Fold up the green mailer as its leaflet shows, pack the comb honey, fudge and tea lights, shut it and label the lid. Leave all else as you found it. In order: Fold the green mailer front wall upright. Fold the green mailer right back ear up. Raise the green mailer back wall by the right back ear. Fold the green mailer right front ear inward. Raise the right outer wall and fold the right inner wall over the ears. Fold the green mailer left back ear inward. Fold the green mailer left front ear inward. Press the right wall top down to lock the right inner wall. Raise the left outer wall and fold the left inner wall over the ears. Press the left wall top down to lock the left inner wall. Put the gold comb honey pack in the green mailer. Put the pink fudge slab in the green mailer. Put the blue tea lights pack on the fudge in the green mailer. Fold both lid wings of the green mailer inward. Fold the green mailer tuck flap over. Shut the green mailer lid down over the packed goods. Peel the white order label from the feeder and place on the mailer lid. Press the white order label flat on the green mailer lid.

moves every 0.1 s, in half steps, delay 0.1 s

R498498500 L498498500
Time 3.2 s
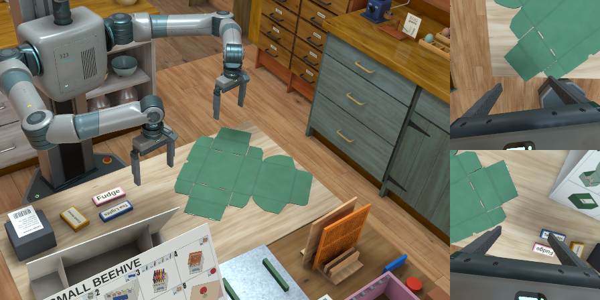C541 R459797562500600500428500430128e376746554 L524805667500600500428500430128e514749751

R496494500 L496494500
R496482500e504486501 L496482500e501486494
R496466500e504470501 L496464500e499468494
R498446500e504450501 L498446500e501448494
R496432500e504438503 L498432500e501438496
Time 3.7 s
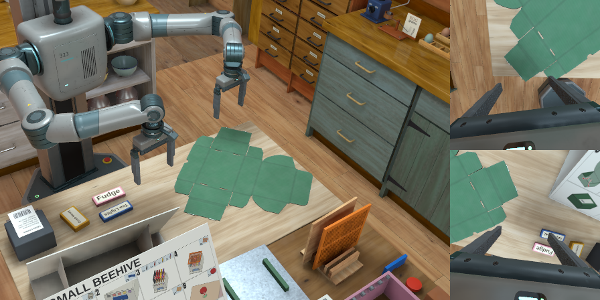C541 R459794562500600500428500430128e376742554 L524802667500600500428500430128e514745751

R498428500e504438503 L498428500e501440494
R498430500e504438503 L498430500e501442494
R498434500e504440503 L498432500e501442494
R498442500e504446501 L498440498e501446494
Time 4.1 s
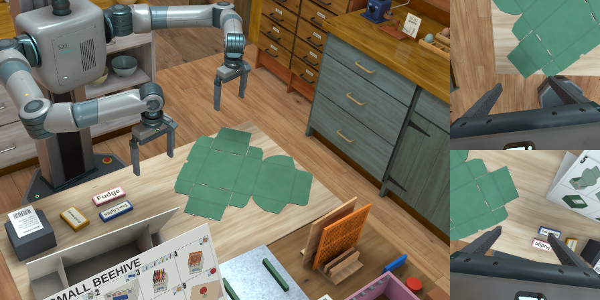C541 R459783562500600500428500430128e376732554 L524791668500600500428500430128e514735751

R496442500e504446501 L496440499e501444494
R496440500e504444501 L496438499e501442494
R496440500e504442501 L496440500e501440496
R496448500e502446502 L496448500e501442496
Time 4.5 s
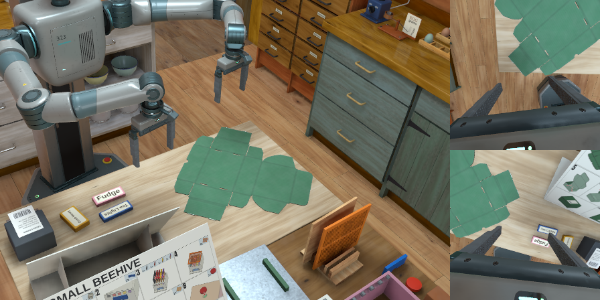C541 R459774562500600500428500430128e376723554 L524782667500600500428500430128e514726751

R496464500e502462502 L498464500e502456498
L498480500e501474494
Le501490494
R498496500
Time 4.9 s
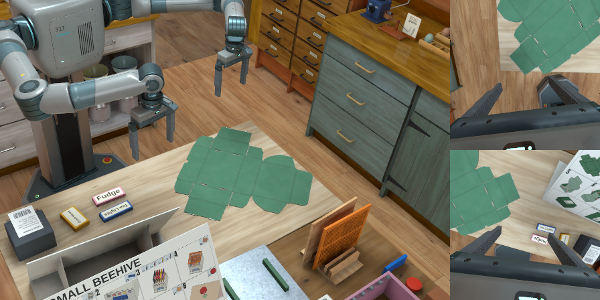C541 R459769562500600500428500430128e376718554 L524777667500600500428500430128e514721751

hold
hold
B501500501
B505499507
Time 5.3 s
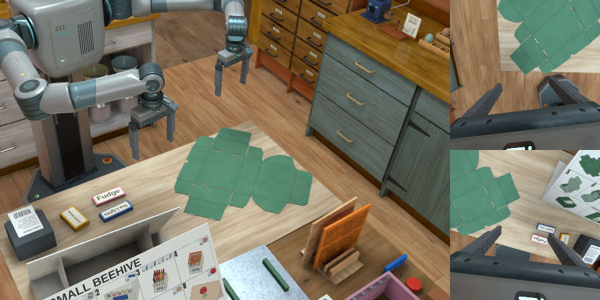C541 R459769562500600500428500430128e376718554 L524777667500600500428500430128e514721751

B514497520
B524496535
B534495549
B542494559
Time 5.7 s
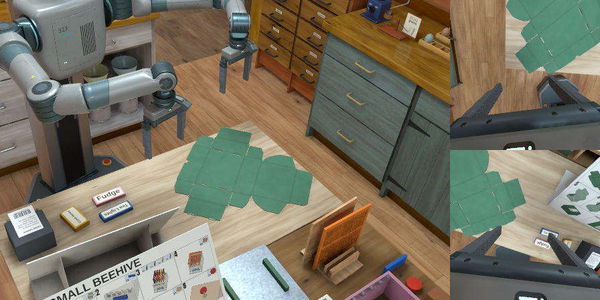C541 R476768565500600500435500424128e394718549 L531776676500600500435500424128e514721758

B549493568
B552493573
B553493575
B551493574
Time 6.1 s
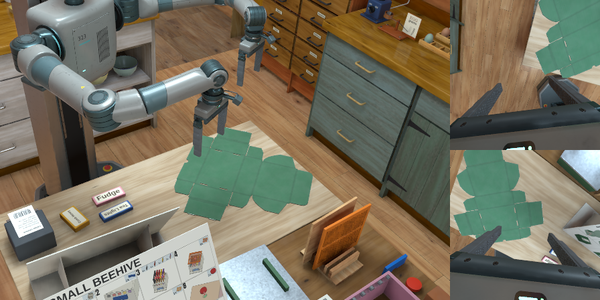C541 R514769576500600500451500413128e437718544 L546777695500600500451500413128e512721773

B548494569
B542494562
B535495551
B526496538
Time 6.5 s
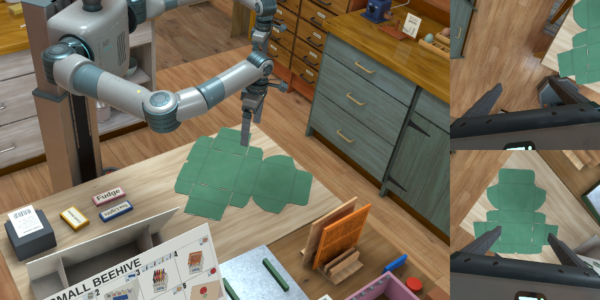C541 R545769593499600500468500405128e475718548 L555777716500600500468500405128e507721786

B516497523
hold
hold
hold
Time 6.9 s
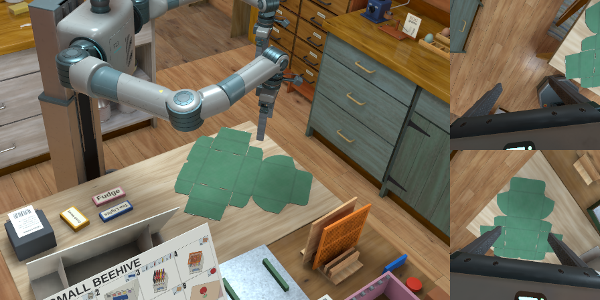C541 R551769597500600500471500404128e483718549 L556776720500600500472500404128e506720789

hold
hold
hold
hold
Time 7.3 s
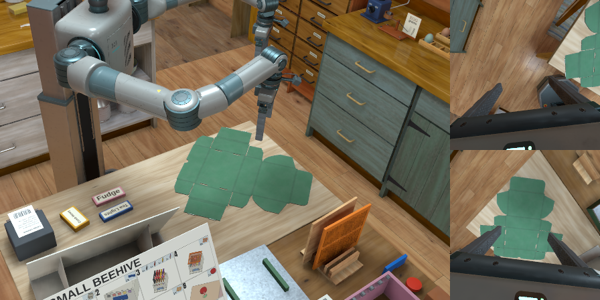C541 R551769597500600500471500404128e483718549 L556777721500600500472500404128e506721789

hold
hold
hold
hold
R480508499500508500460e495496491 L491508473500500500460
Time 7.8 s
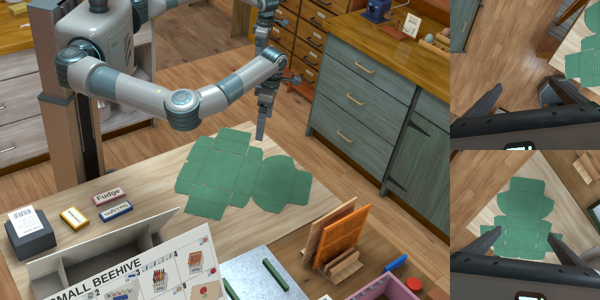C541 R551769597500600500471500404128e483718549 L556776720500600500472500404128e506721789

R459518497498518502460e487490479 L481518446500500500460
R437528496498530502460e475498461 L471532413500500500464
R421538494499540504460 L466540389
R403546496499550506472 L459550366500498500500
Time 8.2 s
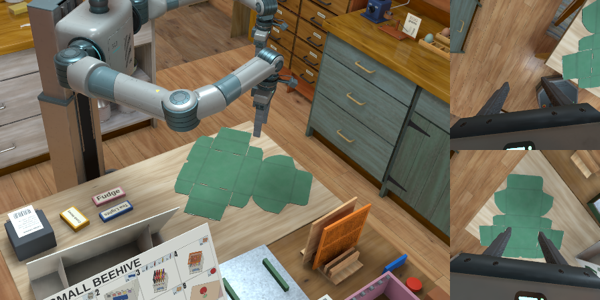C541 R546771597499600499462499407054e480717544 L554780712500600500472500404088e511722783

R391554496497556506500 L453558349
R381558497497560506500 L449564335e568534385
R376560495497562508500 L446566329e568536369
R374560496497562508500 L446566327e563536361
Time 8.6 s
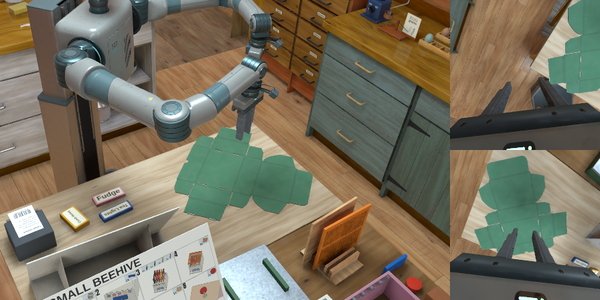C541 R529780597496600498437496423040e473722535 L547789689500600500472500404074e521727767

R374562496497562508500 L446566327498498498500e556540354
R374562496497562508500 L446566327
R375560498497562508500 L446566327
R375560499497564508500 L446566329500498500500
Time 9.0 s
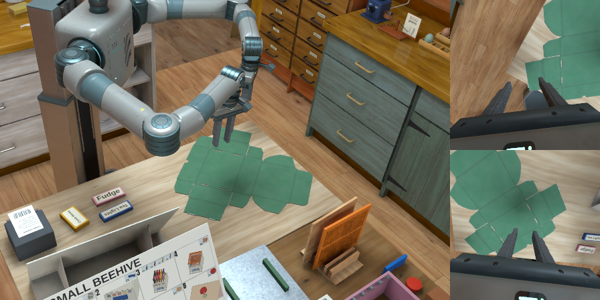C541 R510790596492600498415492448040e466729527 L539800663500600500473500404074e529733744

R376560505497564508500 L446566329
R377558519497564508500 L449564337e508544336
R381556533497562508500 L453564347e497544347
R385554547497562508500 L460570374498500498500e490542372
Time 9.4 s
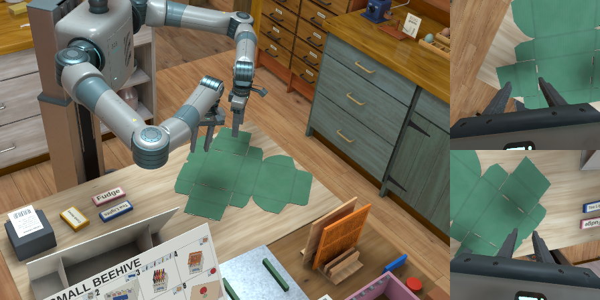C541 R491799598488599500403488479040e460735523 L531810636499600501474501403074e531740718

R390556556497562508500 L470578405
R405564560497560506500 L481580444
R425572560497556506500 L491574473
R452578550497540504500 L497558492
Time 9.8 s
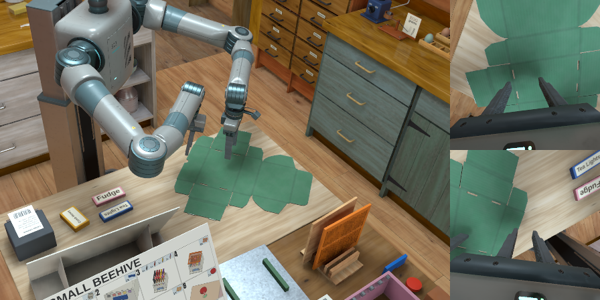C541 R475809606485599503402484512040e459745524 L526822621500600501474501403074e528748705

R475578541e507558525 L500544500
R492568531e507548523 L498534502
R499556522e504536518 L498526502
R500536516e503524512 L498520502
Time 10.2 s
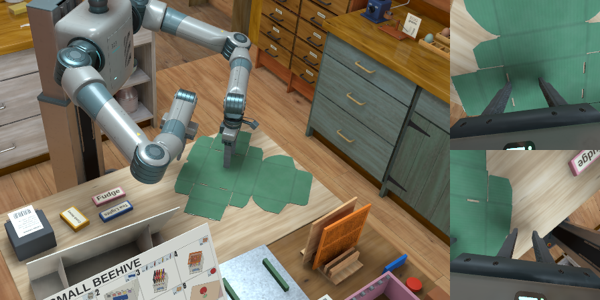C541 R471821612483599504405483525040e461753528 L526829621500600500474500403074e527751705

R503520508
hold
hold
R500500500
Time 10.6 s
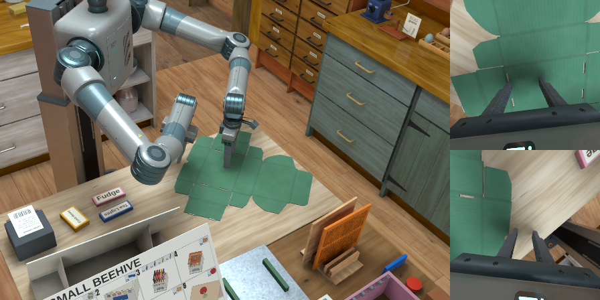C541 R471824613483599504405483525040e461754529 L526829621500600500474500403074e527751705

hold
R500502500
R504514500
R508528499
R516526496
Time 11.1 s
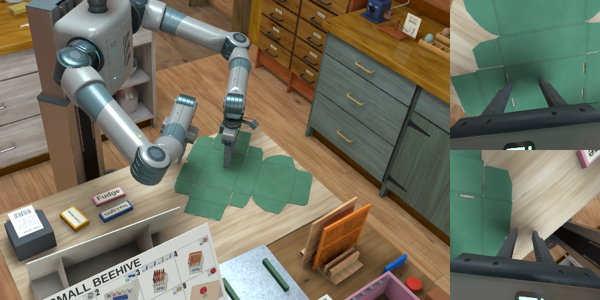C541 R472826613483599504405483525040e460756529 L526829621500600500474500403074e527751705

R520518496
R520506496
hold
R512496497
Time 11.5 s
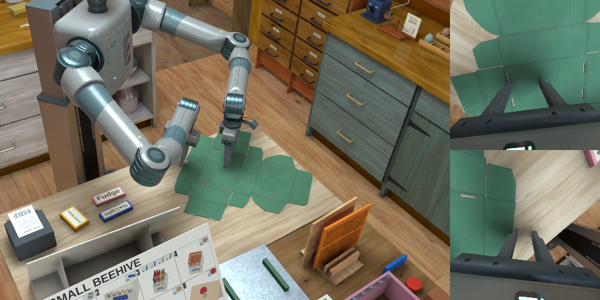C541 R474828613483598504405483525038e460756529 L526829621500600500474500403074e527751705

R508488499
R506480499
R508468499
R514460496
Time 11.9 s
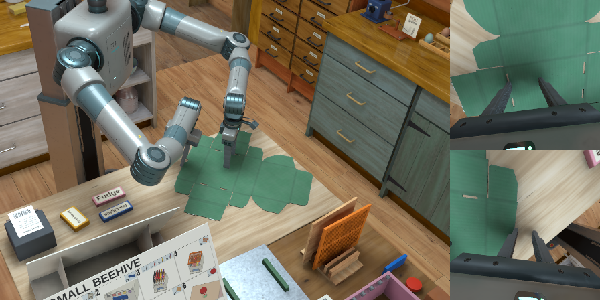C541 R474826613483598504405482525039e461755529 L526829621500600500474500403074e527751705

R520452496
R528448495
R533448494
R539452491
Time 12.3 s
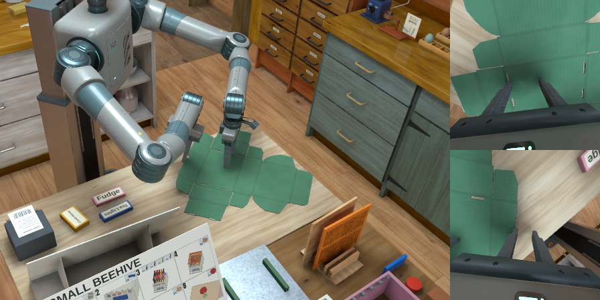C541 R477819612482598504405482525038e462751529 L526829621500600500474500403074e527751705

R537458491
R508472499499500492500
R473492509498500486500
R453528514496500480500
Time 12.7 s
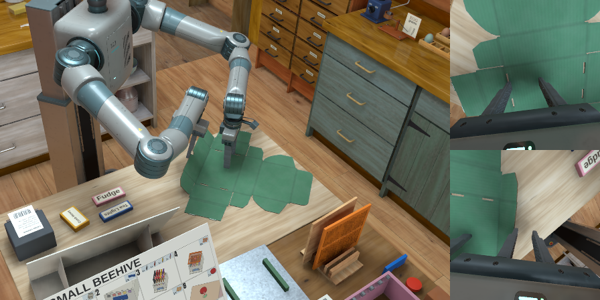C541 R479814611485599504405484525040e463748529 L526829621500600500474500403073e527751705

R453558514496500480500e488540503
R473576507496500482500
R492574503498500486500
R502552500499500490500
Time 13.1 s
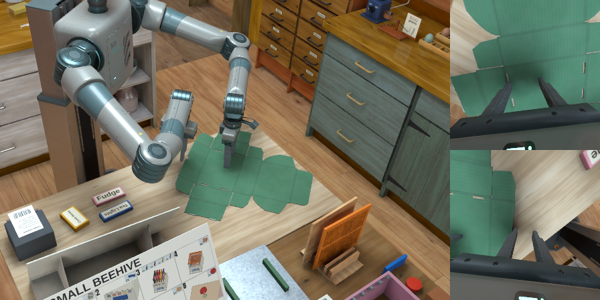C541 R474824613494600501403494526040e461754529 L526829621500600500474500403073e527751705

R508526497
R514496496497500494500
R518476496497500490500
R526464495496500484500
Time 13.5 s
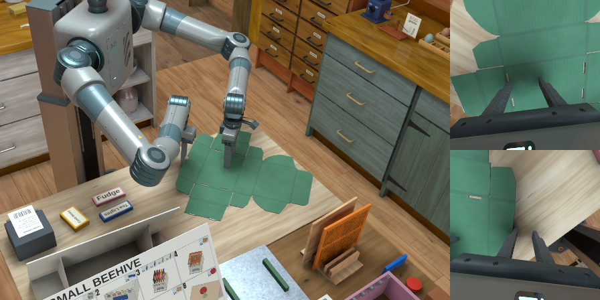C541 R475826612498600500403498526039e461755529 L526829621500600500474500403073e527751705

R533460494496500480500
R543458491495500478500
R553460487498500480500
R566466482506500481500
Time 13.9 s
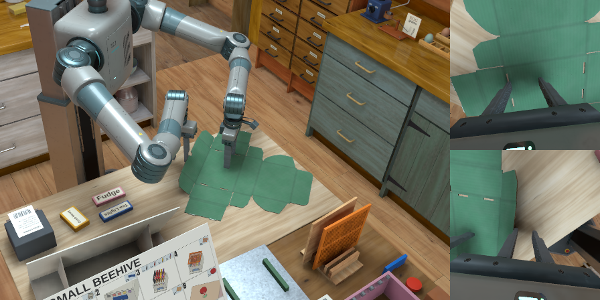C541 R480821611507600498404507525038e462753529 L526829621500600500474500403073e527751705

R573476475516498484500
R574488467528498484500
R571502459535496488500e403488419
R563514452537496491500e396496424
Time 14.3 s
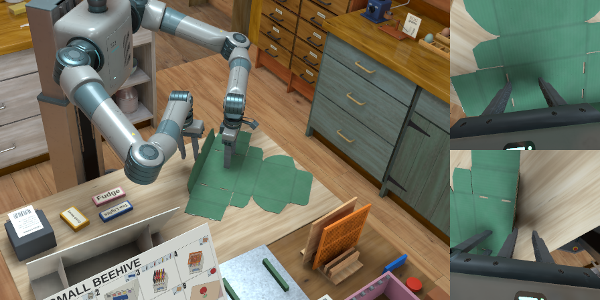C541 R490817608515599507404513525039e457749524 L526829621500600500474500403073e527751705

R556520451536496498500
R547528456532498502500
R540530465527500509500
R533532476520502512500
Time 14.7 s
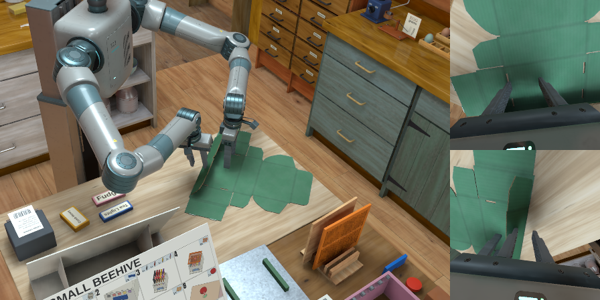C541 R498821601515595528403508525038e441749513 L526829621500600500475500403073e527751705

R526534483512502515500
R520534485506502515500
R516534486502504516500
hold
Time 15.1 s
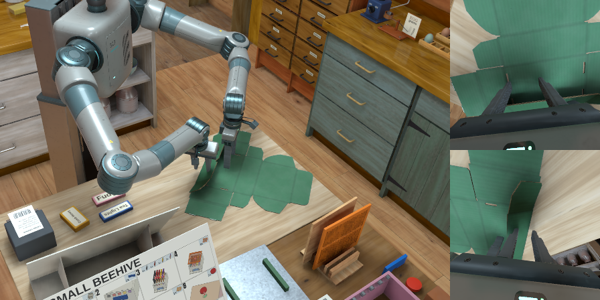C541 R501822600508593535403500524035e441750513 L526829621501600500475500403073e527751704

R510532487
hold
hold
hold
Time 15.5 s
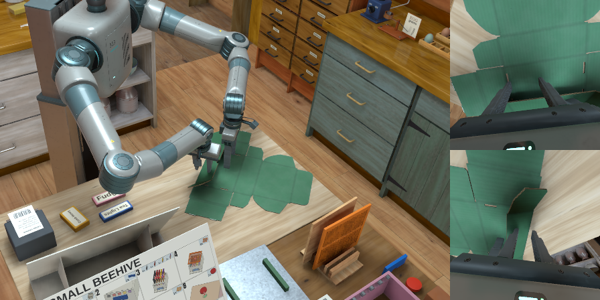C541 R501823600506593535403497524035e441750513 L526829621501600500475500403073e527751704

hold
hold
hold
R502514488496504497500
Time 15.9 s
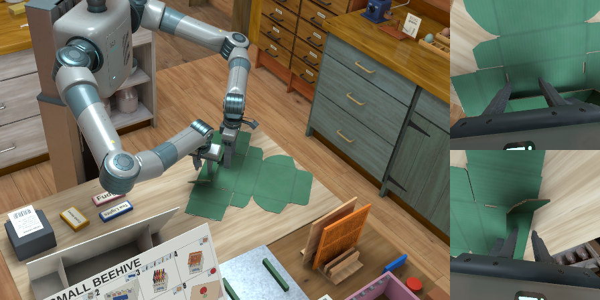C541 R501823600506593535403497525036e441750513 L526829621501600500475500403073e527751704

R499500490493504491500
R487484496486504486500
R478470503480504484500
R466460514472504487500
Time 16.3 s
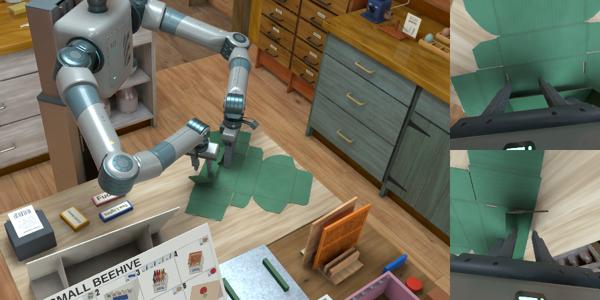C541 R500822600513594531403505525039e440750512 L526829621500600500475500403073e527751705

R457456524471504494500
R454444516478502499500e540464515
R458432499486496502500
R476426467488476503500
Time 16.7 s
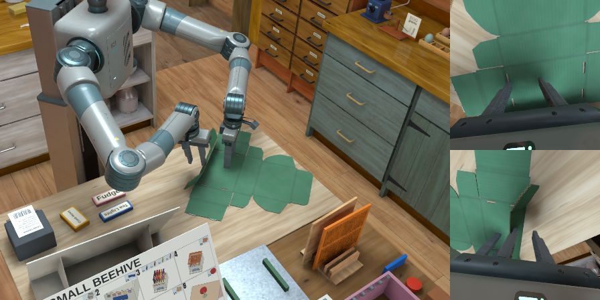C541 R493814602516597518404511526039e445745514 L526829621500600500475500403073e527751705

R499432442487450506500
R534454417483428508500
R566476403479412509500
R591494390477404511500
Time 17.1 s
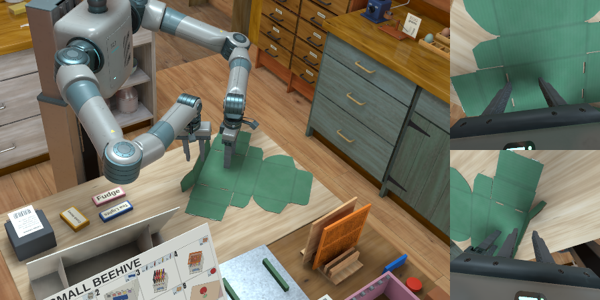C541 R496805591507599514401508494040e444736512 L526829621500600500475500403073e527751705

R604504382477398509500
R606518378475394511500
R603532374475394509500e550484532
R596546377475396509500
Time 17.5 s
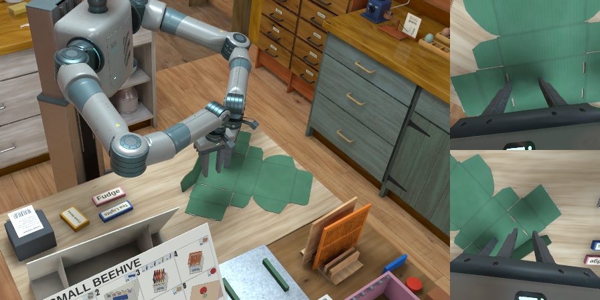C541 R512807572497600503419499442040e450732515 L526829621500600500475500403073e527751705

R590552382475400507500
R580556397477408507500
R568560413479418507500
R547564440484438504500
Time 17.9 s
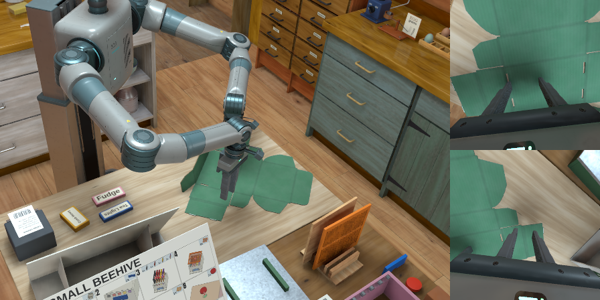C541 R525816555494599489457488411040e457733520 L526829621500600500475500403073e527751705

R528566464488458501500
R512552484
R503532496
hold
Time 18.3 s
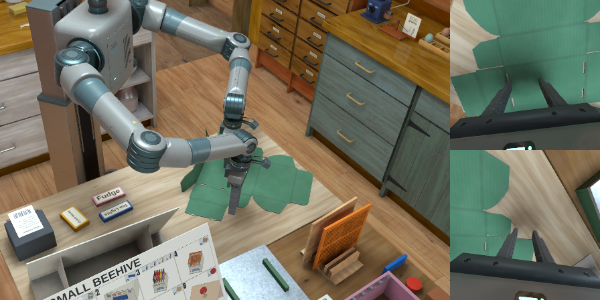C541 R528824550495599484474483405040e459736522 L526829621500600500475500403073e527751705

hold
hold
R500500502
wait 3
R500498504
hold
hold
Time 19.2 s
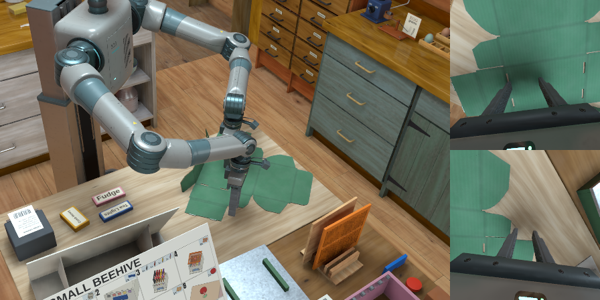C541 R528825551496598483474483405040e459736522 L526829621500600500475500403073e527751705

hold
R504514503500498500500
R509526507
R510526515
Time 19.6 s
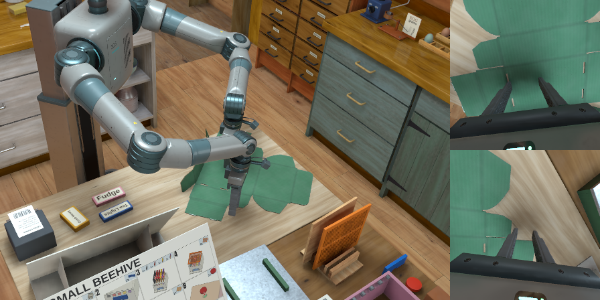C541 R529826551496599483475483405040e460737523 L526829621500600500475500403073e527751705

R508516519
R504506520
hold
R501496512
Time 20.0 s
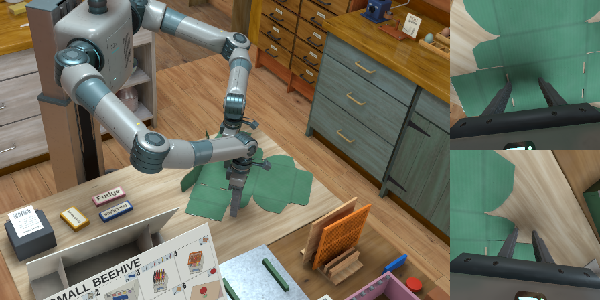C541 R530828553496598483475482405038e461738524 L526829621500600500475500403073e527751705

R501490512
R501480512
R502472514
R504462518
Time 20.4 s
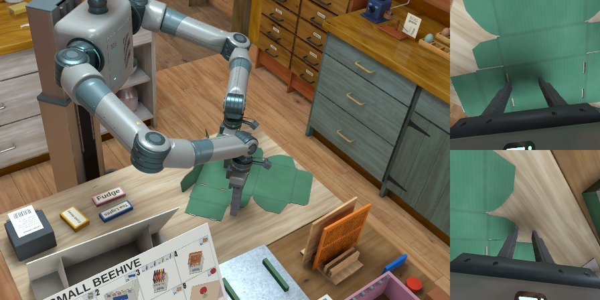C541 R530826553496598482475482405037e462737524 L526829621500600500475500403073e527751705

R505456524
R508454531
R509454539
R509460543
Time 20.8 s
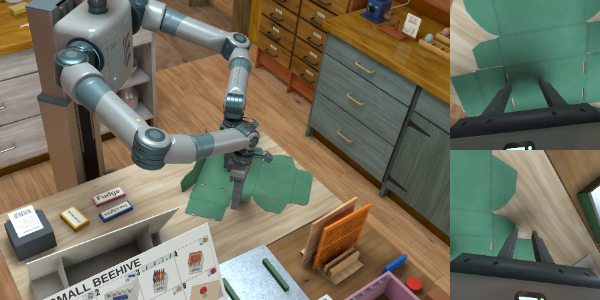C541 R531820555496598482475481405037e463734525 L526829621500600500475500403073e527751705

R509466541504500500500
R501480512508498499500
R493498479514498498500
R489530459518500496500
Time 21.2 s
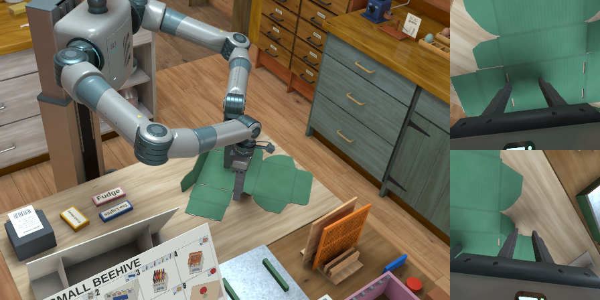C541 R531815558496599485476484404039e463732525 L526829621500600500475500403073e527751705

R489554457520500496500
R493568475517500494500
R497568492516500496500
R500552504
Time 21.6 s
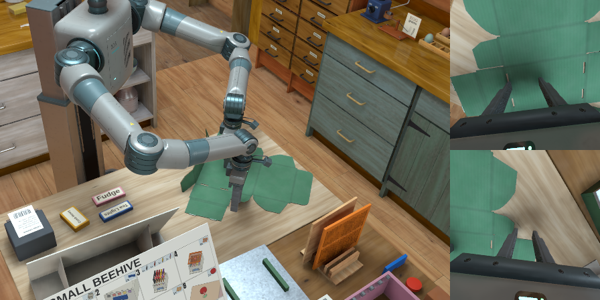C541 R530824553499600494475494403040e457738520 L526829621500600500475500403073e527751705

R501528510
R504500514506500497500
R505480522510500497500
R508468529516500496500
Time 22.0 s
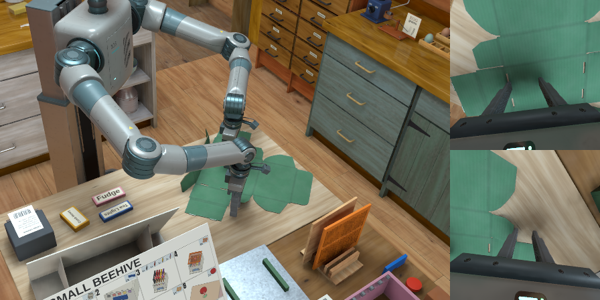C541 R530827554499600498475498403038e456740520 L526829621500600500475500403073e527751705

R509464537520500496500
R512462547518500496500
R513462555514500498500
R517468568509500511500e549486538
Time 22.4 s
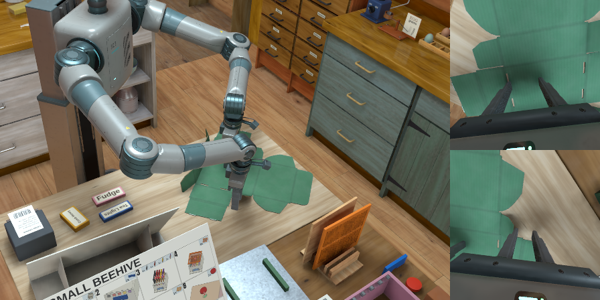C541 R531821559501600507475507403039e455738519 L526829621500600500475500403073e527751705

R520476578505498528500
R522488580503498540500
R520500578500498546500
R517516572498498547500
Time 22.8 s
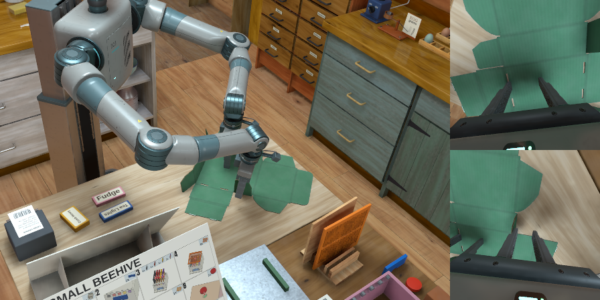C541 R535819570484598510475506403039e468737531 L526829621500600500475500403073e527751705

R516530564498498545500
R513538553497500539500
R509540541496500533500
R506530530497500525500
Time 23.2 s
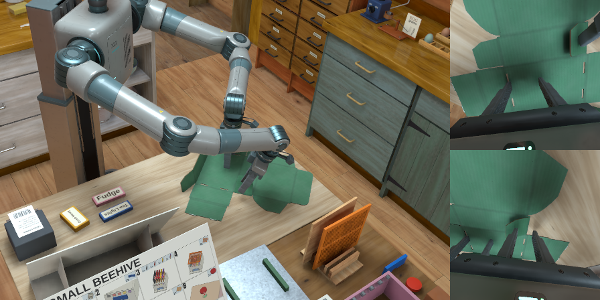C541 R537824579462592509475499403039e482742552 L526829621500600500475500403073e527751705

R502520520498500516500
hold
R501500508500500504500
R506476517505500505500
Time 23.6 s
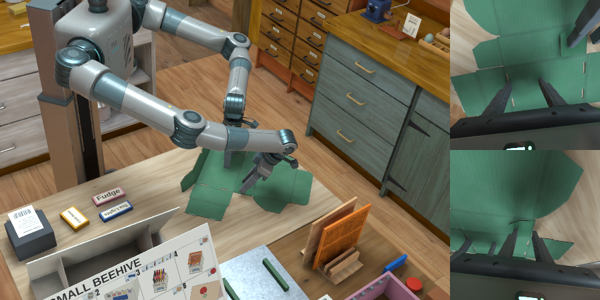C541 R538826581456589508475497403038e486744560 L526829621500600500475500403073e527751705

R511448527509500509500
R512420513509500509500
R506408487
R497432460
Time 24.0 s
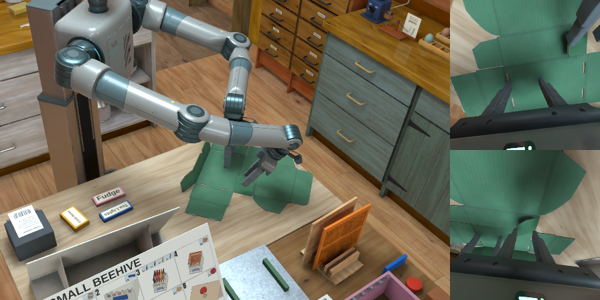C541 R540816583452587512475500403040e489741565 L526829621500600500475500403073e527751705

R489470447
R488526455
R490562471
R494562487
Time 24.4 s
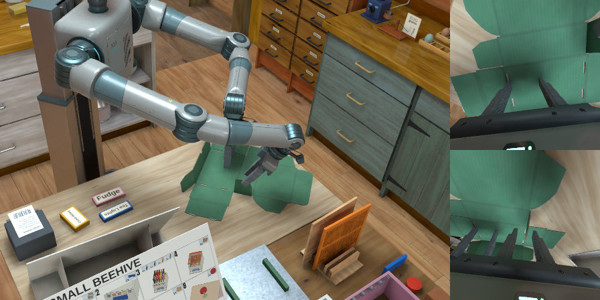C541 R539814577452587513475500403040e488739561 L526829621500600500475500403073e527751705

R496540497
hold
hold
hold
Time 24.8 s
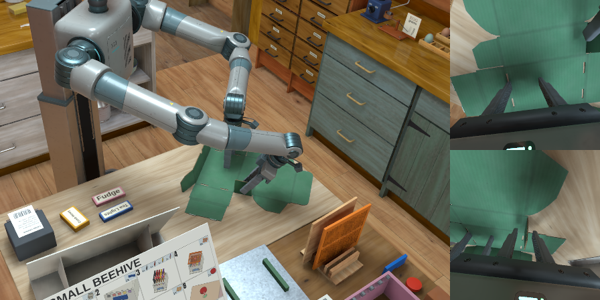C541 R538821576451586513475500403040e488743563 L526829621500600500475500403073e527751705

hold
hold
hold
R496498500
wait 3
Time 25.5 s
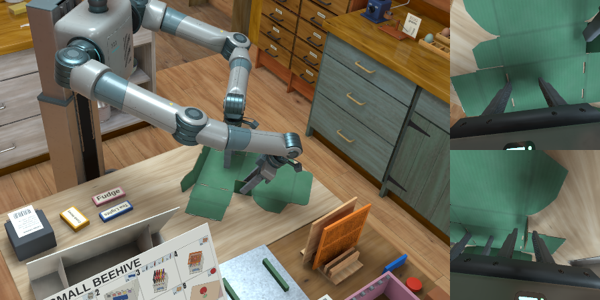C541 R538821576451587513475500403040e488743563 L526829621500600500475500403073e527751705

R498500500
hold
hold
R498500500500500500460
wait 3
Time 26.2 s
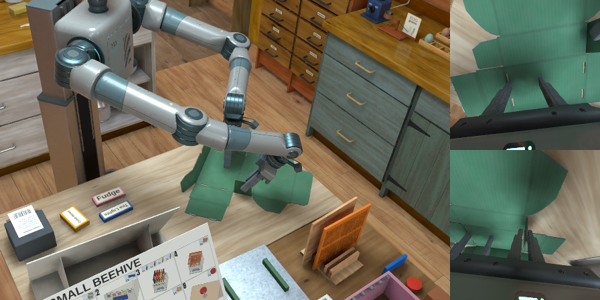C541 R538821576451586513475500403002e488743563 L526829621500600500475500403073e527751705

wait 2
R498498500500500498500
R494496501497500490500
R492492503496500480500
R488490503492500469500
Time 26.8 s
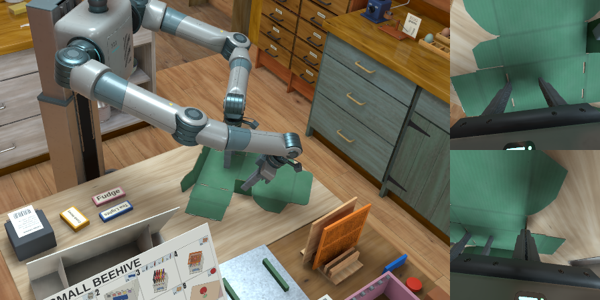C541 R538821576453588512475499403002e486742558 L526829621500600500475500403073e527751705

R484488504491500461500
R480486504491500457500
R476486505490500451500
R472486505487500445500
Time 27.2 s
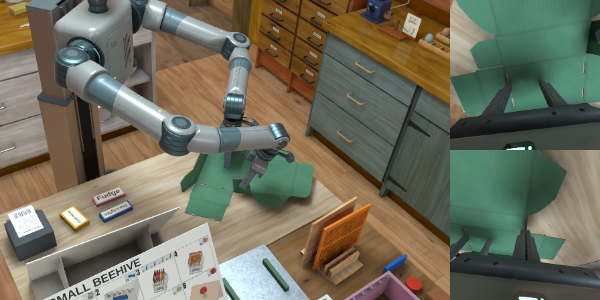C541 R536819576473596506475499403002e475738539 L526829621500600500475500403073e527751705

R467486508486500439500
R463488509484498434500
R457492509483498426500
R455496512482498424500
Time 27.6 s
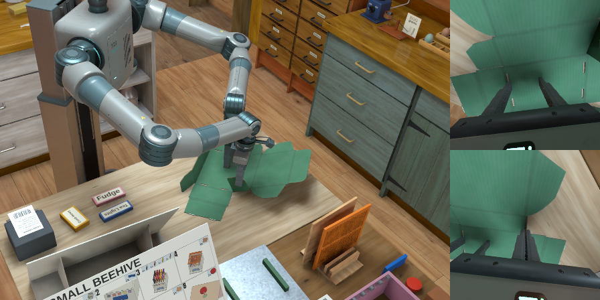C541 R532817577508600497474499403002e461735524 L526829621500600500474500404074e527751705

R455500512482498424500
R459504513483498432500 L497508510
R465508512487498443500 L497488523
R473508511491498461500 L499464540495486509500
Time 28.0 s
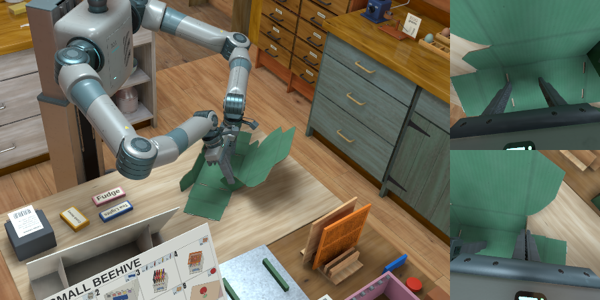C541 R526817578549586487474500403002e449742516 L526829621500600500473500404075e527751706

L501440558487468522500
R491504505497500492500 L510424577475440539500
L516426597465414559500e485518687
L524434612457396574500e461536723
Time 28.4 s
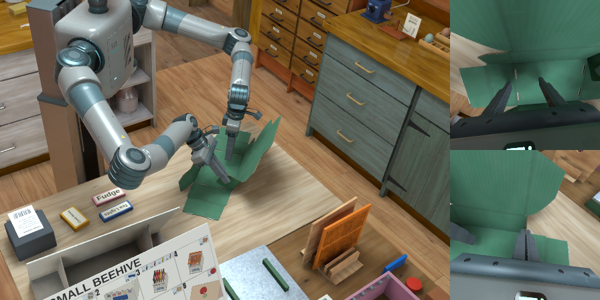C541 R523817579560579485475501403002e447745515 L526821629489599491492491401074e528751724

L533440619452384583500e436546734
L551452615448380585500
L573468604448378585500
L589490569450382583500
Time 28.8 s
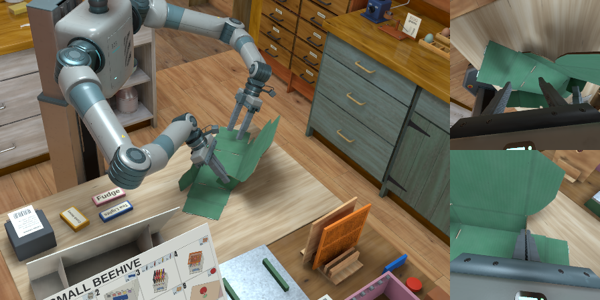C541 R523817580560579485475501403002e447745515 L532812646466581453557478420074e518758759

L596514522453390576500
L579530468463412561500
L547536422477444539500
L513532392e510546436
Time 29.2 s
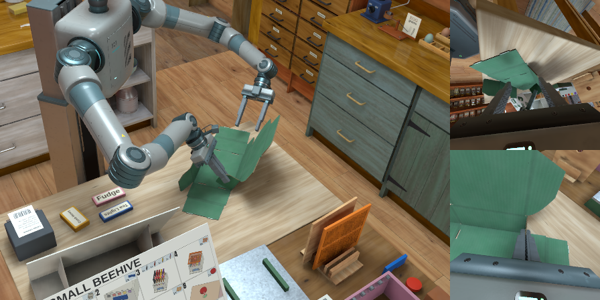C541 R523817580560579485475500403002e447745515 L545814650475554420595496468074e508770768

L489528378e524532420
L477522382
L477518394
L478514408
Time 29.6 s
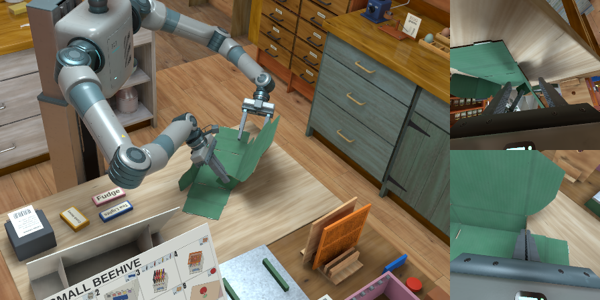C541 R523817580560579485475500403002e447745515 L545818634478550416597501475074e510774759

L480512424
L483508444
hold
hold
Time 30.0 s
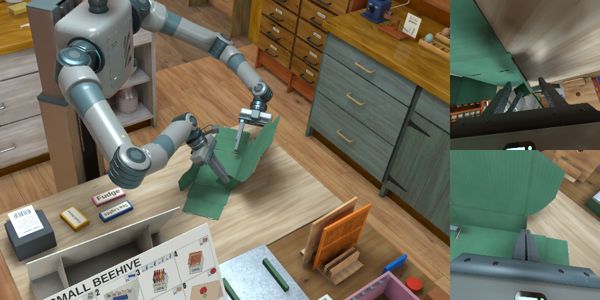C541 R523817580560579485475501403002e447745515 L542820620478550416597501475074e513776749

L498500496
hold
hold
R502504498498500500511 L487498506500500500460
R500500498500500502500 L475498509500502500460
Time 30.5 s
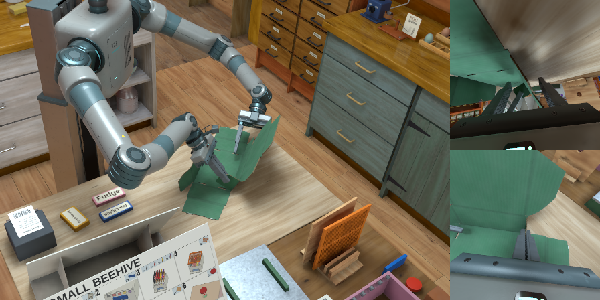C541 R523817580560579485475501403002e447745515 L541821619478550416597500475074e513776749

R498482498504502520500 L475498509500502500460
R490456499509502541500 L483498506500502498462
R480436502514502561500e533426508
R469426510517502572500e536448516
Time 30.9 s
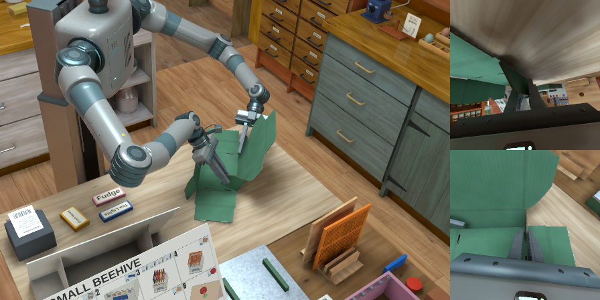C541 R523815579550586487474500403013e450738516 L538820620477550416597501474005e512777751

R440438520521500570500e522476511 L500500502
R411458527521498558500e502498502
R381482531520498546500e482504488 L498500500
R367494531519498538500e469506480 L498500500
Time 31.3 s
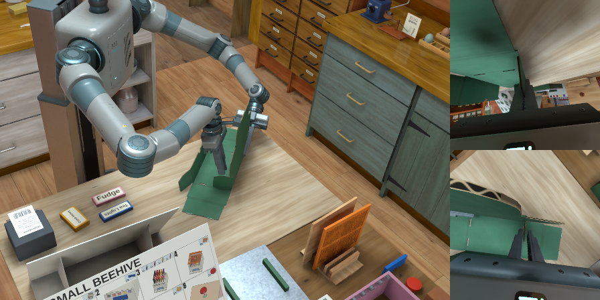C541 R514806582517598496474501403013e451736516 L538821621477550417597501474002e512777751

R361500533516500530500
R359502534511500523500
R361512533
R369524530503500508500
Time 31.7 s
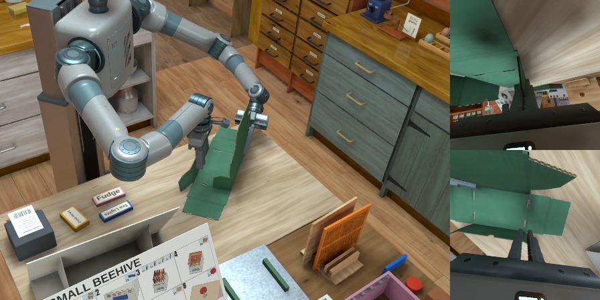C541 R493806587502600505474505404013e445737512 L538821621477550417597501474002e512777751

R400552521
R439578510 L498498500
R478594499
R503596490e484548502
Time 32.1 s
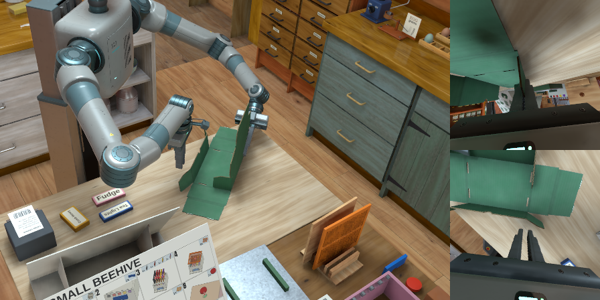C541 R478814590500600505474505404013e440744511 L538821621477550417597500474002e512777751

R520574467499500492500e473528493
R531544442496500482500
R544518430500500480500
R556504433506500483500
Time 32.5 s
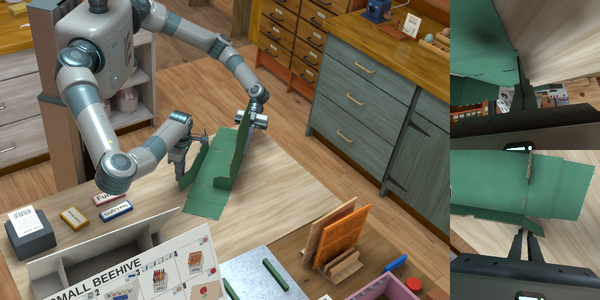C541 R481825585504600504474505404013e434747509 L538821621477550417597501474002e512777751

R571500453515500492500
R582498476524498501500
R585498505529500506500
R585496534531500508500
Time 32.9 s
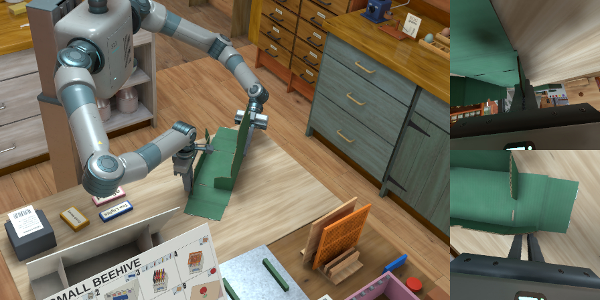C541 R492826577507599513475514404013e431746507 L539821620479550416597500476002e512777751

R570496560526500511500
R550496578518500512500
R515498591510500513500e572514543
R482498597505500511500
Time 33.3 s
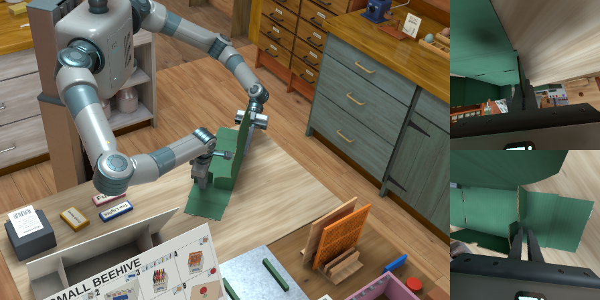C541 R503826585501597526474525407012e441748512 L538821621477550416597500474002e512777751

R466498579
R468498550
R496496502
R529492458
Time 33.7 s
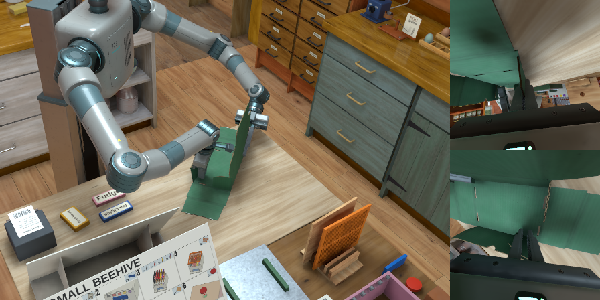C541 R499826597497596527473526407013e445749515 L538821621477550417596501474002e512777750

R535488411498502500500
R519484377494500501500
R499478349482500500500
R491470328468498500500
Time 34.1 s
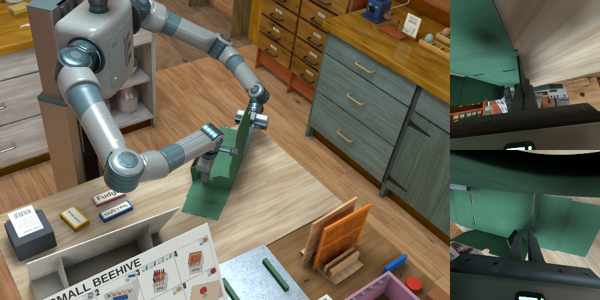C541 R503824584497597526472524407013e440746511 L538821621477550417596501474002e512777751

R486472322456498499500e464444470
R482480323450498500500e471452477
R476492338450498502500
R470500355454498502500
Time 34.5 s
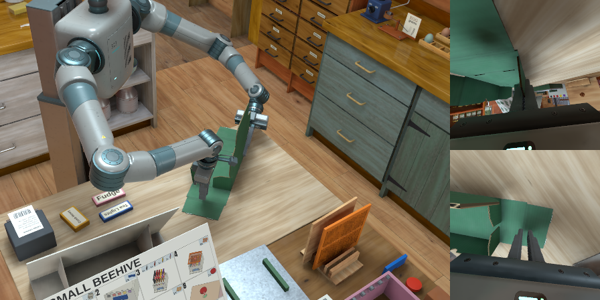C541 R501821557497600505473504404013e433738506 L538821621477550417597500474002e512777751

R471512383462498501500
R475524410472498501500
R485524443
R490516471
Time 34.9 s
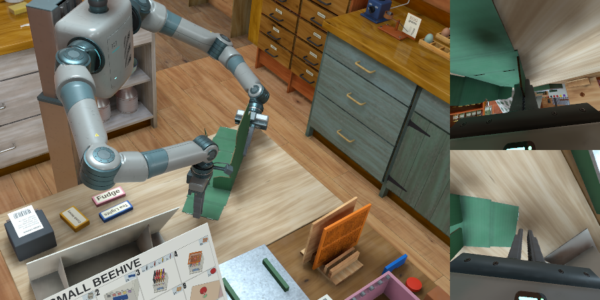C541 R497823538496599486474485404013e429737505 L538821621477550417597500474002e512777751

hold
R498500498
hold
hold
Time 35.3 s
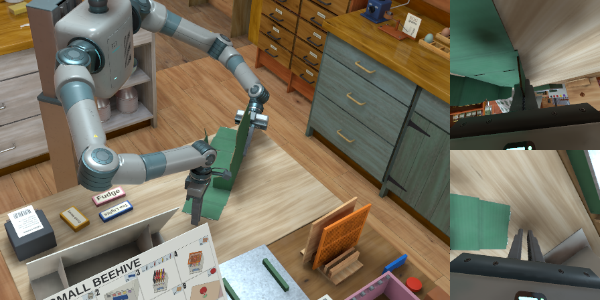C541 R496825536495599484475483405013e428738504 L538821621477550417597500474002e512777751

hold
hold
L498498502
R500496502 L498496502
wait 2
L498498502
R498498502
hold
R498498502500500500540
R498508502500500500540
R500522504500500500540
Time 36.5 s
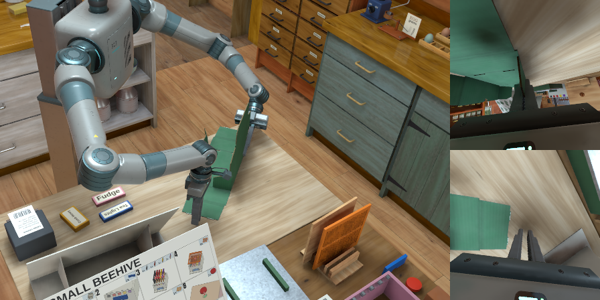C541 R496825536495599484475483405042e428738504 L538821621477550417597500474002e512777751

R503524510500500498516
R504518518
R504506520
R502500516498500500500
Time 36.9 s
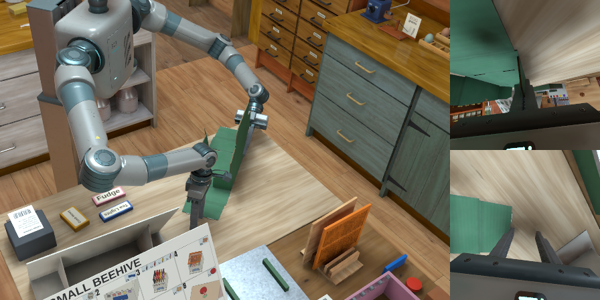C541 R497828537496599483474483405057e430739505 L538821621477550417597500474002e512777751

R501496512
R501490510
R501480510
R501470510
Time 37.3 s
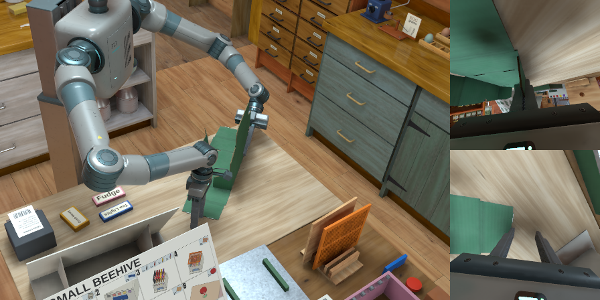C541 R497827538495598482474482405057e431739506 L538821621477550417597500474002e512776751

R502460514
R502450520
R506444530
R509444539
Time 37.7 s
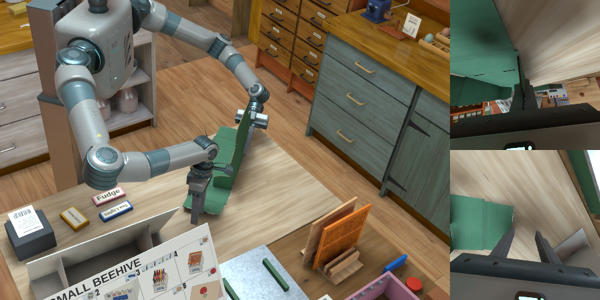C541 R497821540495598482474481405056e432737506 L538821622477551417597500474002e512776751

R512448547
R513454553
R515462559
R516472561e543486519
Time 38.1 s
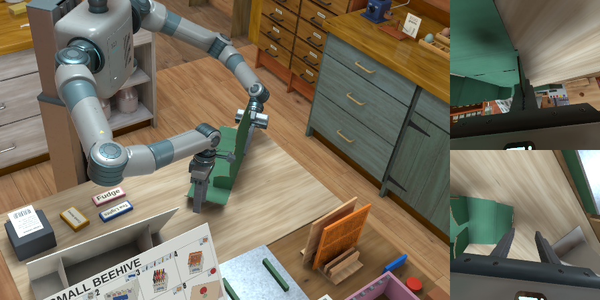C541 R499813546495598482474481405056e436734507 L538821622477551417597500474002e512776751

R505486526506500497500e508492503
R490500471512500497500
R479520426516500496500
R475544410520500496500
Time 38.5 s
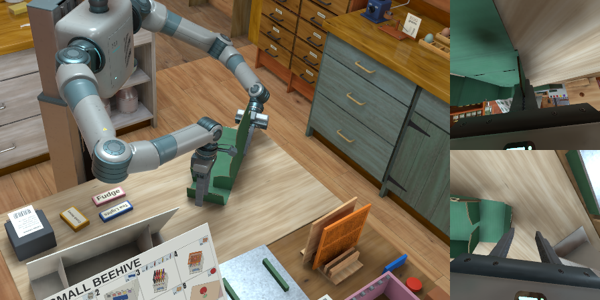C541 R499812546496599486474486404058e433733506 L538821621477550417597500474002e512776751

R480570434518500496500
R490588467516500496500
R498580496510500497500
R501556510506500497500
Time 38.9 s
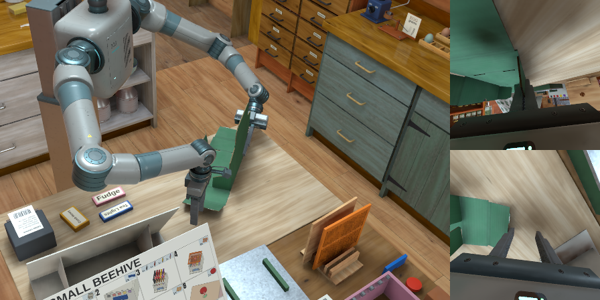C541 R497824538498600496474495404058e424738503 L538821621477550417597501474002e512776751

R502522518506500497500
R503494522508500497500
R505478526511500495500
R506472532517500494500
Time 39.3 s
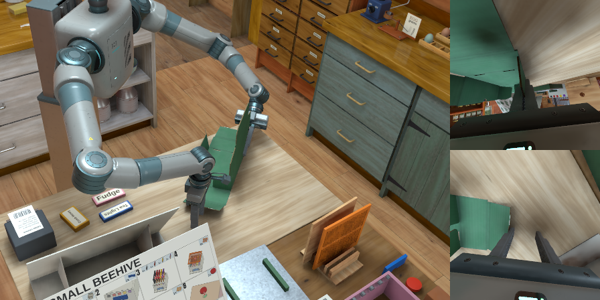C541 R498826540500600499474499403058e424739503 L538821621477550417597500474002e512776751

R509472537523500493500
R509474539527500493500
R510468549527500493500
R514456561527500493500
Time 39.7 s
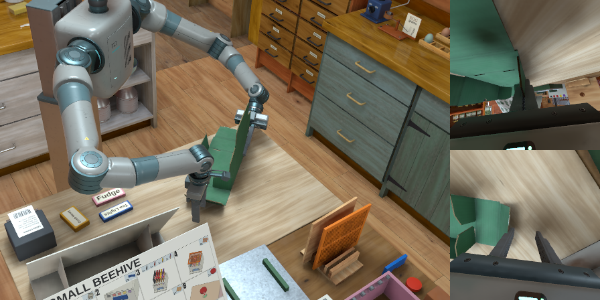C541 R499822546503599512474513404058e421739502 L538821621477550417597500474002e512776751

R507444570520510496500e506486499
R497434575512528502500
R484432581501548506500
R473432592493566509500
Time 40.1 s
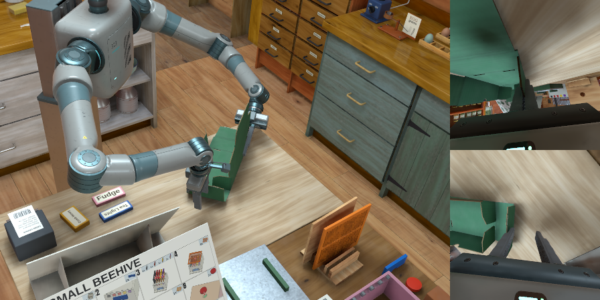C541 R500813557506598520464521409058e422736502 L538821621476550417596500473002e512777751

R467444605491578507500
R464458617493586505500
R465480625500588500500e556530525
R468502631513588492500e542558527
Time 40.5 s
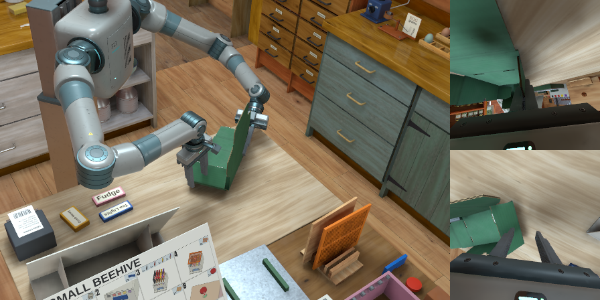C541 R495806574511599512428516432058e429735504 L538821621476550417596501472002e512776750

R470520617521580489500e521568520
R472526586523566487500e500560512
R481524557521548487500
R491524541517528488500
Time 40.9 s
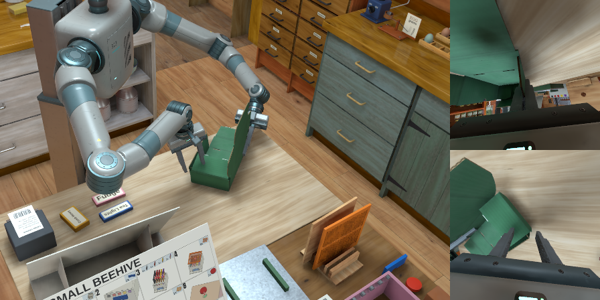C541 R492809589523596515410527466058e431745507 L538821621476550417596501473002e512777750

R508522531511516491500
R533516520506508497500
R546512510499504506500
R541514507492502517500
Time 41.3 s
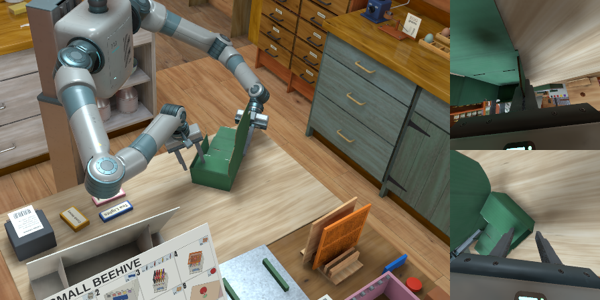C541 R495811593527595518408531474058e433748508 L538821621477550417597500474002e512777751

R525522507485500524500
R511528505480500531500
R504532501478498531500
R500536496476498533500
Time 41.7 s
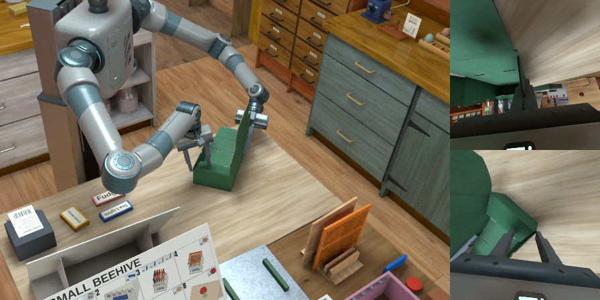C541 R498815594513599509405515472058e445748515 L538821621478550416597500474002e512777751

R497538490477496529500
R494542485484490520500
R493538479488474501500
R497532472485442478500
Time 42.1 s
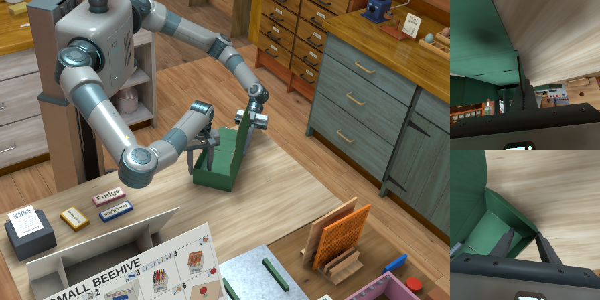C541 R498821592501600500406501467058e452750520 L538821621478550416597500474002e512777751

R504518467477414459500e466490472
R520504463465394448500
R534492466457386447500
R545486470447388450500
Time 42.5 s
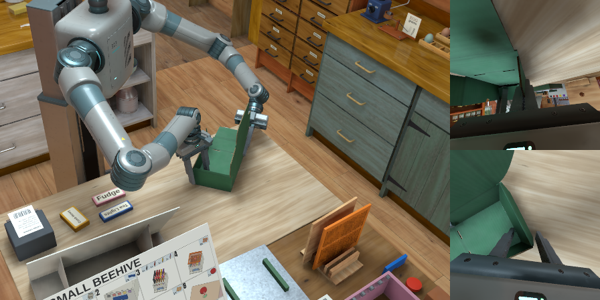C541 R499824587523597493429511430058e448749517 L538821621478550416597500474002e512777751

R542484479451406460500
R529486488464438472500
hold
R504496500
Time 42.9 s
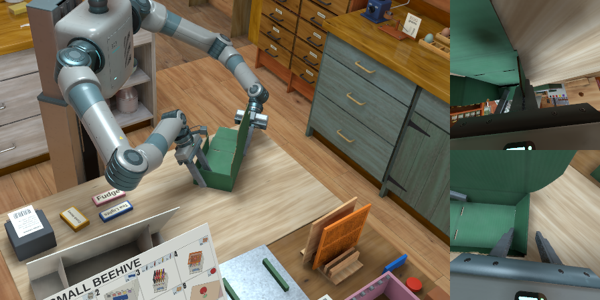C541 R505821584548587488473501404059e445746514 L538821621478550416597500475002e512777751

hold
hold
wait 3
R498500498
hold
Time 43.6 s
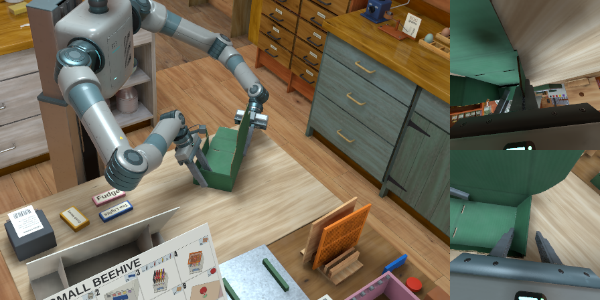C541 R505821584548587487474500403058e445746514 L538821621478550416597500475002e512777751

hold
hold
R502502500498498496460
R504504501497498492460
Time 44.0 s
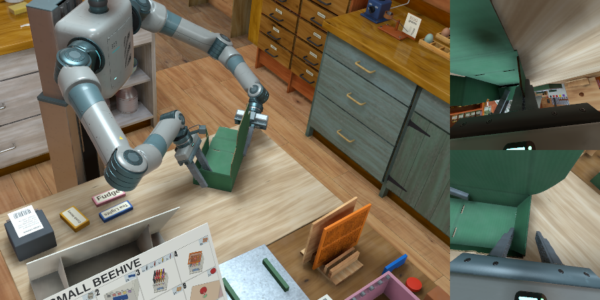C541 R505822584548587488474501403058e445746514 L538821621478550416597500475002e512777751

R504506501497498492460
hold
R502506498498500498500
R502510498
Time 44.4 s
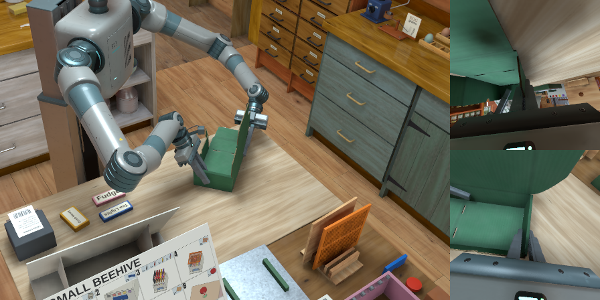C541 R506822584552585488476501403014e444748514 L538821621478550416597500475002e512777751

hold
R500510500
R500510500498502500490
hold
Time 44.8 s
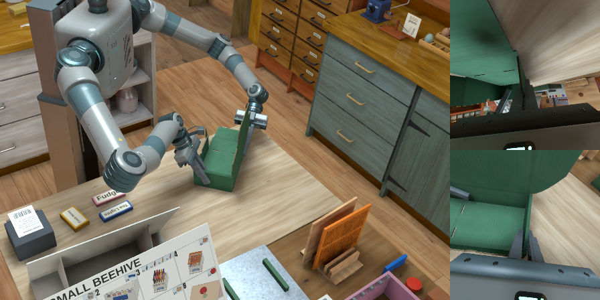C541 R506823584552585487476501403012e444748514 L538821621478550416597500475002e512777751

R500506502500502500497
R500506502
hold
R500506502498500500497
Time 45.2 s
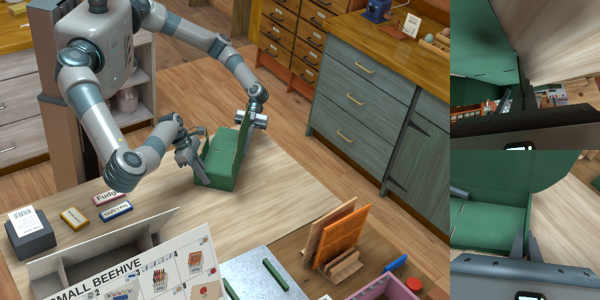C541 R506823584552585487476501403010e444748514 L538821621478550416597500475002e512777751

hold
hold
hold
hold
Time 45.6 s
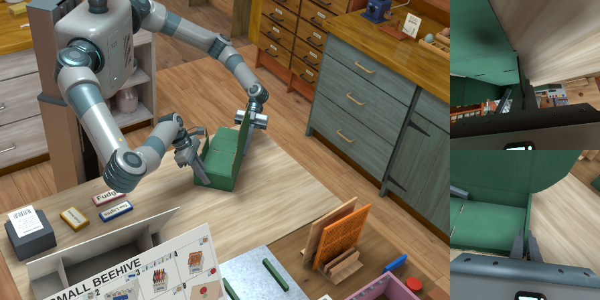C541 R506823584552585487476500403009e444748514 L538821621478550416597500475002e512777751

hold
hold
L496496500500502500510
R504504501
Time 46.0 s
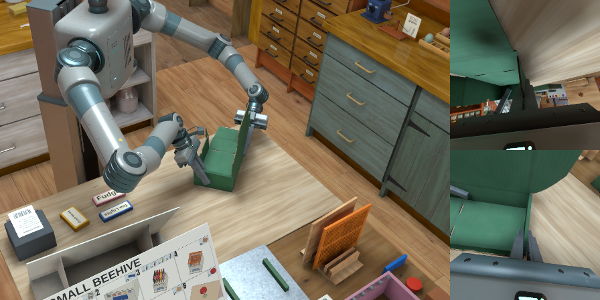C541 R506823584552585487476500403008e444748514 L538821621478550416597500475004e512777751

R506504499500500500500 L499498506
L509500537
L517500574
R504502500 L523500604
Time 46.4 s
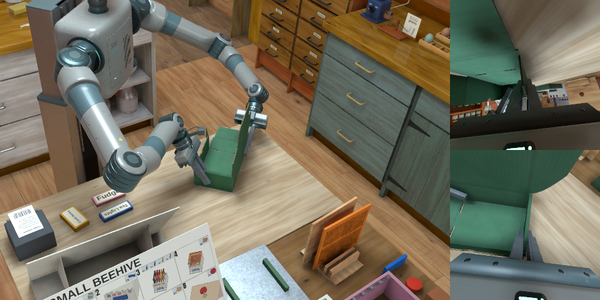C541 R507823584552585487476500403009e444748514 L538821623478550416597500474012e511776754

R502502500500500500500 L525500618e475484572
L525500622
L531502615501502496500
L542506579512508480500
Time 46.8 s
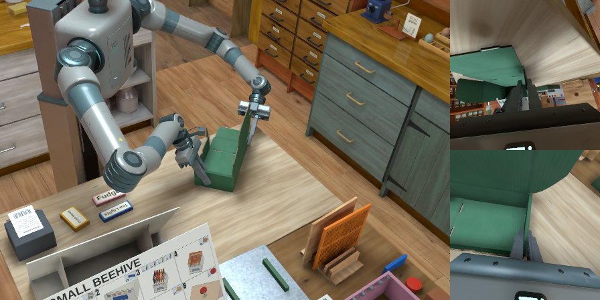C541 R507823583552585487476500403008e444748514 L543821641478550416597500474012e506774766

L551512536521518461500
L541516489525526442500
L523518459523530429500
L503516443519534423500
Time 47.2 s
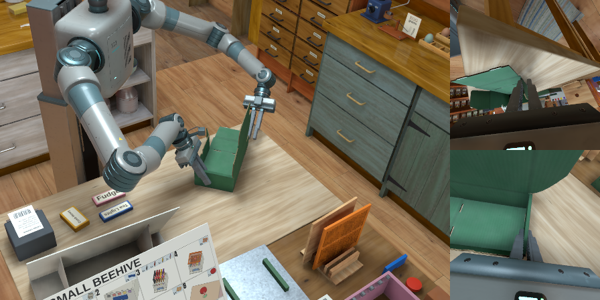C541 R507823583552585487476500403008e444748514 L550823647482562423592484465012e510769764

L489512441516538419500
L461514461520554415500e522476481
L437516482523570412500e517472494
L426506501521588409500e513466506
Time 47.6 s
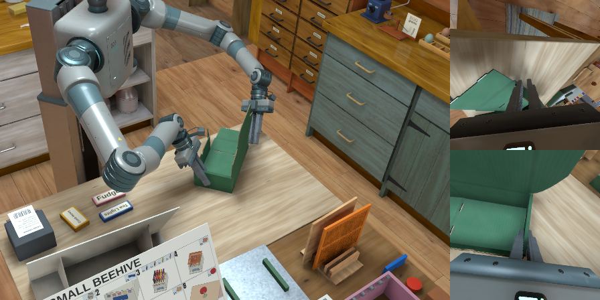C541 R507824583552585487476500403009e444748514 L548826640495574433567453443012e514766761

L416496502517598409500e511470507
L411498481511604414500
L420498454506600423500
L438498427503574445500
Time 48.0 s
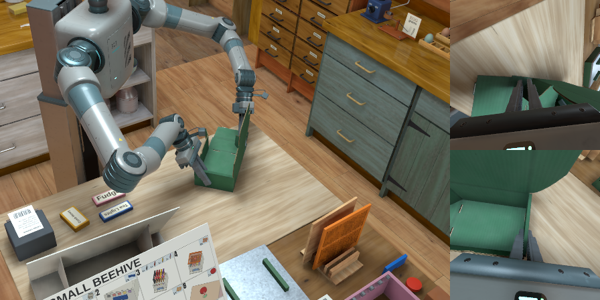C541 R507824583552585488477500403009e444748514 L537826640501580440512440421013e515762762

L465498412502544469500
L497498410
L524496416
L529496442
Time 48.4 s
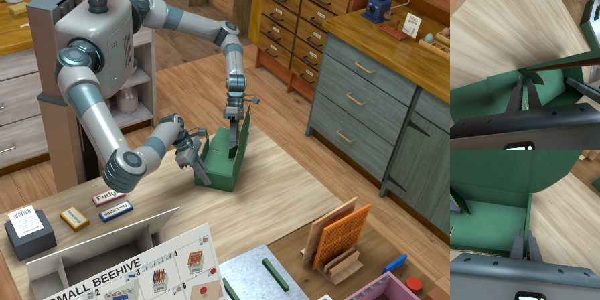C541 R507824583552585487476500403008e444748514 L531826626501581441471444422012e520763748

L516494468
L484484500506498501500e510484487
L452468522514498500500
L428446535522498501500
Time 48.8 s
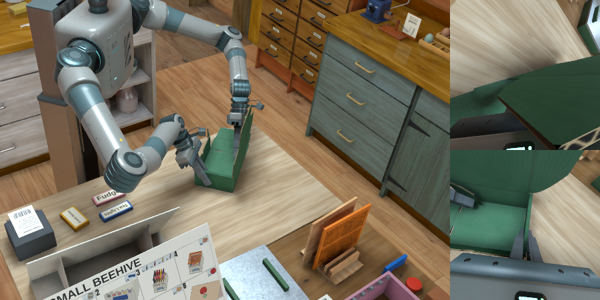C541 R507824583551585487476500403008e444748514 L532825621500582442471445422012e521762744

L419426542527498503500
L409412548531498504500
L402406555535498504500
L387426561537498503500e530428462
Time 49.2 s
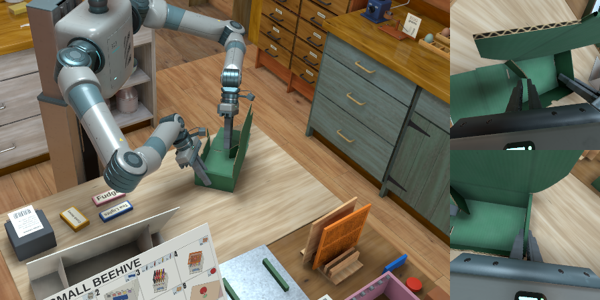C541 R507824583552585487476500403008e444748514 L520814627500589454473456415012e525753742

L375454568539498503500
L370488571539498505500
L375512568537498505500
L408548552535498506500
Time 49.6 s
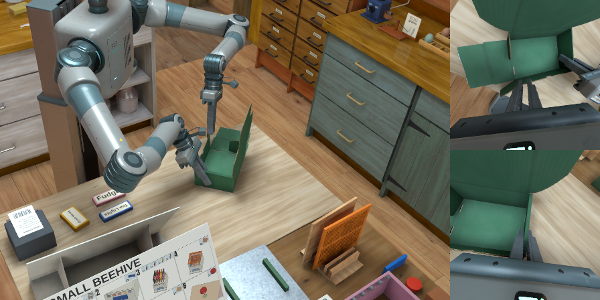C541 R507824583552585487476500403008e444748514 L502807637499596472475473407012e528746735

L446580535533498504500
L485600522531498504500
L512598517526498501500
L540572529515498492500e494518501
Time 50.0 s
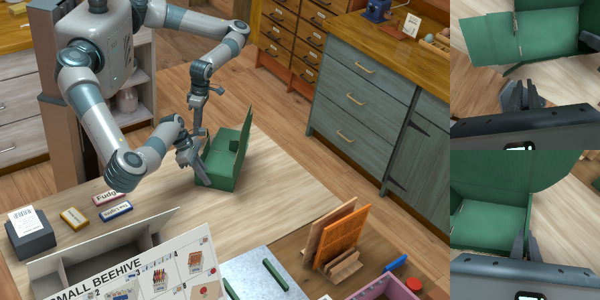C541 R507824583552585487476500403008e444748514 L493818643498599489476489404012e528752727

L560540543504498483500
L576514543494500485500
L582502530487500492500
L585500505482500504500
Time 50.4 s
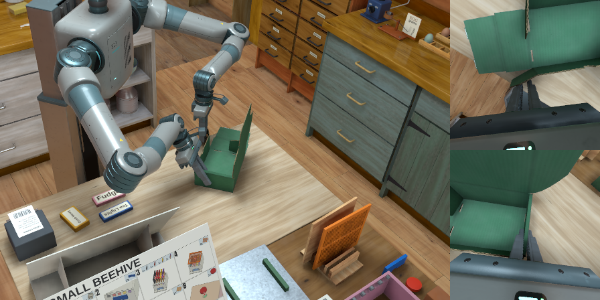C541 R507824583552585487476500403008e444748514 L502825648504600492476493403012e527752735

L582498480480500515500
L570498451476500521500
L553498427477500523500
L525498412483500522500
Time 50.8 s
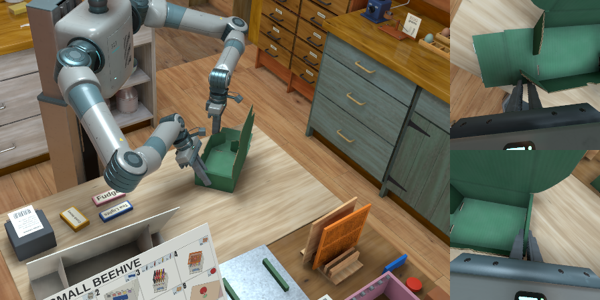C541 R507824583551585486475499403009e444748515 L515826645496598482477481404012e526752740

L499498407490500519500e509512428
L463496416498500514500
L437496429499500510500
L436498454
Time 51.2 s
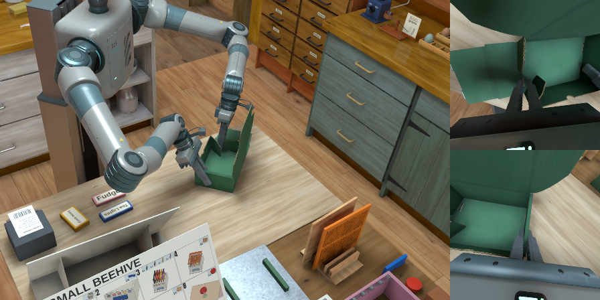C541 R507824583551585487475500403009e444748514 L514826631486596477479475406012e527754730

L461496475
L510482483502500500500
L552462481506500497500
L568430463511500493500
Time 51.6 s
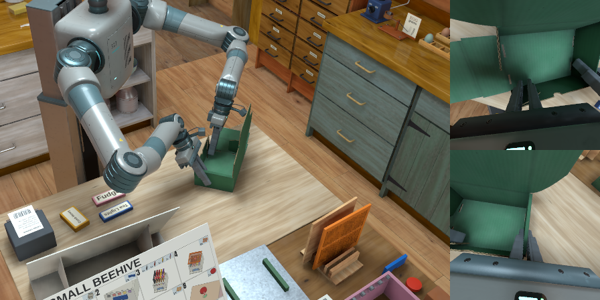C541 R507824583552585487476500403008e444748514 L510825626484596478480475405012e527753725

L564404444515500488500
L542388414520502485500e517402363
L522390388524502483500
L500420367526502481500
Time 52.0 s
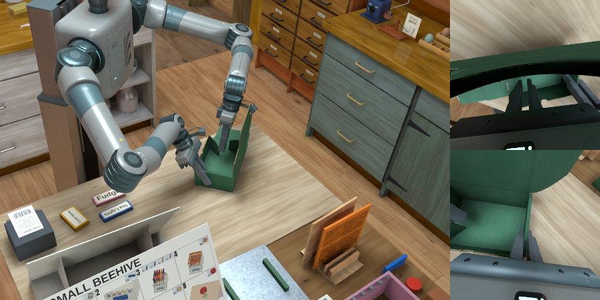C541 R507824583552585487476500403008e444748514 L519811616490598486478484404012e530740707

L484452355524500481500
L474480358518500486500
L474494370513500490500
L479508398
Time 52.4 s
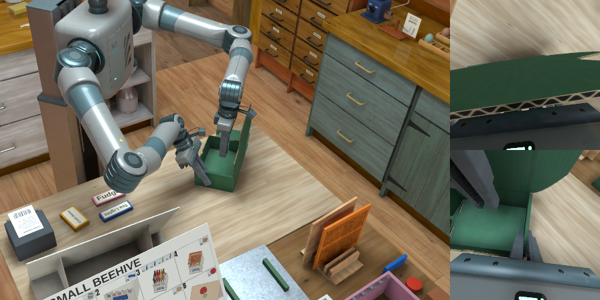C541 R507824583552585487476500403008e444748514 L517803594498600499477498403012e523733677

L485518425
L491518459
L496512480
L497504494
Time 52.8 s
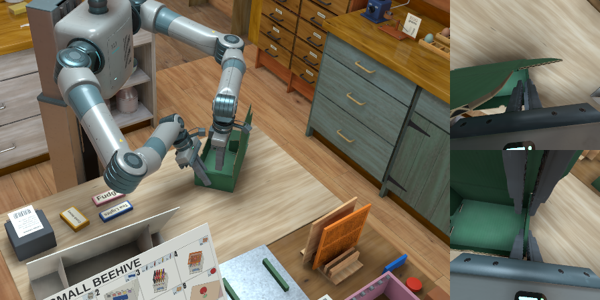C541 R507824583552585487476500403008e444748514 L515805582499600501477501403012e518734667

L498500500498500498500
hold
hold
hold
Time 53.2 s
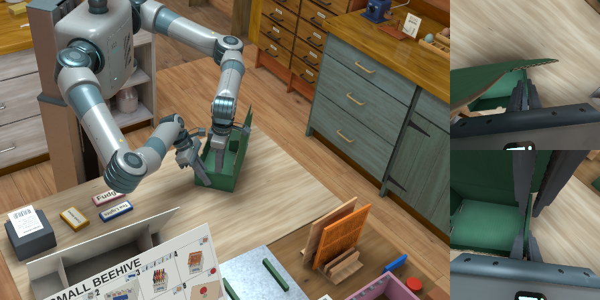C541 R507824583552585487476500403008e444748514 L515806582500600500477500403012e518734667

hold
L502510500500500500487
R498500500 L506524499
L506534499e493516493
R496500499 L504536501
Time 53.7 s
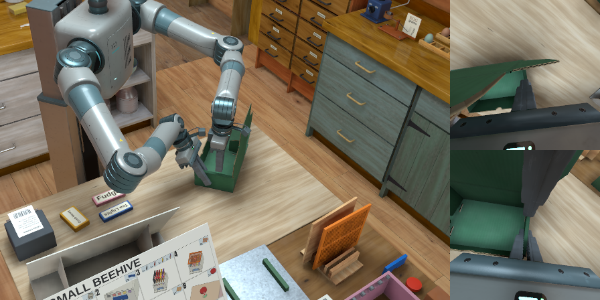C541 R507824583552585487476500403008e444748514 L515808582500600500477500403000e518736666

R496502499 L500532502
R496504497 L498530502
R496508497 L498534502
R495510495 L498538502
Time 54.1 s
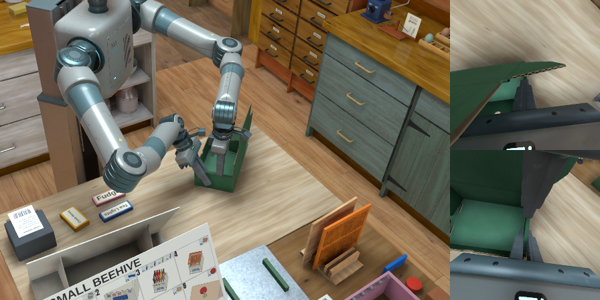C541 R507824583552585487476500403009e444748514 L516811581500600500477500403000e517737666

L498538502
hold
hold
hold
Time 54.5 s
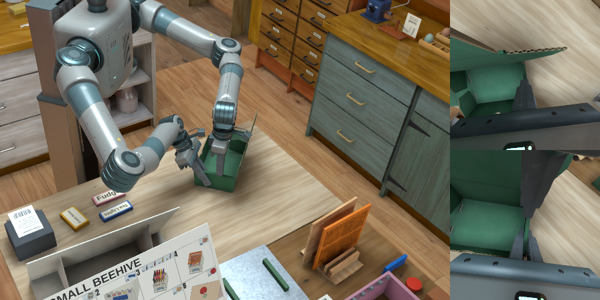C541 R507824583552584488476500403009e443748514 L516811581500600500477500403000e517737666

hold
hold
hold
hold
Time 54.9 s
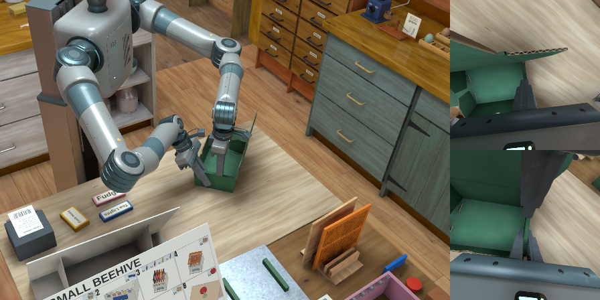C541 R507824583552584488476500403009e443749514 L516811581500600500477500403000e517737666

hold
hold
R495502495498500502504 L498536502
R495500495
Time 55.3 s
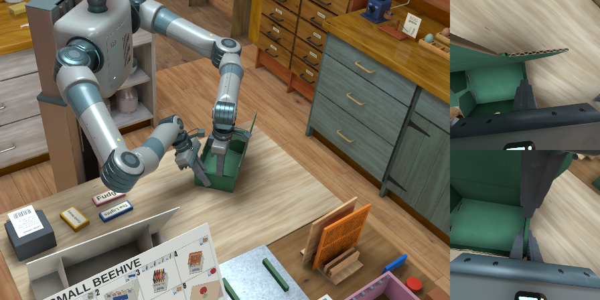C541 R507825583552584488476501403009e443749514 L516811581500600500477500403000e517737666

R498496496 L498538502
R500492498500500500500 L499534504
R500494500 L499514506
R502496502 L499490508
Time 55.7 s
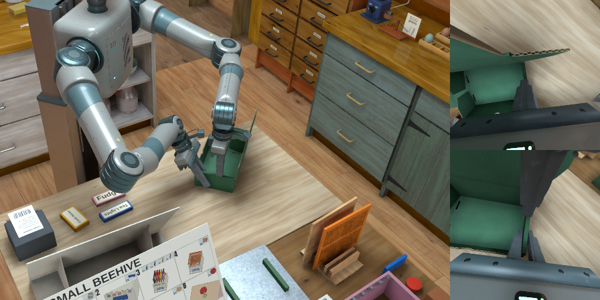C541 R506825582552585488477500403014e442748513 L516811581500600500477500403000e517737666

L500460514
L502432530
R499496504 L506426566e536456564
L513446605e549466601
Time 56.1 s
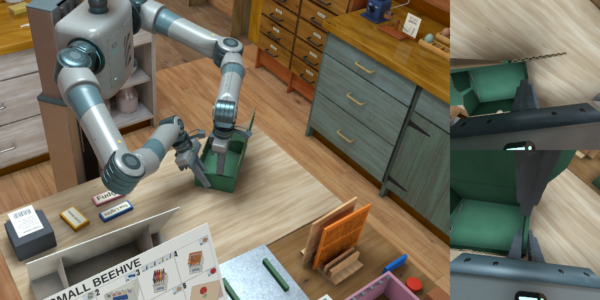C541 R507825582551585488476500403013e443748514 L516806583500600500477500403000e520733670

Re504496501 L520474641
L524492662
L526498674504498501500
L526502678508498499500
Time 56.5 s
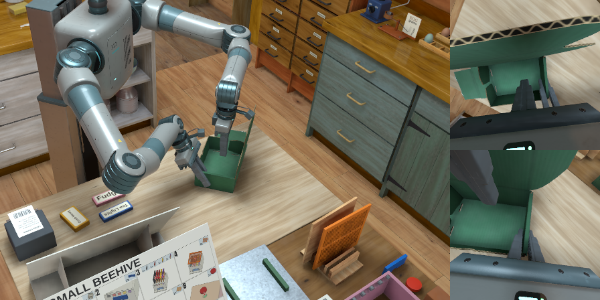C541 R507824583552585488477500403013e443748514 L519801604501600500477500403000e528731692

L526504678510500499500
L526506678512500499500
L528514678514500498500e506500646
L530524678514500498500e499498639
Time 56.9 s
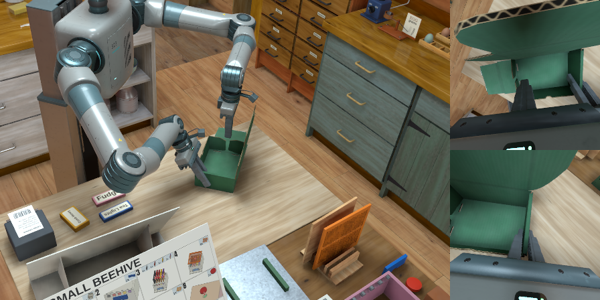C541 R507824583552585488477500403013e443748514 L524802631502600504477504403000e532731715

L532536675514500498500
L533546669514500498500
L534548661512500499500
L531552651512500499500
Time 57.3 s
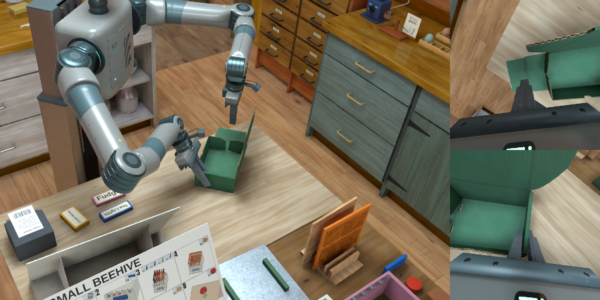C541 R507824583552585488477500403013e443748514 L530807657503599510477511403000e530732737

L526558630510500499500
L519566604510500499500e477524571
L512570567
L506570535
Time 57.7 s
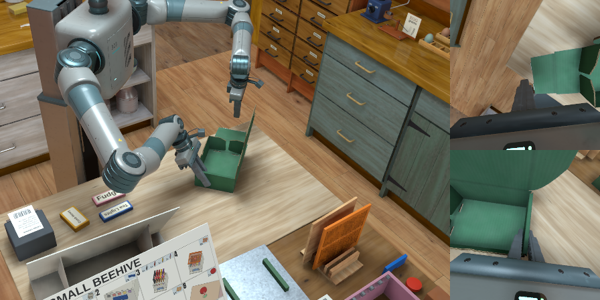C541 R507824583552585488477500403013e443748514 L534816677504599515477516404000e526735751

L501552512
hold
L498510500
hold
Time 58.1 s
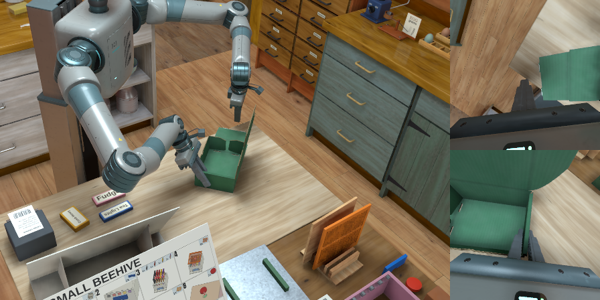C541 R507825583552585488476500403013e443748514 L535824680504598517477517404000e526739751

hold
hold
R498498500500500500494 L495512495500500500540
L492524487500498500540
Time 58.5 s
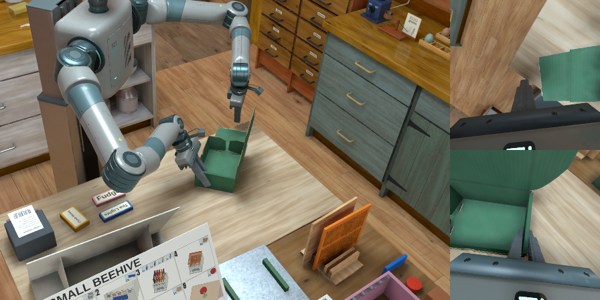C541 R507824583552585488477500403009e443748514 L535825680504598517477517404005e526739751

L489524479500498500536
L489516475
R498498500500500500497 L492504481
L494498487
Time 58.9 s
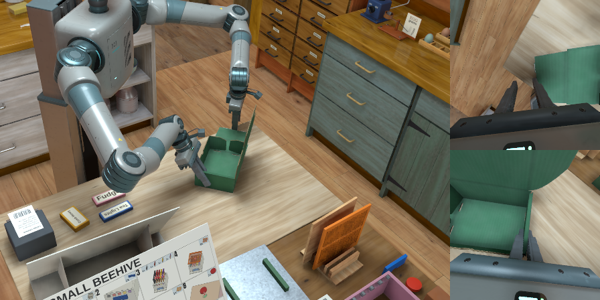C541 R506824583552585488477500403009e443748514 L534828677504598517478518404040e526742748

L497494490
L497486492
L497476492
R501498506 L495468491
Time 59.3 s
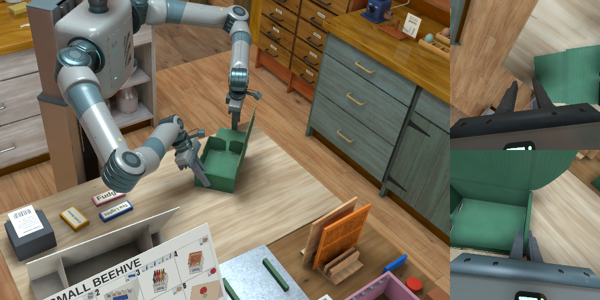C541 R506824582551585487476500403009e443747513 L533827676504598518478518404040e527741747

L494458487
L493450479
L490444469e511470476
L489444459e512470470
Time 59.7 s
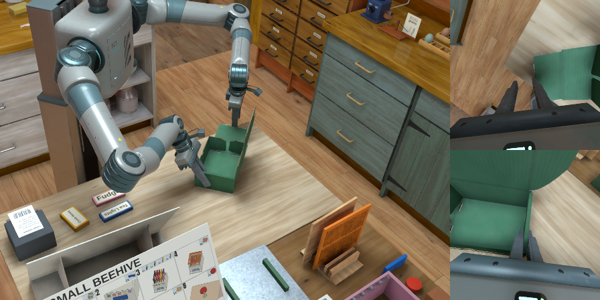C541 R506824582551585487476499403009e443747514 L533820674504598518478518404039e528738745

L488450453e513474460
L485456447e513480456
L485466441
L485476447
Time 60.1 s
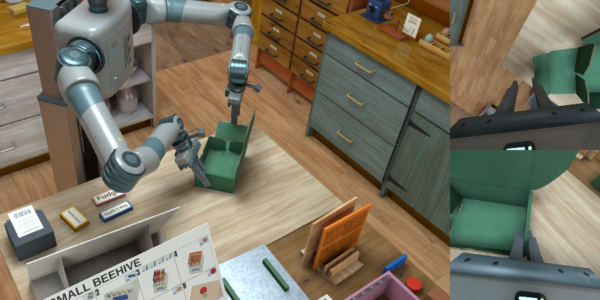C541 R506824582551585487476499403009e443747514 L531813667504598518478518404039e530733739

L497490494492500501500
L510504549488500501500
L517526585482500502500
L517550589480500502500
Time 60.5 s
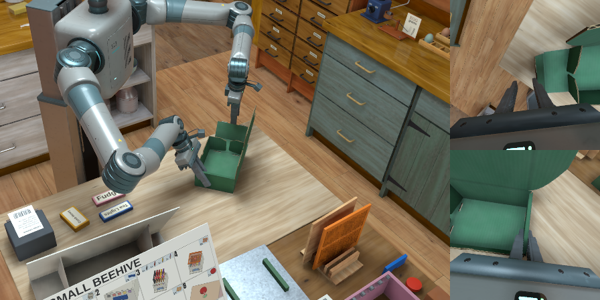C541 R507824582552585488477500403009e443748514 L532813669503599513478513403041e528734745

L509576559482500504500
L503588526486500504500e476548547
L498574500490500503500e488540514
L497548488494500501500
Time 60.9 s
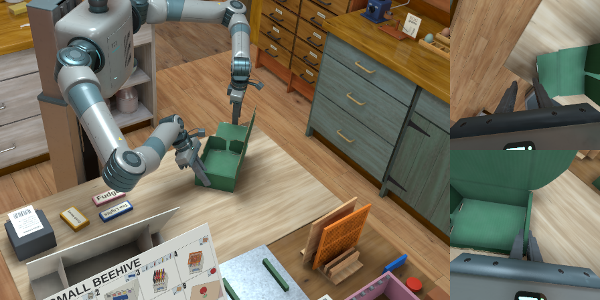C541 R507824583551585488477500403009e443748514 L533825676501600505478505403041e524741756

L496512482494500501500
L493490479490500501500
L493476473484500502500
L490472469480500502500
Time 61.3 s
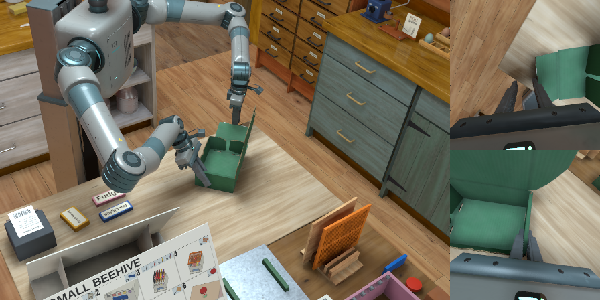C541 R507824583552585488477500403009e443748514 L533826673500600500478500403040e523742756

L490472465474500505500
L489472459472500505500
R498498502 L488462449470500506500
L484450439474500505500
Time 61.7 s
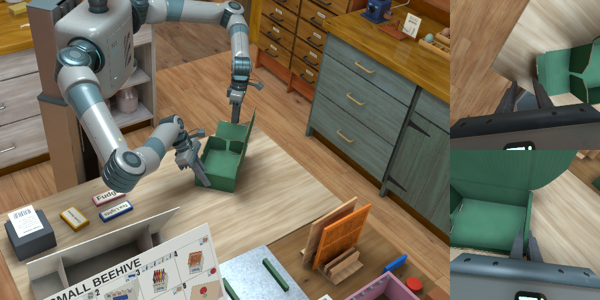C541 R507824583552585488477500403009e443748514 L531821667497599486478486404041e522742760

L483438432
L483432428494500501500
L480430422510500499500e542458402
L479432414524500495500
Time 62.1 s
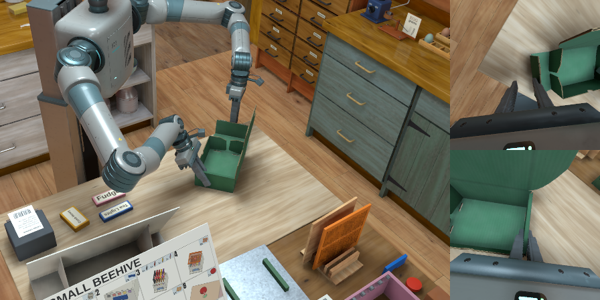C541 R507824583551585488476500403009e443748514 L529812657496598481478480404041e525740754

L476442402531500492500
L474456392535500492500
L474478390531500492500
L475498396523500493500
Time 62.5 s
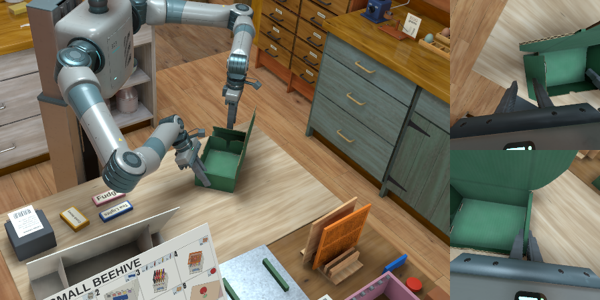C541 R507824583552585488476500403009e443748514 L525804641499600498477497403041e531732727

L480516424517500494500
L488526455512500497500
L494532481
L497534494500500500500
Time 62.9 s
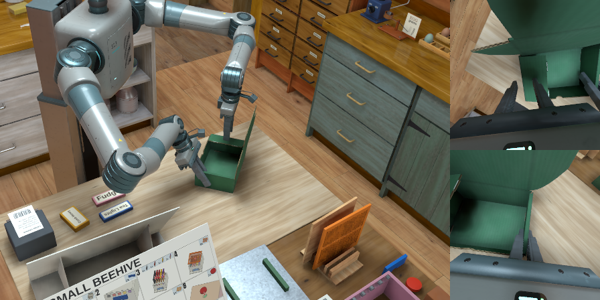C541 R507824583552585488476500403009e443748514 L523807631501600506477506403041e531733711

L498536500492500501500
L498536502488500500500
L494538503484500482500e499518526
L488538501485500460500e500514514
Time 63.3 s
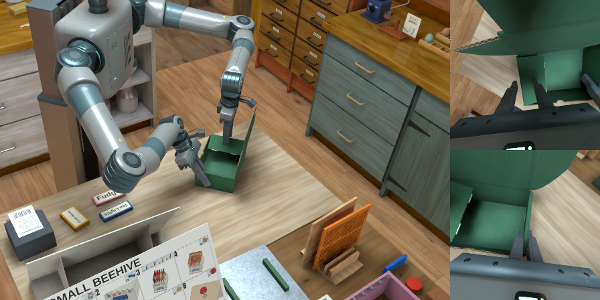C541 R507824583552585488476500403009e443748514 L523813631503600501478502403041e531737714

L484536502485500443500
L480532500484500437500
L480534502486502435500
L482532504486502437500
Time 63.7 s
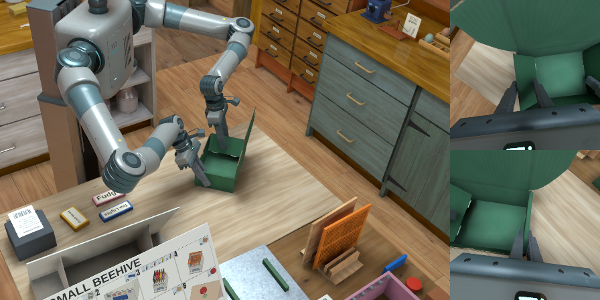C541 R506824583552585488477500403009e443748514 L521819630533594493478500402041e531740712

L486522504488500453500
L490510501493500473500
hold
hold
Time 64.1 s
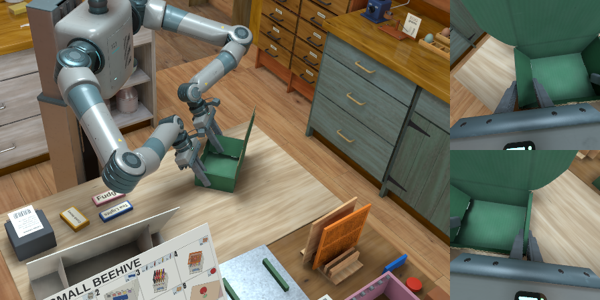C541 R507824583552585488477500403009e443748514 L519821631552585488478500402041e529745708

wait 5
R498496502
hold
hold
L504502514500500500466
L505504522500502500500
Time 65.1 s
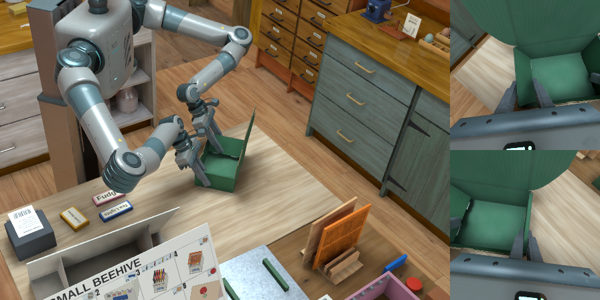C541 R507824583552585488477500403009e444748514 L519821631552585488478500403041e529745708

L505504524
hold
L501508508
L500512504
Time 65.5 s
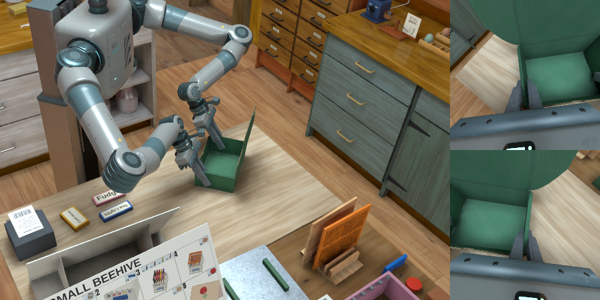C541 R507824583551585488477500403009e444748514 L520822633551585487477499403013e530745711

hold
L500512502
hold
L500510502502500500496
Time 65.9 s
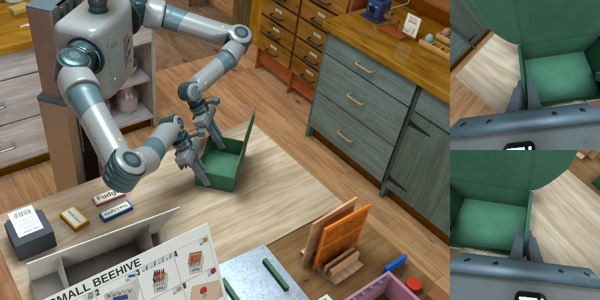C541 R507824583551585488476500403009e444748514 L520822633552585487477500403010e529746711

hold
hold
hold
hold
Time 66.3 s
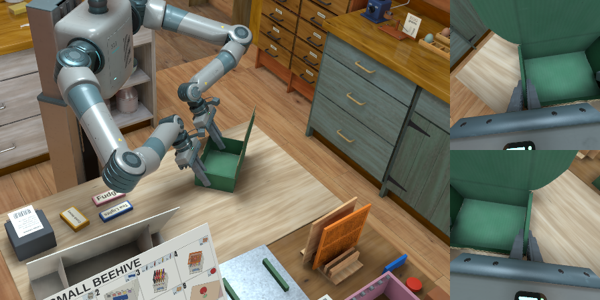C541 R507824583551585488476500403009e444748514 L520823634552585487477500403009e529746711

R500496502500500500521
hold
hold
hold
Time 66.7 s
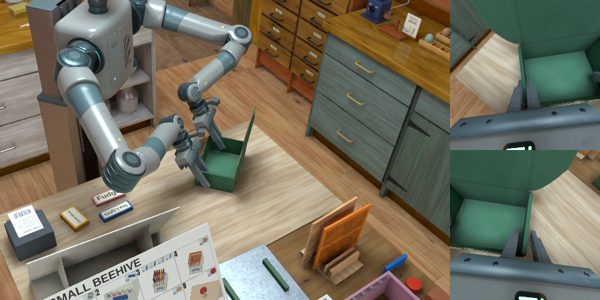C541 R507824583551585488476500403030e444748514 L520823634552584488477500403008e529746711

R498490502500500504500
R496464500502500516500
R496432500506500530500
R496398502510500545500
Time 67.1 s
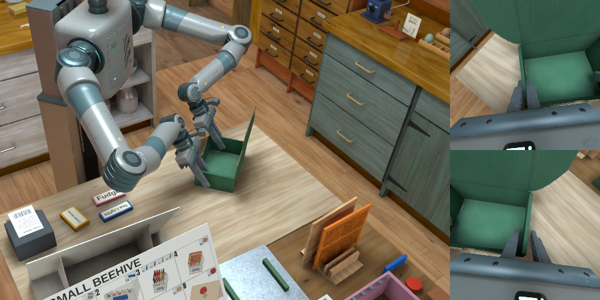C541 R506822583548587488476500403030e445743513 L520823634552584488477500403008e529746711

R500384518513500557500
R517390558517500570500
R537410606517500572500
R557440650515498557500e651458630
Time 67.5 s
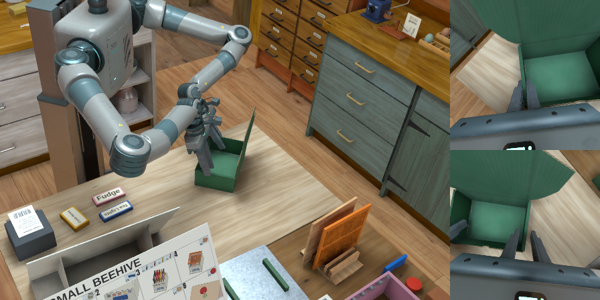C541 R507806586520598494476499403030e456728519 L520823634552584488477500403008e529746711

R566468671508498535500e647482647
R568488673e629496649
R565498663e609506644
R559502646e587510630
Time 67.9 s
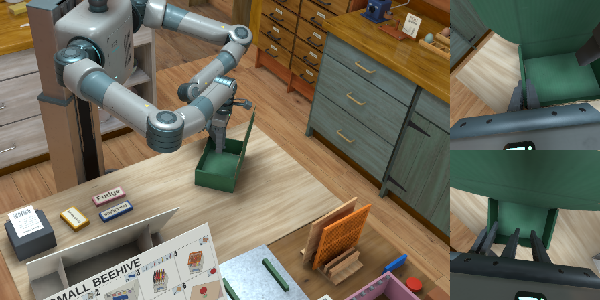C541 R518801611500600499477499403030e478726541 L520823634552585488477500403008e529746711

R550506623e566512613
R535524588e545520583
R523534556e524522549
R511530527
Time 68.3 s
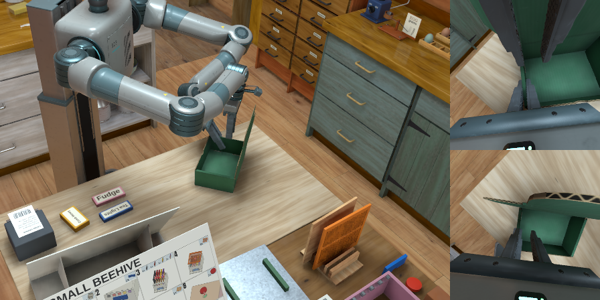C541 R525802628499600499477499403030e486727554 L520823634552585488477500403008e529746711

hold
hold
hold
hold
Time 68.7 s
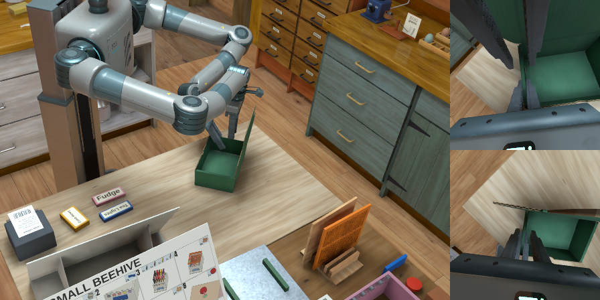C541 R527806632500600500477500403030e487729558 L520823634552585488477500403008e529746711

hold
hold
hold
R498500498
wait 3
R500510500500502500470 L498502498
R502524500
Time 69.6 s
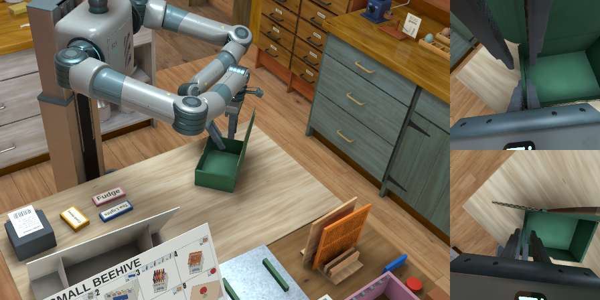C541 R527806631500600500477500403026e487729557 L520823634552585488477500403008e529746711

R502534500 L498500498
R500536500 L498498498
R500534500 L498500500e502492502
R498530500 L498502502
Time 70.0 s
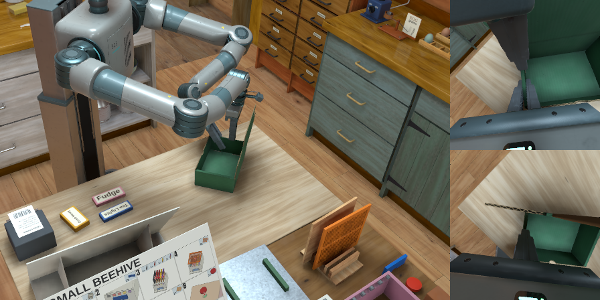C541 R528810631500600500476500403000e487732558 L520823634552585488477500403008e529746711

R498534500 L499506504
R498540500 L499508504
hold
R498536500
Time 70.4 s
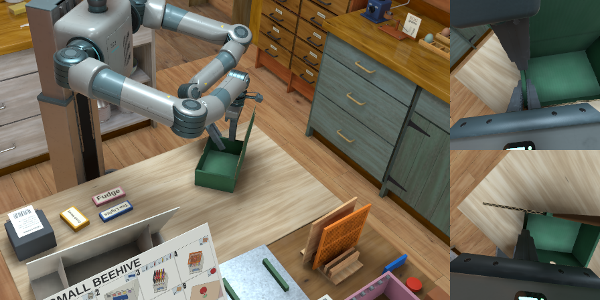C541 R527811631500600500476500403000e487732558 L520824634552585487477500403009e529746711

R498536500500500500500
hold
hold
hold
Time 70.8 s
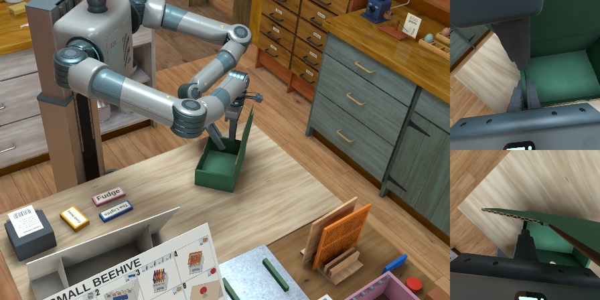C541 R528811631500600500476500403000e487732558 L520824634552585487477500403009e529746711

hold
hold
L499500504500500500504
R498536500 L499498504
L500494502
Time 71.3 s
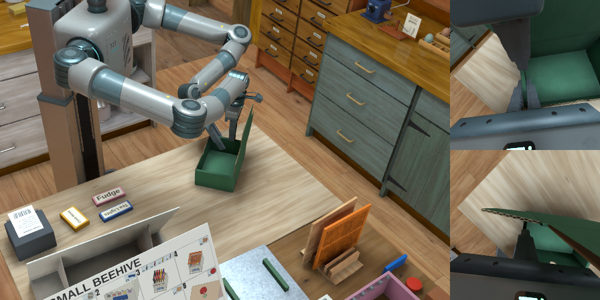C541 R528811631500600500476500403000e487732558 L520824634552585487477500403013e529746712

R498534498 L502492500
R498514496 L501498496
R498490496 L500504496
R495458491 L500506496
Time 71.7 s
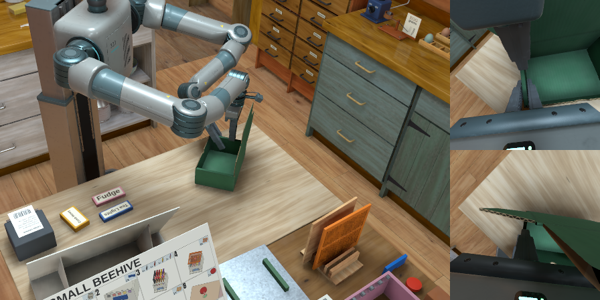C541 R528811631500600500476500403000e487732558 L520823634552585487477500403013e529746711

R491430479
R481420448
R469434409
R458456376
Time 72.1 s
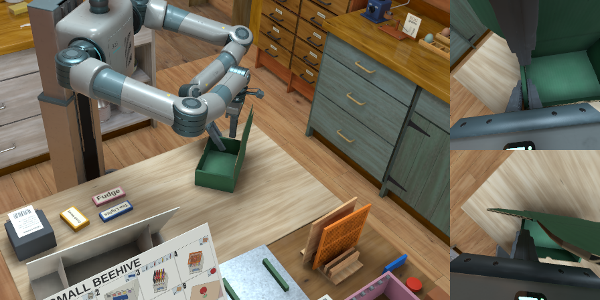C541 R526803627500600500476500403000e484726551 L520824634552585487477500403013e529746711

R454470355
R451478347
R451480349
R454482359
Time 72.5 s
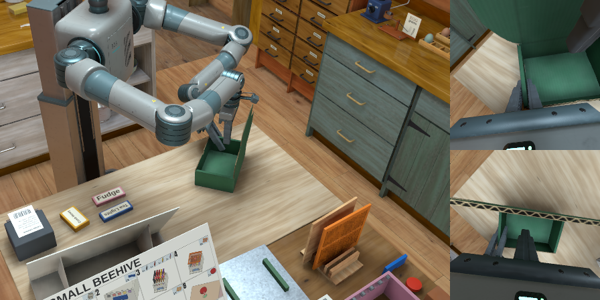C541 R519798605501600500476500403000e470724532 L520824633552585487477500403013e529746711

R458484370
R461486384e418490426
R467486399e424488437
R477490430
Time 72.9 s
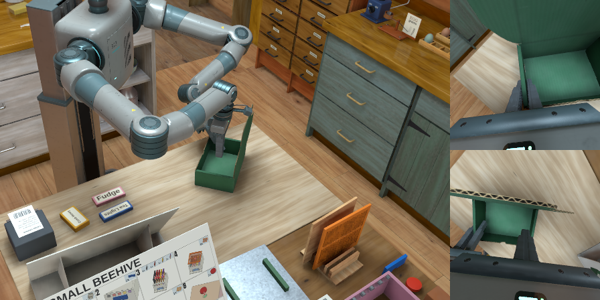C541 R513795585500600500476500403000e456722519 L520824633552585487477500403013e529746711

hold
hold
R498498498
hold
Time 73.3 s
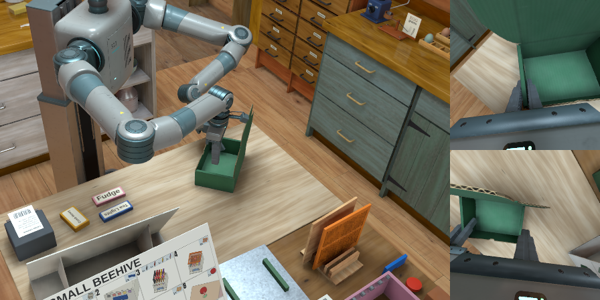C541 R511794578500600500476500403000e453721516 L520824633552585487477500403013e529746711

hold
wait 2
R499498504
hold
hold
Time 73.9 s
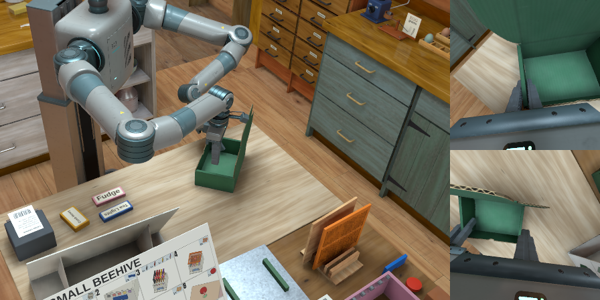C541 R511794578500600500476500403000e453721516 L520824633552585487477500403013e529746711

L498498502500500500519
hold
hold
hold
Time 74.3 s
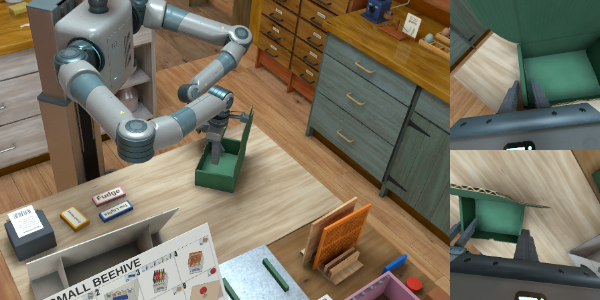C541 R511794578500600500476500403000e453721516 L520824634552585487477500403032e529746711

L498482502503500508500
L498452502505500522500
L498416502508500535500
L499388506510500549500e515402538
L504372520510500547500e512396549
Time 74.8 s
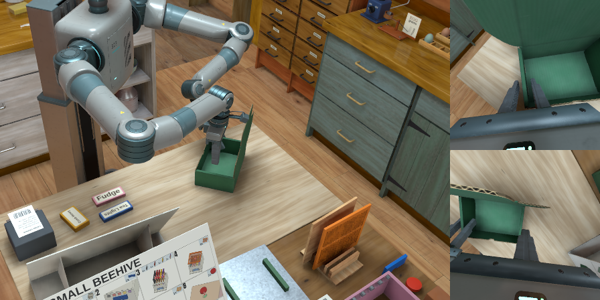C541 R511794578500600500476500403000e453721516 L520817634542590490477500403032e531738714

L513366543e509396571
L527378567
L535398584
L539418588
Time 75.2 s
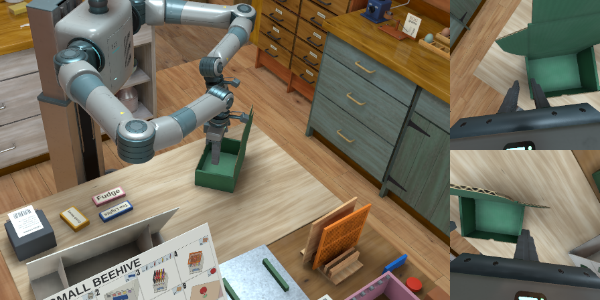C541 R511795578500600500476500403000e453722516 L523798640526596494476500403032e532723727

L539436584
L530454565
L519472540
L506488519
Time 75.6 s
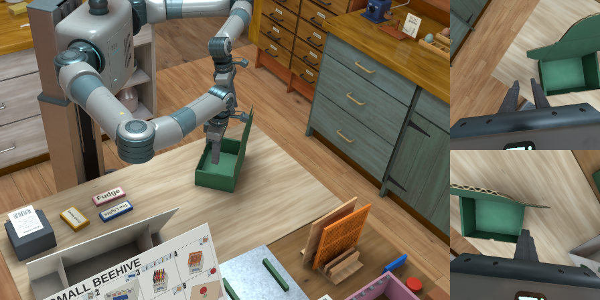C541 R511794578500600500476500403000e453722516 L528788651525596493476499403032e530718738

hold
L498498502
hold
R498498502
B497501500
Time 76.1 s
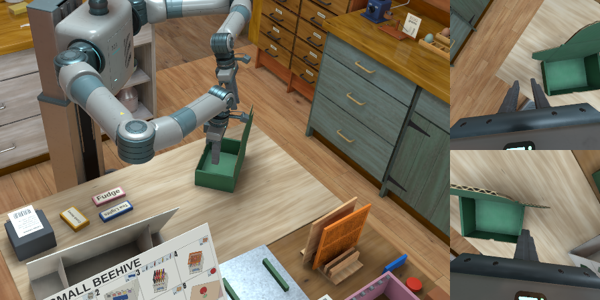C541 R511794578500600500476500403000e453722516 L529787653526596494477500403032e530718740

B487505500
B473511500
B459516500
B449520500
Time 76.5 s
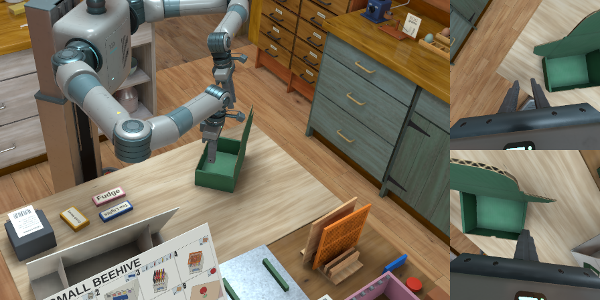C541 R503795584500600500476500403000e445722522 L522787659525597494477500403032e522717747

B443522500
B442523500
B445521500
B451519500
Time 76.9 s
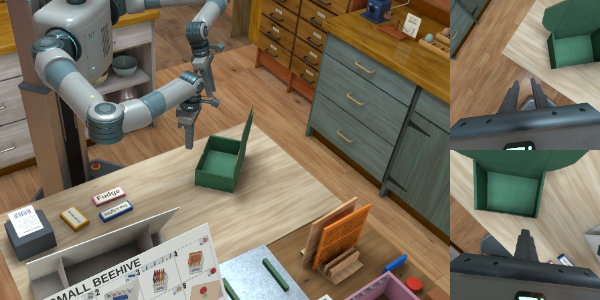C541 R485794598500600500476500403000e430722534 L504786673526596494477500403032e507717758

B461515500
B475510500
B489504500
hold
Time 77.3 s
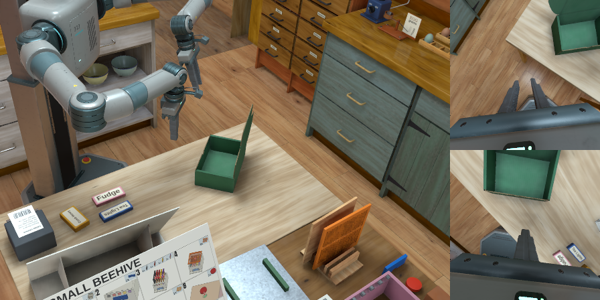C541 R473794608500600499476500403000e415722546 L491786683526596493477500403032e492718770

hold
hold
hold
hold
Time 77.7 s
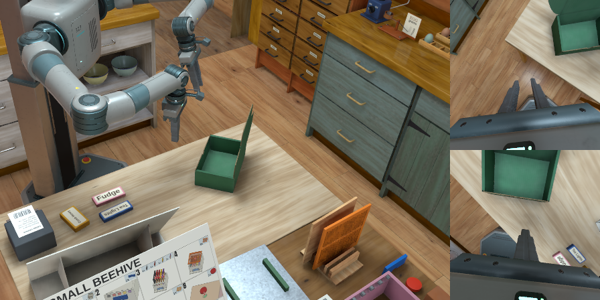C541 R474795607500600500476500403000e415722545 L492787682525597494477500403032e492718769

hold
hold
hold
hold
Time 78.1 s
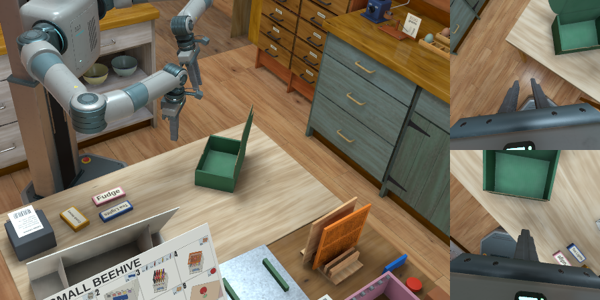C541 R473794607500600500476500403000e415722545 L492787682526596494477500403032e492718769

hold
R473498481500504498540
R450500458498510498540
R421502429498516496540
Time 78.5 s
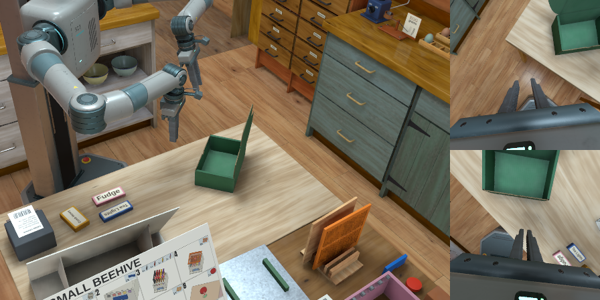C541 R471794605500600500475500403038e412722543 L492787683525596494477500403032e492718769

R400504412497520494531
R380506392497524494500
R364506382497528494500
R355506373497530494500e300506432
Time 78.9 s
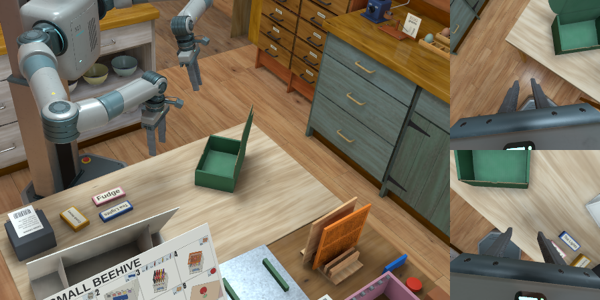C541 R454796590504600498463499407069e390724532 L492787682525596494477500403032e492718769

R349504370495530495500e286504448
R348506368495530495500e276504465
R346506368495530495500e270504484
R348506368495530495500
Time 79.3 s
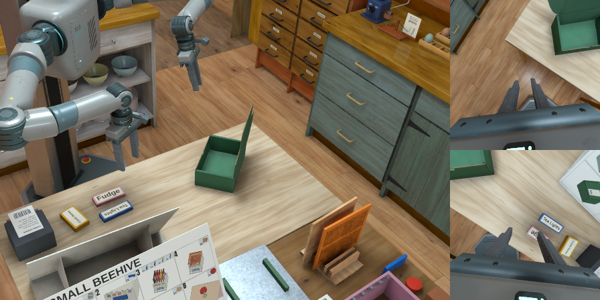C541 R431797569507600495449500414069e355724525 L492787682526596494477500403032e492718770

R349506370495530495500
R355512375495530495500
R365522384495528495500e311502552
R389542401496522497500e353502551
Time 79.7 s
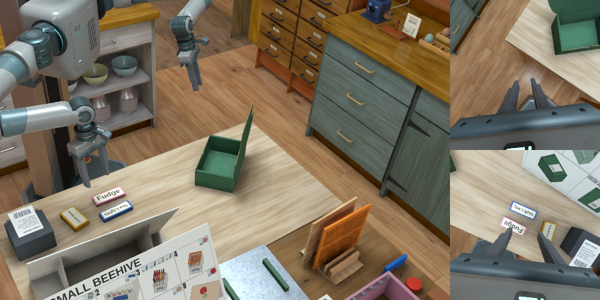C541 R408799549510599493436500423069e320725531 L492787682526596494477500403032e492718770

R411560420496516497500e398502541
R438570443e439502526
R459566461498504500500e468502514 Le502502498
R475546477
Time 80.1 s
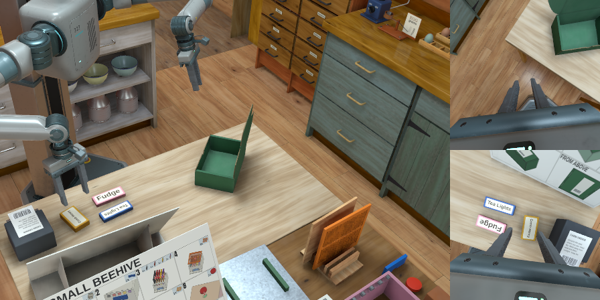C541 R396809538510599491431500428069e306725536 L492787682526596494477500403032e492718770

R487524490
hold
hold
hold
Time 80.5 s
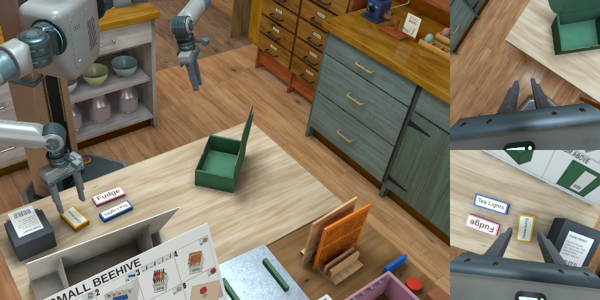C541 R395812537510599490430500428069e305725537 L492787682526596494477500403032e492718770

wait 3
R500496504
hold
hold
R500496502
hold
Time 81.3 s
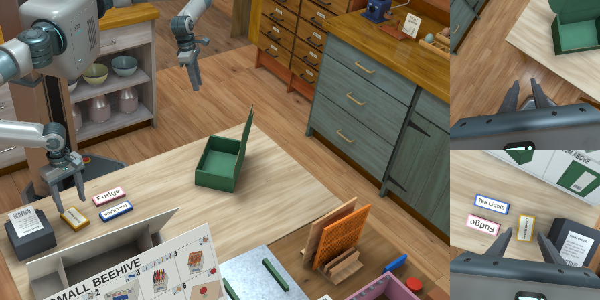C541 R395812537510599490431500428069e306725537 L492787682526596494477500403032e492718770

hold
R500522500
R502544498
R502566498
R502572498
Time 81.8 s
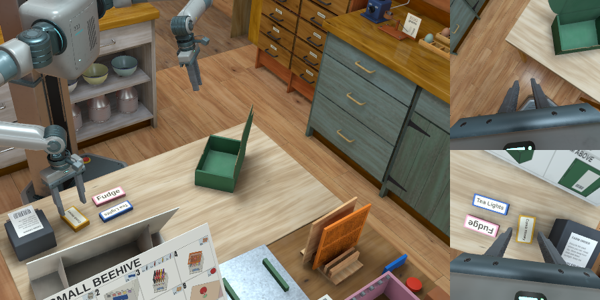C541 R395817537510599490430500428069e308725536 L492787682526596494477500403032e492718770

R502566500
R500556500
R498536502
hold
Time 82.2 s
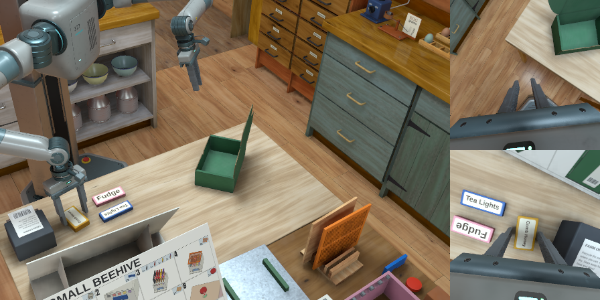C541 R396827536510599490430500428069e312725534 L492787682526596494477500403032e492718770

R498506502
hold
hold
hold
R498496502500500500496
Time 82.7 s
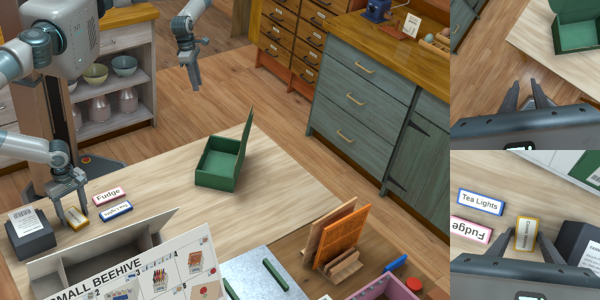C541 R396828536510599490431500428069e312725534 L492787682526596494477500403032e492718770

hold
R498496502500500500496
R498498502500500500496
R498498502500500500496
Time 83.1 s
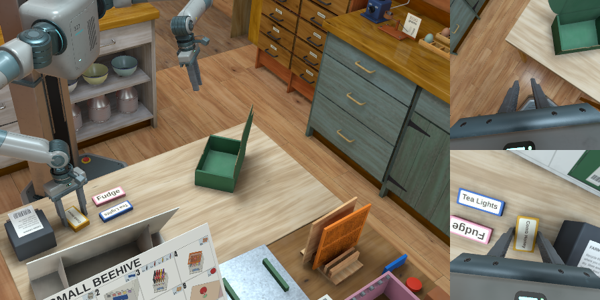C541 R395828536510599490431500428061e312725534 L492787682526596494477500403032e492718770

R498498502500500500496
R500498502500500500496
hold
R500498502500500500496
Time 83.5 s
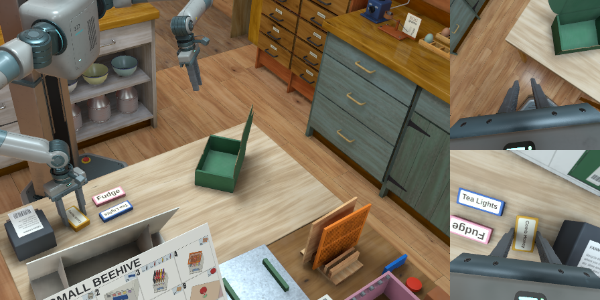C541 R395828536510599491431500428056e312725534 L492787682526596494477500403032e492718770

hold
R498494502
R498470502
R498442502e477504509
R498408502
R505384505
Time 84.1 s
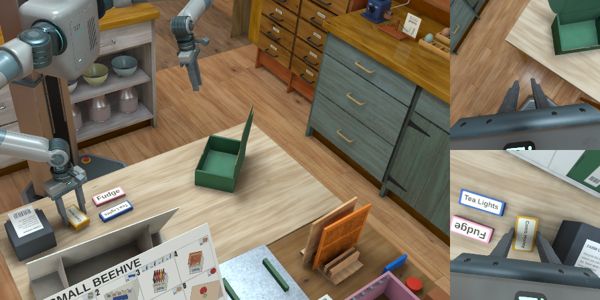C541 R395824536510599491430500428056e309725535 L492787682525596494477500403032e492718770

R527372521500496500500
R560378541500492500500
R597412565500486500500
R625450583500482500500
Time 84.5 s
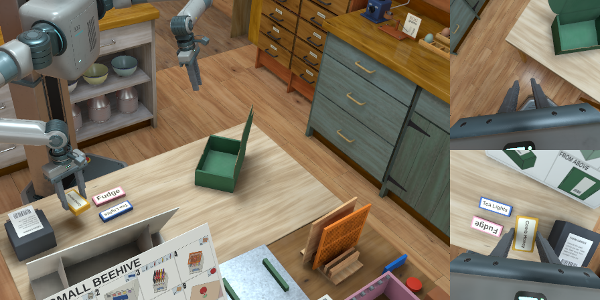C541 R400805539510599491432500427056e313725533 L492786682526596494477500403032e492718770

R643482595500478500500
R650496600500476500500
R652502604500476498500e702504473
R652502604500474498500e702498487
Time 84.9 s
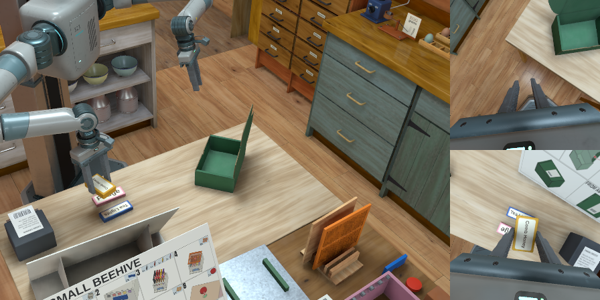C541 R422802553510599492441500419056e341726526 L492787682526596494477500403032e492718769

R654502604500474498500
R652502604500474498500
R652502602500476498500
R652504602500476498500
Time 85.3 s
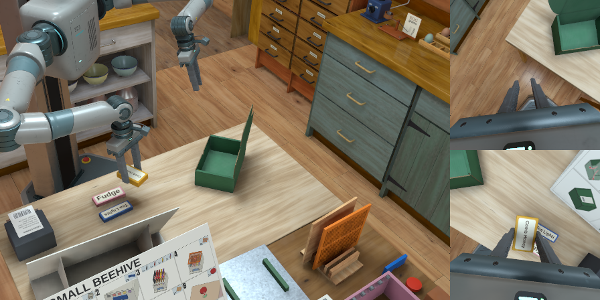C541 R447802568512599493452500412056e372725527 L492787682526596494477500403032e492718769

R652504602500476498500
R654502604500474498500
R654502604500474498500e667500576
R652502604500474498500
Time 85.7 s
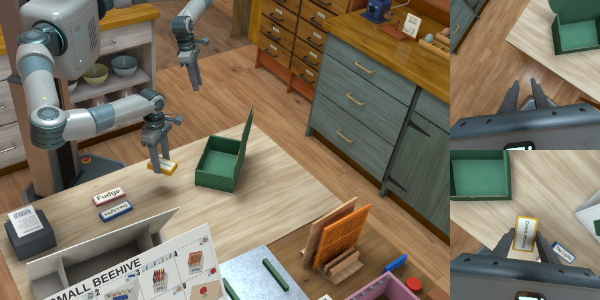C541 R471803583512599495465500407056e400727536 L492787682526596494477500403032e492718769

R652502602500480498500
R652500602500484498500
R647500598
R641502593
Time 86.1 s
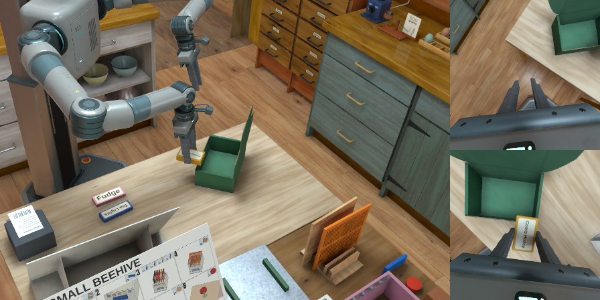C541 R495804599512599496475500403056e423727551 L492787682526596494477500403032e492718769

R625502583
R610502571
R588500558
R570500546
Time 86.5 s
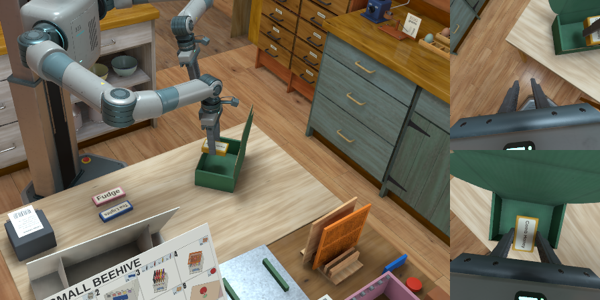C541 R515805612512599497476500403056e438728567 L492787683526596494477500403032e492718769

R544498529
hold
hold
R500496500
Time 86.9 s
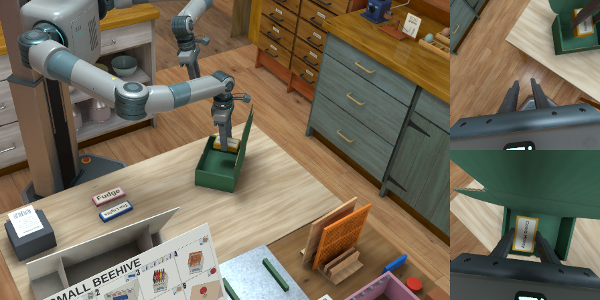C541 R522805617513599496476500403056e442729573 L492787683526596494477500403032e492718769

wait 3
R498498500
R498498498
R496500497
hold
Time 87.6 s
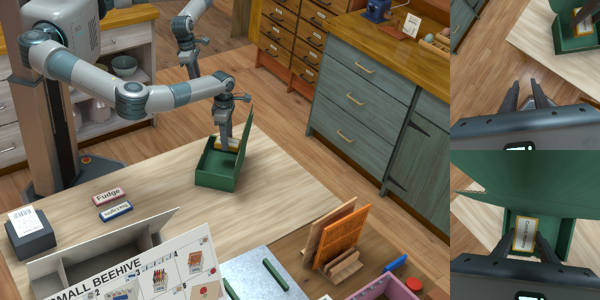C541 R522805617513599497476500403056e442729573 L492787683526596494477500403032e492718770

R496498499
hold
hold
R500518500
R502540500
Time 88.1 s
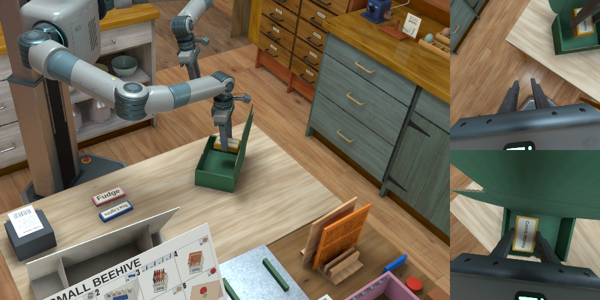C541 R522805616513599497476500403056e442729572 L492787683526596494477500403032e492718770

R500566500
R500578498
R498582500
R498576500
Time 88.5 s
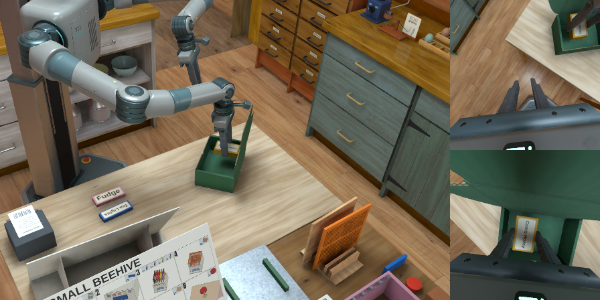C541 R523815616513599497476500403056e442735574 L492787683526596494477500403032e492718769

R498564500e502534516
R498550498
R498532500
hold
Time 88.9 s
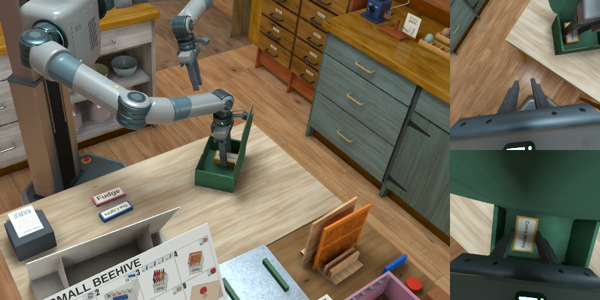C541 R523826616513599497476500403056e442740576 L492787683526596494477500403032e492718769

hold
hold
hold
R498498500500500500511
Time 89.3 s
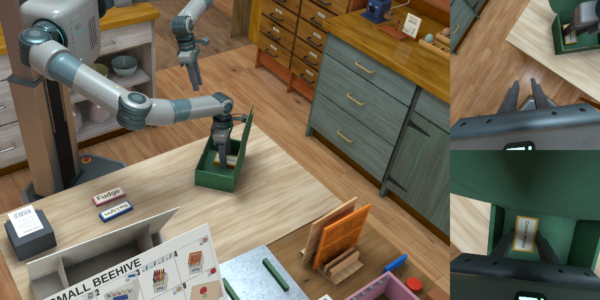C541 R523827616513599497476500403056e442740576 L492787683525596494477500403032e492718769

hold
hold
hold
R496478500
R496442500
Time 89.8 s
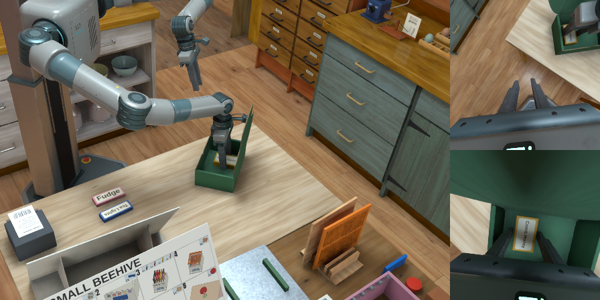C541 R523827616513599497476500403067e442740576 L492787683526596494477500403032e492718769

R494406501
R494386501
R488382501
R480386499500500500500
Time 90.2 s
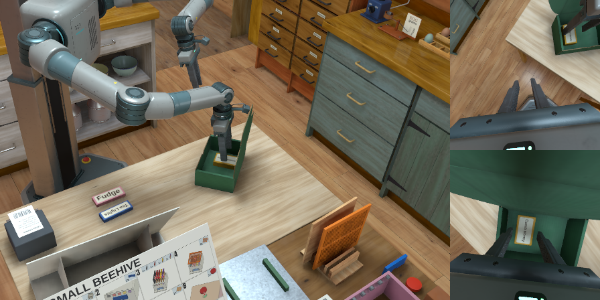C541 R522812616514599497476500403067e442732573 L492787683526596494477500403032e492718769

R462404489
R436428476
R412456459500504500500
R395476449500510500500
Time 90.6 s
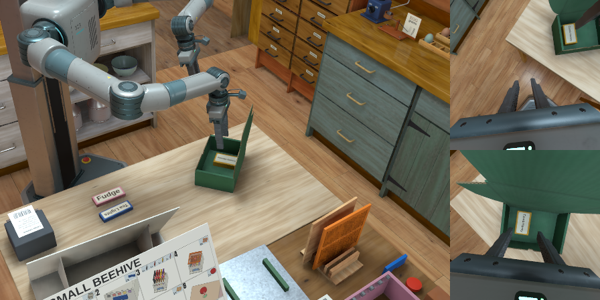C541 R515799613514599496476500403067e437725565 L492787683525596494477500403032e492718769

R388490441500528500500
R386496442500552502500
R384498442502576502500
R384500442502590502500
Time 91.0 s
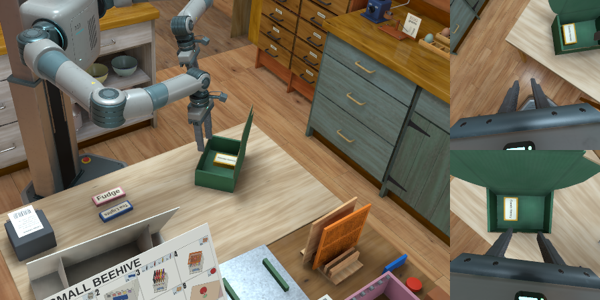C541 R497798605513599494456500410067e425724553 L492787682525596494477500403032e492718769

R382500440500596502500
R384500440500596502500e431496446
R384498440500596502500
R384498440500596502500
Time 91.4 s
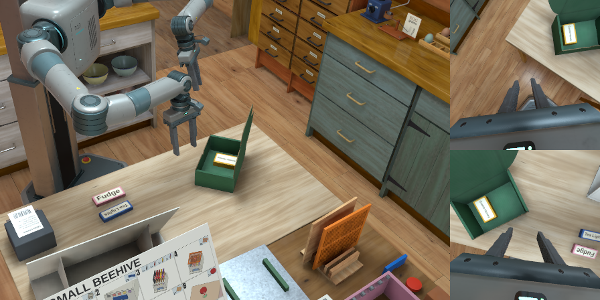C541 R479798595508599489417501444067e413723544 L492787682525597494477500403032e492718770

R384498442500598502500
R382500442500598502500
R382500442500598502500
R382498442500598502500
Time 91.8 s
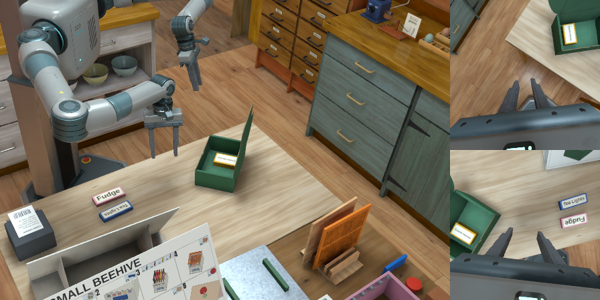C541 R464798587502599486401501486067e403724538 L492787682525596494477500403032e492718769

R384498442498596502500
R384498442498596500500e399500462
R384500442498596500500e393496465
R384504442500598500500
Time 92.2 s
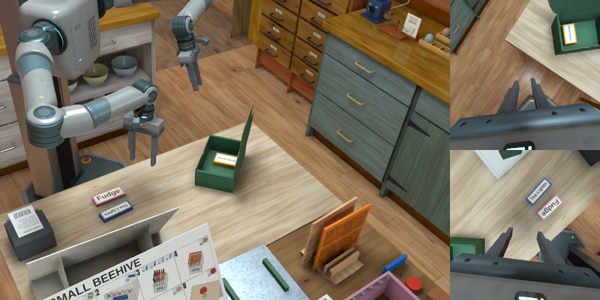C541 R443798577494599487410501543067e383724530 L492787682526596494477500403032e492718769

R390514443500592502500
R399528448500580502500
R414542456500560502500
R432554468
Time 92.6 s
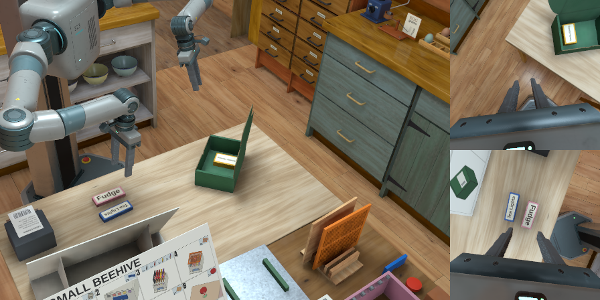C541 R427802568489599492438500579067e365726526 L492787682526596494477500403032e492718769

R449556478
R462552485
R474540489
hold
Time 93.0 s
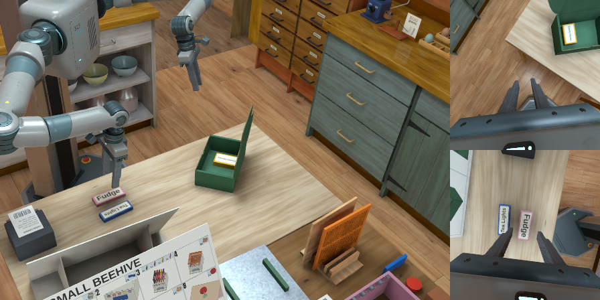C541 R420811565488599492444500583067e357728526 L492787682526596494477500403032e492718770

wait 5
R499498504
hold
R500496504
R500496504
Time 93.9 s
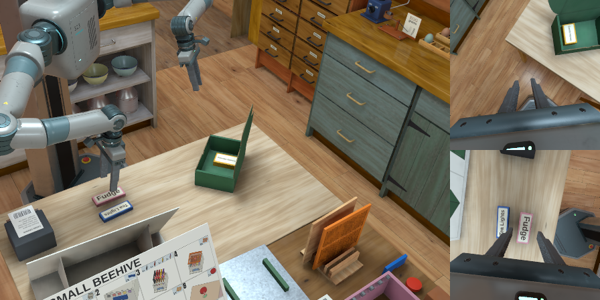C541 R419812565488599492444500583067e357729526 L492787682526596494477500403032e492718769

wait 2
R498498502
hold
R496510500500502500491
R494532499
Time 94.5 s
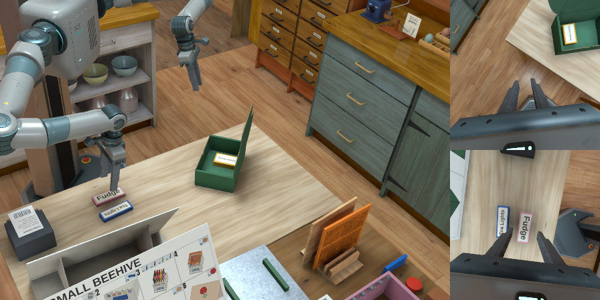C541 R420812565488599492444500583060e357729526 L492787682526596494477500403032e492718769

R494554499
R494568499
R496570499e514518502
R496564500
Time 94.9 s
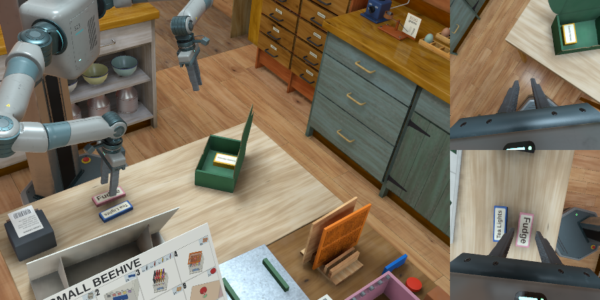C541 R419822564488599493444499583058e358732526 L492787682526596494477500403032e492718769

R498548500
R498528502
hold
hold
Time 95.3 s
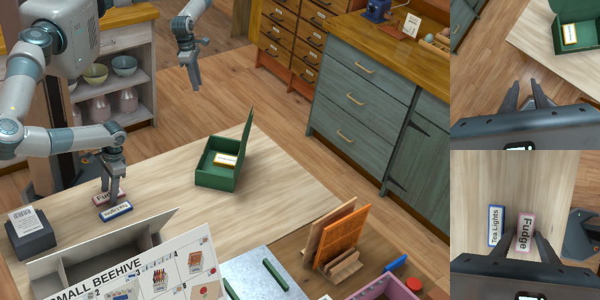C541 R419828564488599493444499583058e359733526 L492787682526596494477500403032e492718769

hold
hold
R498498502500500500496
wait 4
R500498502500500500496
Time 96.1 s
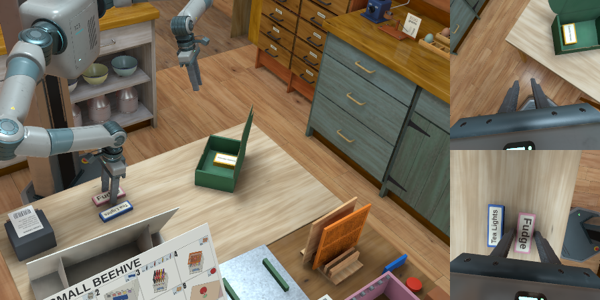C541 R419828564488599493444499583054e359733526 L492787682526596494477500403032e492718769

hold
R500498502498500500496
hold
R498498502500500498496
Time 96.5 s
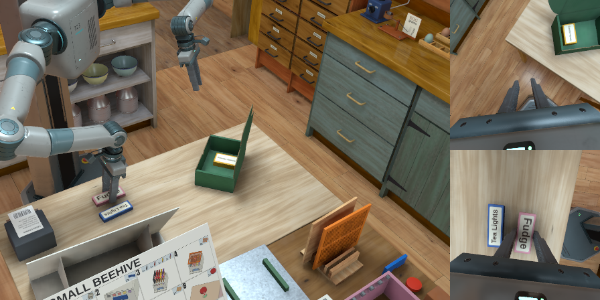C541 R419828564488599492444500583046e360733526 L492787682526596494477500403032e492718769

hold
hold
R498488502500500500500
R498470502500500500496
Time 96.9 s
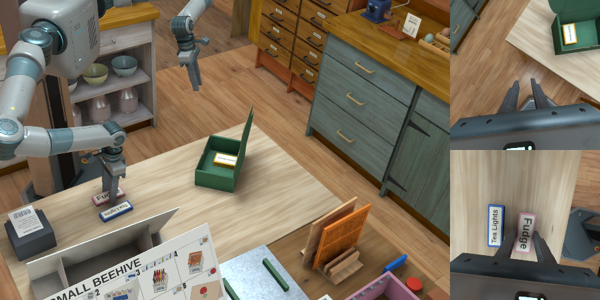C541 R419828564489599493444500583044e359733526 L492787682526596494477500403032e492718769

R500448502
R498428502
R500408502498496500500
R502394502498488500500
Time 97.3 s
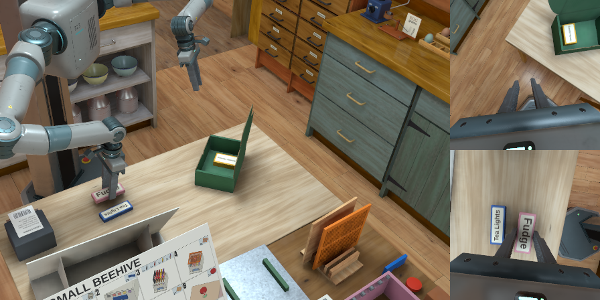C541 R419822564489599493444500583044e357731526 L492787682526596494477500403032e492718769

R519392508500468502500
R544402517500442502500e544468501
R572426527500420502500
R593456535498406500500
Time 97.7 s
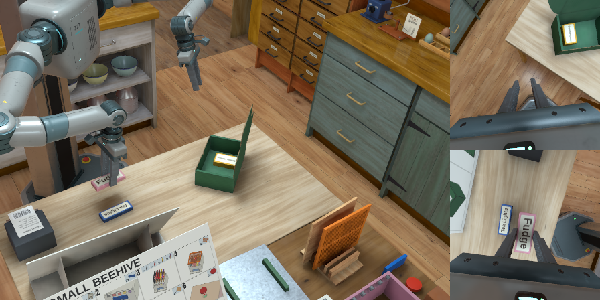C541 R421807565490599491434500575044e357727526 L492787682526596494477500403032e492718769

R608480539498402500500
R612494540500400500500
R616500542500400500500
R616502542500400498500e602498528
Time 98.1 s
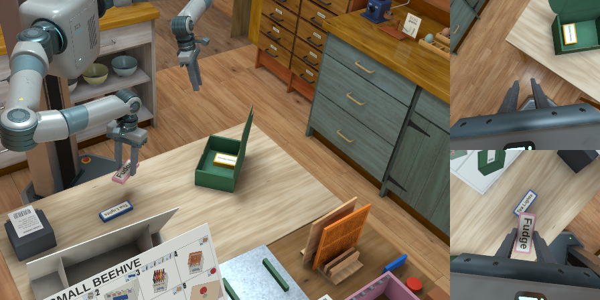C541 R439802571495599487404499526044e377726528 L492787682526596494477500403032e492718769

R616502544500400498500
R616502544500400498500
R616502542500400498500
R616504542500400498500
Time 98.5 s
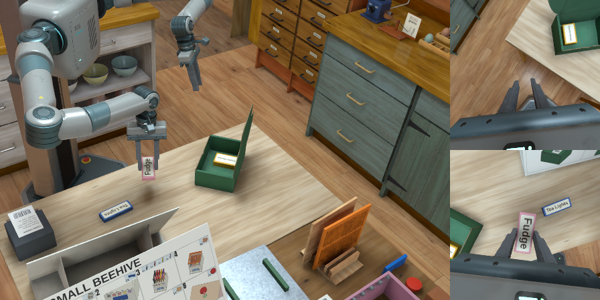C541 R457802577503599486404499473044e392725533 L492787682526596494477500403032e492718769

R616504542500398498500
R616502542500398498500
R616502542500398498500e576500541
R616502542500400498500e580498546
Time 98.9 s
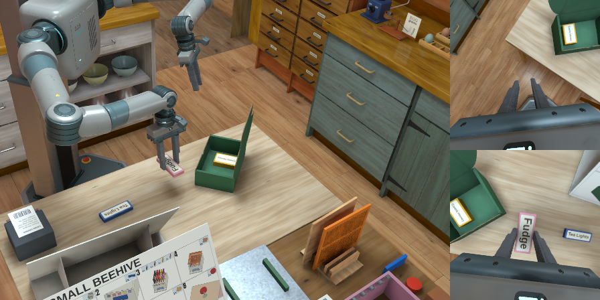C541 R476803583510599490432500427044e404726538 L492787682526596494477500403032e492718769

R614502542500412498500
R614504542500434498500
R614500540500458498500
R610500539
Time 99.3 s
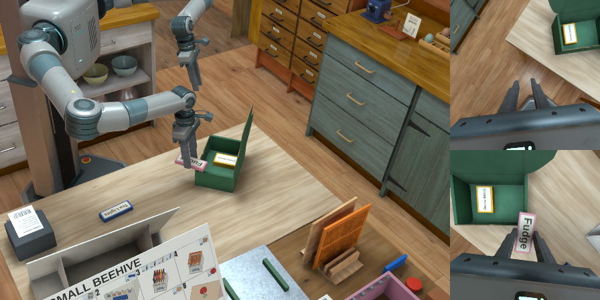C541 R494804589513599496470500405044e417726546 L492787682526596494477500403032e492718769

R601502536500490498500
R589502533
R574502529
R559500523
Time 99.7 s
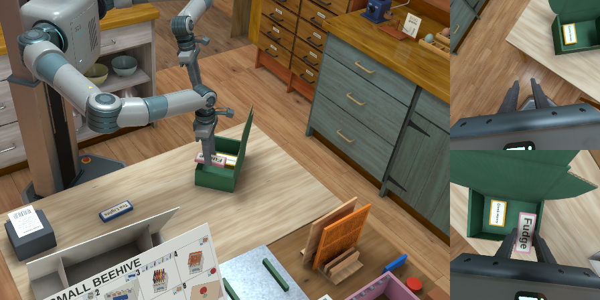C541 R508805594513599497477500403044e426727554 L492787682526596494477500403032e492718769

R542500517
R523498509
hold
hold
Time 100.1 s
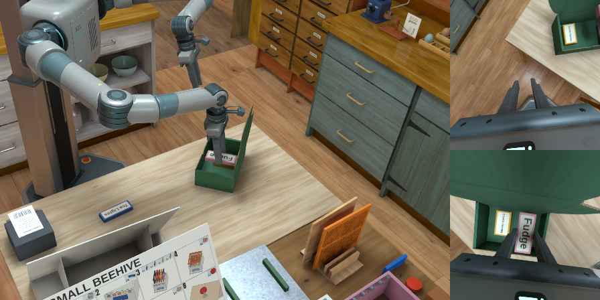C541 R517805597514599497477500403044e432728560 L492787683526596494477500403032e492718769

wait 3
R498498500
hold
hold
R498518498
R500542498
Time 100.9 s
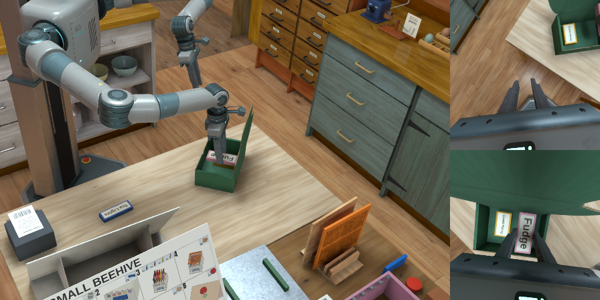C541 R517805596514599497477500403044e432728560 L492787682526596494477500403032e492718769

R500566498
R500578500
R498580500
R498576500
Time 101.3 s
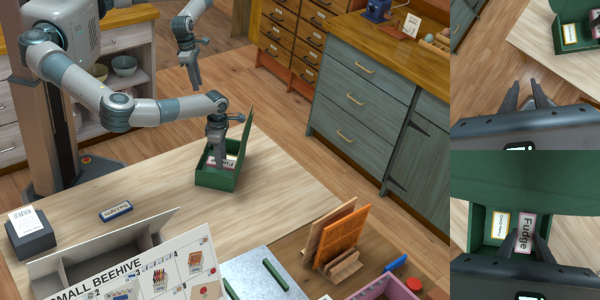C541 R517814596513599497477500403044e433732561 L492787682526596494477500403032e492718769

R498564500
R498552500e504526514
R498532500
R498516500
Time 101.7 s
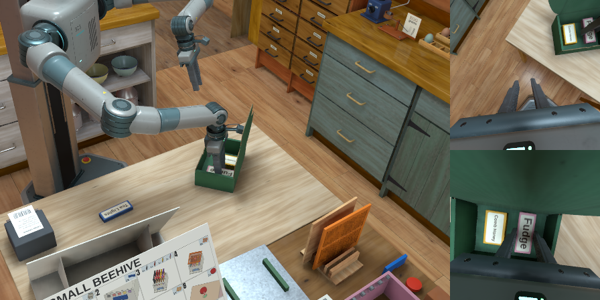C541 R517826596514599497477500403044e433739563 L492787682526596494477500403032e492718769

hold
hold
hold
R498498500500500500511
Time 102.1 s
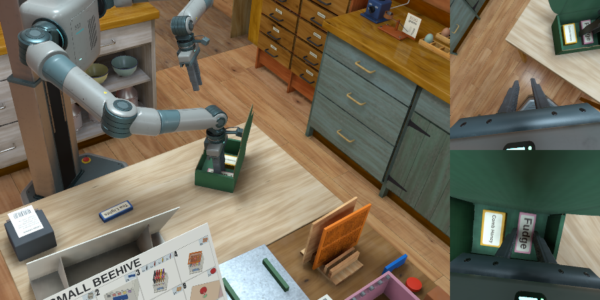C541 R517827596514599497477500403044e433739563 L492787683526596494477500403032e492718769

hold
hold
hold
R498492502
R496460502
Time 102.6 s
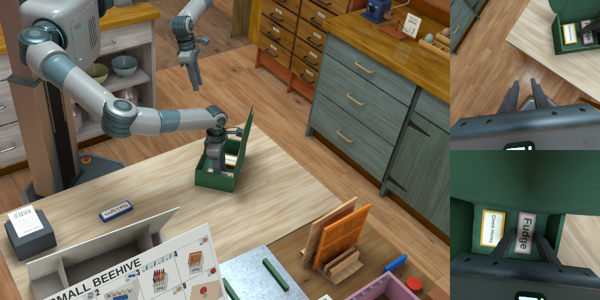C541 R517827596514599497477500403055e433739563 L492787682526596494477500403032e492718769

R494424503
R494392501
R492380501
R488384500
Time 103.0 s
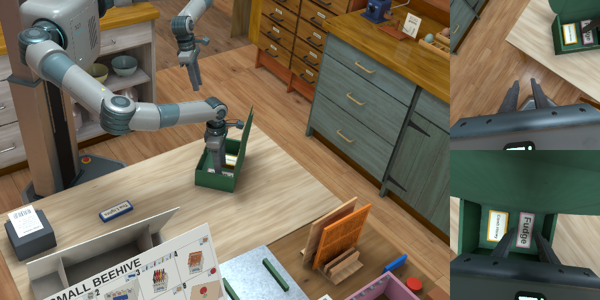C541 R517814596514599497477500403055e432732561 L492787682526596494477500403032e492717769

R480396499
R458420487
R436442472500502500500
R418464458500508500500
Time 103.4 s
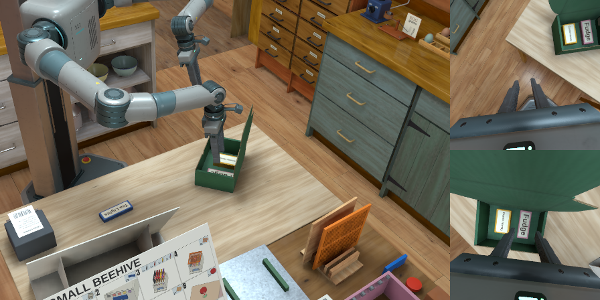C541 R512800595514599497477500403055e428724556 L492787683525596494477500403032e492718769

R407480449500516500500
R401490446500540502500
R398496444500564502500
R398498444500582502500
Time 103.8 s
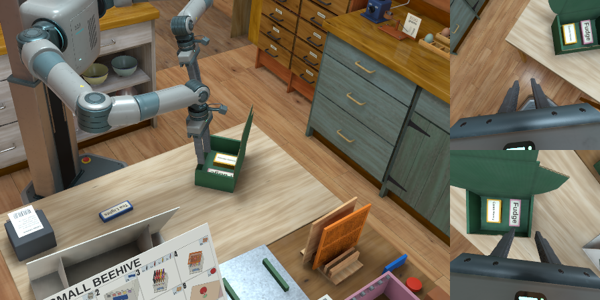C541 R499798588514599495465500406055e419723548 L492787682526596494477500403032e492718769

R398500444500590502500e434494454
R398500444500592502500
R398500444500594502500
R398498444500594500500
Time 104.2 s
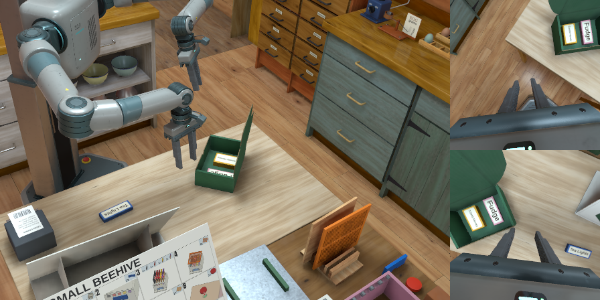C541 R482798578509599489422500437055e405722539 L492787682525596494477500403032e492718769

R398498444500594500500
R398498444500594500500
R398498444500594502500
R398498444500596502500
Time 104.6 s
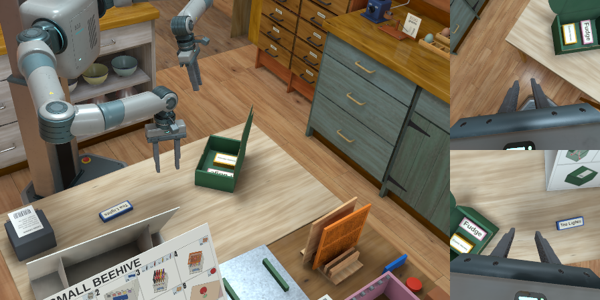C541 R466798569503599486401501483055e392723533 L492787682526596494477500403032e492718769

R398498444500596502500e422498471
R399498446500594500500
R400498444500594500500
R401504446500594500500
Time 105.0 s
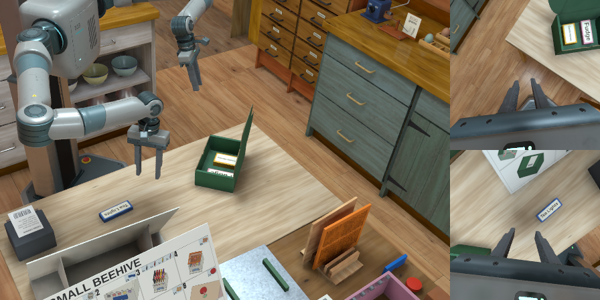C541 R451798560496599487406501534055e379723529 L492787682525597494477500403032e492718769

R403512446500592502500
R409526451500584502500
R420540456498570502500
R435550466498546500500
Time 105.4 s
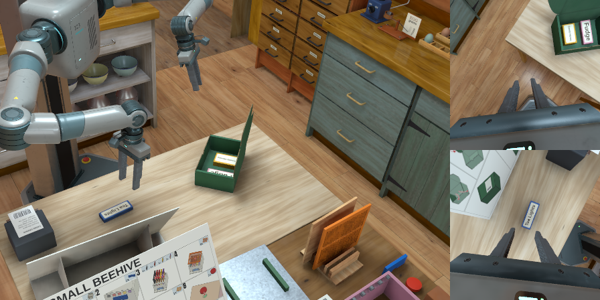C541 R436802552490599491431500572055e365725526 L492787682526596494477500403032e492718769

R450554474
R464550482
R472542487500502500500
R483526492
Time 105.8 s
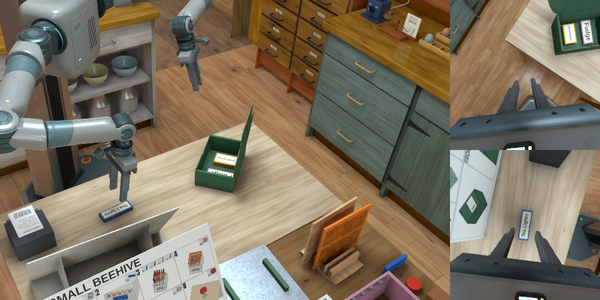C541 R430810548489599491439500579055e358727526 L492787682526596494477500403032e492718770

hold
R496502500500500500500
hold
hold
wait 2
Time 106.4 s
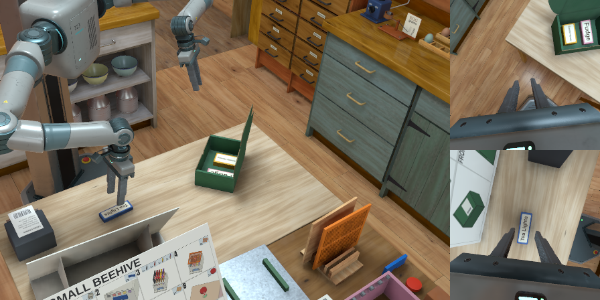C541 R428812547489599491439500579055e357727526 L492787682526596494477500403032e492718769

R500498504
hold
hold
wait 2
R496520500500500500496
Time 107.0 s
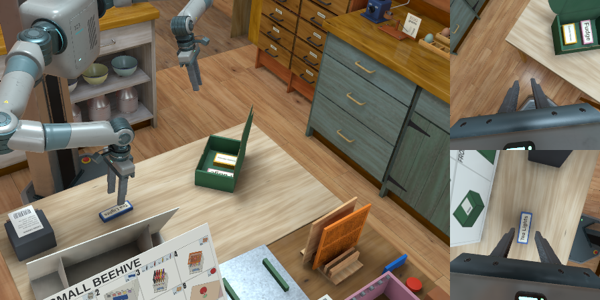C541 R429812548489599491439500579055e358727526 L492787682526596494477500403032e492718769

R494544499
R494564499e510514501
R494570499e516514502
R496566500
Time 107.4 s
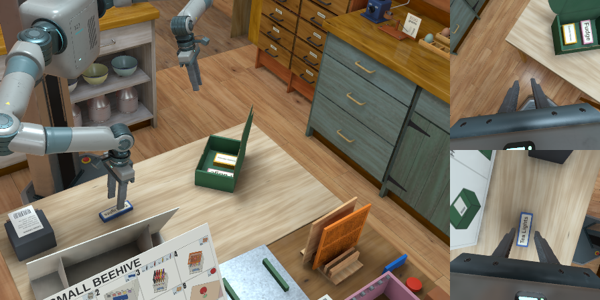C541 R428820547489599492439500579051e359729526 L492787682526596494477500403032e492718769

R498556500
R498538502
hold
hold
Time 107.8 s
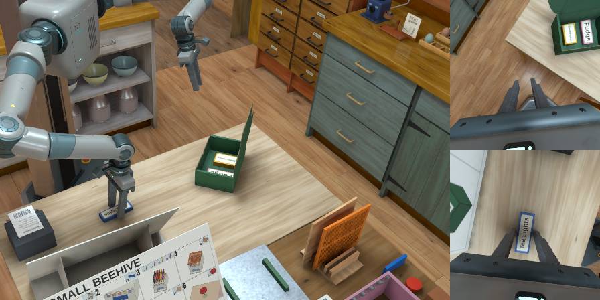C541 R428828547489599492439500579051e360731526 L492787682526596494477500403032e492718769

hold
hold
R498498502500500500496
hold
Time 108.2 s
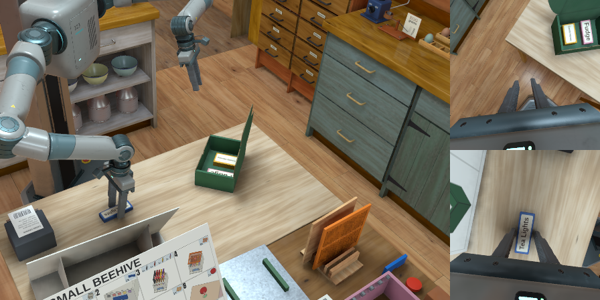C541 R428828547489599492439500579047e360731526 L492787682526596494477500403032e492718769

R498498502500500500496
hold
R500498502500500500496
hold
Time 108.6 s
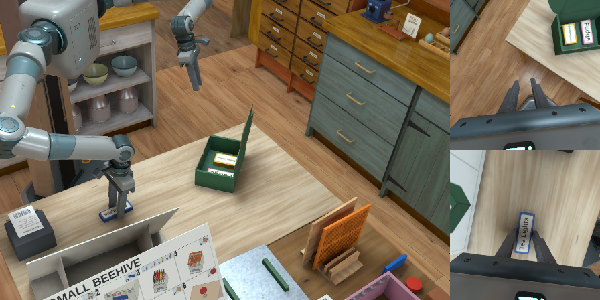C541 R428828547489599492439500579039e360731526 L492787682526596494477500403032e492718769

R500498502500500500496
R498496500
R498494500500500500496
R498478500
R498460502
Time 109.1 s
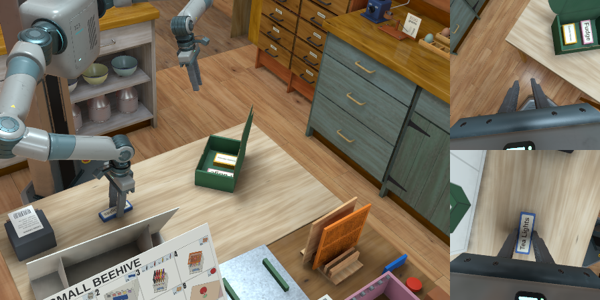C541 R428828547489599492439499579038e360731526 L492787682526596494477500403032e492718769

R500438502
R500420504
R502402504498494500500
R507392507498482500500
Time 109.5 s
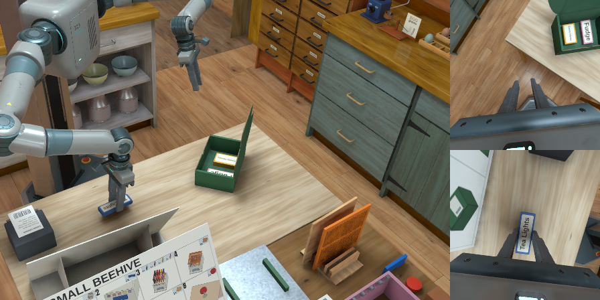C541 R428817547489599492439500579038e358728526 L492787682526596494477500403032e492718769

R527396519500456500500
R548412530500432500500
R574440545500414502500e575480505
R591468553500406500500
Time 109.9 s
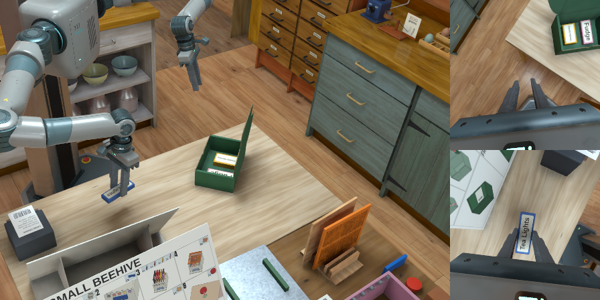C541 R434803551492599489418500558038e361725526 L492787682526596494477500403032e492718769

R600488560500404500500
R604498562500404500500
R605502564500402498500
R605502564500402498500
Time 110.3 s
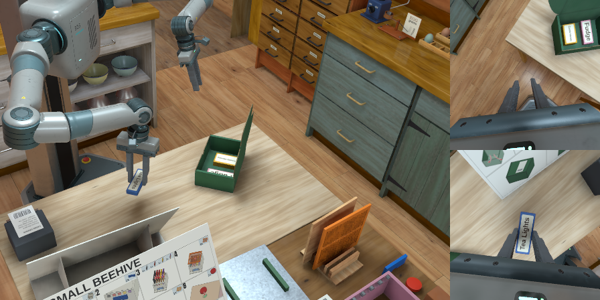C541 R450802559498599486400499510038e377724528 L492787682526596494477500403032e492718769

R605502564500402498500
R605502564500402498500e595496533
R605504564500402498500
R605504564500402498500
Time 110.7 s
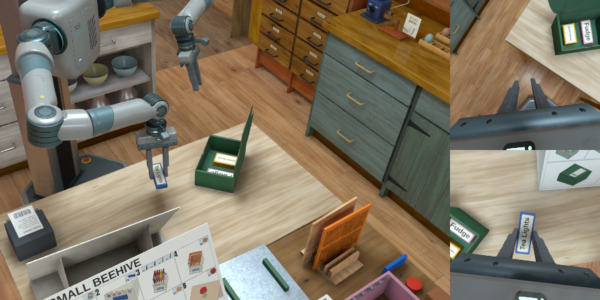C541 R465803567505599487407500464038e388725531 L492787682526596494477500403032e492718769

R605504564500402498500
R605502564500402498500
R605502564500402498500
R605502564500406498500
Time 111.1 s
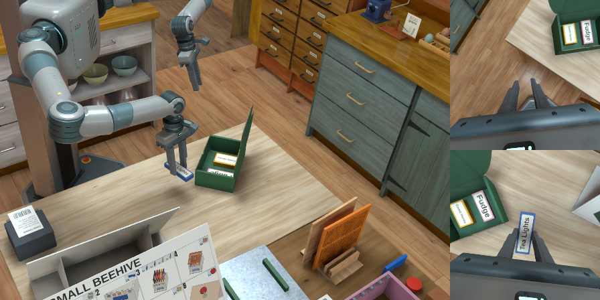C541 R484804578511599492443500418038e404725539 L492787682526596494477500403032e492718769

R605504564500424498500
R604502562500446498500
R600502560
R596502557
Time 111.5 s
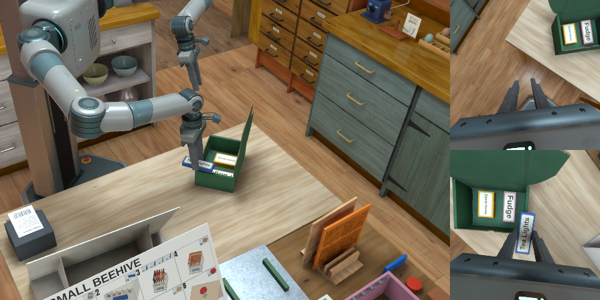C541 R500805587513599497474500403038e418726547 L492787682526596494477500403032e492718769

R585502552
R574502545
R559500537
R546500529
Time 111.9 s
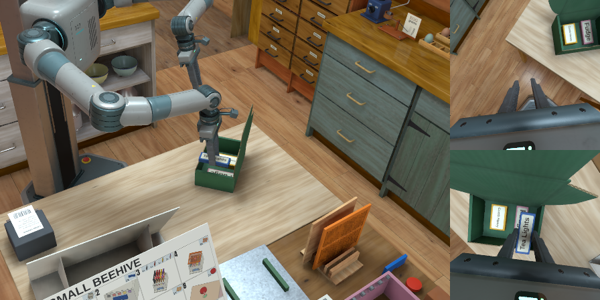C541 R513805594513599497476500403038e429727557 L492787682526596494477500403032e492718769

R531498518
R515498510
hold
R500498502500498500500
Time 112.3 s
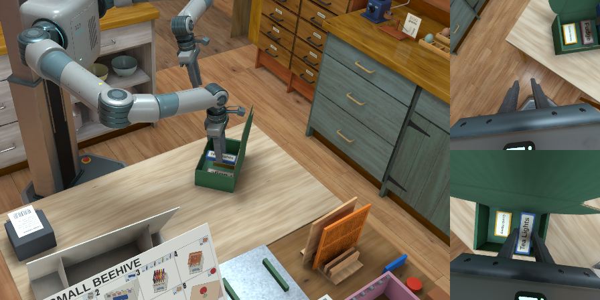C541 R517805597514599497476500403038e432727560 L492787683526596494477500403032e492718769

hold
hold
hold
R498514500
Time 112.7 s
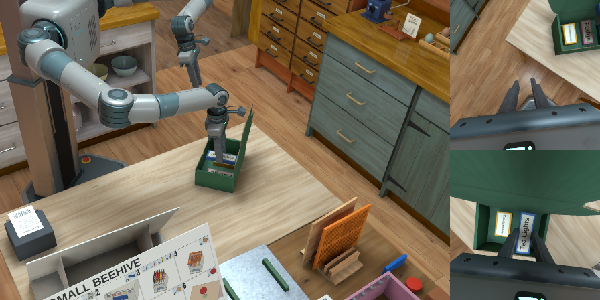C541 R517805597514599497477500403038e432727560 L492787682526596494477500403032e492718769

R498532498
R498554498e505528509
R498566498e510532513
R498568500
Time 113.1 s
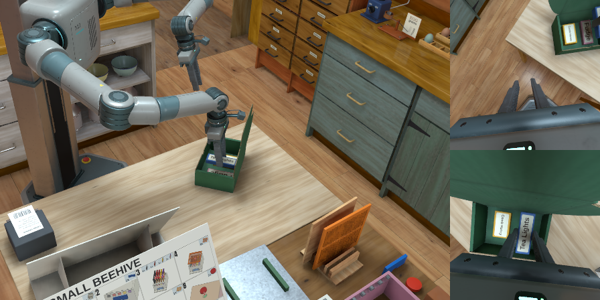C541 R517812597513599497477500403038e433730561 L492787682526596494477500403032e492717769

R498562500
R498552500
R496542500
R498526500
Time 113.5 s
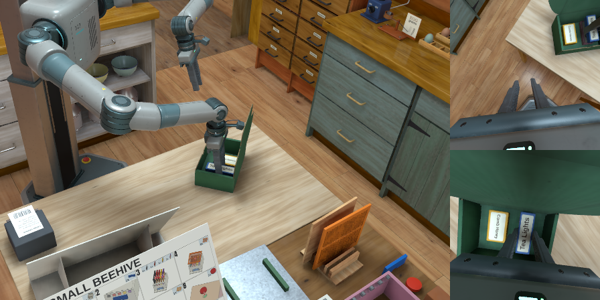C541 R517821596514599497477500403038e433735562 L492787682526596494477500403032e492718769

hold
hold
hold
hold
R498498500500500500511 L521496487496516497500
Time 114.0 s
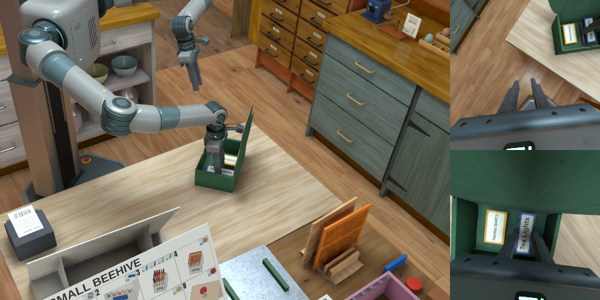C541 R517823596514599497477500403038e433736562 L492787682526596494477500403032e492718769

R498492500 L543492474491536495500
R496468500 L571488459485558492500
R496440502 L590484448481572490500e489510542
R494422503 L601482441478582489500e489506542
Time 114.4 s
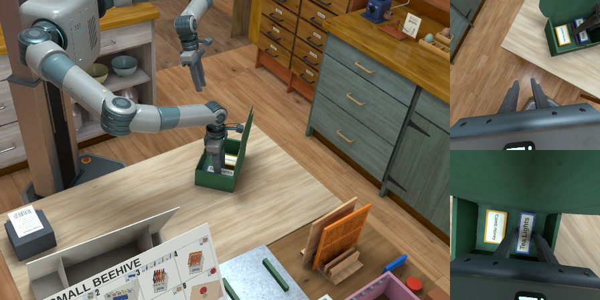C541 R517822596514599497477500403049e433734562 L499786678525595484458496409032e491719774

R492418503 L609480436476586487500e493510525
R492420501 L611480436476588487500e498520514
R490426501 L607480436476584485500e502528498
R488432501 L603484441478582487500
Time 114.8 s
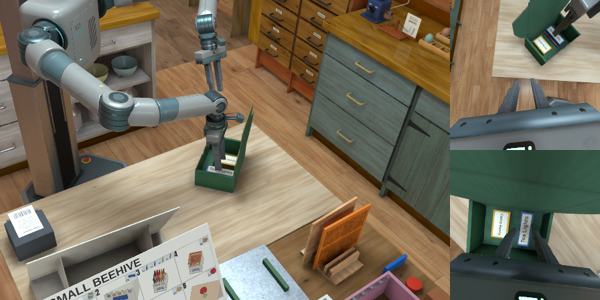C541 R516809596514599497477500403049e432727560 L515783668518591463422490438032e491721777

R485436496 L599482441476578487500
R488434485 L597482439478578487500
R487436473 L597480439478578487500e515566409
R487440463502512500500 L591490440480574486500e517572379
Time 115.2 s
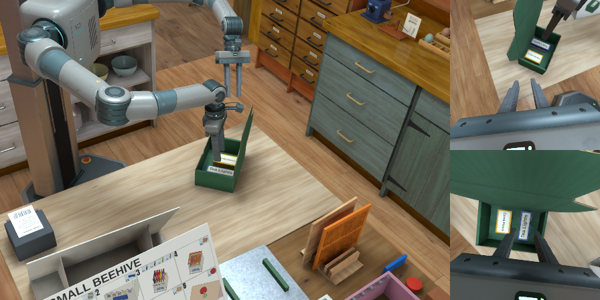C541 R515799596514599497477500403049e430722557 L531781659504585448403490477032e492727769

R488444453504538503500 L577506440480566488500
R489448445509562505500 L563522440483560490500
R490446437513588506500 L543538438487548492500
R489442427517614506500 L519556439
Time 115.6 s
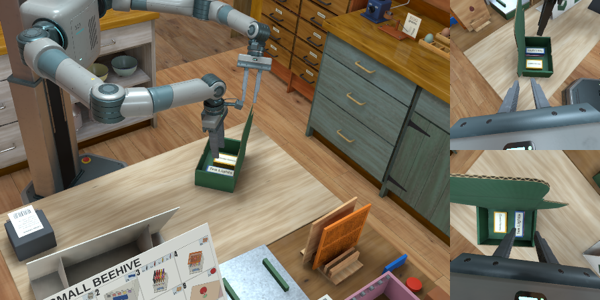C541 R513791588512599497458502409049e427719555 L544782650488580441401495514032e494735749

R490434417519634508500 L497570444
R491430410519646508500 L488568451
R501428415521652509500 L487552463500502498500
R523430429521654509500 L491532479
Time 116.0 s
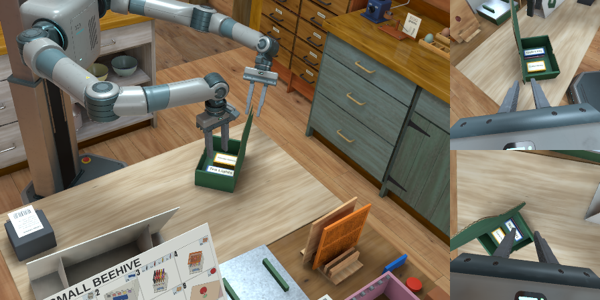C541 R512781575507600501409507459049e424715553 L545792641483579441403497523032e493741738

R552438447521654509500
R579458474521654509500
R582490494517636508500
R563532506513598504500
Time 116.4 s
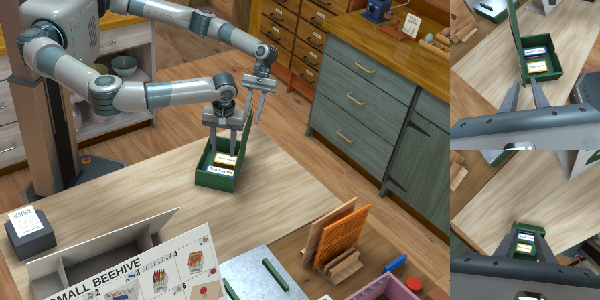C541 R520772567505599509408502540049e432712561 L544795638483579441403498524032e492742737

R538564511506558503500
R517578510502528500500
R507572509
R503562508
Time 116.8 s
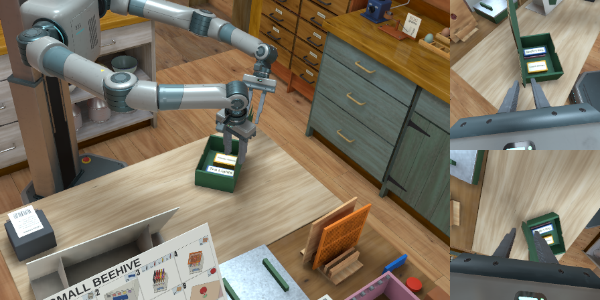C541 R527781568506599511427497569049e436718565 L544795638483579441403497524032e492742737

R501544508
R501526506
R499510504
hold
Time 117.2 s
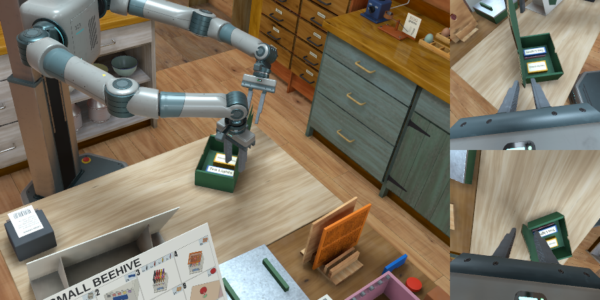C541 R528789568507599511428498569049e437721565 L544795639483579441403497524032e492742737

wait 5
R496498502
hold
hold
R494498503500500500460 L494496503500500500468
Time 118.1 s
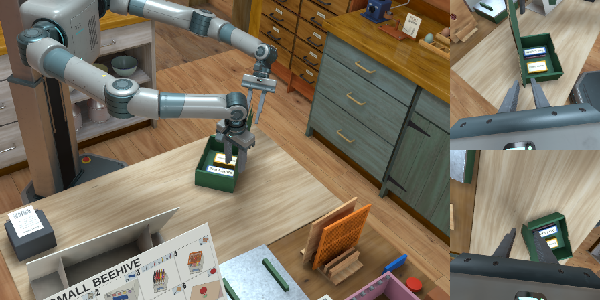C541 R527789568507599510428498569049e437721565 L544795639483579441403497524032e492742737

R494498503500500502460 L494496503500500502500
R494496503500500502468
R494496501 L494498503500496502500
R488498498 L491498507500480500500
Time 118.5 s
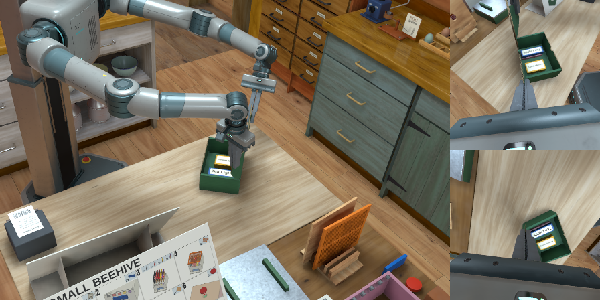C541 R527789569506599511427497568002e437721566 L544795638483579441403497523002e492742736

R480498500500502498500e488494485 L483498508502462498500e501506576
R472498505e479494474 L473498509501446496500e502502598
R469498510498502496500 L467498508500436496500e500492599
R467498512498502496500 L463498507500432496500e500488579
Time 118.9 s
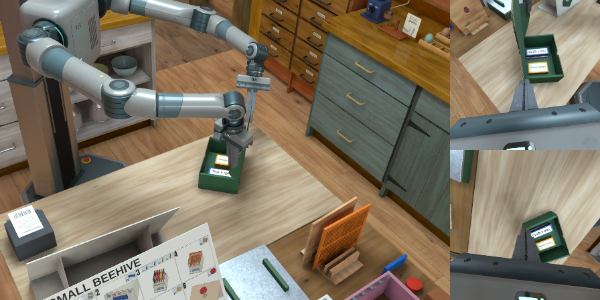C541 R525789570508599511427498569002e434720563 L542795638496579439400498504002e493743746

R468498516497516494500 L462500501500428496500e497498555
R470498520499536494500 L461502495497428494500e493526527
R471498524499552494500 L463502491497426494500e488558498
R473500528501568494500 L460504485495422495500e479596464
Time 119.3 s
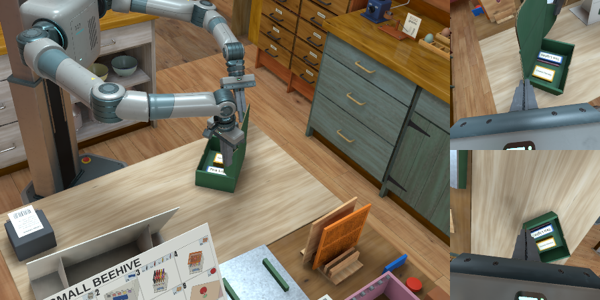C541 R520789572513599508438502578002e427719555 L536795638525578443408502462002e492744758

R474500533501580492500 L461504481495414493500e471618429
R474504537502590488500 L461506475491408489500
R473506542504596481500 L462510470488404485500
R473508544507592475500 L464512470483408480500
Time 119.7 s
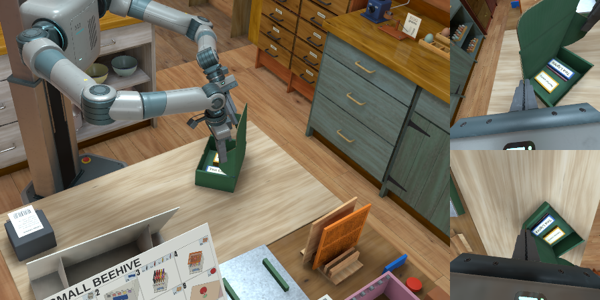C541 R517790577520598501472504596002e423718551 L530795636550575456431504428002e489757751

R473512542508586469500 L466516470481416474500
R474516537507572461500 L469520476478428468500
R474522532506556455500 L470524484477444463500
R473526526502538449500 L473528491476462457500e455564447
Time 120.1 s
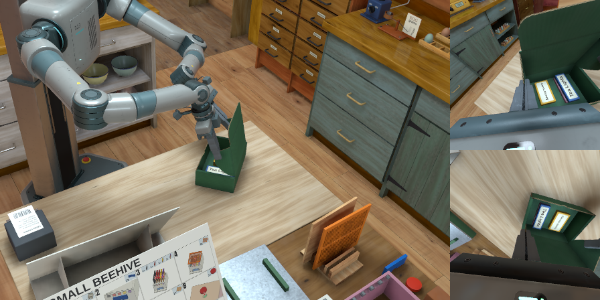C541 R513792582535593491517503598002e417719547 L526798631575562477470501405002e483769732

R470532520498522448500 L474532499480478452500e461558479
R469534514493508446500 L478534505483492448500e468552500
R473534509490498451500 L481534508490500449500
R477528507489494459500 L487528510497508456500
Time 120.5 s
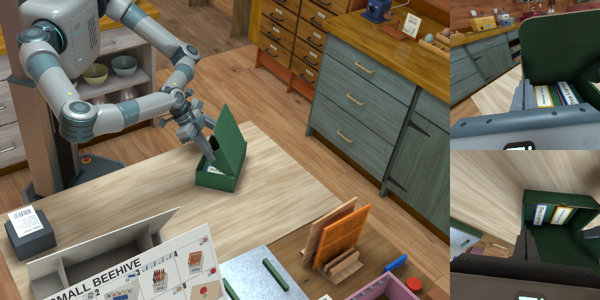C541 R508798585561577484529497596002e406729540 L522803630591536481481497402002e475780727

R484518504491494473500 L491520511502514468500
R490508503492494485500 L496512513508514481500
hold
hold
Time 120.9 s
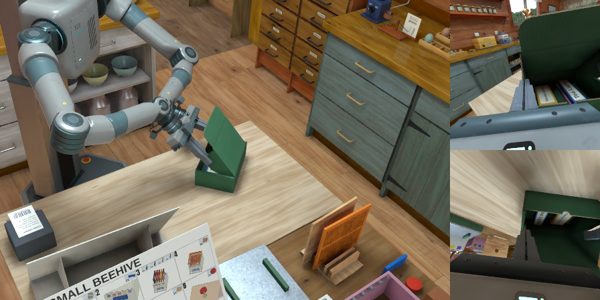C541 R507801585571568482525499597002e402735538 L521806632594523475474501404002e475782732

R498498502500500500500
hold
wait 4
R499496504
hold
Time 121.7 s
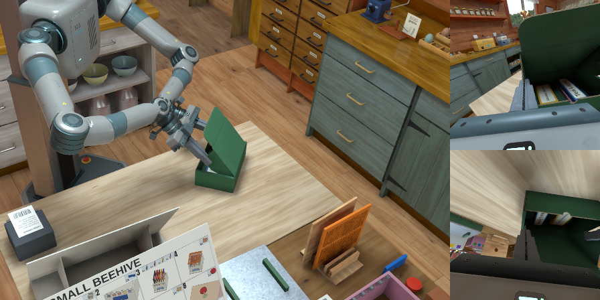C541 R507801585571568482525499597002e401735538 L521806632594523475473502404002e475782732

hold
R481478506500500500540
R460460505500498502540
R444444487493484507540e448454470
R441440463486468516500e429430463
R453434443477450523500
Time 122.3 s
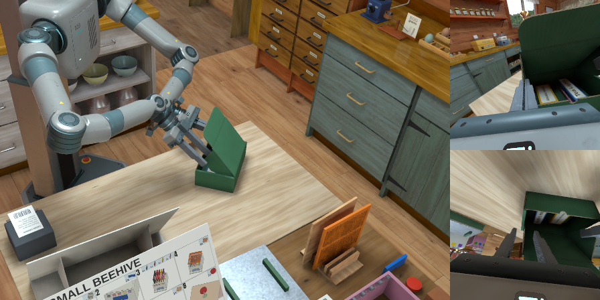C541 R502797585571569483524500597053e398732536 L521806632594522474473502404002e475782732

R470428435471438530500
R496414450468430532500
R519400471466426534500 L498498502500500500500
R538388497464422535500
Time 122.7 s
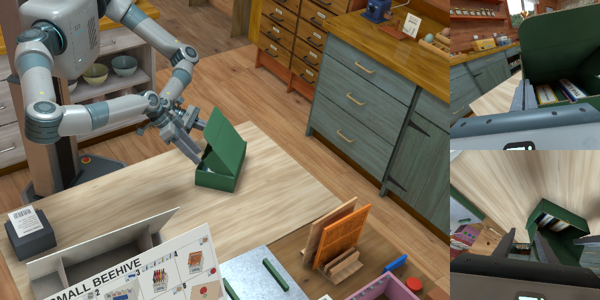C541 R497785575563578494489517598053e387715531 L521806632594522475474502404002e475783732

R550380514462418537500
R553394540460416537500e604408562
R553416570461416539500e625416579
R549448599461416539500e639432596
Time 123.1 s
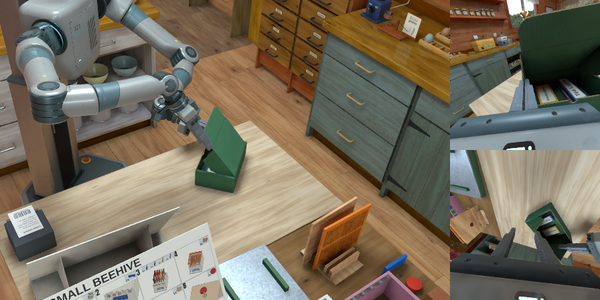C541 R505768577547588501445528579053e400701539 L521806632594522475473503404002e475782732

R543474618461416539500e647450611
R540492624464422535500e642466617
R538500624467432530500e630478619
R533506619477450523500e608486609
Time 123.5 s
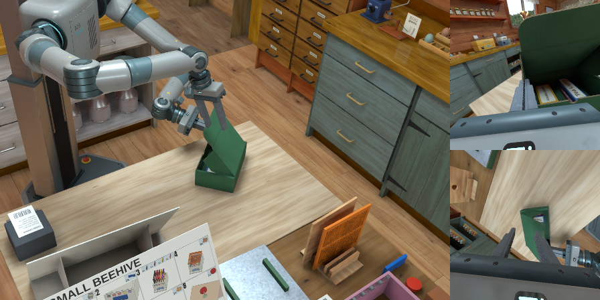C541 R512764594527596499412525541053e422694555 L521806632594522475473502404002e475782732

R528512613e588498594
R516524597e561506567
R500542579e542516543
R487554554
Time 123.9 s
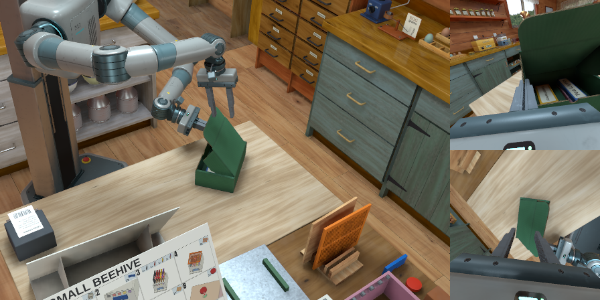C541 R517766611520598495405520524053e433693567 L521806632594522474473503404002e475782732

R476558533
R474558519
R473560511
R481564506
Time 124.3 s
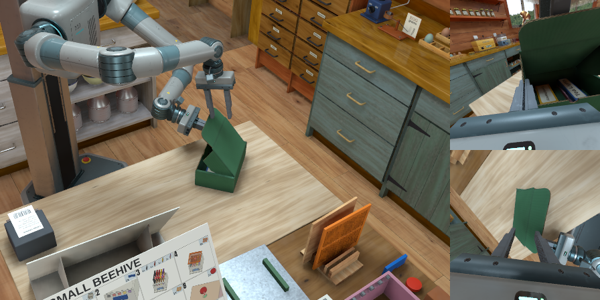C541 R514775616520598495405521524053e434696567 L521806632594522474473503404002e475783732

R490568503
R502566500500500502500
R514560498501500508500
R520554496504500518500
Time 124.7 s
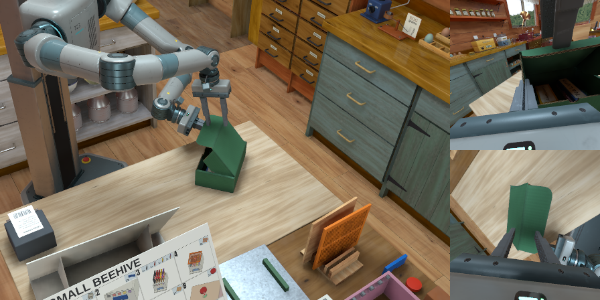C541 R512784616519598495405519523054e436702567 L521806632594522475473503404002e475782732

R526546495508500529500
R528540495509500541500
R526534495510500547500
R522526495512500545500
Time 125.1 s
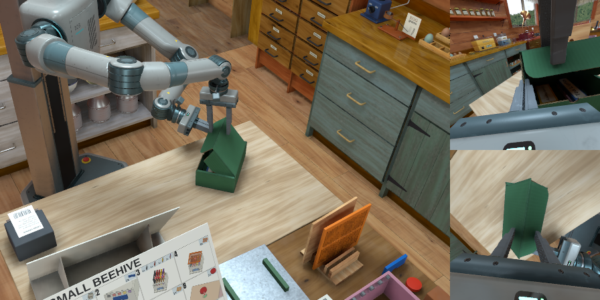C541 R516792616501600499403502524054e443710576 L521806632594523475474503404002e475782731

hold
R506508499506500515500
hold
R498504500
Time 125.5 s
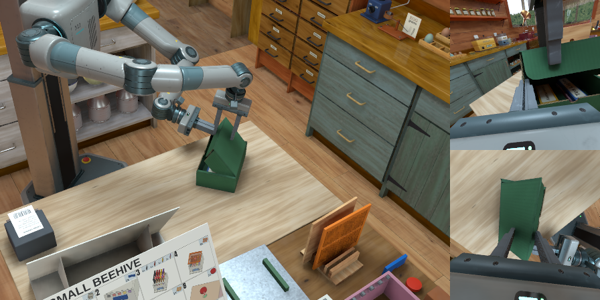C541 R518794615485599504404484523055e449714584 L521806632594523475474503404002e475782731

hold
hold
R502504502500500498500 L471496508498500500511
R506504501498498498500 L445494515e493510505
R506506501497498494500 L424494520e489516507
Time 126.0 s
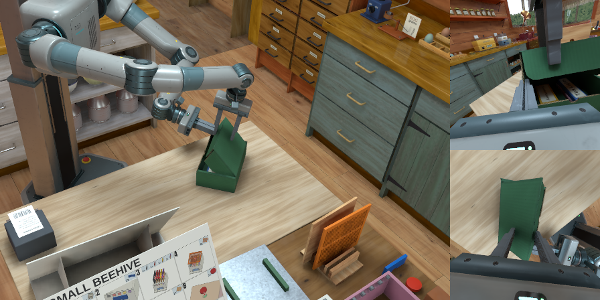C541 R518794615485599504404484523054e449714585 L520806632594523475474502403013e474783732

R502508502497498492500 L425494526e489516509
R494514503496500484500 L447496543e496514529
R488520501495500476500 L474496564500500502500e505506554
R484528502494500465500 L502494582503500512500e516490577
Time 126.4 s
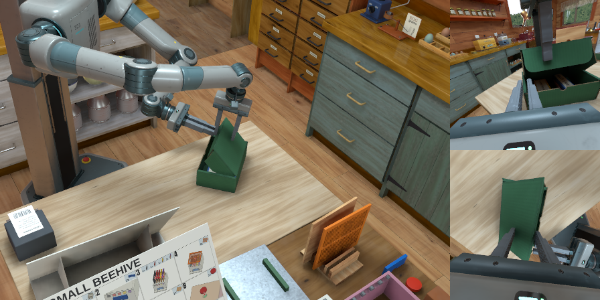C541 R518795615489599502403489522054e447713581 L509805637594523475474502404013e473785735

R480534502491500457500 L522490592507498525500e525474590
R478538503490500453500 L538484594512496547500e535450588
R478540505490500453500 L550478593514496567500e542432581
R480538504493500457500e466494456 L557472588516496579500e547414573
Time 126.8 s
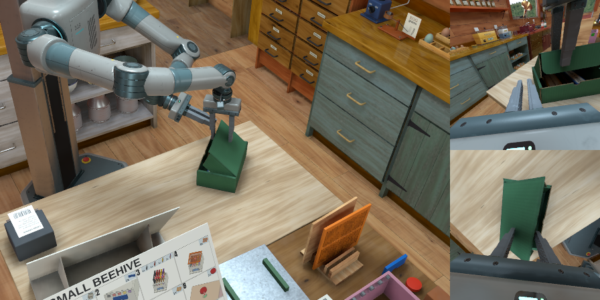C541 R516800616512599496403513522054e440711570 L513804651590538477474502403013e478780749

R484534504493498463500 L559470583516496583500
R488526503494498470500 L554470576516496579500
R490520503495498478500 L547472569515496573500
R492512503498500486500 L540474560514498565500
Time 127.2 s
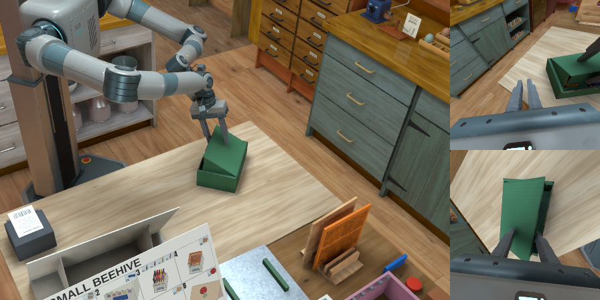C541 R514805616533594492408533521055e436710565 L523800664566573484476501403013e485767757

L533478552511498555500
L523484535507498539500
L511490521
hold
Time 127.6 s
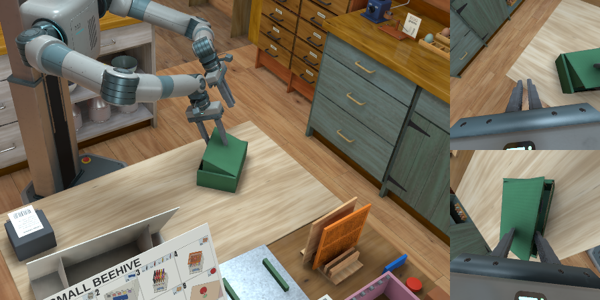C541 R514806616537592491410538521055e435711564 L528797671543590490477500403013e487760759

hold
hold
L498498500
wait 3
L498498498
hold
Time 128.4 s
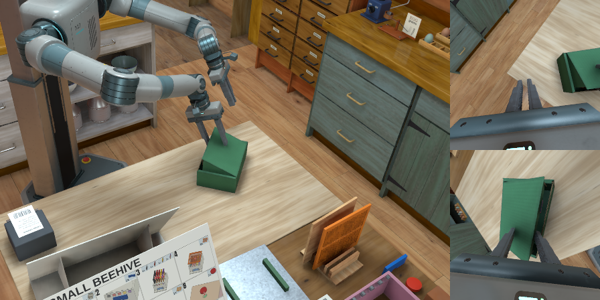C541 R514806616537592491410538521055e435711564 L528797672541591490478500403013e487760759

hold
hold
R488502503504500518520
R478502505506500535500
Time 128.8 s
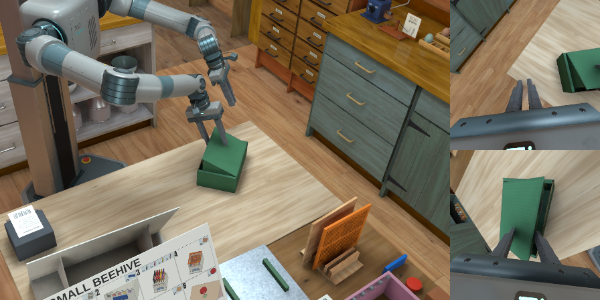C541 R513807617536593492409537521069e435711565 L528797671541591490478500403013e487760758

R478498505510500549500
R482494504511500553500
R485500506512500549500
R487508506511500539500
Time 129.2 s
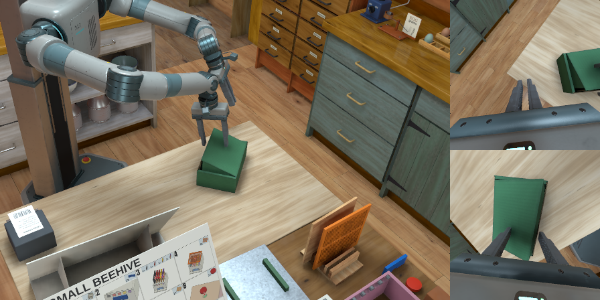C541 R511806617511599497403512523075e439712570 L528797672541591490478500403013e487760758

R489518505508500529500
R491526505505498522500 L498498500
R492528503
R494526503
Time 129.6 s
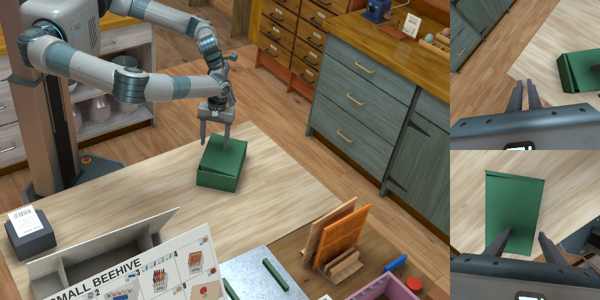C541 R510809617498600500403498522075e442716573 L528797671541591490478500403013e487760758

R496520500
R498514500500500502500
hold
hold
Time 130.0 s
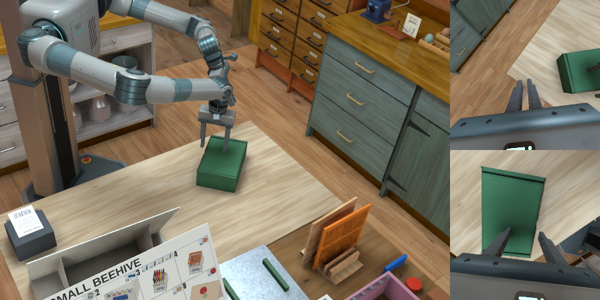C541 R510811617497600500403497522075e443717574 L528797671541591490478500403013e487760758

R498498500
R498486500
R498470500
R498450500
R496436500
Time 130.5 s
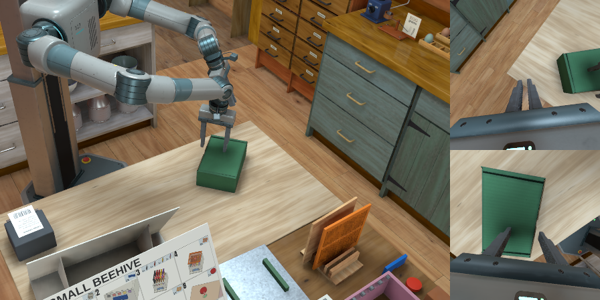C541 R510810617496600501403496522075e443716574 L529797671541591490478500403013e487760758

R496436500
R496452500
hold
hold
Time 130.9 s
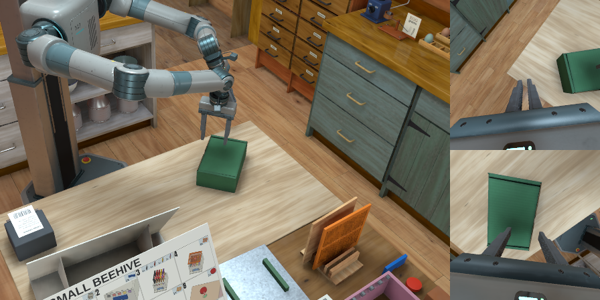C541 R510801617496600501403496522075e442712573 L528797672541591490478500403013e487760758

hold
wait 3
R498500500
hold
hold
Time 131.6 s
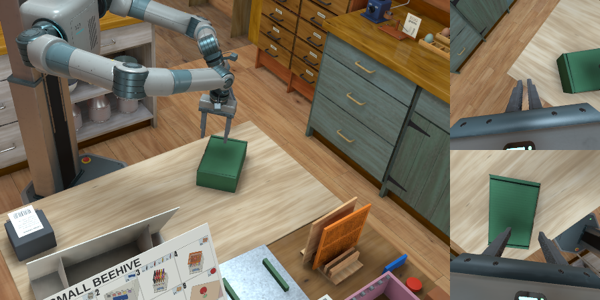C541 R510800617496600501403496522075e442711573 L528797671541591490478500403013e487760758

B500502497
B501507488
B503515474
R498498500 B504523459
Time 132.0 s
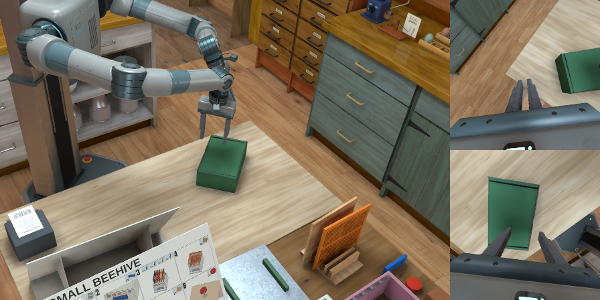C541 R508800614496600501403496525075e439711573 L528797668541591489474500403013e491760756

B506530447
B507536437
B509541429
B509543423
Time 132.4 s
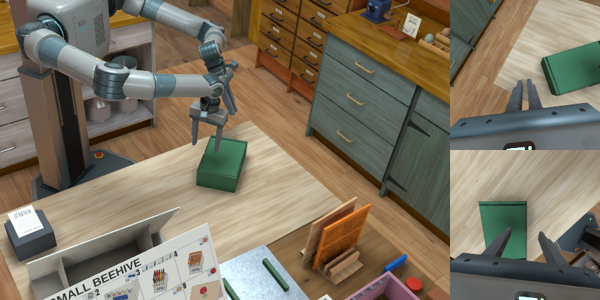C541 R500800603496600501408496539075e428711572 L529797653539591483461500408013e502760748

B510544421
B510544421
B510543424
B509539429
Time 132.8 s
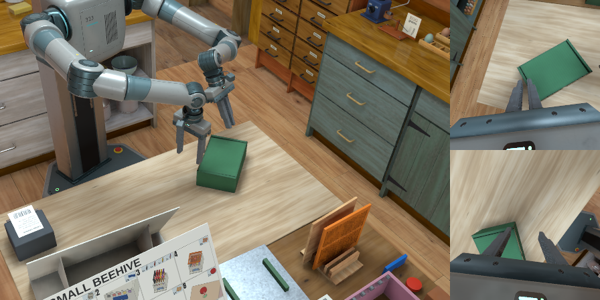C541 R484800587497600502421496561075e404711575 L524797629534591474439500421013e523760725

B507535438
B506529448
B504522461
B503514475
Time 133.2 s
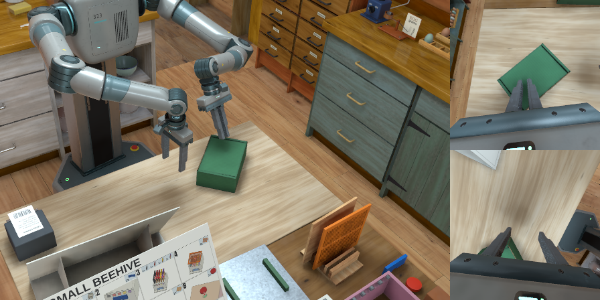C541 R472800580497600503431496572075e391711580 L518797615529591469428500431013e532760709

B501506489
hold
hold
hold
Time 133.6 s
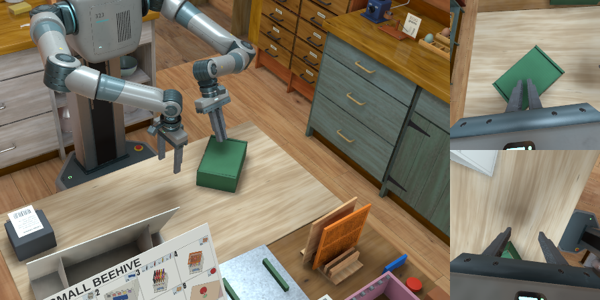C541 R471800578497600503432496574075e390711581 L517797613529591469426500432013e533760707

hold
hold
R477494491497514490460 L506492499502512500505
R453488482497530478460 L510484497504526501500
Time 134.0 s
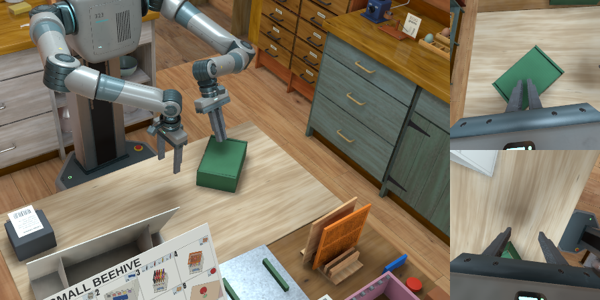C541 R470800578498600503433497574061e389711580 L517797612528591469426500433018e533759707

R428482469498546470461 L517472494508542501500
R413480465506556467500 L521466491510556503500
R400480458512564464500 L529460490512568502500
R392480455518570464500 L535456488513576504500
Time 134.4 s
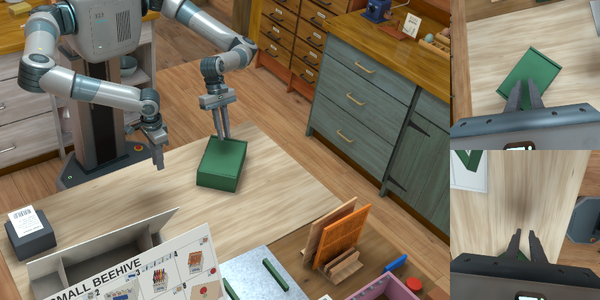C541 R458798573515599501456505590022e366710575 L520793611519593467411502455018e536754710

R383480452523576461500e293524492 L537454487513580504500
R373482451529580460500e287528508 L535454488513578504500
R365484450537582459500 L531460490513572504500
R357486449543582458500 L527464491510562503500
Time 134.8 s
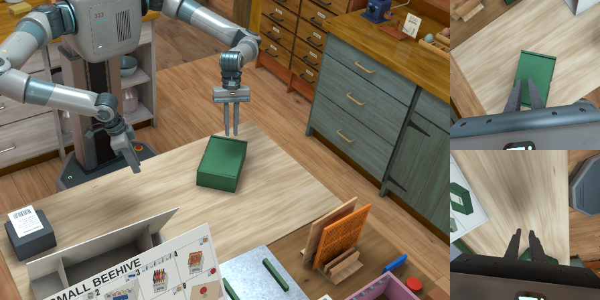C541 R439795565537593504497497600022e332714575 L526786609503595470400501495018e538746710

R353488450549582456500 L521470493508552503500
R348492448555582455500 L518476496506540501500
R344494449561580456500 L512482499504526501500
R340498449567576457500 L506490501502514500500
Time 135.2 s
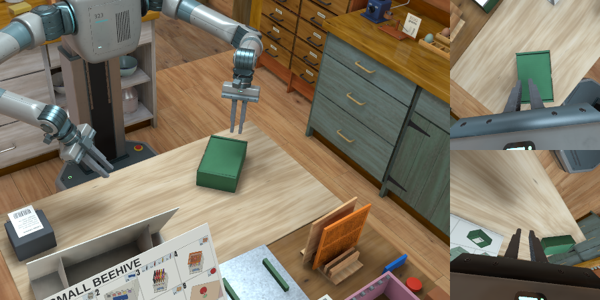C541 R416794557560580507535466587022e299722586 L529782608495597474402500520018e538742707

R339500452571572457500
R339504452575566456500 L502498502
R339506454573564455500
R341508455567562453500
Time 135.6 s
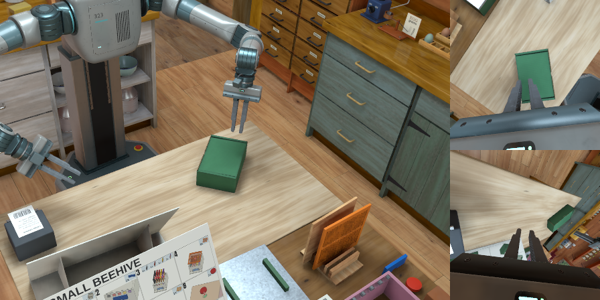C541 R391795550580560508549428550022e279727601 L529782608494597475403500522018e538741706

R348508459553562453500
R354510462538564453500
R361512465527564454500
R363516467519564455500e458498552 Le498500498
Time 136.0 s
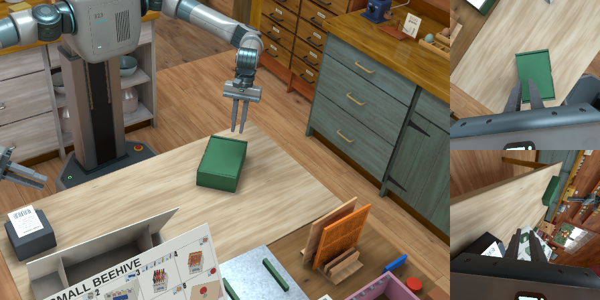C541 R370797545592540495540410517022e271726609 L529782607494597475402500522018e538741706

R369518470513560458500
R379520471509554459500
R415530468506544467500
R459538463503534475500
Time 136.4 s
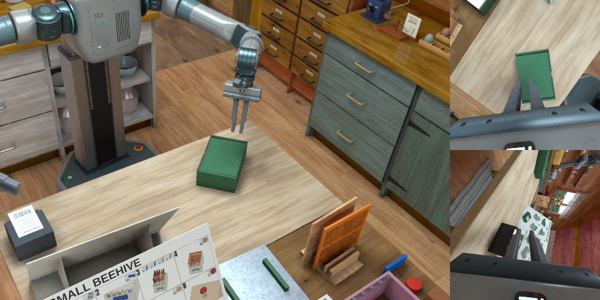C541 R349801540592518466519402499022e265726616 L529782607494597475402500522018e538741706

R495546458502526482500
R513550460502520486500
R513538472501514490500
R508522485
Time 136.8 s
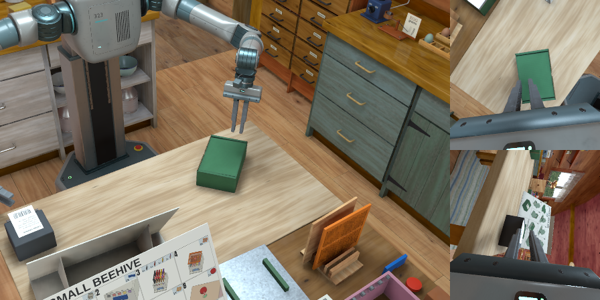C541 R349809534589510455509401496022e272730608 L529782607494597475402500522018e538741706

hold
R502498502500502498500
R500496502
hold
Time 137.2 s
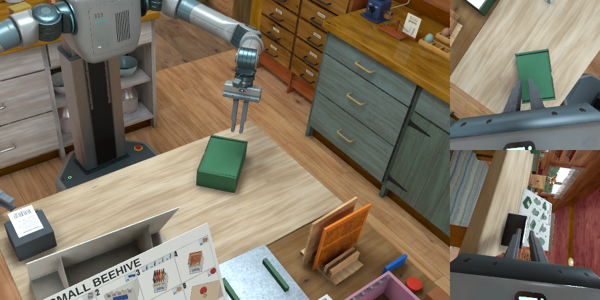C541 R349810533588509454508400496022e273731606 L529782607494597475402500522018e538741706

hold
R500498502
hold
hold
L500498504
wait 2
R510498497
R519498492
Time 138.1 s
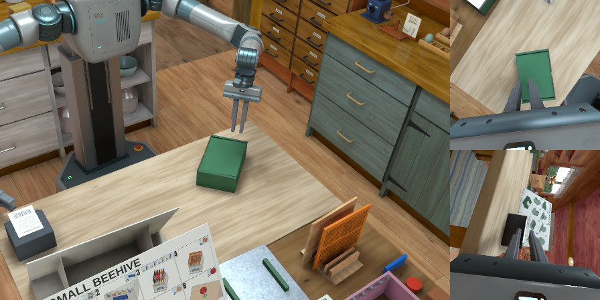C541 R349810533588509454508400496022e274731606 L529782608494597475402500522018e538741706

R532500484
R542500479
R542500479e520516485
R536500483
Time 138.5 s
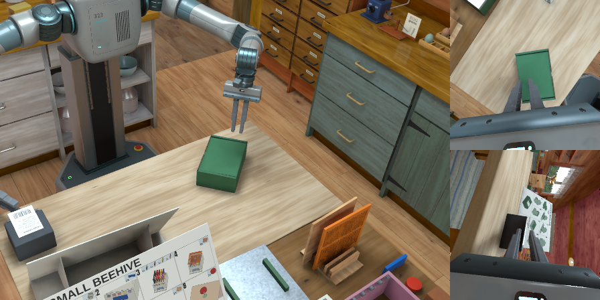C541 R355810529588509454508400496022e277733603 L530782607494597475402500522018e538741706

R523500491
R512498497 L500498504
hold
hold
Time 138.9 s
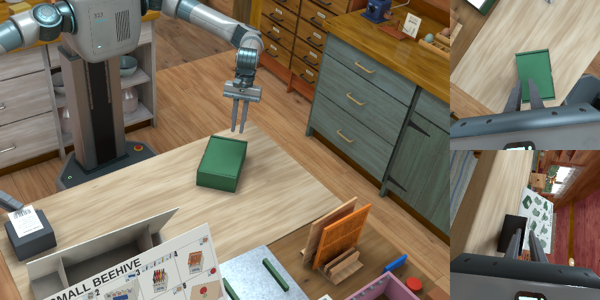C541 R357811528588509454508400496022e277734603 L529782608494597475402500522018e538741706

hold
R500498502500500500478
hold
hold
hold
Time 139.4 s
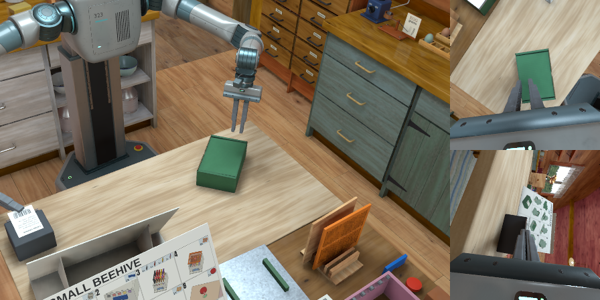C541 R357810528588508454507400496001e278734603 L530782608494597475402500522018e538741706

R500496504
R497482506
R495460511
R499434520
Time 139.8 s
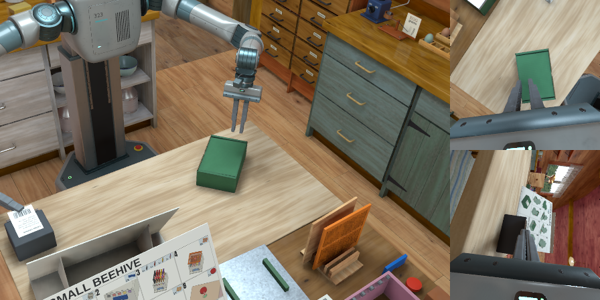C541 R357810528588508454506400495001e276733604 L530782607494597475402500522018e538741706

R508416531
R546422543
R587440552
R622464559
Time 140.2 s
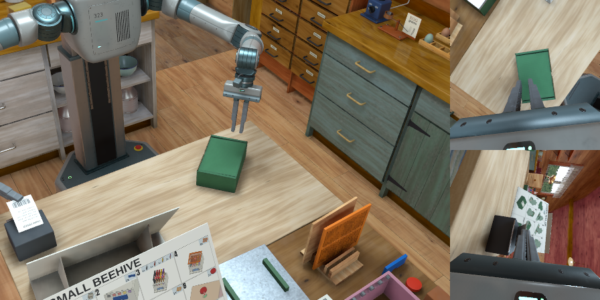C541 R360798532588509453508400496000e270728610 L529782608494597475402500522018e538741706

R641480561500496500500
R647490564500490500500
R647494564500482500500
R647496566500476500500
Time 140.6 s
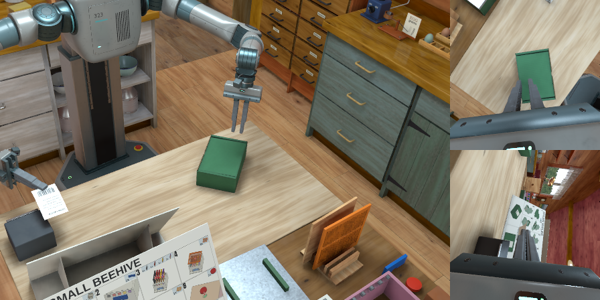C541 R381795541589509455508400496000e274730606 L530782608494597475402500522018e538741706

R647498564500474500500e569526439
R649498564500472500500e575526438
R649496564500472500500e585524435
R649494564500472500500
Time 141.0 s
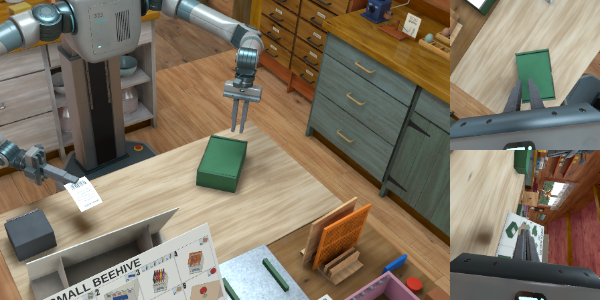C541 R404795550594509468508400497000e284734597 L530782608494597475402500522018e538741706

R647496564500474500500
R647496564498474500500
R647496564498474500500
R647496564500474500500e614524445
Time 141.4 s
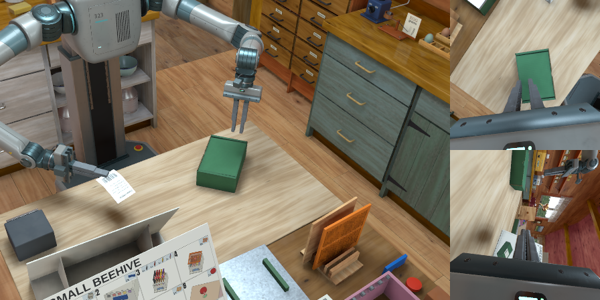C541 R428795559598509482508400498000e298738588 L530782608494597475402500522018e538741706

R649496562500474500500e622518446
R647496562500474502500e631512449
R647496564500474502500
R647496562500474500500
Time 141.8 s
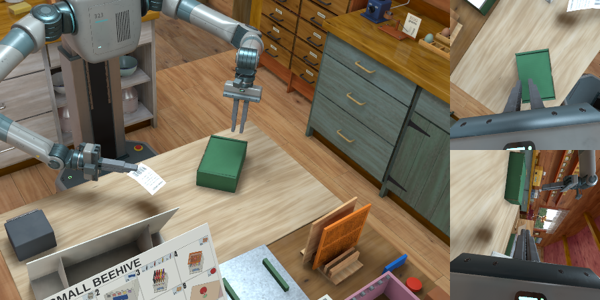C541 R451795568600509496509400499000e317741580 L530782608494597475402500522018e538741706

R647496564500474500500e647508468
R647496562498474500500e656500472
R647496564498474500500e663494480
R647498566498474500500e668494489
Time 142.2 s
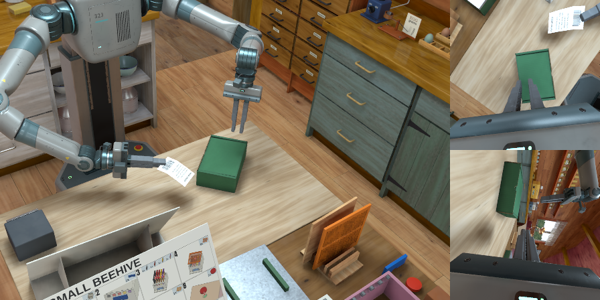C541 R474795577599508510508400501000e339742575 L530782608494597475402500522018e538741706

R642500571500474500500e663496500
R627502581500478502500e646508508
R608510591500484502500e615518514
R585514596e585538518
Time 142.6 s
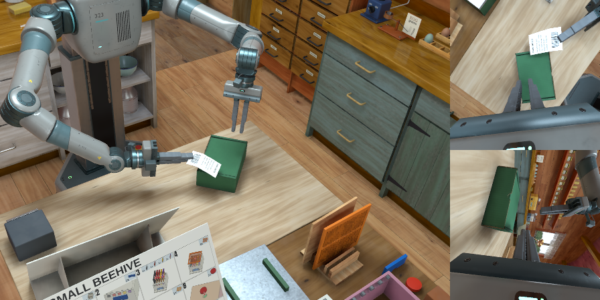C541 R496795588597509524508400502000e362742575 L530782608494597475402500522018e538741706

R562516593e559550519
R544514581
R532512566
R520508544
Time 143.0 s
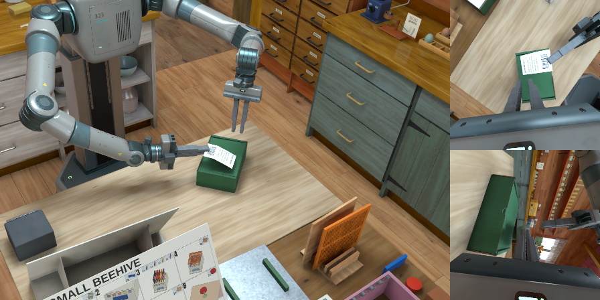C541 R506798602596509526509400502000e369749578 L530782608494597475402500522018e538741706

hold
hold
hold
hold
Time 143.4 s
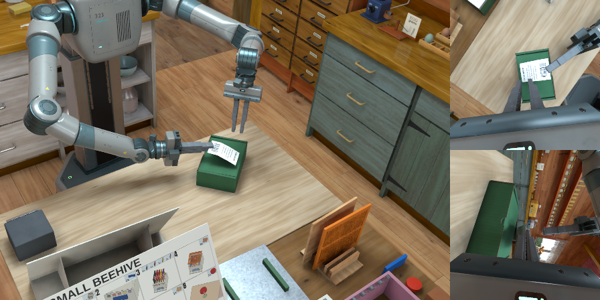C541 R509799606596509526509400502000e369752579 L530782608494597475402500522018e538741706

R498504502 L493512495
R498510502 L489528489
R498514502 L484550482
R498516500 L481564476
R498518500 L479576474
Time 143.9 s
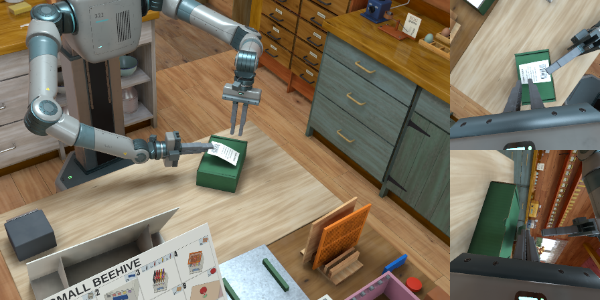C541 R508801606596509526509400502000e370753579 L528787606494597475402500522018e536744705

R498520502 L478582472
R499520504 L481580478
R497520504 L486576486
R498518502 L493562493
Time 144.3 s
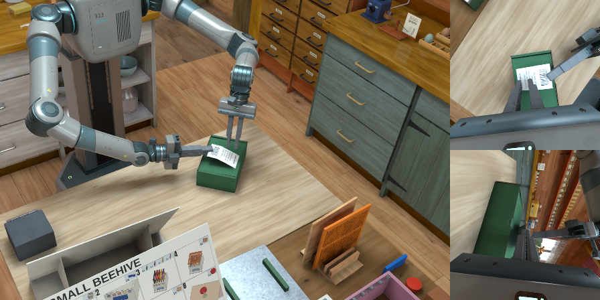C541 R508804605596509526509400502000e370755580 L525799602494597475402500522018e533751702

R498516502 L496552499
L498538500
R498504502 L498530502
L498524502
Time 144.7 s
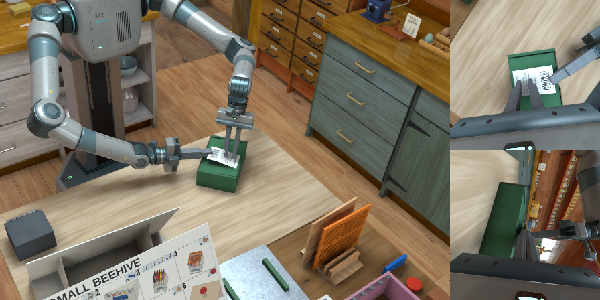C541 R508807606596509526509400502000e371756580 L525808601494597475402500522018e532755702

L498520502
hold
L500514502
hold
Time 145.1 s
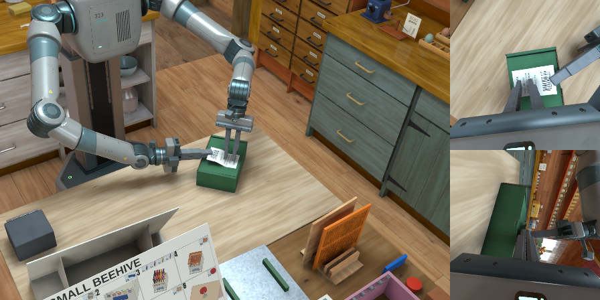C541 R508807606596510526509400502000e371756580 L525810601494597475403500522018e531755702

hold
R500494502500500498510
R500494502500500498509
hold
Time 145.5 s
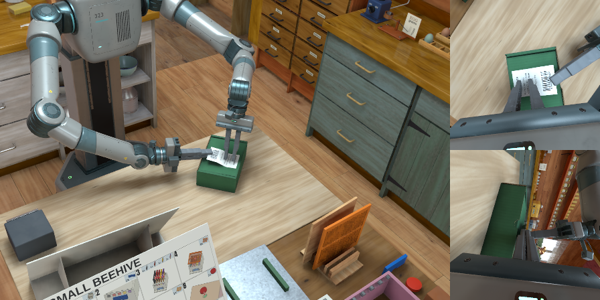C541 R508806606596509526509400502010e371756580 L525810601494597475403500522017e531756702

hold
R492500503
R480500504e492496497
R468500506
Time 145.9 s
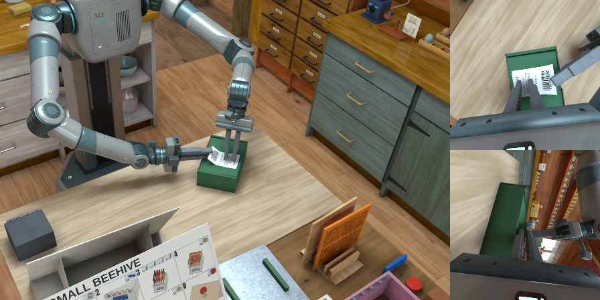C541 R508806606596509526509400502008e370756580 L525810601494597475403500522017e531756702

R461500507
R459496495 L496498502
R456490471 L492480503
R450484442 L487476506
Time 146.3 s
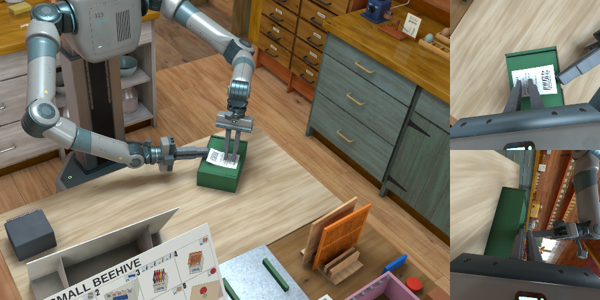C541 R502807606596509526509400502008e365755579 L525810601494597475402500522018e531756702

R441476415e475440479 L479484507
R430474394e471428477 L477502509
R422470379e469428480 L483520506
R422472375e470434484 L490524503
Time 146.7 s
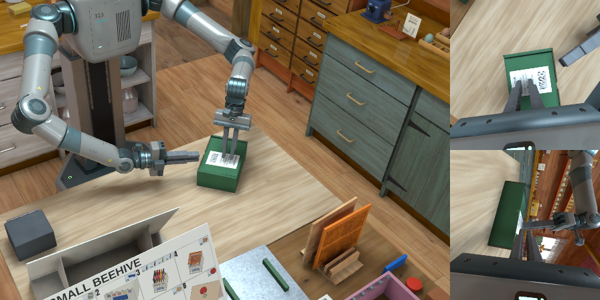C541 R493804593596509526509400502008e359745576 L522809602494597475402500522018e532756703

R425472382
R435476401e469470494 L492498503
R447480418e475486495 L483480506
R463486442 L467476508e504488498
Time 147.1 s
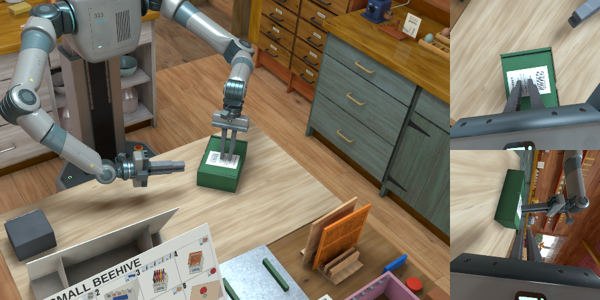C541 R482800575596509526509400502008e353738574 L521810602495597475402500522018e531757703

R475490465 L451482512e502496498
L449500514e496508499
R496496499 L461522513e492520499
L481526506
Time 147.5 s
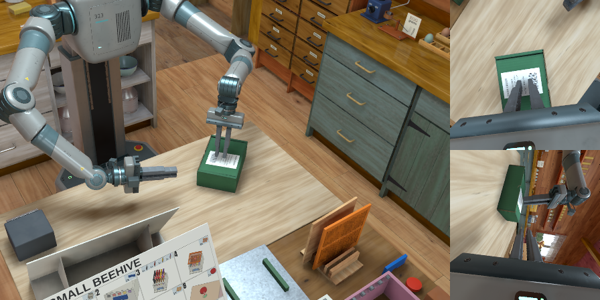C541 R478798569596509526509400502008e351737574 L514809603495597475402500522018e532757704

L494520503
L496498502
L492478503
L484474504
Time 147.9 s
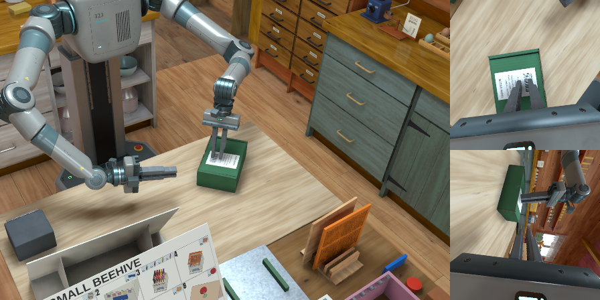C541 R478798569596509526509400502008e351737574 L513811604495597475402500522018e531758704

L476480505
L475502507
L481522508
L491526505
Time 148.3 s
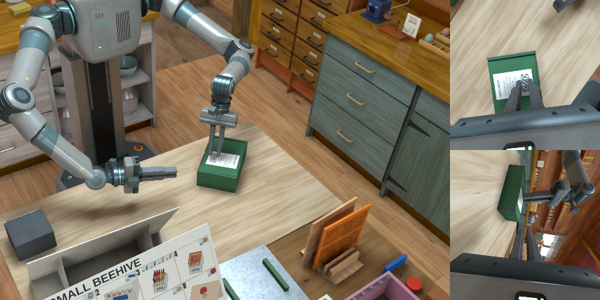C541 R478798569596509526509400502008e351737574 L510808604494597475402500522018e531757703

hold
L500498502
L500478502
L500468502
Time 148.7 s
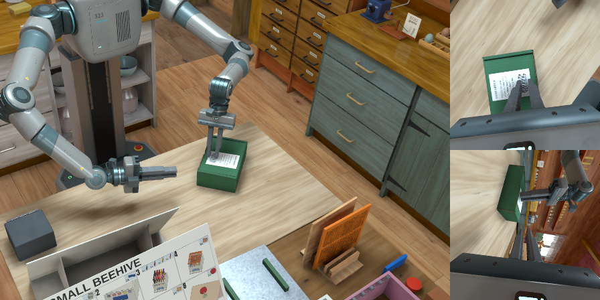C541 R478798569596509526509400502008e351737574 L509811604494597475402500522018e531759704

L500468502
L499480504
hold
hold
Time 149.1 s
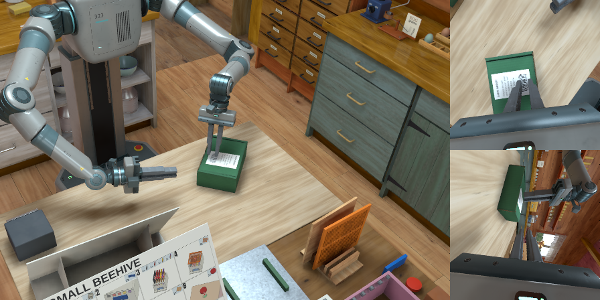C541 R478798569596509526509400502008e351737574 L509807604494597475402500522018e531757703

hold
R500498502500500500540 L501468508500500500540
R500498502500500500540 L504438520500500500540
R500498502500500500540 L514410549500500500540
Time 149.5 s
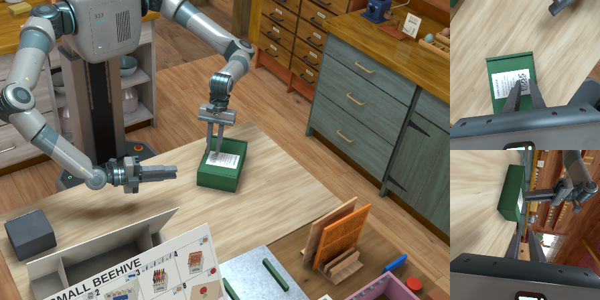C541 R478798568596509526509400502048e351737574 L509804605494597475402500522053e532756704

R499498504500500500522 L522404580500500500517
L529406601
L530414609
L527428599e539466574
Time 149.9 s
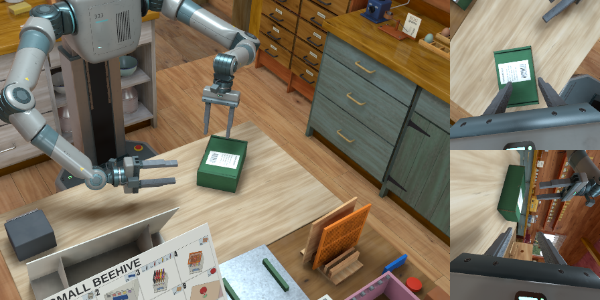C541 R478799569596509526509400502070e351737574 L512791616495597474402500522070e537751710

L520442582e532468563
L513462555
hold
hold
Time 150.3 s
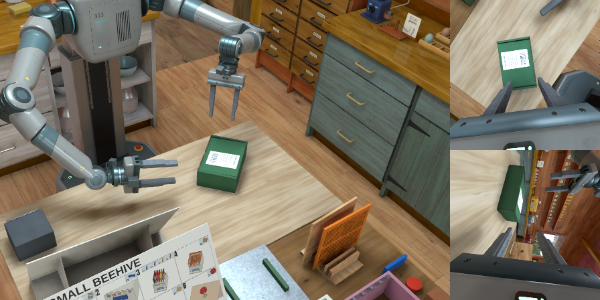C541 R478798569596509526509400502070e351737574 L516782628494596474402500522070e543746722

hold
hold
R500496502
hold
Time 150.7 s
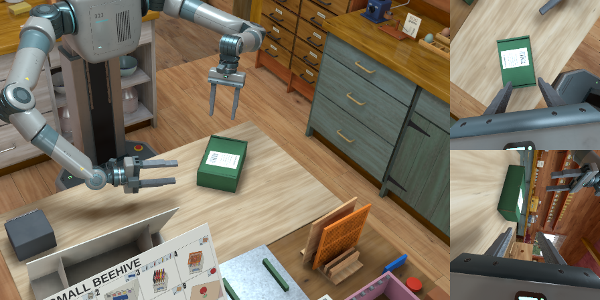C541 R478799569596509526509400502070e351737574 L516782628494597475402500522070e543745722

hold
hold
hold
hold
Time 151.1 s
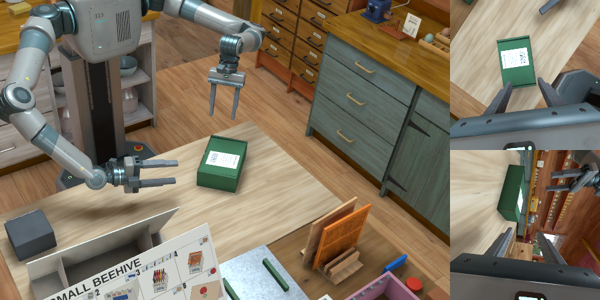C541 R478798569596509526509400502070e351737574 L516782628494597475402500522070e543745722

done
